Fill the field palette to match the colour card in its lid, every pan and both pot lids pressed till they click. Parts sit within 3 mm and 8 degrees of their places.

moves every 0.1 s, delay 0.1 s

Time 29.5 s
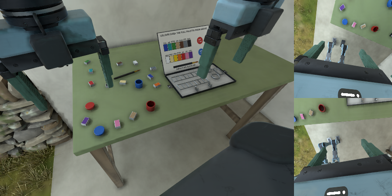C546 R540544316499600501587500549110e612490288 L466546296501600500587500549110e408522255 E470547

hold
B500499499
B501497498
B502493495
B503489492
B504485490
B505482488
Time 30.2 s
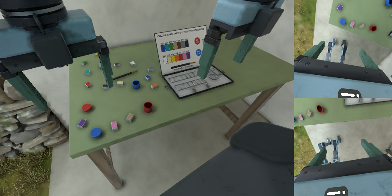C546 R540544316499600501587500549110e612490288 L466546296501600500587499549110e408522255 E470547

B506479485
B506477483
B507474481
B508471479
B508468477
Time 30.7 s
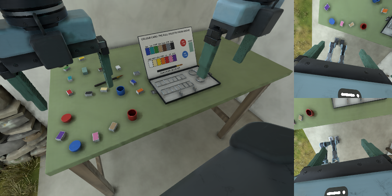C546 R540544316499600501587500549110e612490288 L466546296501600500587500549110e408522255 E470547

B509466476
B509465475
B509464474
B510462473
B510461472
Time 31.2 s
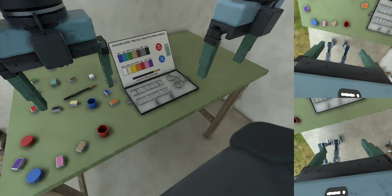C546 R540544316499600501587500549110e612490288 L466546296501600500587500549110e408522255 E470547

B510461472
B510460472
B510460472
B510461472
B510463472
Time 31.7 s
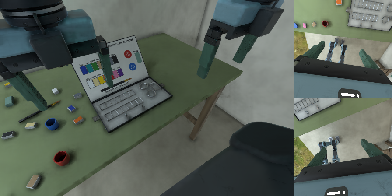C546 R540544316499600501587500549110e612490288 L466546296501600500587500549110e408522255 E470547

B510463473
B509465475
B509466476
B509468477
B508470478
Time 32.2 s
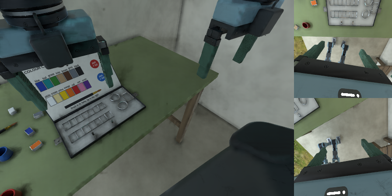C547 R540544316499600501587501549110e612490288 L466546296500600500587500549110e408522254 E470547

B507473480
B506476483
B506479485
B505482487
B504485489
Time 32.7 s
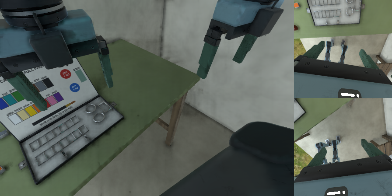C546 R540544316499600501587501549110e612490288 L466546296500600500587500549110e408522255 E470547

B503488492
B502492495
B502496497
hold
hold
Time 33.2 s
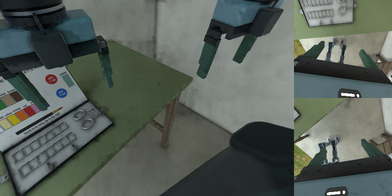C547 R540544316499600501587501549110e612490288 L466546296500600500587500549110e408522255 E470547

hold
hold
hold
hold
hold
E506499
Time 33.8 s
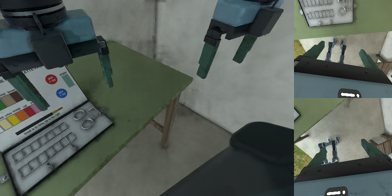C546 R540544316499600501587500549110e612490288 L466546296501600500587500549110e408522255 E470547

E525497
E554493
E588488
E617484
E638481
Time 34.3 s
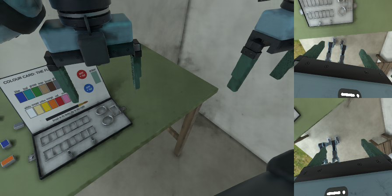C545 R560545303499600501597500526110e623491258 L483547301500600500596500526110e417523275 E484545

E647480
E644481
E630483
E604486
E570490
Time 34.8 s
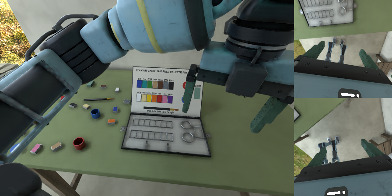C539 R593547240500600501588500453110e608493164 L536549291500600499588500453110e470525317 E527539

hold
hold
hold
hold
hold
hold
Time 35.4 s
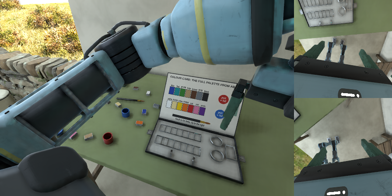C537 R593547222500600501578500438110e595494144 L546549282500600499579500438110e486526320 E538537

hold
L494506508500498500460e489498507
L487512516501497500460e478494513
L479518525501495500460e466491518
L475521530500493500460e457488519
L472525535499492500473e451490519
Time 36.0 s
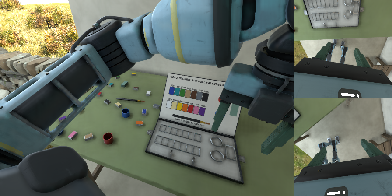C537 R593547222500600501578500438110e595494144 L540556290500600501582500443066e478523325 E538537

L470526536499493500500e455500517
L469527537500493500500e457513517
L469528537500493500500e458518515
L470527537500492500500
L470527537500492500500
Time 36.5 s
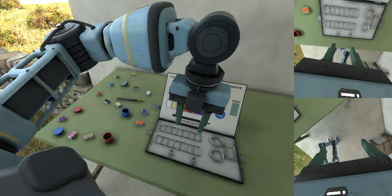C537 R593547222500600501578501438110e595494144 L526568308500600500589500454046e454526335 E538537

L470527536500493501500
L469527537500493501500
L470527537500493500500
L470527537501492500500e465514499
L470527537501492500500e468512497
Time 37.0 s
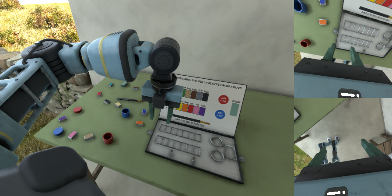C537 R593548222500600501578501438110e595494144 L509583328500600499594500466046e433536338 E538537

L470526536500493500500e470514496
L473523532500493500500e476515496
L477520527500492500500e481512496
L484514520501494500500e488507497
L489510514501496500500e493502498
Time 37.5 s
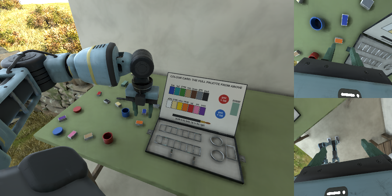C537 R593547222500600501578500438110e595494144 L494597347500600500598500482046e418543336 E538537

L494506507
L498501503500499500500
hold
hold
L499506496
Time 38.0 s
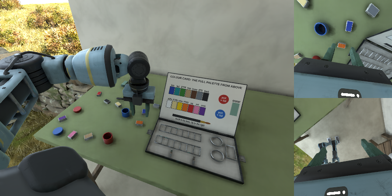C537 R593547222500600501578500438110e595493144 L492599350500600500599500484046e416543335 E538537

L498513493500499500500
L498519493
L498520495500499500500
L499517497
L500511499
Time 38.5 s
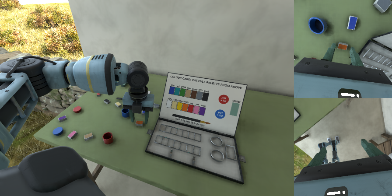C537 R593547222500600501578500438110e595493144 L491607347500600500599500486046e415546335 E538537

L500506500
hold
hold
L500499500500500500474
hold
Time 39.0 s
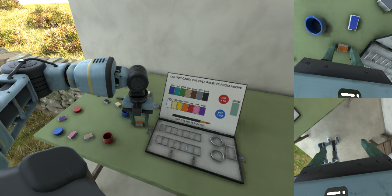C537 R593547222500600501578500438110e595493144 L491609347500600500599500486046e414547335 E538537

hold
hold
hold
hold
L500494500
L501487499500502500500
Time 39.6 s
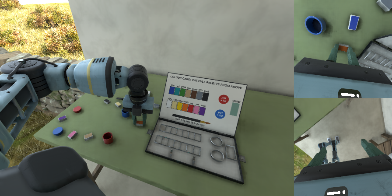C537 R593547222500600501578500438110e595493144 L491609347500600500599500486029e414547335 E538537

L505481496500512500500
L511480492500523501500
L517484487500529501500e515491504
L522488483500530500500
L524493481500529500500
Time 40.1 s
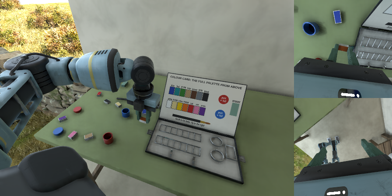C537 R593547222500600501578500438110e595494144 L496600343500600500588500453029e418545336 E538537

L525497480500529500500
L525499481500529500500
L525500481500529500500
L525500481500530500500e528497502
L525500480500530500500e528497501
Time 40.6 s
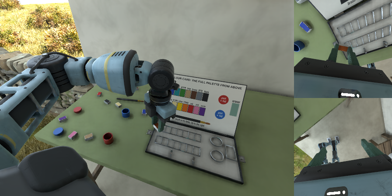C537 R593548222500600501578500438110e595494144 L508599333500600501555501416029e431544338 E538537

L526500480499529500500e527499501
L525501481499529500500e526501500
L521500483500529500500e523501499
L518498486501529500500e521498498
L513501490500529500500e516500498
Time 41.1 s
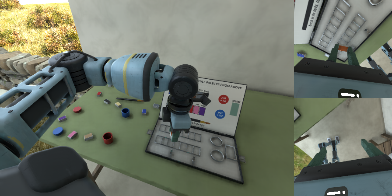C537 R593547222500600501578500438110e595493144 L522598322500600500497500400029e445543338 E538537

L510500493500528500500e509500499
L505500496500517500500
hold
hold
L500500501500500500500
hold
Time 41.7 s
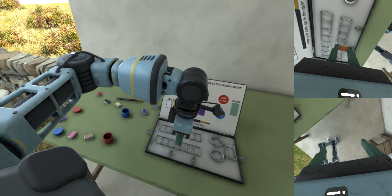C537 R593547222500600501578500438110e595494144 L526598320500600501466501406029e450543337 E538537

hold
L500505502
L500511504499500500500
L500515504
L500516503
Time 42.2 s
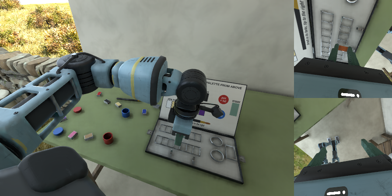C537 R593547222500600501578500438110e595494144 L526601321500600500465500406029e450545338 E538537

L500513501
L500510500
L500508500
L500507500
L500508500
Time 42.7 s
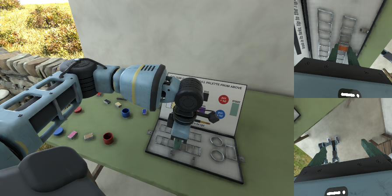C537 R593547222500600501578500438110e595494144 L526607321500600500465500406029e450548337 E538537

L500508500
L500508500
hold
hold
L500504500500500500500
L500500500
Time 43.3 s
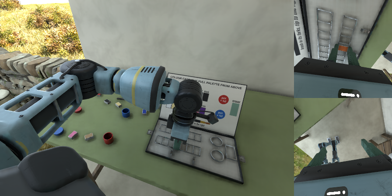C537 R593547222500600501578500438110e595494145 L526608322500600500465500406029e450549338 E538537

L500499500
hold
hold
L500499500500500500514
L500499499500500500509
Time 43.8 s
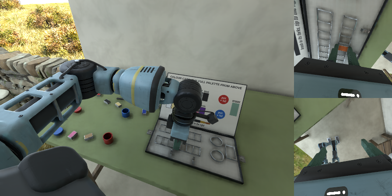C537 R593547222500600501578500438110e595494144 L526608321500600500465500406030e450549337 E538537

hold
hold
L499495501
L497486502
L489482507500499500508e487488502
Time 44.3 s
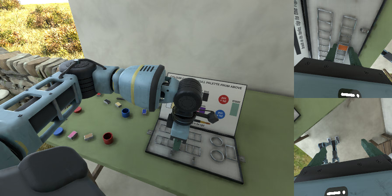C537 R593547222500600501578500438110e595494144 L525606321500600500466500406038e450548337 E538537

L476485516500498500500e475489502
L466492525500496500500e463495502
L463497532500494500500e460498500
L464500536500493501500e463500498
L468499540500493500500e469499497
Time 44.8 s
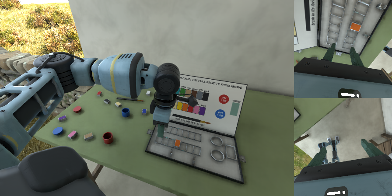C537 R593547222500600501578500438110e595494144 L512601331501600500471500404046e435544338 E538537

L472502542500493500500
L476500545500493500500
L481499543500493501500
L486501539500493501500
L491501531500493500500
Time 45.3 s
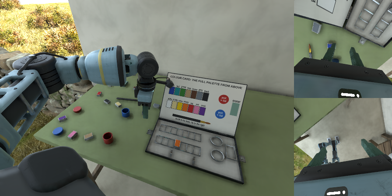C537 R593547222500600501578500438110e595494144 L498601356500600499485499401046e423545337 E538537

L495500523500495500500
L497499514501497500500
hold
L500500501
hold
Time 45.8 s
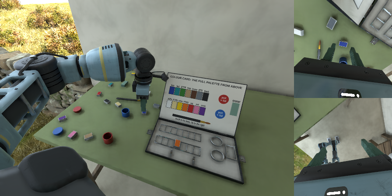C537 R593547222500600501578500438110e595493144 L495601365500600500492500400046e423545337 E538537

hold
L500511500e500500500
L500520500500499500500
L500520500
L500515500
L500509499
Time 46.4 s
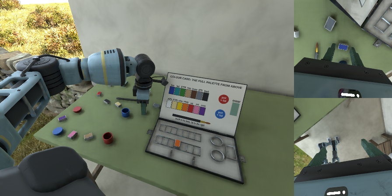C537 R593547222500600501578500438110e595493144 L495607365500600500492500400046e423547337 E538537

hold
L500500500
L500500500500500500474
L500500500
hold
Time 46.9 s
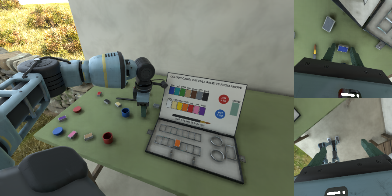C537 R593547222500600501578500438110e595493144 L496609365500600500492500400042e423548337 E538537

hold
hold
hold
L500489498
L501479493
L504478478500503500500
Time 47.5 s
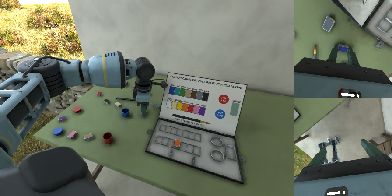C537 R593547222500600501578500438110e595493144 L495608364500600500492500400029e423547337 E538537

L509485463500506501500
L521491457500508500500e512495502
L531497460500511500500e525496504
L536502470499512500500e531499504
L534505481499512500500
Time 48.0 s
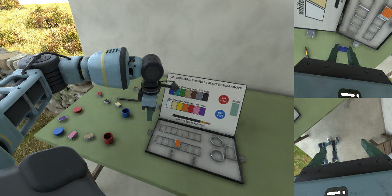C537 R593547222500600501578500438110e595494144 L504600347500600501480501402029e427544338 E538537

L524508491500509500500
L514511496500507500500
L506507499
hold
hold
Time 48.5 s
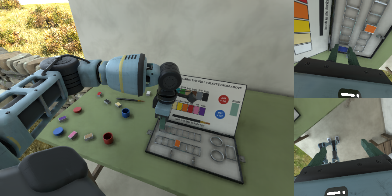C537 R593547222500600501578500438110e595494144 L515604341500600500466500406029e438546338 E538537

hold
L500505500
L500509499
L500510499
L500508500
L500508500
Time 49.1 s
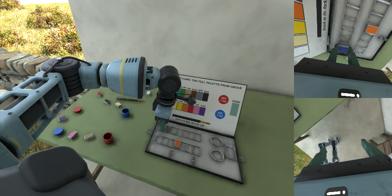C537 R593547222500600501578500438110e595494144 L515607341500600500466500406029e438548338 E538537

L500508500
hold
L500507500500500500500
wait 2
L499503500
L499499500
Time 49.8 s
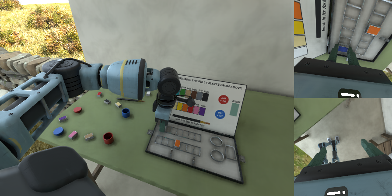C537 R593547222500600501578500438110e595494145 L515609342500600500466500406029e438549339 E538537

hold
hold
hold
L500498500500500500514
L500498500500500500509
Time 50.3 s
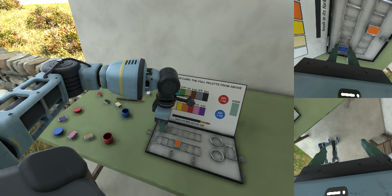C537 R593547222500600501578500438110e595494144 L515609341500600500466500406029e438549338 E538537

L500499500
hold
L499495500
L498484501
L490477505500500500514
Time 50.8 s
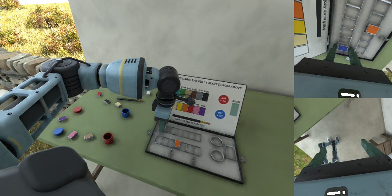C537 R593547222500600501578500438110e595494144 L515607341500600500466500406038e437548338 E538537

L476476512e478486499
L462481518
L454488522
L452496523
L451499524
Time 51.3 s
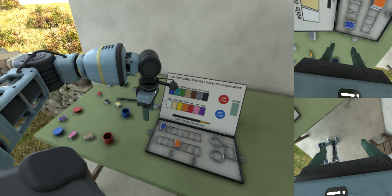C537 R593547222500600501578500438110e595494144 L498597350501600500466500406052e423543337 E538537

L454500523
L460500520e469498489
L468501515
L478500511
L487500507
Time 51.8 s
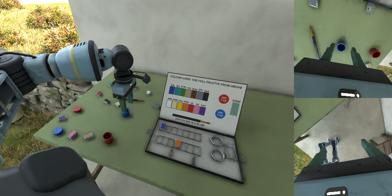C537 R593547222500600501578500438110e595494144 L476596360501600500466500406052e405543331 E538537

L494500503
hold
hold
hold
L501511501
L501521501500500501500
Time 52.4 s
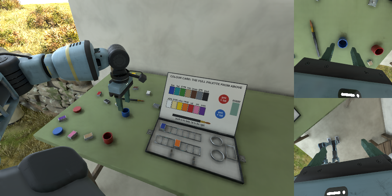C537 R593547222500600501578500438110e595493144 L474596361500600500466500406052e403543330 E538537

L501525501
L501522500
L500513500
hold
L500500500
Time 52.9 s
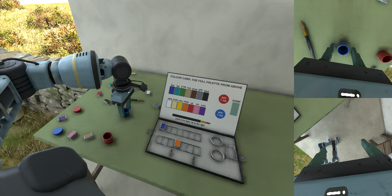C537 R593547222500600501578500438110e595493144 L474607362499600500466500406052e404547331 E538537

L500500500500500500474
hold
hold
hold
hold
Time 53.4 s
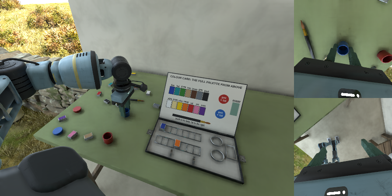C537 R593547222500600501578500438110e595493144 L474607362499600500466500406035e404547331 E538537

hold
L501490499500500499500
L505480497
L517478490e509491504
L531483482e519491508
L539490476
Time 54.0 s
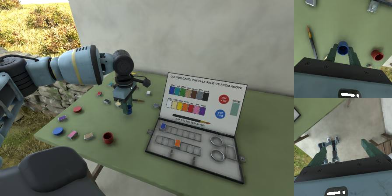C537 R593547222500600501578500438110e595494144 L479600359501600500466501406035e406545332 E538537

L544496473
L545499473
L545500473
L545500473e539498507
L545500473e542496505
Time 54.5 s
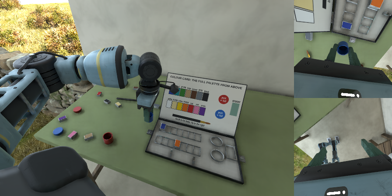C537 R593547222500600501578500438110e595494144 L503598344500600500466500406035e424544337 E538537

L545500473e543499503
L545500473e545500500
L545499473e544500498
L545499474e544499495
L545501473e546500492
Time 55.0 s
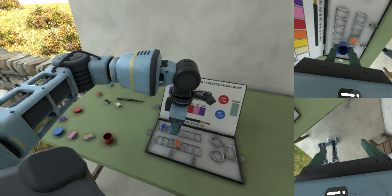C537 R593547222500600501578500438110e595493144 L527598330500600500466500406035e447543338 E538537

L546499473e545499489
L544501473e545500486
L543500474e545500483
L539501476e540500482
L531505481
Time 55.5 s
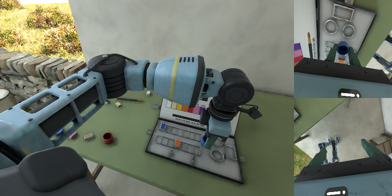C537 R593547222500600501578500438110e595493144 L549598316500600500466500406035e473543331 E538537

L520509488
L510512494
L504508498
hold
hold
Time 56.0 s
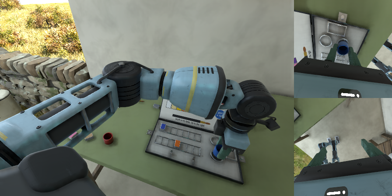C537 R593548222500600501578500438110e595494144 L559603310500600500466500406035e483546326 E538537

hold
L499504500
L499508500501500500500
L500510500
L500508500
L500506500
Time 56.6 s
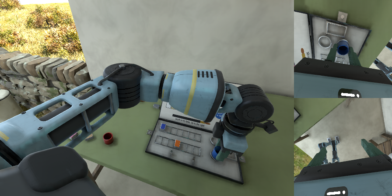C537 R593548222500600501578500438110e595494144 L558606310500600501466501406035e483547326 E538537

L500504500
L500503501
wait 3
L500501500
L500500500500500500514
L500500500500500500509
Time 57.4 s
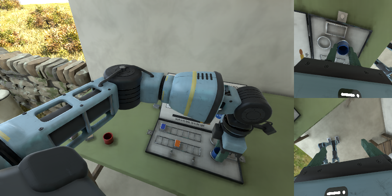C537 R593548222500600501578500438110e595494144 L558607310500600500466500406035e483548326 E538537

hold
hold
L499497500
L498488500
L494479501500500500508
L478478504e479486512
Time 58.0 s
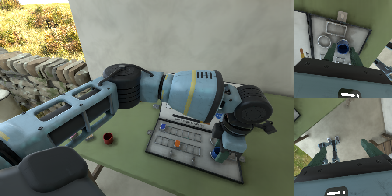C537 R593548222500600501578500438110e595494144 L558605310500600500466500406044e482547326 E538537

L461482507e462487519
L450490508
L446496509
L443501509
L442501509
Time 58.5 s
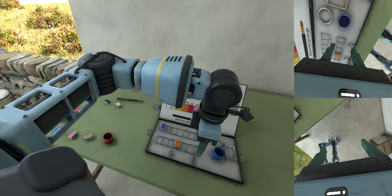C537 R593547222500600501578500438110e595494144 L538597314501600501466501406052e463543335 E538537

L443501509e442500508
L443501509e443497503
L443500510
L443500510
L443501509
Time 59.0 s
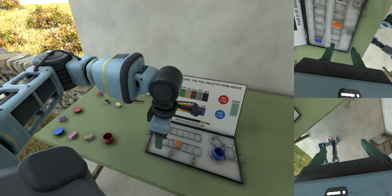C537 R593548222500600501578501438110e595494144 L510597319501600501466501406052e432543338 E538537

L443501509
L443501509
L444500509
L451500508
L459500506
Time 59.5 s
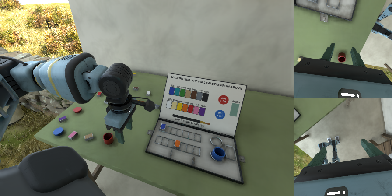C537 R593548222500600501578501438110e595494144 L477597324501600501466501406052e399545328 E538537

L470500505
L480500504
L489500502
hold
hold
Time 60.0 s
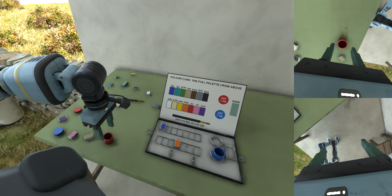C537 R593548222500600501578500438110e595494144 L462597327500600501466501406052e385545319 E538537

hold
L501511502
L501522503499500500500
L500525502
L500522501
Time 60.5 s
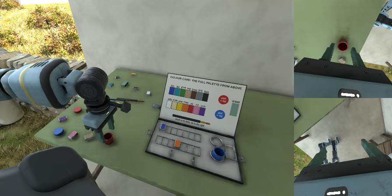C537 R593548222500600501578500438110e595494144 L462603328500600500466500406052e385546319 E538537

L500513500
hold
hold
L500500499500500500474
hold
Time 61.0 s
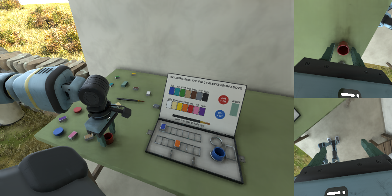C537 R593548222500600501578500438110e595494144 L462608328500600500466500406049e385547319 E538537

L500500500
hold
hold
hold
L502489500
L506478500501500500500
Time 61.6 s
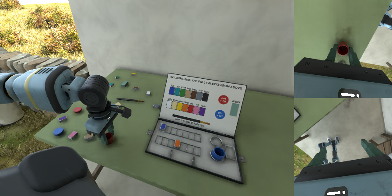C537 R593548222500600501578500438110e595494144 L462608327500600500466500406035e385547319 E538537

L519474500
L534477499e532492524
L547484499e545491529
L552492499e552494528
L555499498e556497525
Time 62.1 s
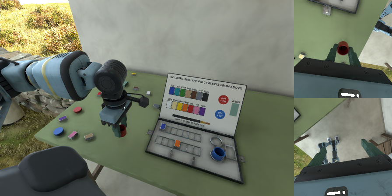C537 R594548222500600501578500438110e595494144 L478597327500600500466500406035e398544328 E538537

L555501498
L555499499
L555499499
L555500498
L555500498e554497502
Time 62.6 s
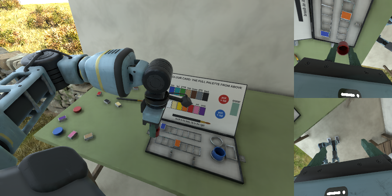C537 R593547222500600501578500438110e595493144 L508595326499600500466500406035e429542338 E538537

L555500499e553497498
L555500499e554497494
L554501499
L554500499
L555500499
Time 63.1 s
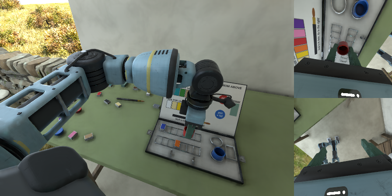C537 R593547222500600501578500438110e595493144 L538596325499600500466500406035e459542336 E538537

L554501499
L547506499
L536511500
L521515501
L509516501
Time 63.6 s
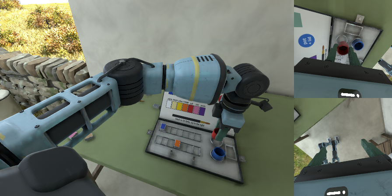C537 R593547222500600501578500438110e595494144 L562599324500600500466500406035e484544325 E538537

L502510501
L500504501
hold
hold
L500505502
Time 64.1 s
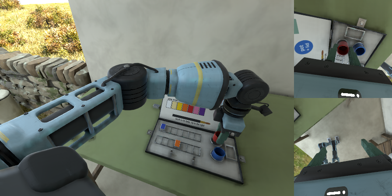C537 R593547222500600501578500438110e595494144 L563602324500600501466501406035e486546324 E538537

L500510503499501500500e500502500
L500510502
L500507501
L500506500
L500505500
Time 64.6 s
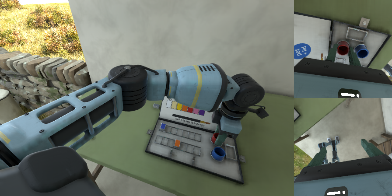C537 R593547222500600501578500438110e595494144 L563606325500600500465500406035e486547323 E538537

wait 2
L500501500
L500500501500500500514
L500500501500500500510
hold
L500500500
hold
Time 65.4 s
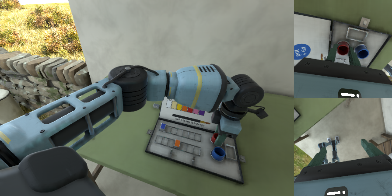C537 R593547222500600501578500438110e595494144 L563606325500600500465500406035e486548323 E538537

hold
L500498500
L497489500
L492481500500500500487
L477482501
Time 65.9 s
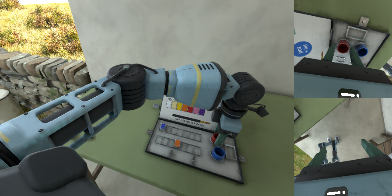C537 R593547222500600501578500438110e595494144 L562603325500600500465500406038e485547324 E538537

L461487502
L451494505500499500500e453494523
L447498508500498500500e448496521
L446501510499497500500e448499517
L447501513499497501500e447500513
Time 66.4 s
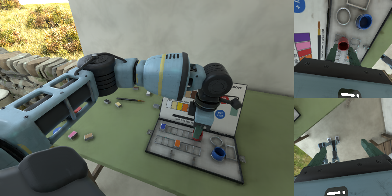C537 R593547222500600501578501438110e595494144 L540599328501600500467501406034e465543334 E538537

L447500517500498501500e448500509
L448500521500498501500e450500505
L451500525499498500500e451500502
L454501528499498500500e453501499
L456501532500498501500e459502497
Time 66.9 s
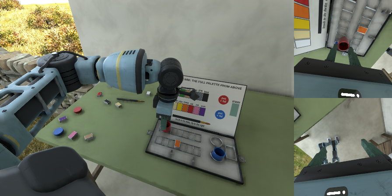C537 R593548222500600501578500438110e595493144 L513599339501600500471500404034e437543338 E538537

L459499536500497501500e463500495
L462501538e471499495
L465500542500498500500
L468500544500498500500
L471500546500497500500
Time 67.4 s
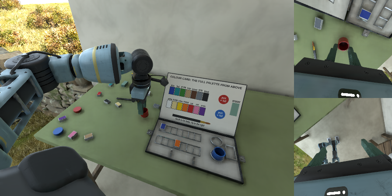C537 R593547222500600501578500438110e595494144 L492599360500600499475500403034e419544336 E538537

L475500547
L477500548501498501500
L482501543501497501500
L487501536
L492504524500498500500e511498503
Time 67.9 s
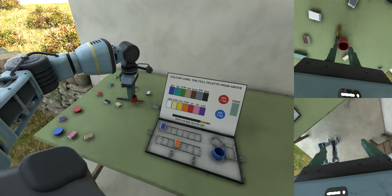C537 R593547222500600501578500438110e595494144 L480599384500600499480499402034e419545336 E538537

L496506515
L499505507
hold
L500500500501500500500
hold
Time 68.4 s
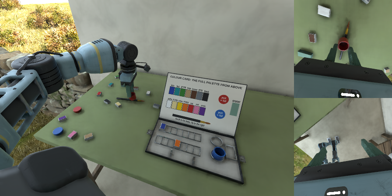C537 R593547222500600501578500438110e595493144 L478601390500600499481499402034e422545337 E538537

hold
L496500502500498500500
L492500504500496500500
L493501503
L498500501500499500500
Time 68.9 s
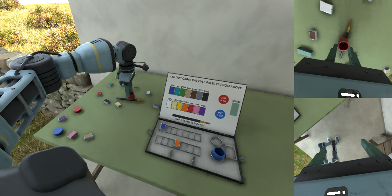C537 R593547222500600501578500438110e595494144 L476601391500600500485500401034e421545336 E538537

hold
hold
L500500499500504500500
L500500498500507500500
L500500499500505500500
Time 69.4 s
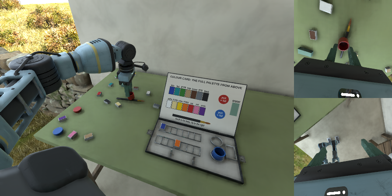C537 R593547222500600501578500438110e595493144 L476601391500600500481500402034e421545336 E538537

hold
L501500500500501500500
hold
L500500499
L499497494
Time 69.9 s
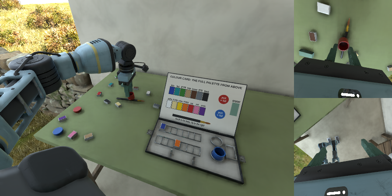C537 R593547222500600501578500438110e595493144 L476601390500600500477500403034e421545336 E538537

L499494488
L498494477
L497497468
L497502467
L498506470
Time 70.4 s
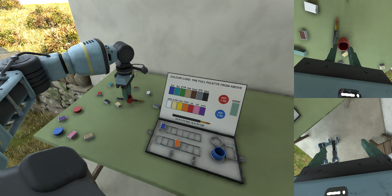C537 R593547222500600501578500438110e595494144 L475599379500600501477501403034e413544334 E538537

L499510481
L500511492
L499509497
L499506499
L500503500
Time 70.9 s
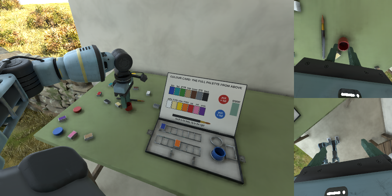C537 R593547222500600501578500438110e595494144 L474604372500600500478500403034e408546332 E538537

hold
hold
hold
L500502500
L500503500500500500518
hold
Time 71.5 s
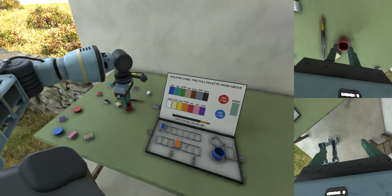C537 R593547222500600501578500438110e595494144 L474604372500600500478500403034e408546333 E538537

L500502501
hold
hold
hold
L503502499500504500500e502497501
L506505499500509501500
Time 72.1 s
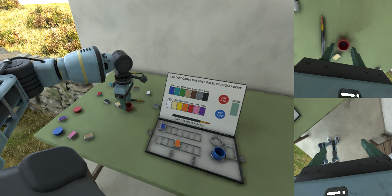C537 R593547222500600501578500438110e595494144 L474605372500600500478500403052e408547333 E538537

L506506499500509501500
L504505500500506500500
L502503500
hold
hold
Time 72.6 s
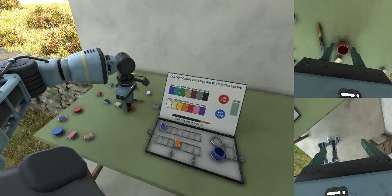C537 R593547222500600501578500438110e595493144 L477607372500600500466500406052e410546333 E538537

L500500500500500500473
hold
hold
hold
hold
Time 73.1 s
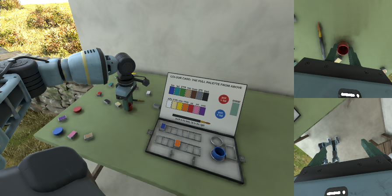C537 R593547222500600501578500438110e595493144 L477607372500600500466500406035e410546333 E538537

hold
L501489499
L504478496
L513474485
L523477474
L532485466e513493504
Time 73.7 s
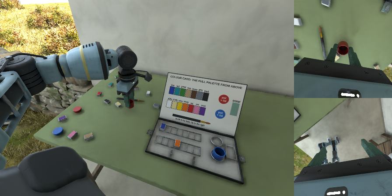C537 R593547222500600501578500438110e595493144 L481599368500600500466500406035e411545333 E538537

L537493464e520494506
L541498464e526496507
L542500465
L545499466500501499500
L545501468
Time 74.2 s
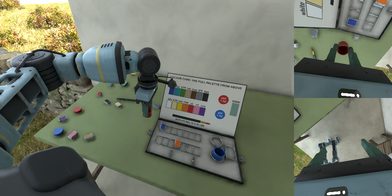C537 R593548222500600501578500438110e595494144 L501596349499600500466500406035e423543337 E538537

L547500471e542497503
L548500474
L550500476
L550501479
L551499481e552497491
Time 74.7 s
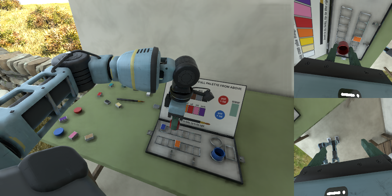C537 R594548222500600501578500438110e595494145 L527597334500600500466500406035e447543338 E538537

L552500483
L552499486
L551500488
L545506491
L536511494
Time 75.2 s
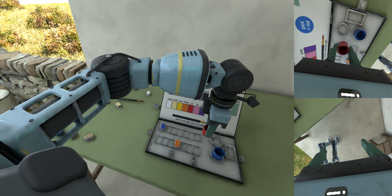C537 R593547222500600501578500438110e595494144 L555596325500600500466500406035e475542330 E538537

L522514498
L509515500
L502510501
hold
hold
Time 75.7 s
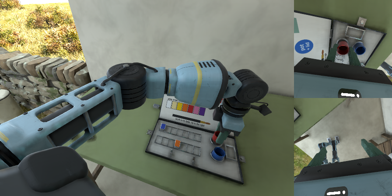C537 R593547222500600501578500438110e595494144 L563602324500600500466500406035e486546324 E538537

hold
L500505501
L501510501e502501499
L501510501
L501507500
L500506500
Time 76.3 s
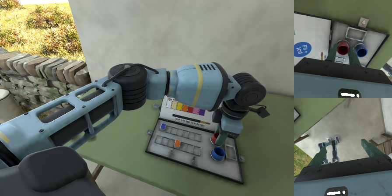C537 R593547222500600501578500438110e595494144 L563605325500600500466500406035e486547323 E538537

L500505500
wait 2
L500502500
L500501500500500500514
L500500500500500500510
hold
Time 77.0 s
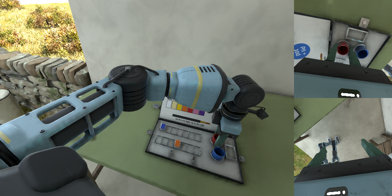C537 R593547222500600501578500438110e595494144 L564606325500600500466500406037e486547323 E538537

L500500500
L500498500
L500488500
L497478500
L481478501
L463483502500499500487
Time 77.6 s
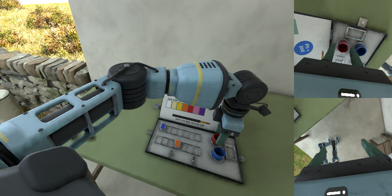C537 R593547222500600501578500438110e595494144 L563602324500600500466500406045e486545324 E538537

L450490505e451494525
L445497507499499500500e446496523
L443500510499498501500e444499519
L445500513e445500514
L446500518500498500500e445501510
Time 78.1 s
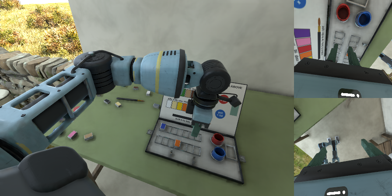C537 R593547222500600501578501438110e595494144 L538597328500600500468500405032e461542335 E538537

L447501522e447500506
L448501525499498501500e448499502
L451500529
L454501533500499501500
L456501536500498501500
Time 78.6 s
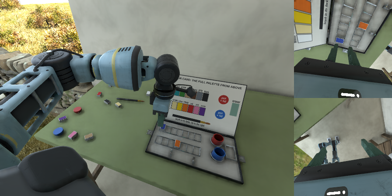C537 R593548222500600501578501438110e595494144 L510597340500600500471500404032e432543338 E538537

L459500540
L462500543500498500500
L466500546e483498496
L469500548500498500500e489498497
L473499549e497499499
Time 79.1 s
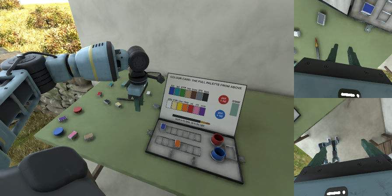C537 R593547222500600501578500438110e595494144 L489597362500600500473500404032e416544335 E538537

L476500550500498500500e506500502
L482503545e511500503
L486506537501498501500
L492509524
L497511513
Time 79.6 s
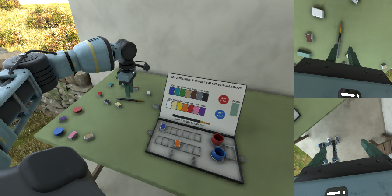C537 R593547222500600501578500438110e595494144 L477598387500600499477499403032e419544336 E538537

L500508505
hold
hold
hold
L502510498500496500500
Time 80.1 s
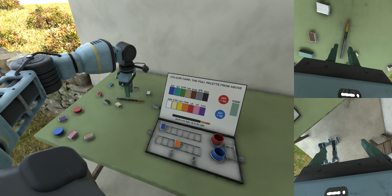C537 R593547222500600501578500438110e595494144 L476602390500600500477500403032e421545336 E538537

L505521496500493499500
L504522496
L501517498
L500509500
hold
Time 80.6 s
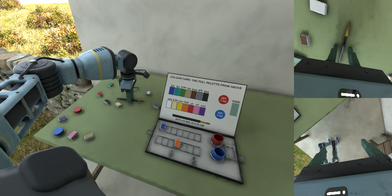C537 R593547222500600501578500438110e595494144 L477610389501600500483500401032e421549336 E538537

hold
L500500500500500500469
hold
hold
hold
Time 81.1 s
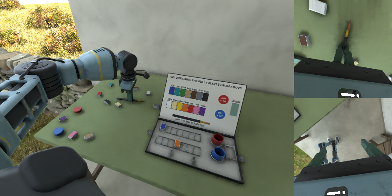C537 R593547222500600501578500438110e595494144 L477610389501600500483500401009e421549336 E538537

hold
hold
L500490499501500501500
L501480495
L505477481
L508483465499501500500e484491496
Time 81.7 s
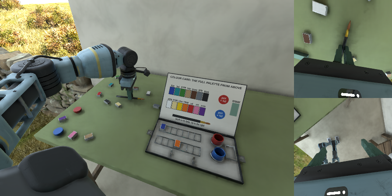C537 R593547222500600501578500438110e595494144 L478605387500600501483501401008e420547336 E538537

L512490456499502500500e483493495
L515497452499502500500e487497496
L517500451499503500500
L519501451499503500500
L522500451500503500500
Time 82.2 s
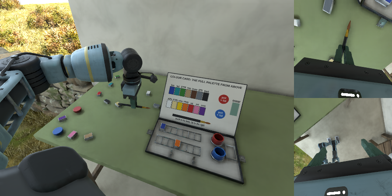C537 R593547222500600501578500438110e595493144 L485601363500600501479501402008e413544334 E538537

L525501452
L527501455499502500500e518498505
L529501456499503500500
L531500458500503500500
L533500458500503500500
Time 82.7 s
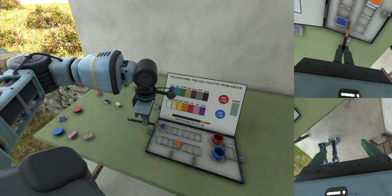C537 R593547222500600501578500438110e595493144 L499601338500600501475501403008e420544336 E538537

L534500461499503500500
L536501462499503500500e542498503
L538501465e544497501
L539500467500502499500e545499498
L536500471500503500500e542501496
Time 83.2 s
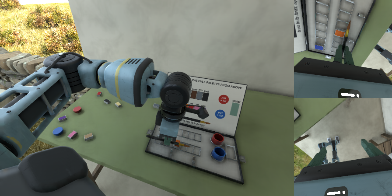C537 R593547222500600501578500438110e595493144 L518601318499600500470500404008e441544338 E538537

L530501477500503500500e535501495
L520505485500502500500e523503496
L511507492500502499500
L505505497
hold
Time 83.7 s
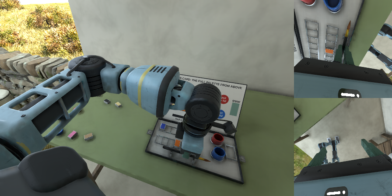C537 R593547222500600501578500438110e595493144 L530603308500600501466500406008e458545336 E538537

L500500500
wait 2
L499503500
L499505500
L499508500499500500500
L500509501
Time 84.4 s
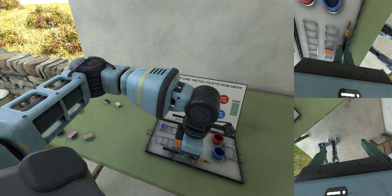C537 R593547222500600501578500438110e595494144 L530605308500600501466500406008e458546336 E538537

L500508501
L500505500
hold
hold
L500501500
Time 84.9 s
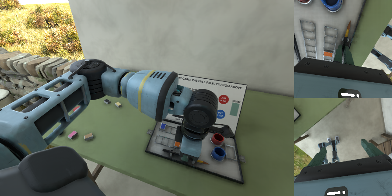C537 R593547222500600501578500438110e595494144 L530607308500600500466500406008e458548336 E538537

L500500500500500500514
L500500500500500500509
hold
hold
L499498501
L498490503
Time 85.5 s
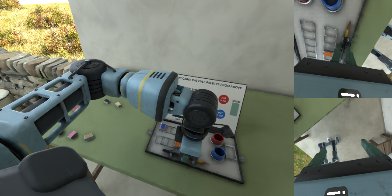C537 R593547222500600501578500438110e595494144 L530607308500600500466500406017e458548336 E538537

L494482506500499500529
L483484517500496500500
L471490529500492500500e466492505
L464496537500488500500e457494504
L461499540500484500500
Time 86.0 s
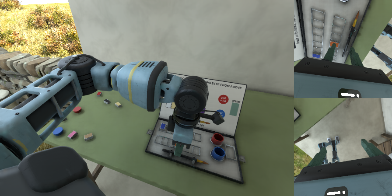C537 R593547222500600501578501438110e595494144 L523601316500600500472500404046e448545338 E538537

L460500541500482501500
L460500540500482501500
L461500540500482500500
L461500540500482500500e461498493
L461500540500482500500e465497492
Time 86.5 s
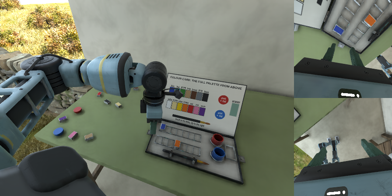C537 R593548222500600501578501438110e595494144 L502601338500600500504500400046e424546337 E538537

L461500540501482501500e470499492
L461500540500482501500e474501492
L461500540500482500500e475500491
L460500540500482500500e480500492
L461500539501482500500e485500494
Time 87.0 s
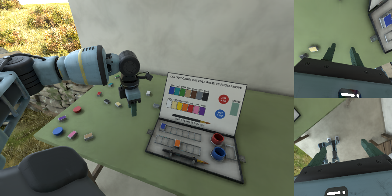C537 R593547222500600501578500438110e595493144 L483601358500600499534499406046e408544333 E538537

L466500535501482500500e487500494
L472500528500483500500
L479500521500486501500
L486501515500489501500
L493499508
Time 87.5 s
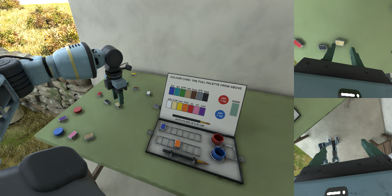C537 R593548222500600501578500438110e595494144 L464601377500600499564499423046e403545330 E538537

hold
L500500500501500500500
hold
hold
L502511499
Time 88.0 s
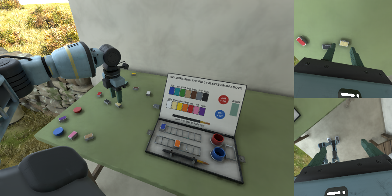C537 R593548222500600501578500438110e595494144 L462601379500600500568500426046e402545330 E538537

L504520499500499500500
L503521499
L501515500
L500509500
hold
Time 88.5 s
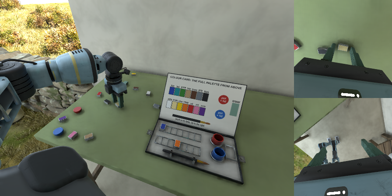C537 R593548222500600501578500438110e595494144 L463609379500600500568500427046e403548330 E538537

hold
L500499500500500500474
hold
L500500500
hold
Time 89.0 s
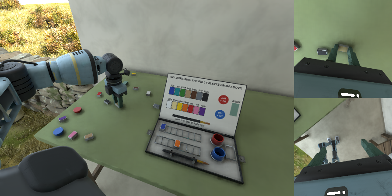C537 R593548222500600501578500438110e595494144 L463610379500600500568500427029e403548330 E538537

hold
hold
L501490499
L504480496500501499500
L514478486500507499500
L524483476500514500500e504492502
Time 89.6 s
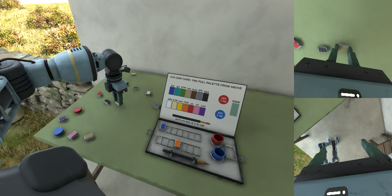C537 R593548222500600501578500438110e595494144 L464604377501600500567500426029e403547330 E538537

L532489469500518501500
L535495465500519501500
L536500463499519500500
L536501463499518499500
L537500463500518500500e522498508
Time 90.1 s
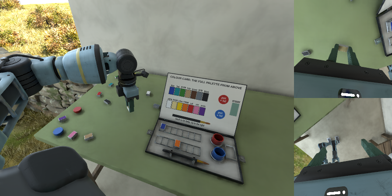C537 R593547222500600501578500438110e595494144 L482600359500600500539500408029e408545333 E538537

L537500463500518500500e524496508
L537500463500518500500
L536500463500518500500
L536500464499518500500
L536500465499518500500
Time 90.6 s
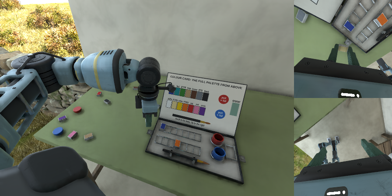C537 R593547222500600501578500438110e595493144 L501600339500600501506501400029e422544337 E538537

L532502468500519500500e534499503
L525505474500519499500e528499501
L516508483500518499500
L508511492500516500500
L503507497500510500500
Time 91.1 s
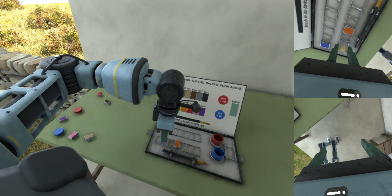C537 R594548222500600501578500438110e595494145 L515603326500600500472500404029e438546338 E538537

hold
L500500500
L500500500500500500500
L500501500
L500505501
L500509501
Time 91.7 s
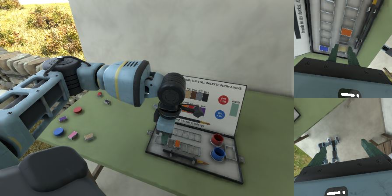C537 R594548222500600501578500438110e595494144 L515605325500600500466500406029e439547338 E538537

L500509501
L500508500500501500500
L500508500
L500508500
L500507500
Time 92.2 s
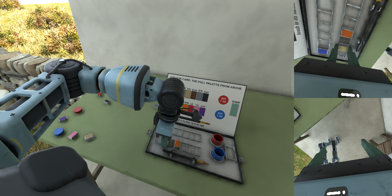C537 R594548222500600501578500438110e595494145 L515609326500600500465500406029e439549338 E538537

hold
hold
L500503500
L500500500
L500499500
hold
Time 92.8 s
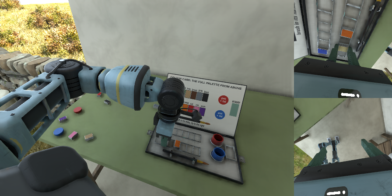C537 R594548222500600501578500438110e595494144 L515609325500600500465500406029e439549338 E538537

hold
L500499500500500500514
L500499500500500500509
hold
hold
L499495501
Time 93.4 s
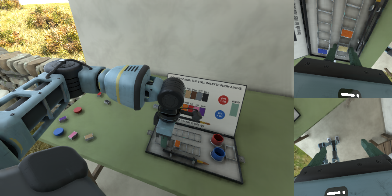C537 R594548222500600501578500438110e595494144 L515609325500600500465500406038e439549338 E538537

L496485501
L484481501500502500508
L467485502500505500500e465490499
L453492503499509500500e452494495
L445497503499513500500e444498490
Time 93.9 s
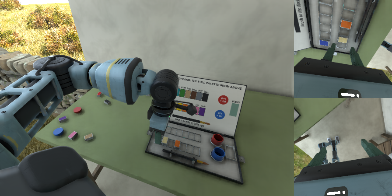C537 R593547222500600501578500438110e595494144 L508602326500600500462501407046e431545338 E538537

L443499504500516500500
L443501503500517501500
L444499504500516501500
L444501504500516501500
L443501504500516501500
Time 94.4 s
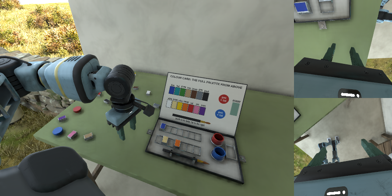C537 R593547222500600501578501438110e595493144 L478600328501600500438500422046e400544329 E538537

L443500504500516501500
L446500503499517500500
L454500503499517500500
L465500502500514501500
L474500502500511501500
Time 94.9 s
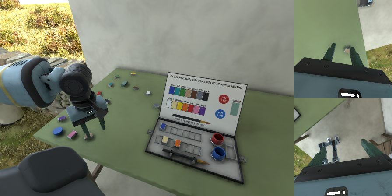C537 R593547222500600501578501438110e595493144 L451600330501600500419500441046e375545308 E538537

L484500502500507500500
L493500501500503500500
hold
hold
hold
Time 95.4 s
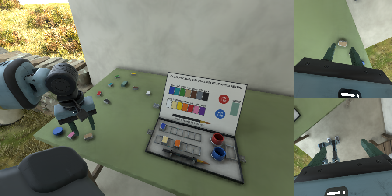C537 R593547222500600501578500438110e595493144 L441600331500600500411500454046e369545302 E538537

L501511500
L502520500
L502520500
L501515500
L500508500
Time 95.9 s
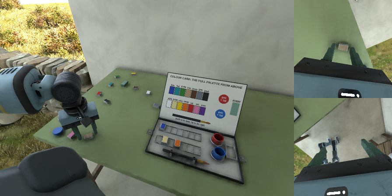C537 R593547222500600501578500438110e595493144 L442607331500600500411500454046e370545303 E538537

hold
hold
L500500500501500501474
hold
L500500500500500500500
hold
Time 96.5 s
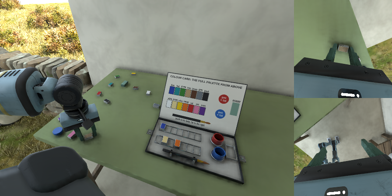C537 R593547222500600501578500438110e595493144 L442609331499600501411500454030e371545303 E538537

hold
hold
L502490500
L506480500
L521479501500498499500
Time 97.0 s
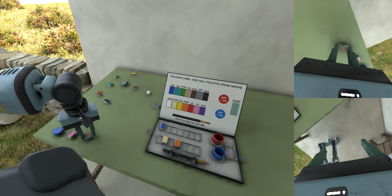C537 R593547222500600501578500438110e595493144 L443606331500600500411500454029e371545303 E538537

L537485502499495500500
L548491503499491500500
L552497504500489500500e543498541
L553500503500488500500e546495538
L553500503501488500500
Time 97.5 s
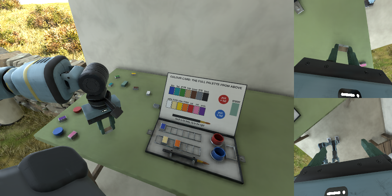C537 R593547222500600501578500438110e595494144 L465601332500600499419499442029e386546319 E538537

L553500503501488499500
L553499503500488499500
L553500503500488499500
L553500503500488500500
L553500503500488500500e552498512
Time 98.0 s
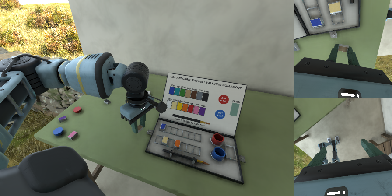C537 R593547222500600501578500438110e595493144 L494601333500600500434500425029e413545334 E538537

L553500502501487499500e552497508
L553500503501487499500e550498505
L552500503500488500500e552500501
L545501502500488500500e546501498
L537503502501489499500e535501497
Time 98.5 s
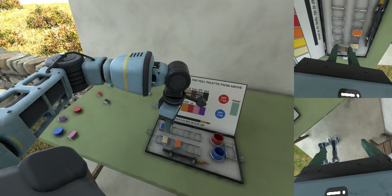C537 R593547222500600501578500438110e595494144 L522601335499600499454499411029e442545338 E538537

L523509501501491499500
L513509501500493499500
L505507501500496500500
hold
hold
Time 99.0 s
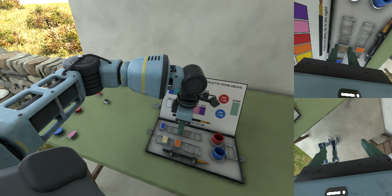C537 R593547222500600501578500438110e595493144 L531604335500600500466500406029e454545337 E538537

hold
L500504501
L500509501500500499500
L500510500
L499508500
L500508500
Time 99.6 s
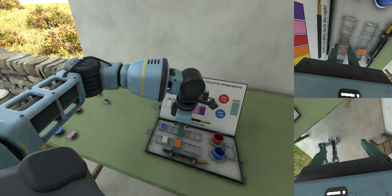C537 R593547222500600501578500438110e595493144 L531607335501600500466500406029e453547337 E538537

L500509500
hold
hold
hold
L500503500
L500499500
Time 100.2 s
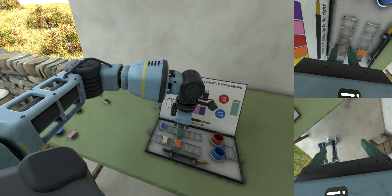C537 R593547222500600501578500438110e595493144 L531608335501600500466500406029e454548337 E538537

hold
hold
hold
L500498500500500499514
L500498500500500499509
hold
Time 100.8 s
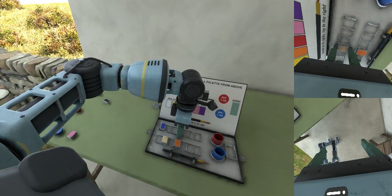C537 R593547222500600501578500438110e594493144 L531607335501600500466500406040e453548337 E538537

hold
L498495500
L496486500
L486482500500500501508
L469485499e472490503
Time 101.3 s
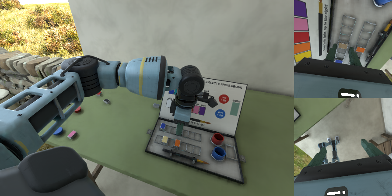C537 R593547222500600501578500438110e594493144 L530604335501600500466500406038e452546337 E538537

L455491499500501500500e455492503
L448497499e448497501
L446501498e447502497
L445500498500501501500e445500493
L446500498
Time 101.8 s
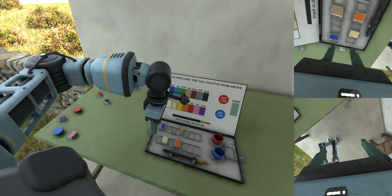C537 R593548222500600501578500438110e595494144 L504601335501600500465501406046e429545338 E538537

L446502498
L446500499499501500500
L445500499
L445501498500501501500
L446501498500501501500
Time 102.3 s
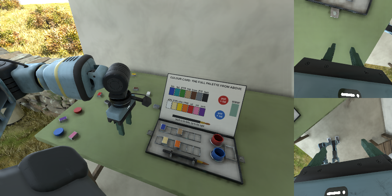C537 R594548222500600501578501438110e595494144 L475602334501600500463500407046e400546329 E538537

L447500498
L445500498499501500500
L445500498e458502457
L446500498500501501500e463504455
L450500499e469503457
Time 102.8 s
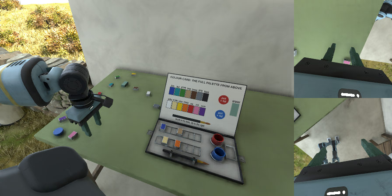C537 R593547222500600501578501438110e595493144 L445601333501600500461500408046e374544308 E538537

L457500499500501500500e475502461
L467501499
L475501500500501501500
L484500500
hold
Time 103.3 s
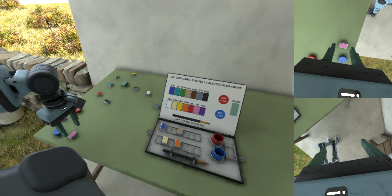C537 R593547222500600501578500438110e595494144 L426601333501600500460500409046e363546290 E538537

L499500500
hold
hold
L501510500
L501520499500501500500
L501520499
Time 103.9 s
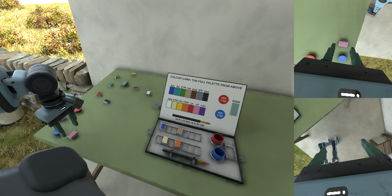C537 R593547222500600501578500438110e595494144 L426603333500600500460500409046e362546289 E538537

L500514500
L500508500
hold
hold
L500499500500500500474
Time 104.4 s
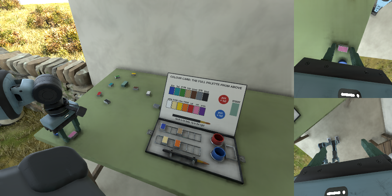C537 R593547222500600501578500438110e595494144 L426609333500600500459500409046e362545289 E538537

hold
L500500500
hold
hold
hold
L502490500
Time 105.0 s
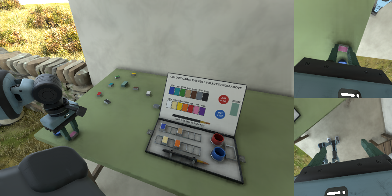C537 R593547222500600501578500438110e595494144 L426609333500600500459500409029e362545289 E538537

L506480500
L520478498
L536483495
L547490494499499500500
L552497493
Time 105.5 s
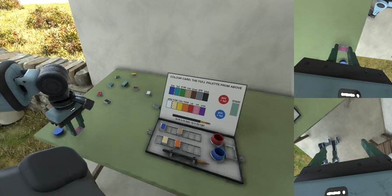C537 R593547222500600501578500438110e595494144 L437601331500600500459500409029e366545296 E538537

L553500493500499500500
L553500493
L553499493500499499500
L553500493500499499500e547497538
L553500493500499500500
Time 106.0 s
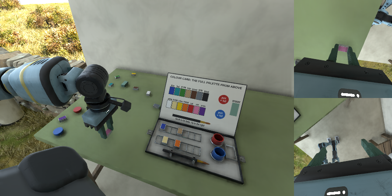C537 R593547222500600501578500438110e595493144 L465600327500600499461500408029e386546319 E538537

L554499494
L553500493500499499500
L553500493
L552500493500499499500
L553500492e554497512
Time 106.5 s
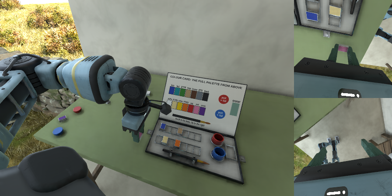C537 R593547222500600501578500438110e595493144 L494600323500600500462500407029e414544335 E538537

L553500493500499500500
L553499493
L553499493500499499500
L551500493501499499500
L545502494501498499500
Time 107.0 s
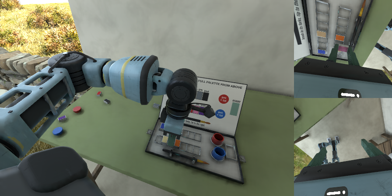C537 R593547222500600501578500438110e594493144 L522599319500600499464499407029e445544338 E538537

L538505495e535500493
L524508498
L512511499
L504509500
hold
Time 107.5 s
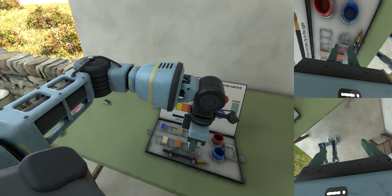C537 R593547222500600501578500438110e595493144 L537604317500600500466500406029e461546335 E538537

hold
hold
L499505500
L498509499500499501500
L499510499
L500508500500500500500
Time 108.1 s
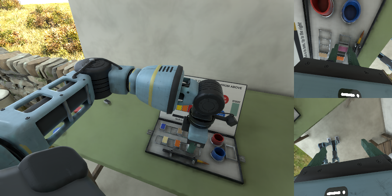C537 R593547222500600501578500438110e595494144 L537606317500600500466500406029e461547335 E538537

L500508500
L500508500
L500507500
hold
hold
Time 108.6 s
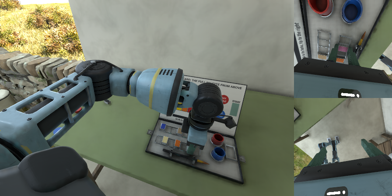C537 R593547222500600501578500438110e595494145 L537608318500600500466500406029e462548335 E538537

L499503499
L499500500
L499499499
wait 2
L500499500500500500515
L500499500500500500509
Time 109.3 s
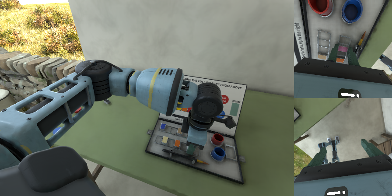C537 R593547222500600501578500438110e595494144 L537608317500600500466500406029e461548335 E538537

hold
L500499500
L499494501
L497485502
L489482508500498500508
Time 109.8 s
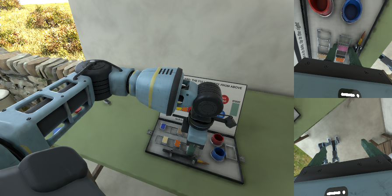C537 R593547222500600501578500438110e595494144 L537607317500600500466500406038e461548335 E538537

L475486518500494500500e474490506
L464492527500490500500e463492507
L460496531500487500500e456497506
L457500532500484500500e454500504
L457500533500483501500e456500501
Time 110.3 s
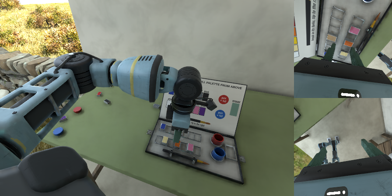C537 R593547222500600501578500438110e595494144 L523601328500600500479500402046e446544338 E538537

L458499532500483501500e458500498
L458500532500483500500e460500496
L457501532500483500500e460500494
L457500532500483500500
L457499533500483500500
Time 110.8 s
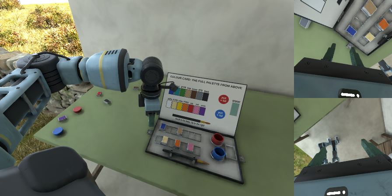C537 R593547222500600501578500438110e595494144 L500601346500600500511500401046e423544337 E538537

L457501533500483501500
L457500533500483501500
L458500532500484500500
L458500532500484500500e478498491
L458500532500483500500e482497492
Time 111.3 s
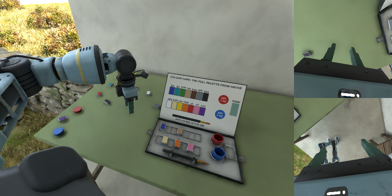C537 R593548222500600501578500438110e595494144 L477601363500600500542500409046e406545332 E538537

L457500532500483500500e482499491
L457500532501483500500e485500492
L461500530501483501500e491500495
L467500526500483501500
L474500520500486500500
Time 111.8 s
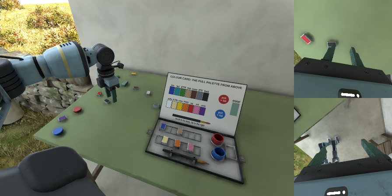C537 R593547222500600501578500438110e595494144 L454601381500600500568500427046e398544328 E538537

L481500514501489500500
L488500509501493500500
L495500504500497500500
hold
hold
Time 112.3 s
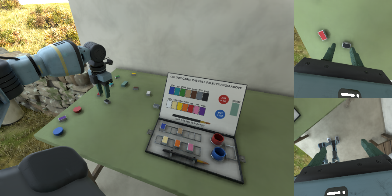C537 R593547222500600501578500438110e595494144 L445601388500600500580500440046e397545327 E538537

L503505496
L506510493501499501500
L506515493
L505517495500498500500
L502515497
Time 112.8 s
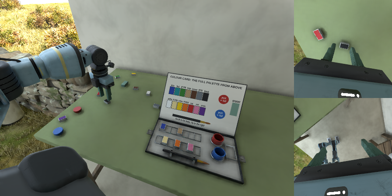C537 R593547222500600501578500438110e595494144 L447604386499600501581501441046e397546327 E538537

L501510499
L500505500
hold
hold
L500500500500500500474
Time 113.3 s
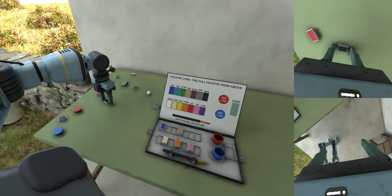C537 R593547222500600501578500438110e595493144 L448609385500600500581500442046e397547327 E538537

hold
hold
hold
hold
hold
L501489499
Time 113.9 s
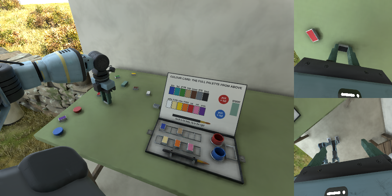C537 R593547222500600501578500438110e595493144 L448609385500600500581500442029e397547327 E538537

L505479496500501500500
L517479486500504500500
L529484476500507500500e503494502
L538491470500512500500e507495504
L541497468500516500500e511498506
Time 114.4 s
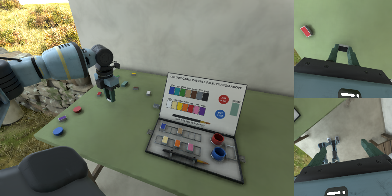C537 R593547222500600501578500438110e595493144 L456601378500600501577501436029e397545327 E538537

L544501467499517500500e517499509
L544500468499517500500
L546500469499517499500
L546500471500517499500
L546500472500517500500
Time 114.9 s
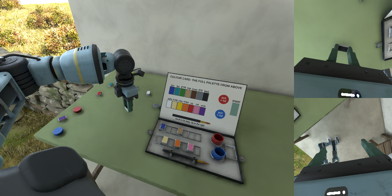C537 R593547222500600501578500438110e595493144 L480601360500600500553500415029e406544332 E538537

L547500472500518500500e535498511
L548500474500517500500e539497510
L549500475500517500500e541498508
L549500476500517500500e544499506
L549500477500517500500e547500504
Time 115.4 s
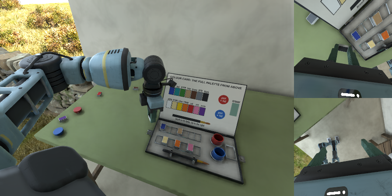C537 R593548222500600501578500438110e595494144 L506601346500600501523501403029e427545338 E538537

L550501478500517500500e548501501
L550500479500518500500e548500498
L551499480500518499500e550499494
L549501482500517500500e548501491
L544500485500516499500e542500490
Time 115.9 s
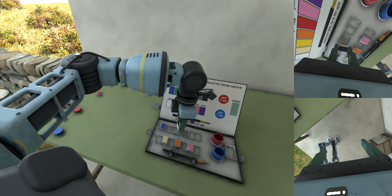C537 R593547222500600501578500438110e595494144 L533601334500600500490500401029e453545337 E538537

L536505488500516500500
L524507493500514500500
L512510496500510500500
L504507499500505499500
hold
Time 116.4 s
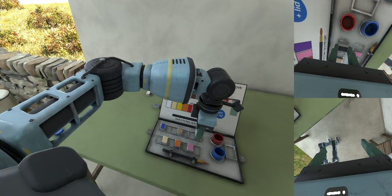C537 R593547222500600501578500438110e595493144 L547603329499600500467500406029e469546332 E538537

L500500500
hold
L500501500
L501505501
L501509501
L501510500
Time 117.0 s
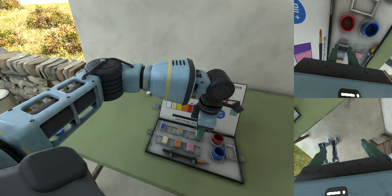C537 R593547222500600501578500438110e595493144 L547605329500600500466500406029e470547332 E538537

L500508500500499500500
L500508500
L500508500
hold
L500507500
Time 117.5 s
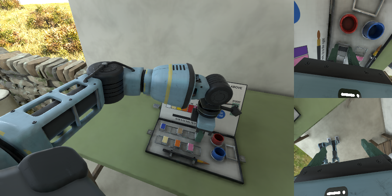C537 R593547222500600501578500438110e595493144 L547608330500600500466500406029e470549332 E538537

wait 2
L500503500
L500500500
hold
L501499500
hold
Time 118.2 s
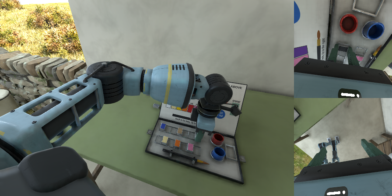C537 R593547222500600501578500438110e595494144 L547608329500600500466500406029e470549332 E538537

hold
L500499500500500500515
L500499500500500500509
hold
hold
L499495500
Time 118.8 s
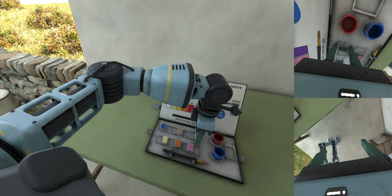C537 R593547222500600501578500438110e595493144 L547608329500600500466500406038e470548332 E538537

L497486500
L487480501500500501514
L471482501e473487509
L457488502
L450494503
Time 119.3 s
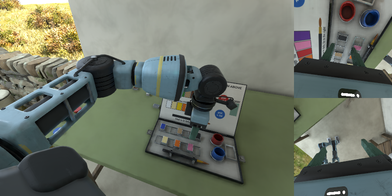C537 R593548222500600501578500438110e595494144 L539601330500600501466500406052e464545334 E538537

L447500502
L447501502
L446500502e444498502
L446500502e446497498
L446500502e446500494
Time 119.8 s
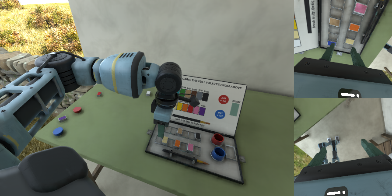C537 R593547222500600501578501438110e595493144 L510600331500600501466501406052e436544338 E538537

L446500503e446501490
L446501503e446501486
L446500502e447501482
L447500502e448501478
L447500502e450501474
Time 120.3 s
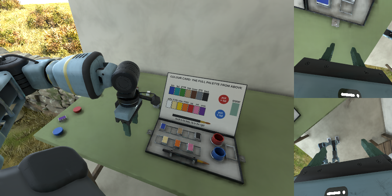C537 R593547222500600501578501438110e595494144 L481600333500600500466500406052e407544332 E538537

L447500502
L446500502
L447500503
L447500503
L447500502
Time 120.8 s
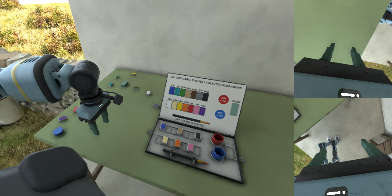C537 R593547222500600501578501438110e595494144 L453600334500600500466500406052e380545315 E538537

L447500502
L447500502e472504457
L447500502
L451500502
L457501502
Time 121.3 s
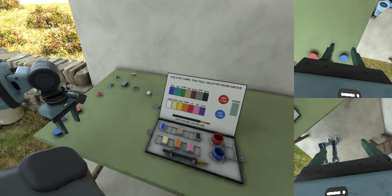C537 R593547222500600501578500438110e595494144 L424600336500600501466501406052e363546291 E538537

L467500502
L476500501
L485500501e496503489
hold
hold
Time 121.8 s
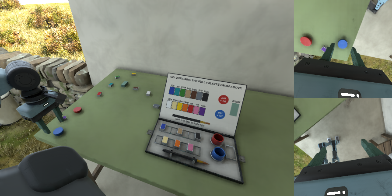C537 R593548222500600501578500438110e595494144 L410600337500600501466501406052e359546279 E538537

L500500500499500500500
hold
hold
L500511500
L501521500
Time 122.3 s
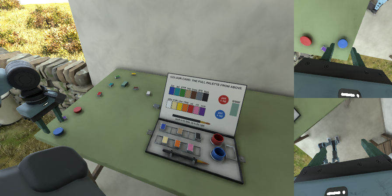C537 R593548222500600501578500438110e595494144 L410600337500600500466500406052e359547279 E538537

L501521501
L500515501
L500508500
hold
L500500500
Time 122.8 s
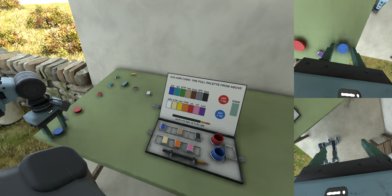C537 R593548222500600501578500438110e595494144 L410609337500600500466500406052e359546279 E538537

L500500500500500500474
hold
hold
hold
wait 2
L502489500e500502500
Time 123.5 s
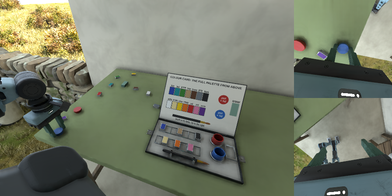C537 R593548222500600501578500438110e595494144 L410609337500600500466500406034e359546279 E538537

L506478499e501503502
L518474496e502502508
L533477494e507501521
L545485493
L551494492500501500500
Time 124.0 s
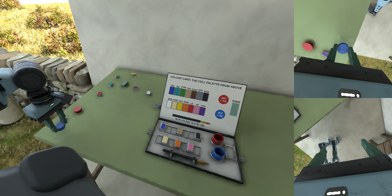C537 R593547222500600501578500438110e595494144 L418599335500600500466500406034e360547284 E538537

L554498491
L555499491
L554500491
L554500490
L554500491
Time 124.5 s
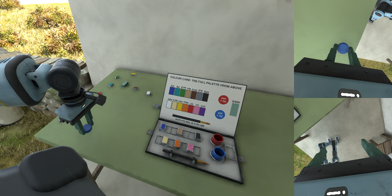C537 R593548222500600501578500438110e595494144 L446597330500600500466500406034e373545307 E538537

L554500491
L554500491
L554500491e552497534
L554500491e553494529
L554499491501500499500
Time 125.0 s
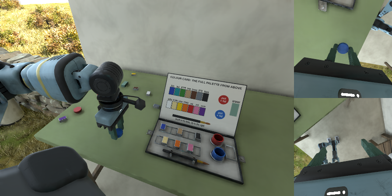C537 R593547222500600501578500438110e595493144 L475597325499600500466499406034e398544328 E538537

L554500490
L554501490
L554499491
L554500491e556498506
L554500490e555497502
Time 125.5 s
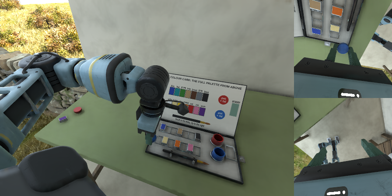C537 R593548222500600501578500438110e595494144 L505597320500600500466500406034e430544338 E538537

L553499491e555496497
L554499491
L553501491
L553501490
L552500491
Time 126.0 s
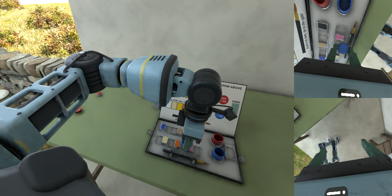C537 R593548222500600501578500438110e595494144 L534597314500600500466500406034e460543336 E538537

L547500492
L538500494e536497483
L527502496
L516504498
L506504500
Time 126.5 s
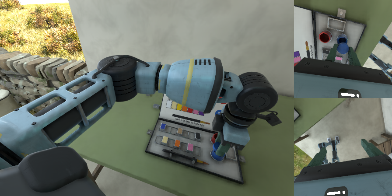C537 R593547222500600501578500438110e595494144 L555597310500600500466500406034e481543327 E538537

hold
hold
hold
L500503502
L500506503
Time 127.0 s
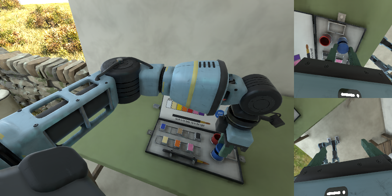C537 R593547222500600501578500438110e595494144 L558598310500600500466501406034e482543326 E538537

L500509502
L500510501
L500507500
L500504500
hold
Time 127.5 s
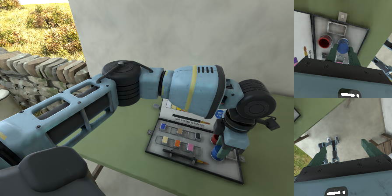C537 R593547222500600501578500438110e595494144 L558602311500600500466500406034e482545326 E538537

L500502500
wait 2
L500505500
L500507500
L500510500
L500511500
L500512500
hold
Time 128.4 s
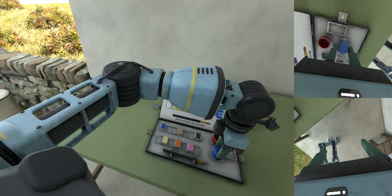C537 R593547222500600501578500438110e595494145 L559603311501600501466501406034e483546326 E538537

hold
L500506500
L500501500500500500515
L500500500500500500510
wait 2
L499498500
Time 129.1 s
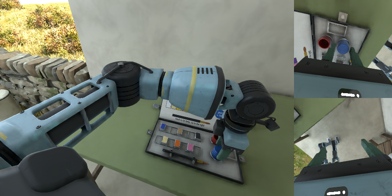C537 R593547222500600501578500438110e595494144 L558603311500600501466501406044e482546326 E538537

L497490501
L492483504499500501508
L477485510e477490512
L462493515e464492518
L452497519
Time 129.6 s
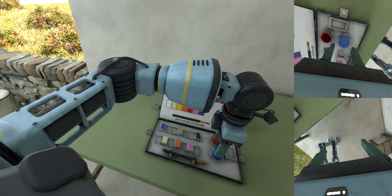C537 R593547222500600501578500438110e595494144 L553597313500600500466500406052e478543329 E538537

L449499520
L449500520
L449500520
L449500520e447499507
L448500521e447497503
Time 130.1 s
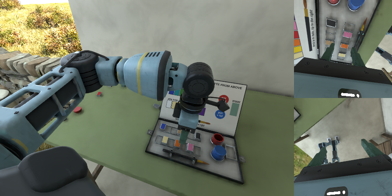C537 R593547222500600501578501438110e595494144 L527596323500600500466500406052e451543337 E538537

L449500521
L449501521
L449501520
L449500520
L450500520
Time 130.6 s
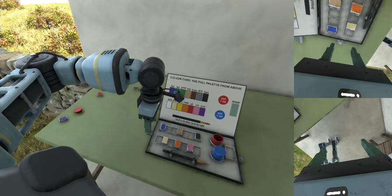C537 R594548222500600501578501438110e595494144 L499597335500600500466500406052e422544337 E538537

L449500520
L449500520
L449500520
L449500521
L450500520
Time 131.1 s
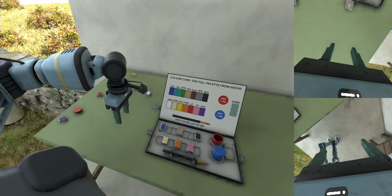C537 R594548222500600501578501438110e595494144 L471597346500600500466500406052e396545327 E538537

L450500520
L449500520
L449500520
L448500521
L449500521e482502481
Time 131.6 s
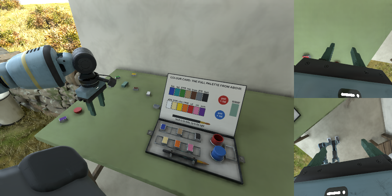C537 R594548222500600501578501438110e595494144 L444597357500600500466500406052e380545314 E538537

L451501520e486503484
L456501517e489503487
Re500501500 L464502514e493502491
L476507509
L487510506
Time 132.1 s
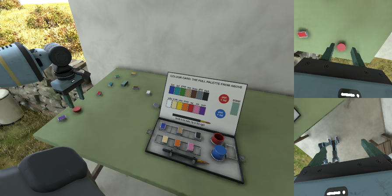C537 R593546222500600501578500438110e595493144 L419596367500600500466500406052e372544306 E538537

L495508502
hold
hold
L501510500500499500500
L502520501
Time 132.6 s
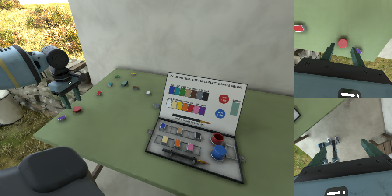C537 R593546222500600501578500438110e595493144 L416599369500600500466500406052e372544305 E538537

L501521501
L500516500
L500509500
hold
hold
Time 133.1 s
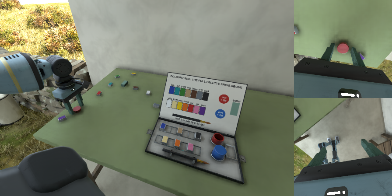C537 R593546222500600501578500438110e595493144 L416608369500600500466500406052e372545305 E538537

L500500500500500500473
hold
hold
hold
hold
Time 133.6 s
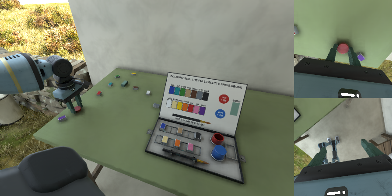C537 R593546222500600501578500438110e595493144 L416608369500600500466500406035e372545305 E538537

hold
L502488499
L506477498
L517471495
L531472491
L543480488
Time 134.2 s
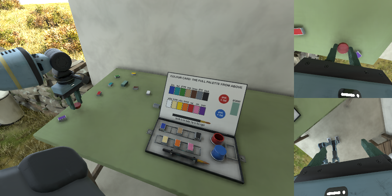C537 R593546222500600501578500438110e595493144 L418601368500600500467500406035e373544306 E538537

L550488486
L553495484e520498521
Re500497500 L555498484e523496523
L554500484
L554500485
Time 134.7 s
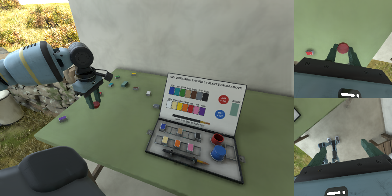C537 R593547222500600501578500438110e595494144 L446595360500600500466500406035e382544317 E538537

L553501484
L554500484e534496523
L554500484500500499500
L554499485
L553500484
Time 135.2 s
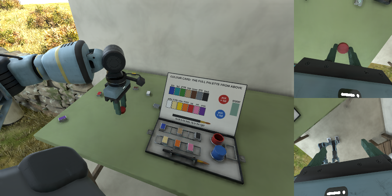C537 R593547222500600501578500438110e595493144 L475594351500600500466500406035e401543329 E538537

L555500484
L554500485e548497513
L554500484e551496510
L554499484e550496506
Re500501500 L554500484
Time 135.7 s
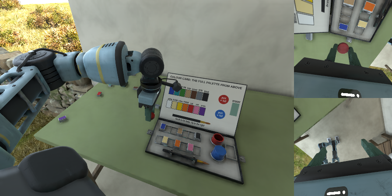C537 R593547222500600501578500438110e595493144 L504594342500600500467499406035e427542338 E538537

L554500484
L553501484e552499496
L554498485e551496492
L553500484e552498488
L553500484e552499484
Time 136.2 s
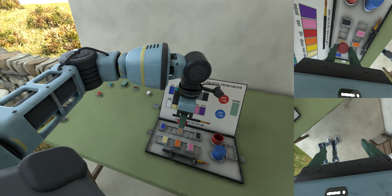C537 R593547222500600501578500438110e595493144 L534594333500600499467499406035e457541336 E538537

L553500485e551499480
L547502486
L538503489
L525507493
L514511497
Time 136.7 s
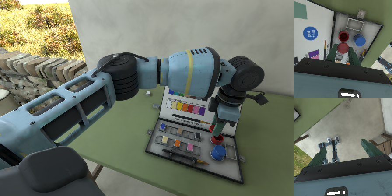C537 R593547222500600501578500438110e595493144 L559594326500600499467499406035e482541326 E538537

L505508499
hold
hold
hold
L500504501500501500500
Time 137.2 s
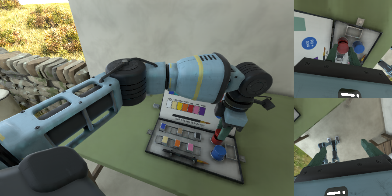C537 R593547222500600501578500438110e595493144 L563597324500600500466500406035e486543324 E538537

L500509502501501500500
L500511501
L500510500
L500507500
L500505500
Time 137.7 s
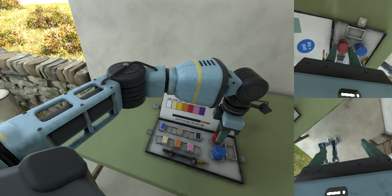C537 R593547222500600501578500438110e595493144 L563602325500600500466500406035e486545324 E538537

hold
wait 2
L500505500
L500508501
L500510501
L500512501
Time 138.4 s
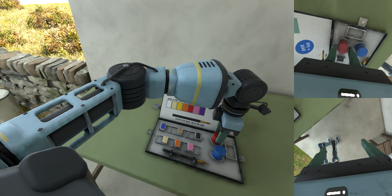C537 R593547222500600501578500438110e595494145 L563602325500600500466501406035e486546324 E538537

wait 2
L500506501
L500501501500501500515
L500500500500500500510
L500500500
hold
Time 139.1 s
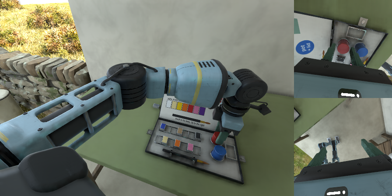C537 R593547222500600501578500438110e595493144 L563602325500600500465500406044e486546324 E538537

L499498500
L497491501e497491502
L491483502500501500500
L476485505
L461492507500502500500
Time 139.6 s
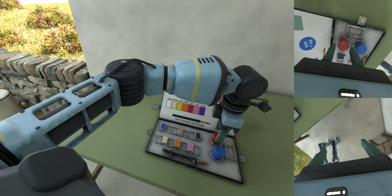C537 R593547222500600501578500438110e595493144 L561599325500600501465501406045e484543325 E538537

L452497510500504500500
L448499510499505501500e449499520
L447501510499505501500e449497516
L447500510500505500500
L446500510500506500500
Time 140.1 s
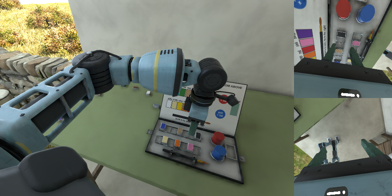C537 R593547222500600501578501438110e595494144 L537597330500600500459501409045e459542336 E538537

L446501510499506501500
L447500510499505501500
L448500510500505501500
L447500510500506501500
L447501510499506501500e450499491
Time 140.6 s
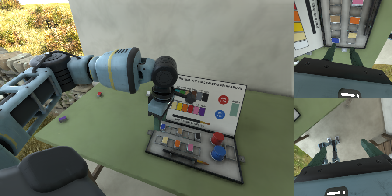C537 R593548222500600501578501438110e595494144 L508597336501600501450501414045e430544338 E538537

L446501510499505500500e449499487
L448500510500505500500e449500483
L447500510500505501500
L447500510500505501500
L448501509500505501500
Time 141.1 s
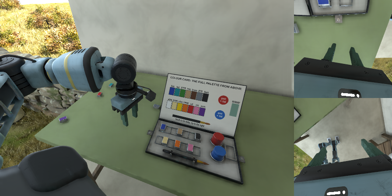C537 R594548222500600501578500438110e595493144 L482597341501600500442501419045e403544330 E538537

L448500510500505500500
L447500510499506500500
L447500510500506500500
L448500510500505501500e468503469
L448500510500505501500e472503469
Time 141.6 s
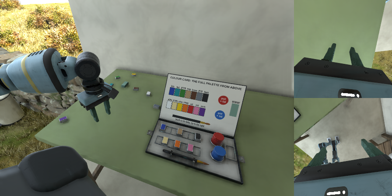C537 R594548222500600501578500438110e595494144 L451598347501600500433501426045e380545315 E538537

L448500510500505500500e475503470
L448499510500505500500e477502471
L447500510500505501500e481503472
L448501510500505501500
L455503508500505500500
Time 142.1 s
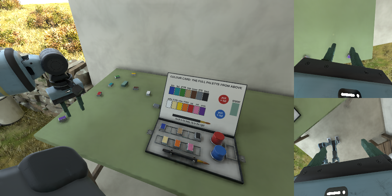C537 R593547222500600501578500438110e595493144 L422597353500600500426501433045e367545298 E538537

L463505506500505500500
L476509504500505501500
L488511503
L496508501500502500500
L499503500
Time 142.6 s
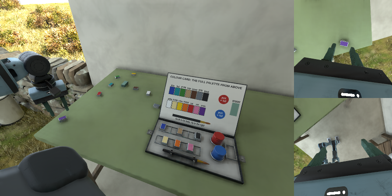C537 R593547222500600501578500438110e595493144 L406600356500600500421500439045e363545291 E538537

hold
hold
L500510499
L500520498500500501500
L500520498
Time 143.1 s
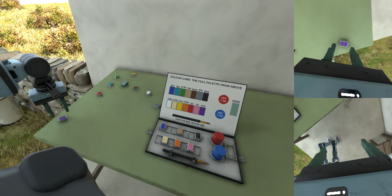C537 R593547222500600501578500438110e595493144 L405603356500600500420500440045e363545291 E538537

L500515499e499504499
L500508499
L500502500
hold
L500500500500500500475
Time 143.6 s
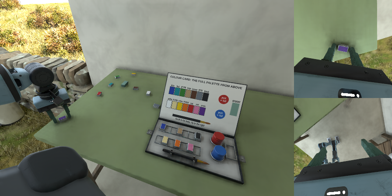C537 R593547222500600501578500438110e595493144 L405609355500600500420500440045e363546291 E538537

hold
hold
hold
hold
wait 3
L502489500
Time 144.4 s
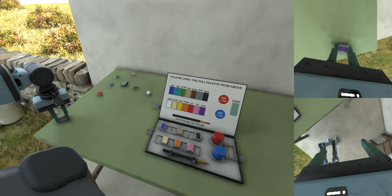C537 R593547222500600501578500438110e595493144 L405609355500600500420500440029e363546291 E538537

L507479498500500499500
L522478494500499499500
L537483490500497500500
L548490487500495500500
L552497485500494500500
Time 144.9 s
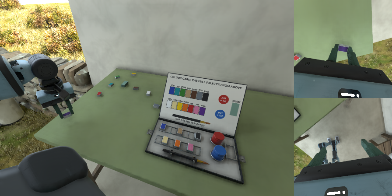C537 R593547222500600501578500438110e595493144 L417600352500600501422500437029e364545293 E538537

L553500485500494500500
L554500485500494500500
L554500485500494499500
L554500485500494499500
L554500485500493499500
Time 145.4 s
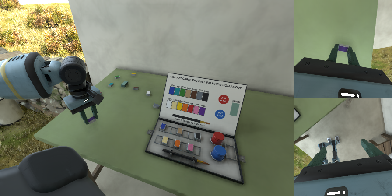C537 R593547222500600501578500438110e595493144 L446600343500600501430501429029e374545308 E538537

L554500485500493500500e536499535
L554500485500494500500e541496534
L555499486500494499500
L554500485499493499500
L553500485500493500500
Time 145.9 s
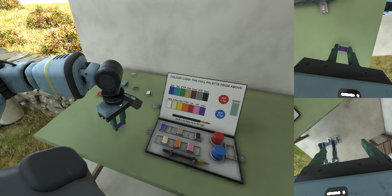C537 R593547222500600501578500438110e595493144 L475600335500600501439501421029e395544326 E538537

L553500485500494500500
L555500485500494499500e553498518
L554500485500494499500e556496513
L553499485500494500500e556498509
L554499485500494499500e555499505
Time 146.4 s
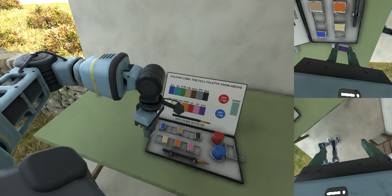C537 R593547222500600501578500438110e595494144 L504600326500600500449500414029e424544337 E538537

L553501484500494499500e554500501
L553499485500493499500
L553500485500493500500
L546502487501494500500
L538504489501494499500
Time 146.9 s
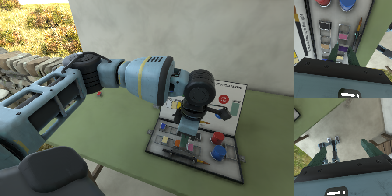C537 R593547222500600501578500438110e595493144 L533600318499600500460500408029e455543337 E538537

L525508494500495499500
L513511497500497499500
L504508499
L501503500500499500500
hold
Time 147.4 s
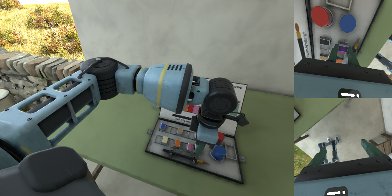C537 R593547222500600501578500438110e595493144 L542603315500600500466501406029e467546333 E538537

L500500500500500500500
hold
L500505500e499499500
L500510500
L500510500
L499508500
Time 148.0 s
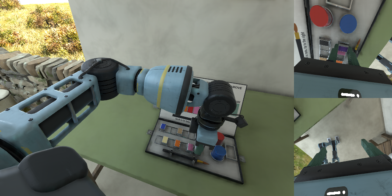C537 R593547222500600501578500438110e595493144 L542606315500600500466501406029e467547333 E538537

L500508500
L500508500
L500507500
hold
hold
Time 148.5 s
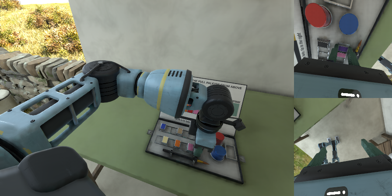C537 R593547222500600501578500438110e595494144 L542608316500600500466500406029e467548334 E538537

L500503500
L500499500
hold
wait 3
L500499500501500500514
L500499500501500499509
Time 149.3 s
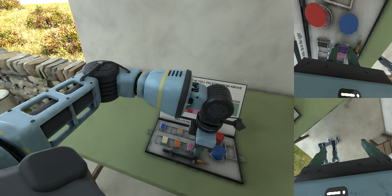C537 R593547222500600501578500438110e595493144 L542608315500600500466500406029e467548333 E538537

hold
L500500500500500500500
L500498500
L500489500
L499477499
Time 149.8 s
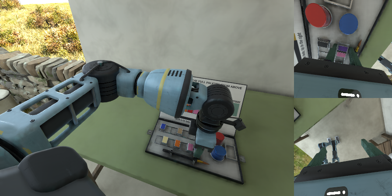C537 R593547222500600501578500438110e595493144 L542608315500600500466501406038e467548333 E538537

L496465495e497480501
L493458491e495475501
L492458489
L491463489
L493472492
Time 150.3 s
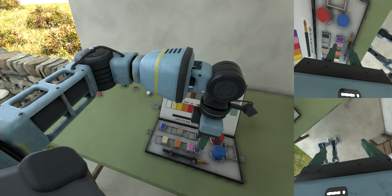C537 R593547222500600501578500438110e595493144 L540592313501600501466501406038e465538334 E538537

L495480495
L498490497
hold
hold
hold
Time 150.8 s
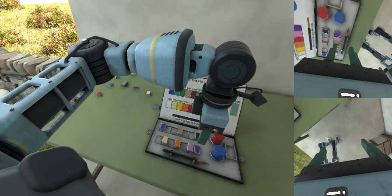C537 R593547222500600501578500438110e595493144 L537580309500600501466501406038e464534334 E538537

B500501499
B501505496
B502510492
B504515488
B505519485
B506524481
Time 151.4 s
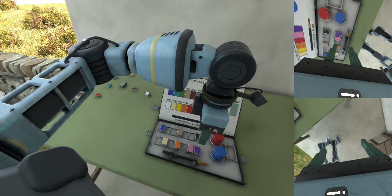C537 R593547222500600501578501438110e595494144 L537580309500600501466501406038e464534334 E538537

B507527478
L499500500 B508530475
B508533473
B509535471
B510537470
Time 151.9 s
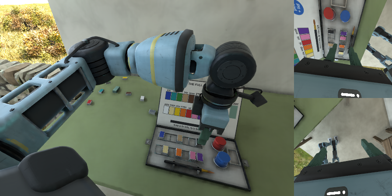C537 R593547222500600501578501438110e593494145 L537580309500600501466501406038e464534335 E538537

B510537470
B509537470
B509535471
B509533473
B509532474
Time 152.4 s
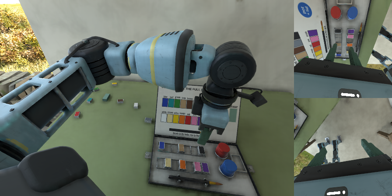C537 R593547222500600501578500438110e595493144 L537580309500600501466501406038e464534333 E538537

B507529476
B506526479
B505522482
B505518485
B503513489
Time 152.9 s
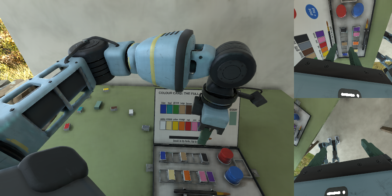C537 R593547222500600501578500438110e595493144 L537580309500600501466501406038e464534334 E538537

B502508494
hold
hold
L499500499500500500497
L491503498499499497500
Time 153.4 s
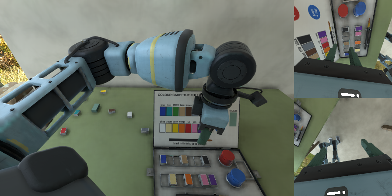C537 R593547222500600501578500438110e595493144 L537580309500600501466501406038e464534334 E538537

L481505498497498494500
L470508497496497492500
L462510496497497492500
L456512496498496492500
L454511498497496492500
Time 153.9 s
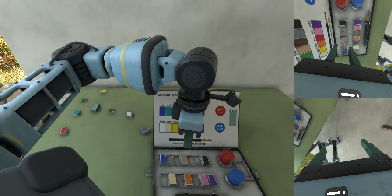C537 R593547222500600501578501438110e595494144 L525584308511599497470500405035e448538338 E538537

L454512500497496492500
L453513502498496492500e430509490
L454512506498496492500e430506482
L455511512498496492500
L461512521498497492500
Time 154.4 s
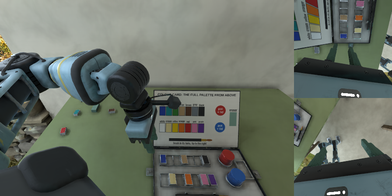C537 R593547222500600501578501438110e595494144 L500590309527596494477501403035e412544334 E538537

L468513531498497492500
L483512540498496493500
L497511544499496494500
L507510541499496497500
L511509534500496499500
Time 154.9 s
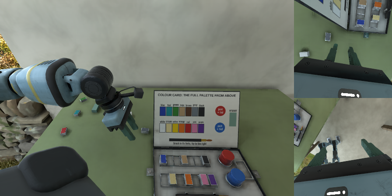C537 R593547222500600501578500438110e595494144 L488597326541591493484500401035e388547322 E538537

L512507525500497500500
L509505516501497500500
L505502508
hold
L500500500500500500500
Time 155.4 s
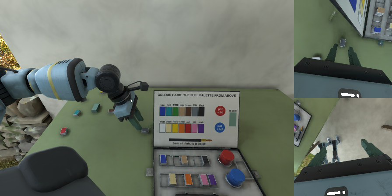C537 R593547222500600501578500438110e595493144 L492600338542591496489500401035e393549325 E538537

hold
L501502500
L505510499
L509519499
L509519500e508503505
L506515499
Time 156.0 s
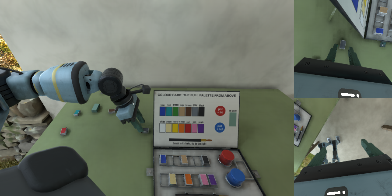C537 R593547222500600501578500438110e595494144 L494604338542591496489500401035e395550326 E538537

L504508500
L501503500
hold
L500500500500500500475
hold
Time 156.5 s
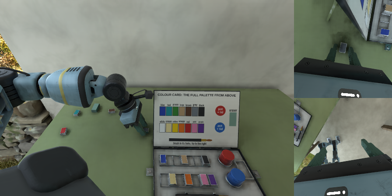C537 R593547222500600501578500438110e595493144 L496608338542591496489500401035e397551327 E538537

L500500500
hold
hold
hold
L498489501
L494478503
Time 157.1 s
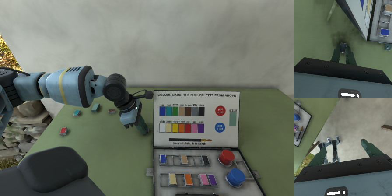C537 R593547222500600501578500438110e595493144 L496608338542591495489500401018e397551327 E538537

L482476512
L469481521
L457489525
L452496520
L460500499
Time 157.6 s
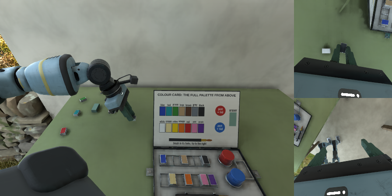C537 R593547222500600501578500438110e595493144 L481598347542591496489500401018e388547321 E538537

L472502478
L489509468
L503515470
L506519480499500500500
L504518491
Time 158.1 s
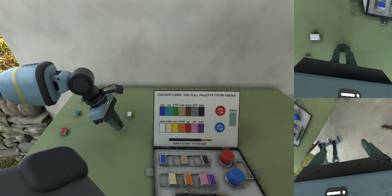C537 R593547222500600501578500438110e595493144 L473603336542591496489500401018e377545311 E538537

L501514497
L500510499500500500517
L500505500
hold
hold
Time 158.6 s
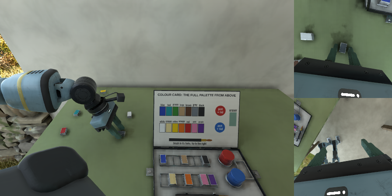C537 R593547222500600501578500438110e595493144 L473608334542591495490500401035e377546312 E538537

L500499500
L500491500
L500483500
L500480500
L500483500
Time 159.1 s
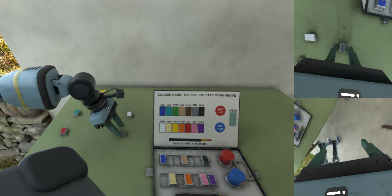C537 R593547222500600501578500438110e595493144 L473603334542591495490500401035e377546311 E538537

L500489500
L500496500
hold
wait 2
L500501502500488505511
L499501503500475509500
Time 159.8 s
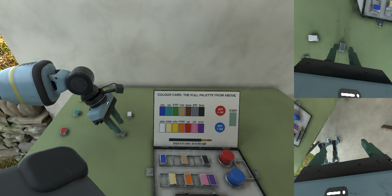C537 R593547222500600501578500438110e595493144 L473600334542591495490500401035e377545311 E538537

L499501502500470511500
L499501502498470511500
L500501502497470510500e519502518
L500501501496470510500
L500500500494470509500
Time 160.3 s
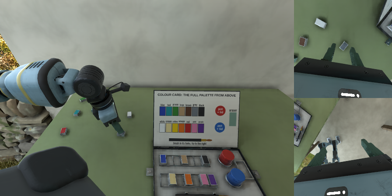C537 R593547222500600501578500438110e595493144 L472600335522597510540500408046e384547318 E538537

L499501499493470509500
L500501498492470508500e520499514
L501500498492470507500
L501500498494470504500
L501500499496470502500
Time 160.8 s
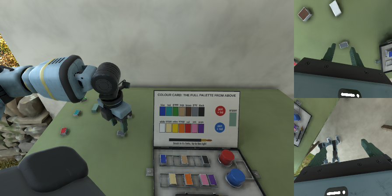C537 R593547222500600501578500438110e595493144 L472601335502600503583500444046e394547326 E538537

L501500500498470501500
L501500499500472500500
L501500499500483499500
L500500500
L500500501500499500500
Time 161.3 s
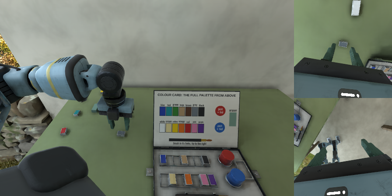C537 R593547222500600501578500438110e595493144 L473601334500600500599500489046e396548327 E538537

hold
hold
L500510498500501500500
L500520497
L500521499
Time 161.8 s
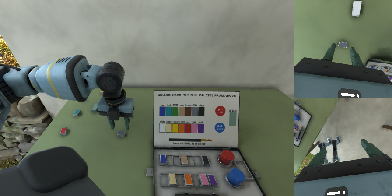C537 R593547222500600501578500438110e595493144 L473602334500600500599500490046e396548327 E538537

L501516500
L500509500
hold
hold
L500500500501500500474
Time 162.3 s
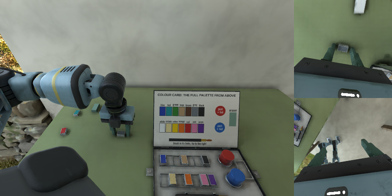C537 R593547222500600501578500438110e595493144 L473609334500600500599500489046e396550327 E538537

hold
hold
hold
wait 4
L500500501
hold
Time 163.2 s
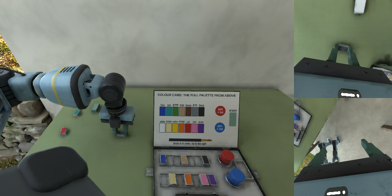C537 R593547222500600501578500438110e595493144 L473609334500600501599500489029e396550327 E538537

hold
hold
L501489498499500500500
L504479494499501499500
L512478481500506499500e508492505
L521484468500512500500e519495511
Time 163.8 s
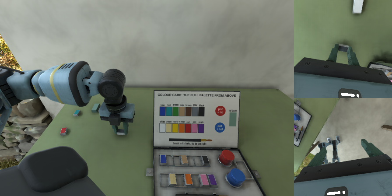C537 R593547222500600501578500438110e595493144 L474605333501600500599499489029e396549327 E538537

L529491462500520501500e533499517
L534498460499525501500e541502519
L538500463499527500500
L543499466500528500500
L547500472500529500500
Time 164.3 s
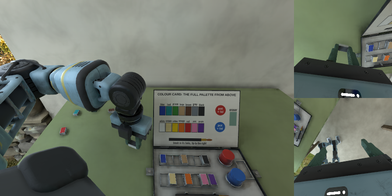C537 R593547222500600501578500438110e594493144 L489600314500600500588500453029e415548335 E538537

L550500478500528500500
L552500485500527499500e557500502
L554500491500528499500e554499498
L554500498500528500500e552498494
L553500502500528500500e547499492
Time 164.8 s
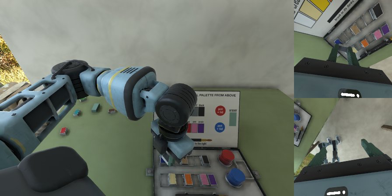C537 R593547222500600501578500438110e595493144 L516600303500600500552500415029e447550338 E538537

L548500506500528499500e539498491
L539501508500527499500
L525504508500522499500
L514507505500516499500
L506505503500508499500
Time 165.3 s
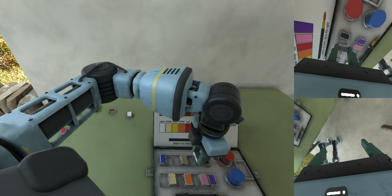C537 R593547222500600501578500438110e595493144 L539601305500600499506499400029e467550333 E538537

hold
L500500501
hold
L500501500
L499508500501500501500
L498515501
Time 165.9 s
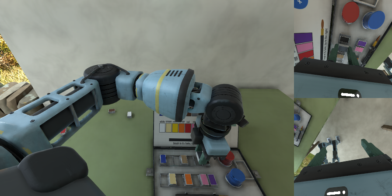C537 R593547222500600501578500438110e595493144 L541603306501600499499499400029e468550333 E538537

L498514501
L499509500
L500508500
L500508500
L500507500
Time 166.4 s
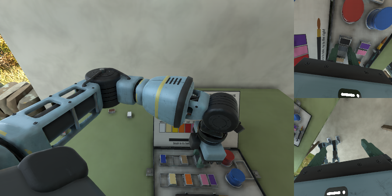C537 R593547222500600501578500438110e595493144 L540608306500600500498500400029e467553333 E538537

hold
hold
L499503500
L500500501
L500499500
L500499500501500500500
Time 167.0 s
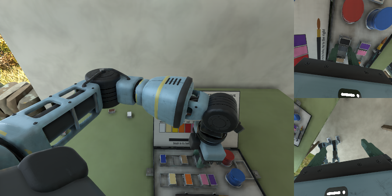C537 R593547222500600501578500438110e595493144 L540608306500600500498500400029e467553333 E538537

hold
hold
L500499500500500501515
L500499500500500500509
hold
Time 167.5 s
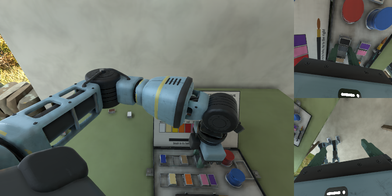C537 R593547222500600501578500438110e595493144 L540608306500600500498500400037e467554333 E538537

hold
L499499500
L497490500500500501500
L492482498500500501508
L477482494e484489506
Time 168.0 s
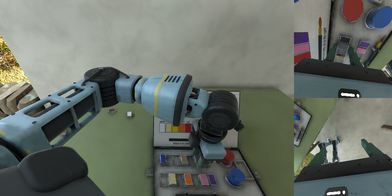C537 R593547222500600501578500438110e595493144 L539605306500600501498501400038e467553333 E538537

L461488491500499500500e471491509
L450494491e460496510
L445499492500499501500e454500509
L443501496499498501500e450500506
L444500501
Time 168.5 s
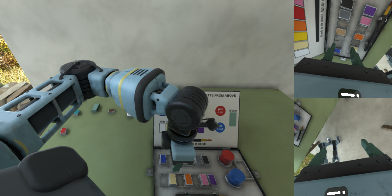C537 R593547222500600501578501438110e595494144 L516601302500600501500501400046e450549337 E538537

L444500508500499500500
L446500515500499500500
L451500525500498501500
L456500534
L465500541499499501500
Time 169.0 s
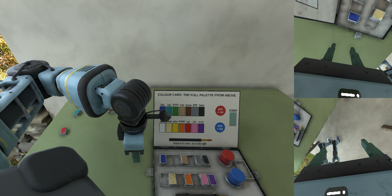C537 R593547222500600501578501438110e595494144 L488600311500600501503501400046e418549336 E538537

L474500548499498501500e462495485
L482500553e478494490
L489500555501498500500
L495500556
L499499555501499500500
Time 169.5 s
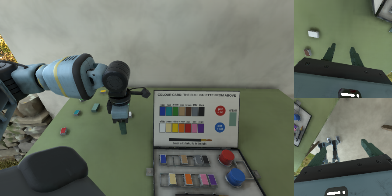C537 R593547222500600501578500438110e595494144 L477600338500600500506500400046e400547329 E538537

L502500549500499501500
L504500541500498500500
L505500530
L504500521501499500500
L503500510
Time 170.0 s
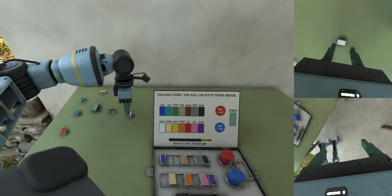C537 R593547222500600501578500438110e595493144 L478600360500600499508499400046e405548331 E538537

L501500503
hold
hold
L500511498
L501521497
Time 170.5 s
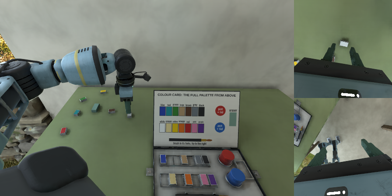C537 R593547222500600501578500438110e595493144 L478601361500600500508500400046e407548332 E538537

L501522498
L501516499e500501500
L500508500
L500502500
hold
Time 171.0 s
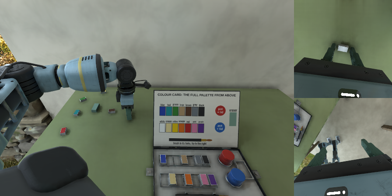C537 R593547222500600501578500438110e595493144 L479609361500600500508500400046e407550332 E538537

L500500500501500500474
hold
L500500500500500500500
hold
hold
hold
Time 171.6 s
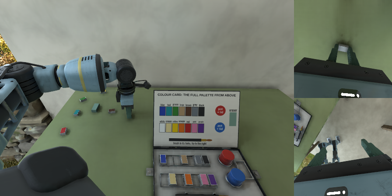C537 R593547222500600501578500438110e595493144 L479609361500600501508501400029e407550332 E538537

L500490498
L500480493499500500500
L500478479
L501484463
L504491452500501500500
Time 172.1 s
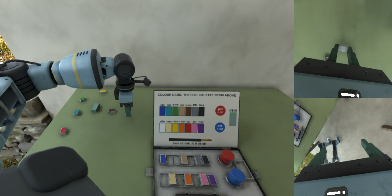C537 R593547222500600501578500438110e595493144 L479602354500600500509500400029e405548331 E538537

L507497448500502500500
L511500447499502500500
L515500447499502500500e511500505
L520500448499502500500e521500509
L524501451499503500500e530500512
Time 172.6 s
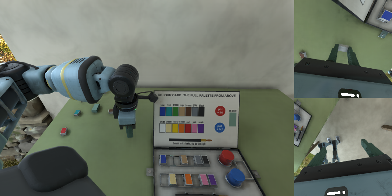C537 R594548222500600501578500438110e595494144 L484601327500600501505501400029e406549332 E538537

L527501452
L530499455500502500500
L535500457500502499500
L537501461500502499500
L534502467499502500500e553501502
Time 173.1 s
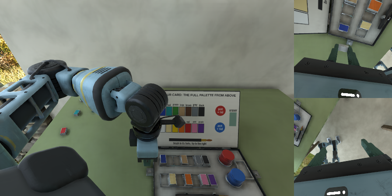C537 R593547222500600501578500438110e595493144 L500600302500600501501501400029e429549338 E538537

L529503474499502500500e543500499
L519507484
L510510492500501499500
L504508497
hold
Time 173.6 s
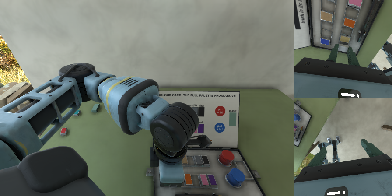C537 R593548222500600501578500438110e595493144 L511604292500600500499500400029e448552338 E538537

hold
hold
L500505500500501500500
L500509501
L500510500500501501500
L500508500
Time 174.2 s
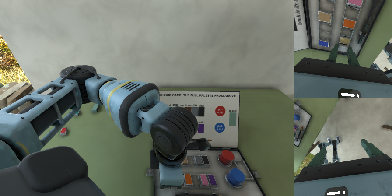C537 R593547222500600501578500438110e595494144 L511607292500600500498500400029e449553337 E538537

L500508500
L500508500
L500507500
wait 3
L500503500
L500499500500500500500
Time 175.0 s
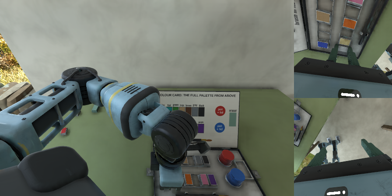C537 R593548222500600501578500438110e595494145 L511608292500600501497501400029e449554337 E538537

L500498500
hold
hold
L500498500500500500515
L500498500500500500509
hold
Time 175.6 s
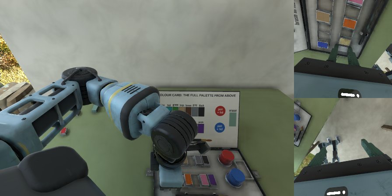C537 R593547222500600501578500438110e595494144 L511608292500600501497501400036e449554337 E538537

hold
L499496501
L498487501
L491483507499505500508
L479485517499512500500
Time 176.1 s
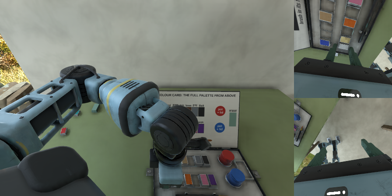C537 R593547222500600501578500438110e595494144 L510604292500600501496501400038e449553337 E538537

L470491527500516500500
L467496531500518500500e448493499
L466500533500518501500e446494496
L466500535500518501500e449497491
L467500536500518501500e450497489
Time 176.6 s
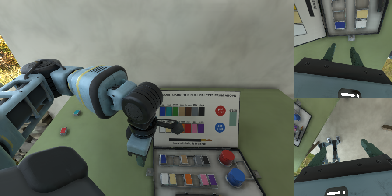C537 R593547222500600501578501438110e595493144 L494601308500600500466500406046e425548337 E538537

L468500537500518500500
L469500538500518500500
L471499539501518500500
L472500540501519501500
L474500540500518501500
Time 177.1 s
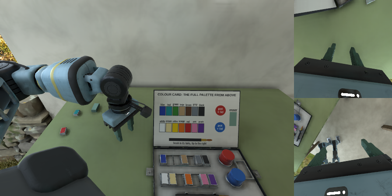C537 R593547222500600501578500438110e595493144 L477600328500600500437500423046e401547330 E538537

L474500541500518501500
L475500542500518500500
L477500542500519500500e491496494
L479500543500519500500e494497496
L481500541501518500500e498497499
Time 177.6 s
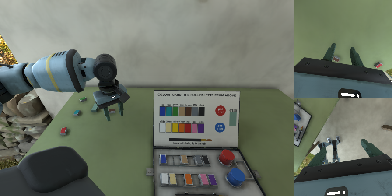C537 R593547222500600501578500438110e595494144 L464600351500600499414500449046e392547324 E538537

L484501535501518500500
L488499528501518500500
L492500520500518501500
L495501512500514501500
L498500505501507500500
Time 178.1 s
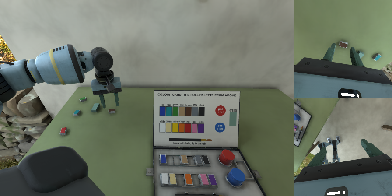C537 R593547222500600501578500438110e595493144 L458600367500600500402500479046e393546325 E538537

hold
L500500500500500500500
hold
hold
L500511499500499500500
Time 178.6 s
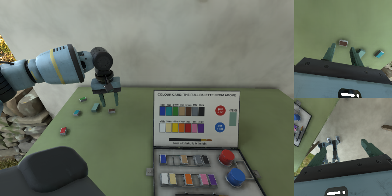C537 R593547222500600501578500438110e595493144 L457600368500600500402500483046e393546325 E538537

L500521498
L500521499500499500500
L500516500
L500509500
hold
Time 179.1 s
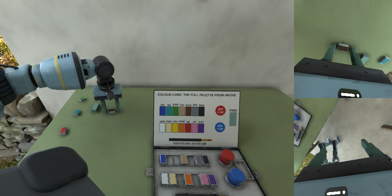C537 R593547222500600501578500438110e595493144 L457609367500600500402500481046e393548325 E538537

hold
L500499500500500500474
hold
hold
hold
hold
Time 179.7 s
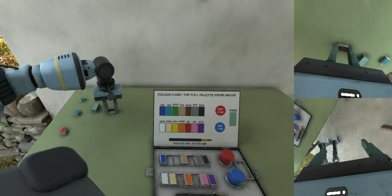C537 R593547222500600501578500438110e595493144 L457609367500600500402500481029e393548325 E538537

hold
L500490498
L501480493
L503478479500496500500
L505484463500492500500
L508491453500488500500
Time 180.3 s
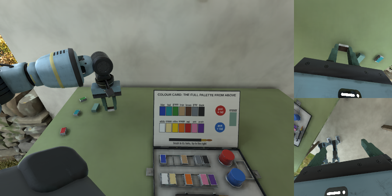C537 R593547222500600501578500438110e595493144 L458603365500600500402500480029e391547323 E538537

L511497449500484499500
L516500449499482499500
L519501449499482500500
L524501451499482500500e513500510
L528501453499482500500e524498516
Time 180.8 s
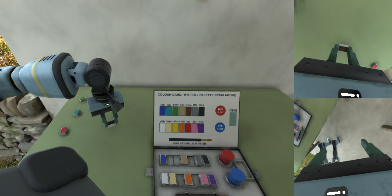C537 R593547222500600501578500438110e595493144 L465600336500600501412501452029e388547322 E538537

L534501457499482500500e532502521
L538500461500482500500e541504524
L543500465500481500500e551503525
L545500471499482500500
L549500477499482499500
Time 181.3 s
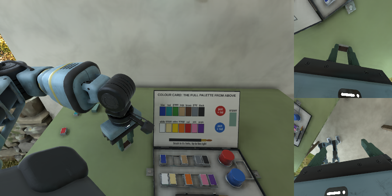C537 R593547222500600501578500438110e595493144 L483601314500600501433500426029e408548333 E538537

L551500483500482499500
L553500488500481499500
L553500492500482499500e557499502
L554500497500482499500
L553500501500482499500
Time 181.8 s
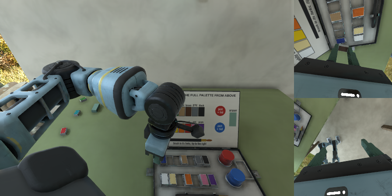C537 R593547222500600501578500438110e595493144 L511601305500600500462500407029e441549338 E538537

L547502503500482499500
L538504504501483499500
L525507504501485499500
L513510502500490500500
L505508501500495500500
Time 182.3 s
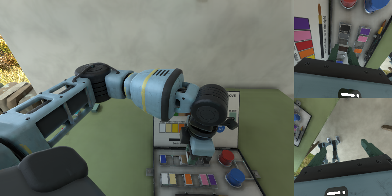C537 R593547222500600501578500438110e595493144 L533602306500600500493500400029e461551335 E538537

L501503501
hold
hold
L499504501
L499508501
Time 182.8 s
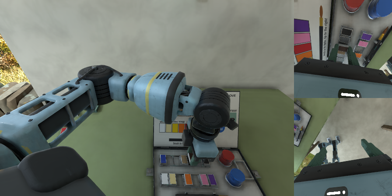C537 R593547222500600501578500438110e595494144 L534604306500600500498500400029e463552335 E538537

L500508500499499500500
L500507500
L500508500500500499500
L500509500e500501500
hold
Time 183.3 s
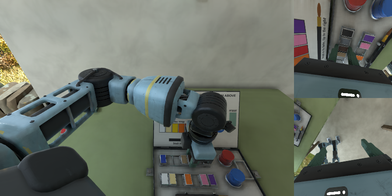C537 R593547222500600501578500438110e595494144 L534608306501600500498500400029e462554335 E538537

hold
hold
L499503500
L500499500
hold
L500499500500500499500
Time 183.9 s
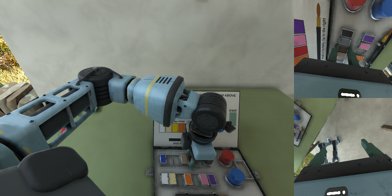C537 R593547222500600501578500438110e595493144 L534608306501600500498500400029e462553335 E538537

hold
hold
L500499500500500500515
L500499500500500500509
hold
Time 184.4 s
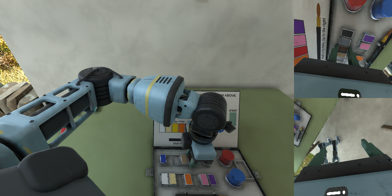C537 R593547222500600501578500438110e595493144 L534608306500600499498499400036e462553334 E538537

hold
L500498500
L500489500
L498480498500500500527
L488479488
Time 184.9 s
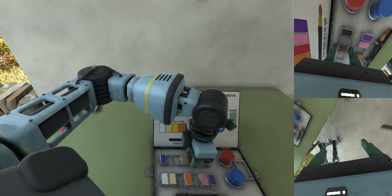C537 R593547222500600501578500438110e595493144 L534605306501600499498499400038e462552335 E538537

L476483478
L463490477
L455496484e467496507
L449500496
L449500508
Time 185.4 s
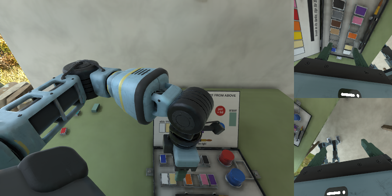C537 R593547222500600501578501438110e595494144 L517599297501600500498500400065e453549337 E538537

L450501517500500501500
L452501524
L455501529
L457500532e441495487
L459500534e445494483
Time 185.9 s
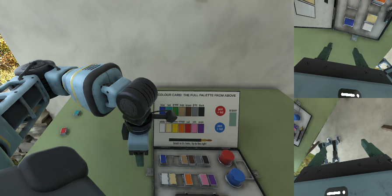C537 R593547222500600501578501438110e595494144 L493599307501600500498500400065e421549336 E538537

L461500536e449496480
L461501538
L463501539
L464500539
L465500540
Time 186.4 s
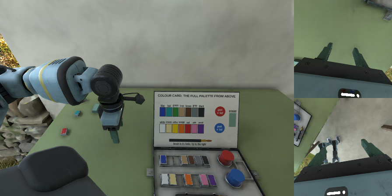C537 R594548222500600501578500438110e595494144 L470600330501600500498500400065e395548326 E538537

L466500540
L467500541
L467500542
L467500541
L467500542
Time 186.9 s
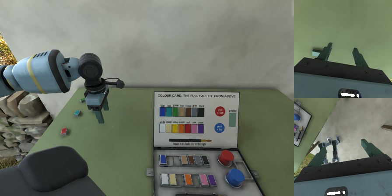C537 R594548222500600501578500438110e595494144 L452600352501600500498500400065e383546318 E538537

L469500542
L473500537500500501500
L478501531
L485503521
L492504513
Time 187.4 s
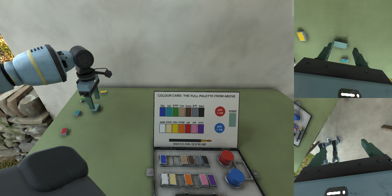C537 R594548222500600501578500438110e595494144 L438600372500600499498499400065e383546317 E538537

L497502506
hold
L500500500
hold
L500502499
L501510497500501500500
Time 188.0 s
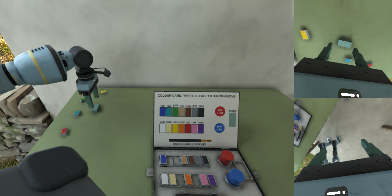C537 R594548222500600501578500438110e595494144 L436601374500600500498500400065e383547318 E538537

L502518495500502499500
L501520496
L500516499
L500509500
hold
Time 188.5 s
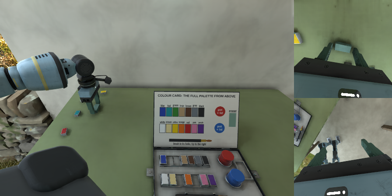C537 R594548222500600501578500438110e595494144 L437609373501600500497500400065e383548317 E538537

hold
L500500500500500500473
hold
hold
hold
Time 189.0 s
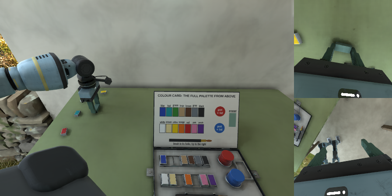C537 R594548222500600501578500438110e595494144 L437610373501600500497500400048e383548317 E538537

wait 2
L501489499500500501500
L503478496
L508470486
L514469475
L521475464
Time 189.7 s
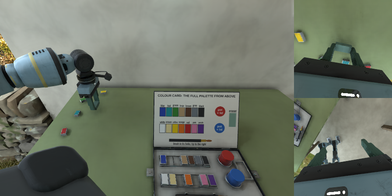C537 R594548222500600501578500438110e595494144 L438602370500600500496500400048e382547316 E538537

L526484458500500500500
L530493455
L532498456
L534501457
L537501458
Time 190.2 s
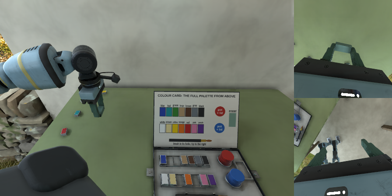C537 R594548222500600501578500438110e595494145 L452594348500600501496501400048e382546316 E538537

L539501459e525503520
L540500461e529502522
L541500464
L542501465
L544500468
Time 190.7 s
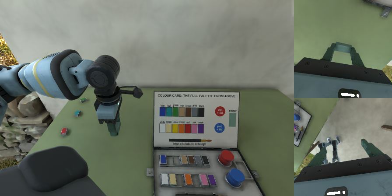C537 R594548222500600501578500438110e595494144 L473594326500600500496500400048e396548327 E538537

L546500470500499500500
L548500473e559503518
L549500475500500499500
L550500477
L551501479
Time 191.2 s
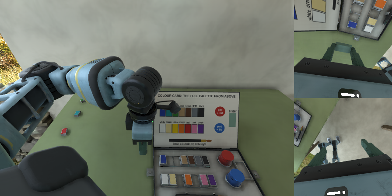C537 R594548222500600501578500438110e595494144 L495594312499600500497500400048e427551337 E538537

L551500482
L553500485e555499495
L554500488e554495491
L553500490
L554500492
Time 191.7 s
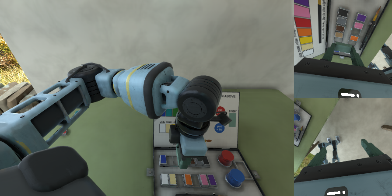C537 R594548222500600501578500438110e595494145 L526594301499600500497500400048e459551336 E538537

L554500495
L555500497
L555500499
L555502502
L552505504
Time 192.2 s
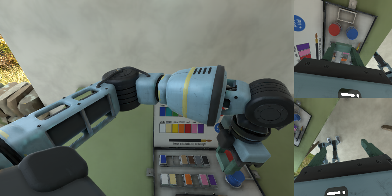C537 R594548222500600501578500438110e595494144 L556594297499600500497500400048e484550325 E538537

L540514504
L525522503
L511523503e506507493
L502518502
L499510502500499500500
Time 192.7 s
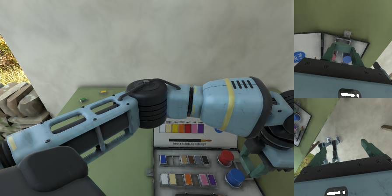C537 R594548222500600501578500438110e595494144 L574602298500600500497500400048e498552313 E538537

hold
hold
L500500500
L500501500
L501504501
L501507501
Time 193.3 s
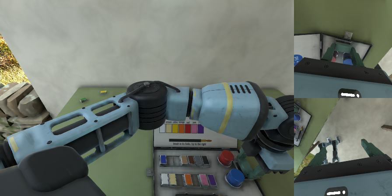C537 R594548222500600501578500438110e595494144 L574605299500600500498500400048e498553313 E538537

L501508500500500499500
L500508500
L500506500
L500507500
hold
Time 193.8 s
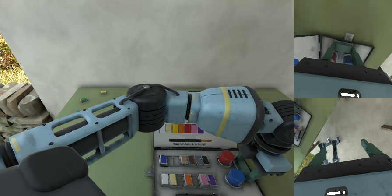C537 R594548222500600501578500438110e595494144 L574609299500600500498500400048e498555313 E538537

hold
L500502500
L500501500500500500514
L500501500500500500508
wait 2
L500497500
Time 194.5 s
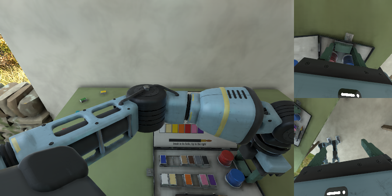C537 R594548222500600501578500438110e595494144 L574609299500600500498500400056e498555313 E538537

L499488501
L497477501
L490466502
L481460504500499500490
L468461509e475480523
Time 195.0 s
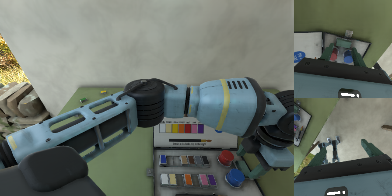C537 R594548222500600501578500438110e595494144 L572600299501600500498500400056e496551315 E538537

L458469510500498501500
L451476512500497501500
L448482513500497500500e454485527
L447490513499497500500e449484525
L446495513499497501500
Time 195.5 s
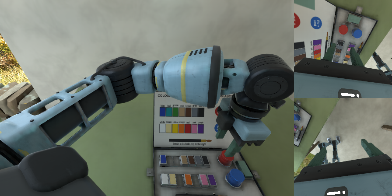C537 R594548222500600501578501438110e595494144 L550584305501600501502501400046e477543329 E538537

L445499513
L445500513500498501500
L444501513500497501500
L444501513499497501500
L445501514499497501500
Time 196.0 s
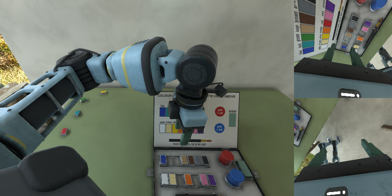C537 R594548222500600501578501438110e595494144 L520583312501600501507501400046e448543338 E538537

L445501514e442499497
L444501513500498501500
L445500513500497500500
L445500513499497500500
L445500513499497501500
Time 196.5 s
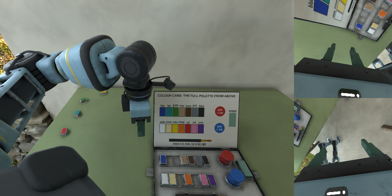C537 R594548222500600501578501438110e595494144 L490583320501600501512501401046e416543335 E538537

L445500513
L445500513500498501500
L445500513500497500500
L446501513500497500500
L445500514500497501500
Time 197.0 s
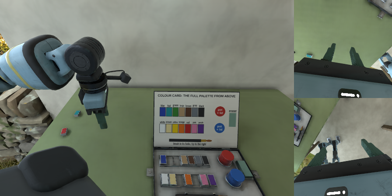C537 R594548222500600501578501438110e595494144 L464582326501600500516500401046e385544319 E538537

L446500513
L445504513500498501500
L447509513500497500500e473498457
L449518513500497500500e478499460
L454525511500497501500e484500467
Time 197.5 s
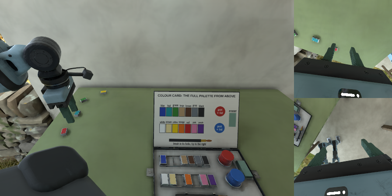C537 R594548222500600501578501438110e595494144 L434584334500600500520500402046e365542295 E538537

L466530508500497501500
L479531505
L489526503501498500500
L495520501
L499510500
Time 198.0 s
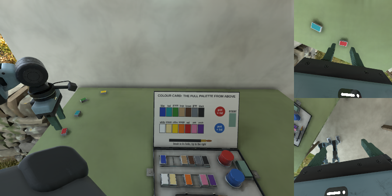C537 R594548222500600501578500438110e595494144 L415600339500600500525500403046e360541284 E538537

L500503500
hold
hold
L500510499
L501519497499500500500
L501519497
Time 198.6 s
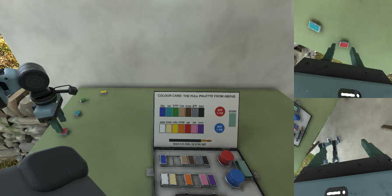C537 R594548222500600501578500438110e595494144 L415604339500600501526500403046e360540284 E538537

L500514499
L499508500
hold
L500500500
L500500500500500500473
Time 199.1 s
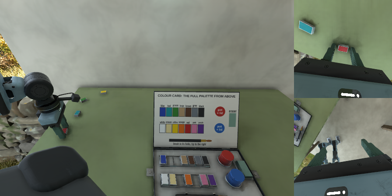C537 R594548222500600501578500438110e595494144 L415610338500600500526499403046e361540285 E538537

hold
hold
hold
hold
hold
L502489500501500501500
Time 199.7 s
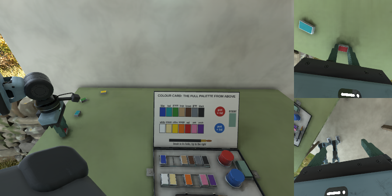C537 R594548222500600501578500438110e595494144 L415610338500600499526499403029e361540285 E538537

L505478500e500503500
L514470497e502505505
L526468495500501500500
L538474493500502500500
L547483491500503500500
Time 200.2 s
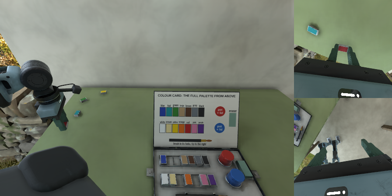C537 R594548222500600501578500438110e595494145 L421598337500600501525501403029e362541287 E538537

L552491488499503500500
L552496487499503500500
L552499486500503499500
L552500486500503499500
L552501485500504500500
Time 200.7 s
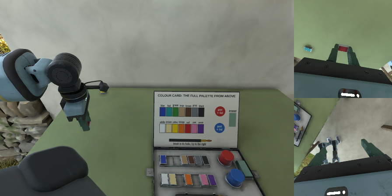C537 R594548222500600501578500438110e595494144 L448593330499600501520501402029e374543308 E538537

L552501484500504500500e544506540
L551500483500503499500e547503535
L551500482500503499500e552503532
L550501481500503500500e554504529
L550500481500503500500e556503525
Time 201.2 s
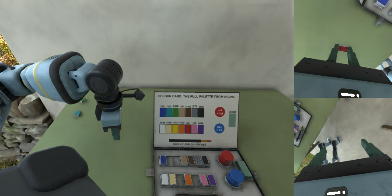C537 R594549222500600501578500438110e595494145 L476594321499600501514501401029e399547329 E538537

L550500479500503499500
L550500478500503499500
L549500477500503500500
L549500476500503500500
L548500476500504499500e556499500
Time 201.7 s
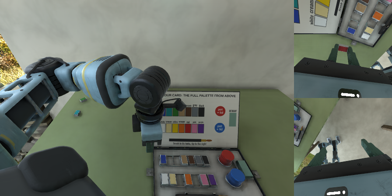C537 R593548222500600501578500438110e595493144 L502593309499600501508501400029e432548338 E538537

L547501476500504499500e553498496
L546505475500503499500e552501492
L544510475500503500500e550505489
L535517479500503500500e539509489
L524522485500503499500e525512491
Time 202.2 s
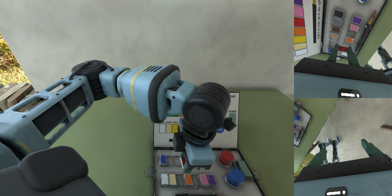C537 R594548222500600501578500438110e595494145 L527596296499600501502501400029e462549335 E538537

L513522492e511512495
L505518497500502499500
L502509499
L500503500
hold
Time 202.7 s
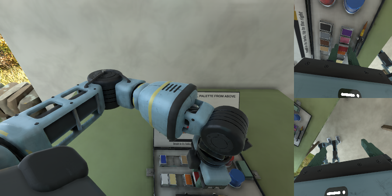C537 R594548222500600501578500438110e595494144 L535605291500600501498501400029e469554332 E538537

hold
L499504500499500501500
L499508500
L499508500
L499507500
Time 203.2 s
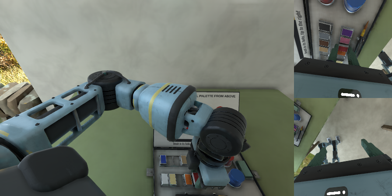C537 R594548222500600501578500438110e595494144 L534607291499600500498500400029e469555332 E538537

L499508500
L500509500
L499507500500500500500
hold
hold
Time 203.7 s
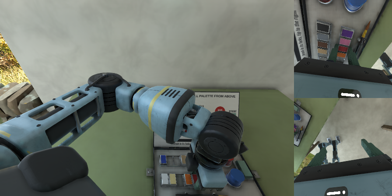C537 R594548222500600501578500438110e595494145 L534609292500600500498500400029e469557332 E538537

L500503500
L500500500
L500499500
L500499500500500500500
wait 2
L500499500500500500514
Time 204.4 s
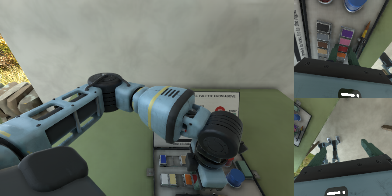C537 R594548222500600501578500438110e595494144 L534609291500600499498499400029e468557332 E538537

L500499500500500500509
hold
hold
L499495500
L497486501
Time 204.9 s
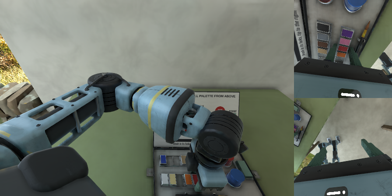C537 R594548222500600501578500438110e595494144 L534609291500600499498499400038e468557332 E538537

L486482504501500500508
L470485509
L458491514e459493512
L453497518e450496511
L452500521e445497508
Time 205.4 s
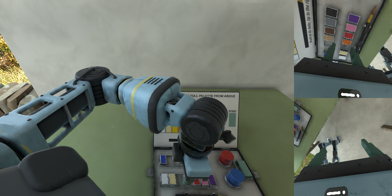C537 R594548222500600501578501438110e595494144 L523602295500600500498500400046e457553336 E538537

L452500522
L452500524
L453500525
L453500527
L454500527
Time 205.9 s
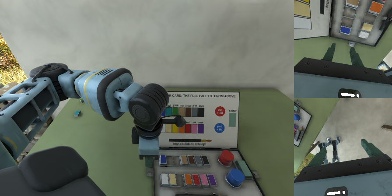C537 R594548222500600501578501438110e595494144 L497602308500600500498500400046e425552337 E538537

L455500528
L455500529500500501500
L455500530
L456500530
L456500530
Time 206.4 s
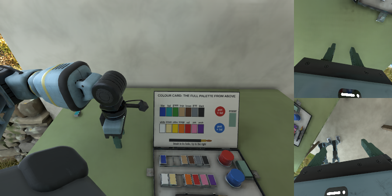C537 R594548222500600501578501438110e595494144 L472602323500600500498500400046e395549326 E538537

L456500531
L457500530
L457500531
L457500532500500500500
L457500532
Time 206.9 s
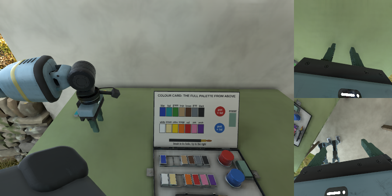C537 R594548222500600501578501438110e595494144 L449602340500600500498500400046e377545311 E538537

L457500532
Re500500499 L458500532e492500489
L461500531500500501500e495502493
L466500527e497501496
L474500520
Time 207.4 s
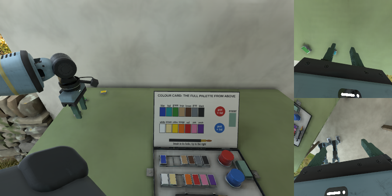C537 R594548222500600501578500438110e595494144 L426602358500600500498500400046e371543304 E538537

L482500515
L488500510
hold
hold
hold
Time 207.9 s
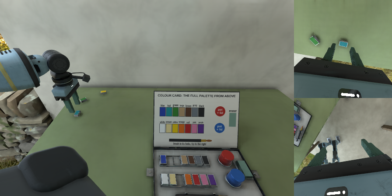C537 R594548222500600501578500438110e595494144 L417602365500600500498500400046e371543303 E538537

L500510499500501500500
L500520499
L500520499
L500515500
L500508500501500499500
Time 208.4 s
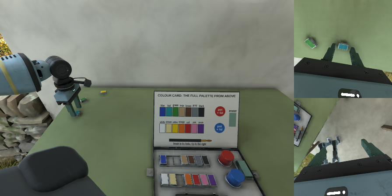C537 R594548222500600501578500438110e595494144 L417608364500600500497500400046e371543304 E538537

L500503500
L500500500500500500500
L500500500500500500474
L500500500500500500500
hold
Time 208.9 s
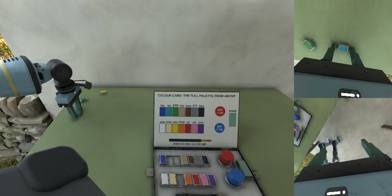C537 R594548222500600501578500438110e595494144 L417610364500600500497500400040e371543303 E538537

hold
hold
hold
L502490499
L504478498
L512471492
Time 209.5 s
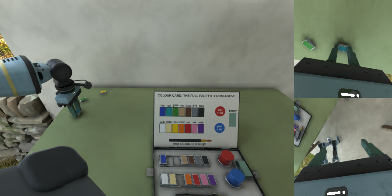C537 R594548222500600501578500438110e595494144 L418608364500600500497500400029e371543303 E538537

L522469485
L532475479
L539483475
L542491473
L544496471
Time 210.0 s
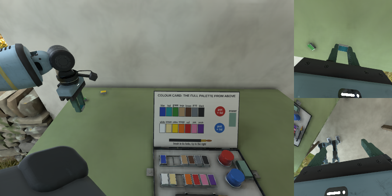C537 R594548222500600501578500438110e595494144 L431595356500600501497501400029e372543305 E538537

L544499471
L545500472
L545501473
Re500499500 L545501473e528502526
L546500472
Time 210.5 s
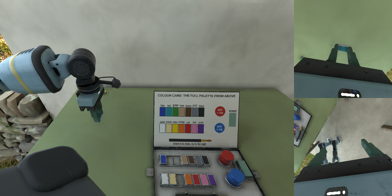C537 R594548222500600501578500438110e595494144 L455594340500600500497500400029e382546316 E538537

L546499473
L545501473
L545500474
L546500474e549502523
L547500475e552500520
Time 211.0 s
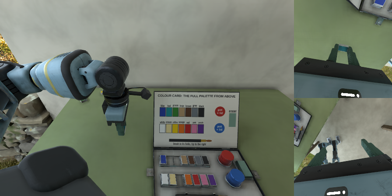C537 R594548222500600501578500438110e595494145 L479594325500600500497500400029e403548330 E538537

L548500476
L547501477
L547504477500499499500
L545508479
L537516485e541506500
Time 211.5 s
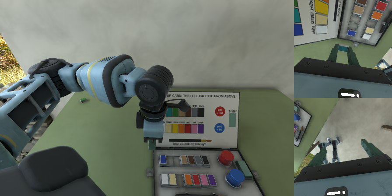C537 R594548222500600501578500438110e595494144 L505595312500600500498500400029e433549338 E538537

L527521490
L515521495
L506517499
L501510500
hold
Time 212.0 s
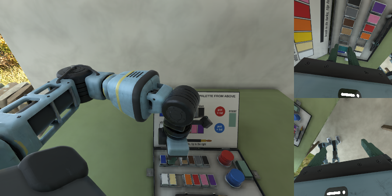C537 R594548222500600501578500438110e595494144 L517604307500600500498500400029e446554338 E538537

hold
hold
L499504500
L499509500
L500510500
L500508500
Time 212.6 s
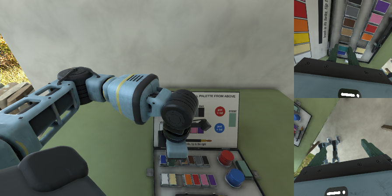C537 R594548222500600501578500438110e595494144 L517606307500600500498500400029e446555338 E538537

L500508500
L500508500
L499507500500501501500
hold
hold
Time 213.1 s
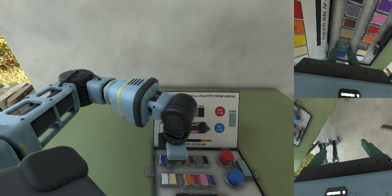C537 R594548222500600501578500438110e595494145 L517609307500600500498500400029e446556338 E538537

L499503500
L500500500
L500499500
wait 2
L500499500501500500514
L500499500501500500509
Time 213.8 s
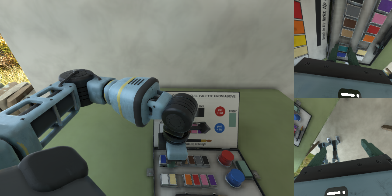C537 R594548222500600501578500438110e595494144 L517609307500600500498500400029e446556337 E538537

hold
hold
L499494500
L499484499
L491475497500496500508
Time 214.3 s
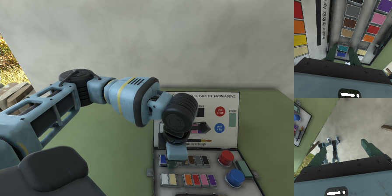C537 R594548222500600501578500438110e595494144 L517608307500600500498500400038e446556337 E538537

L478471493500489500500e483483503
L464473498500483500500
L455482510500481500500
L454491523499481500500
L456497532499482501500
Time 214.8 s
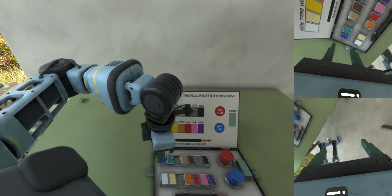C537 R594548222500600501578501438110e595494144 L503595307500600501519501402046e433549338 E538537

L460499538500482501500
L463500541500482500500e451495485
L464500543500481500500
L466500545500481500500
L468500546500481501500
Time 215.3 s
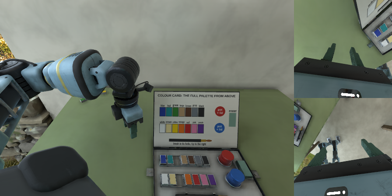C537 R594548222500600501578501438110e595494144 L482594328500600500552500414046e405547331 E538537

L469500547501481501500
L470500547501482500500
L471500548501482500500
L472500548500482500500
L473500549500481500500e498497499
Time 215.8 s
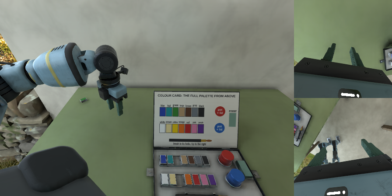C537 R594548222500600501578500438110e595494144 L466594353500600500578500437046e394547325 E538537

L473500549501481500500e503496502
L474499549501482501500
L474500549501482501500
L476500549501482500500
L476500549501482500500
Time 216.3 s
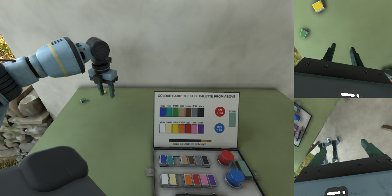C537 R594548222500600501578500438110e595494145 L451594380500600500595500468046e396547327 E538537

L477500549501482500500
L480504545501482500500
L484510537501482500500
L489515527501482501500
L494516515501482501500
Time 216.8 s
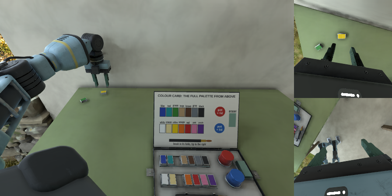C537 R594548222500600501578500438110e595494144 L439596404500600499600500501046e409548333 E538537

L498513507501485501500e506500501
L500507503e502499500
L501501501501498500500
hold
hold
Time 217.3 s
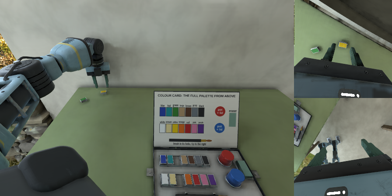C537 R594548222500600501578500438110e595494144 L437601408500600500598500522046e414548335 E538537

L501511498
L502522496500500499500
L501522497
L501516499
L501509500
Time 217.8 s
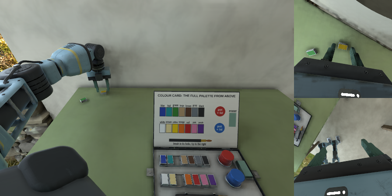C537 R594548222500600501578500438110e595494144 L437608407500600500598500522046e412551334 E538537

hold
hold
L500500500500500500474
hold
hold
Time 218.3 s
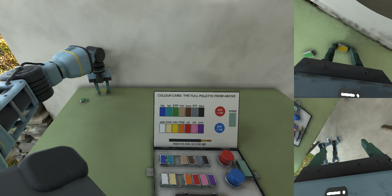C537 R594548222500600501578500438110e595494144 L438610407500600500598499522036e412552334 E538537

hold
hold
hold
L501490498
L503480494500500501500
L508477482500504501500
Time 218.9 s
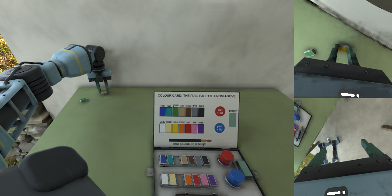C537 R594548222500600501578500438110e595494144 L438609407500600500598500522029e412551334 E538537

L515481469499508500500
L520489459499513500500
L523497455499516500500
L524500453499518500500e479496489
L525500453499519499500
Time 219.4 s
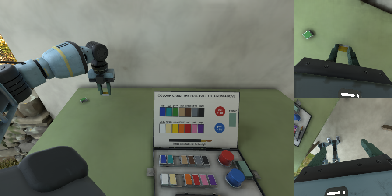C537 R594548222500600501578500438110e595494144 L448601387499600501600501501029e399549329 E538537

L526500453499519499500
L527501453499519500500
L527501453499519500500
L527501454499519500500
L528501454499519500500
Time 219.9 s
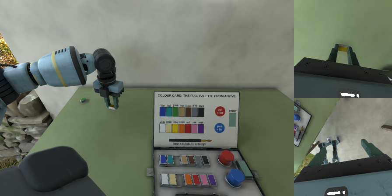C537 R594548222500600501578500438110e595494144 L461601362500600501594501466029e393548325 E538537

L529500455499518500500e510499506
L529500455499518500500
L529500456499519500500
L530501457499519500500
L531500458500518500500
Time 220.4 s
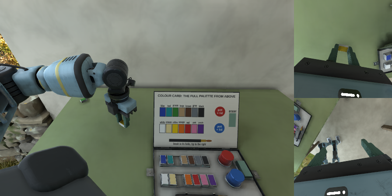C537 R594548222500600501578500438110e595494145 L477601338499600500577501436029e399549328 E538537

L532500458500518500500e531503514
L533500458499519500500e538503514
L534500459499519500500e543504513
L535500460500518499500e547504511
L536500462500518499500e549503509
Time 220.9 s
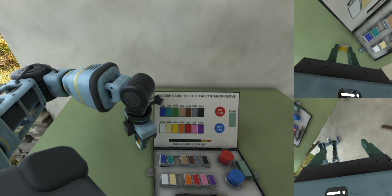C537 R594548222500600501578500438110e595494144 L494601315499600500550501414029e418552336 E538537

L538500463499518500500e554503506
L540500465499519500500e556503502
L541501468500519500500e556503498
L537502475500518500500e548502495
L531505481500517500500
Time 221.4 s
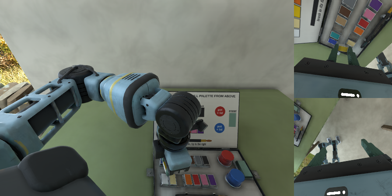C537 R594548222500600501578500438110e595493144 L515601296499600500517500402029e448553338 E538537

L521509488500514499500
L511511494500511499500
L504507499
L501503500
L500501500500500500500
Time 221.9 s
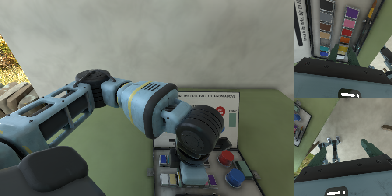C537 R594548222500600501578500438110e595494144 L523605292500600500498500400029e459555335 E538537

hold
hold
L499504500
L499509499499501500500
L499510499
L499508500
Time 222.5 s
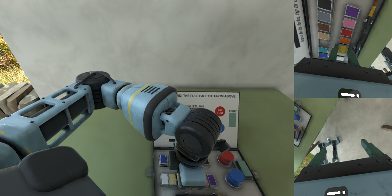C537 R594548222500600501578500438110e595494144 L523608291500600499497499400029e459557335 E538537

L500507500
L500508500
hold
L500508500
hold
hold
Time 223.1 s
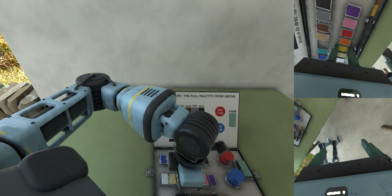C537 R594548222500600501578500438110e595494145 L523609292500600499497499400029e459558335 E538537

L500503500
L500500500
L500499500
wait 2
L500499500500500500514
L500499500500500500509
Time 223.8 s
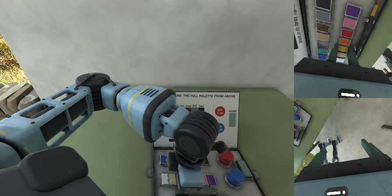C537 R594548222500600501578500438110e595494144 L523609292500600499497499400029e458558335 E538537

hold
hold
L500494500
L500484500
L492479504500501500508
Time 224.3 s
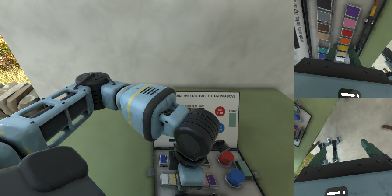C537 R594548222500600501578500438110e595494144 L523608292500600499497499400038e458557335 E538537

L477480512501503500500
L464486520500505500500e458488508
L456494524500507501500
L454498527500507501500
L454500528500508500500
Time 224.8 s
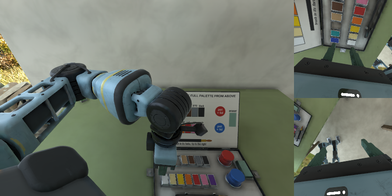C537 R594548222500600501578500438110e595494144 L507599301500600500489500401046e443552338 E538537

L454500528500508500500
L454500530500508501500
L456500531500508501500
L457501532500508501500e446490480
L457500533500508501500
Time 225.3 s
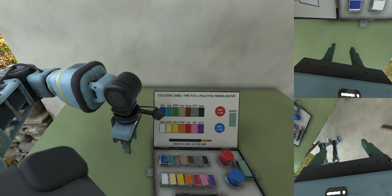C537 R594548222500600501578501438110e595494144 L482599317500600500474500403046e410551333 E538537

L457500534500508500500
L458500534500508500500
L459500535500508501500
L460500537500508501500
L462500537500508500500
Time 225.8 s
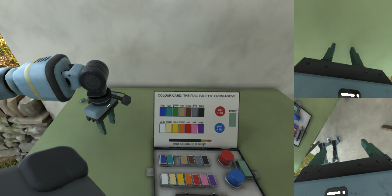C537 R594548222500600501578501438110e595494144 L460600336500600499460499408046e386547320 E538537

L462500538500508500500
L463500539501508500500
L464500539501508500500
L465500540500508501500
L466500541500508501500
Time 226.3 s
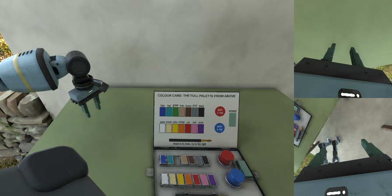C537 R594548222500600501578500438110e595494144 L440600357500600499447500415046e377545312 E538537

L467500542501508500500
L468500542501508500500
L469501542500508500500
L472501540500508500500
L477501536501508501500
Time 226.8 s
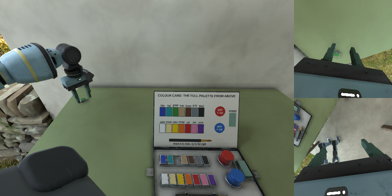C537 R594548222500600501578500438110e595494144 L422600380501600499435500424046e380546314 E538537

L483503528501507501500
L490506517501506500500e508499509
L496506509
hold
L500501500500500501500
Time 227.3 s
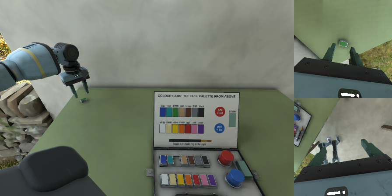C537 R594548222500600501578500438110e595494145 L415602391501600500428500431046e385547319 E538537

hold
L501500500
hold
hold
L501500500
hold
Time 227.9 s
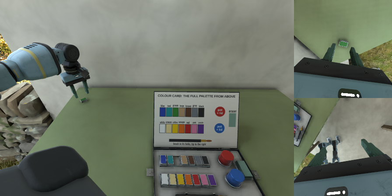C537 R594548222500600501578500438110e595494145 L415602390500600500428500431046e385547319 E538537

hold
hold
L500510500500501500500
L500520499
L499521499
L499515499501500499500
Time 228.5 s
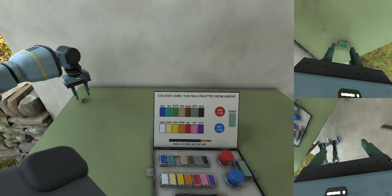C537 R594548222500600501578500438110e595494145 L416606390500600500427499431046e386548319 E538537

L500508500
L500502500500500500500
hold
L500500500500500500474
L500500500
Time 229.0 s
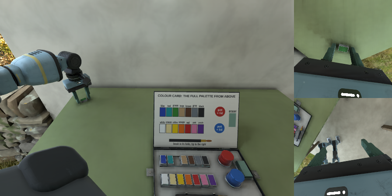C537 R594548222500600501578500438110e595494144 L415611390500600500427500431046e385548319 E538537

hold
hold
hold
hold
L502489498
L505480494
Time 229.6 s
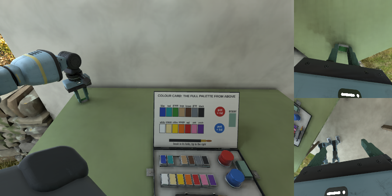C537 R594548222500600501578500438110e595494145 L415611390500600500427500431029e385548319 E538537

L515479482500498501500
L525483470500496501500
L532490462500494500500
L535497458499492499500
L538501457499491499500
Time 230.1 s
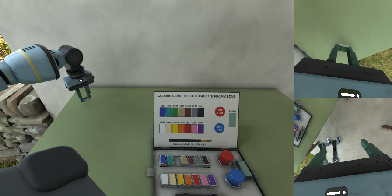C537 R594548222500600501578500438110e595494145 L425602379499600501431500428029e381546315 E538537

L538501458499491500500
L538501458499491500500
L539501457499491499500
L540501457500491499500
L540500459500492500500
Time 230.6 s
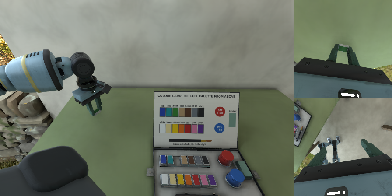C537 R594548222500600501578500438110e595494145 L445602355500600501444500417029e380546314 E538537

Re499500500 L540500459499492500500e518503516
L541501459499491500500e522502519
L540500461500491499500
L540501461499491499500
L542500462499491500500
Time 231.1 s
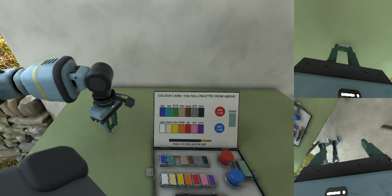C537 R594548222500600501578500438110e595493145 L467602333500600501458501409029e390548323 E538537

L543500463500491500500
L544500464500491500500e552505523
L545500466500491499500e557504519
L547500468500491499500e560505516
L549500471499491500500e564506511
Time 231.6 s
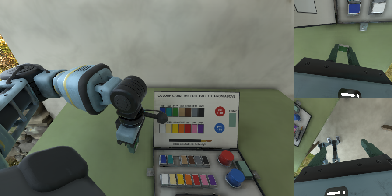C537 R594548222500600501578500438110e595493145 L490602313500600501474501403029e416552335 E538537

L551500477499491500500e563504506
L552500484500492499500e558502501
L546502496500492499500
L536504508500492499500
L523508511500493499500
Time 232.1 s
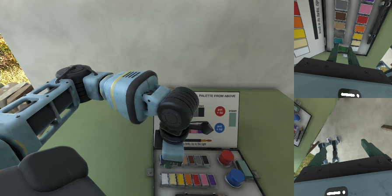C537 R593548222500600501578500438110e594493145 L516602303499600500490500401029e447553338 E538537

L511511508500495499500
L503508505501497500500
L500503502
L500500501500500500500
hold
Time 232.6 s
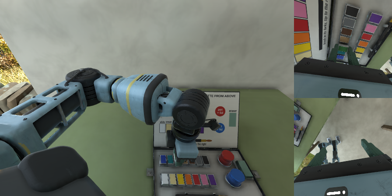C537 R594548222500600501578500438110e595493144 L523605306500600500498500400029e452555337 E538537

hold
hold
hold
L499500499
hold
hold
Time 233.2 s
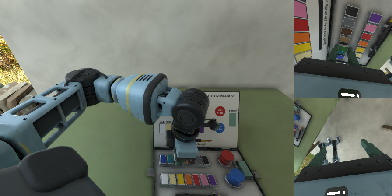C537 R594548222500600501578500438110e595493144 L523605306500600500498500400029e452555337 E538537

hold
L501503501
L501507501
L501509501
L500508500500500499500
L500508500
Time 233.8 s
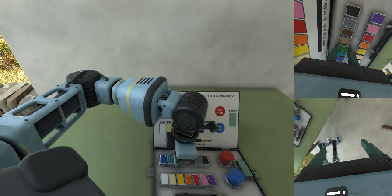C537 R594548222500600501578500438110e595493144 L523608307500600500498500400029e452557337 E538537

L500508500
L500507500
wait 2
L499503500
L500499500
hold
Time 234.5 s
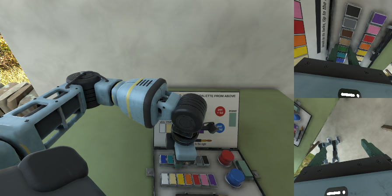C537 R594548222500600501578500438110e595493145 L523609307501600500498500400029e451558337 E538537

L500498500
hold
hold
L500498500501500499514
L500498500501500499509
L500499500500500500500
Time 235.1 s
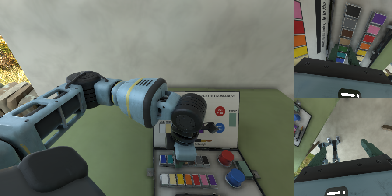C537 R594548222500600501578500438110e595493144 L523609307501600500498500400036e451557336 E538537

hold
L500495500
L499486500
L497474500500500501500
L492464499e496477503
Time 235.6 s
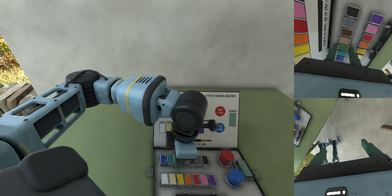C537 R594548222500600501578500438110e595493144 L523607307501600500498500400038e451556337 E538537

L483461498500500500540e488476503
L470463498500500500540
L460470498500500500540
L455478498500500500531
L455484498
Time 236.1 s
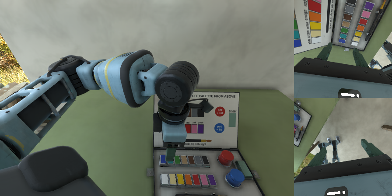C537 R594548222500600501578500438110e595493144 L511587306501600500498500400074e442546338 E538537

L460490498
L468494498
L477497498
L486498499
L494500500
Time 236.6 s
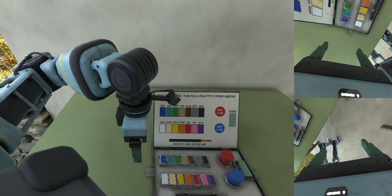C537 R594548222500600501578500438110e595493144 L492582305501600500498500400090e423544337 E538537

hold
hold
L500500500
hold
hold
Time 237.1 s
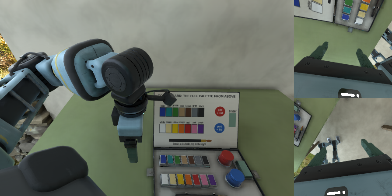C537 R594548222500600501578500438110e595493144 L490582305501600500498500400090e421544337 E538537

hold
hold
hold
hold
hold
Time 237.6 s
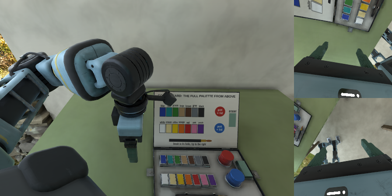C537 R594548222500600501578500438110e595493144 L490582305501600500498500400090e421544337 E538537

done
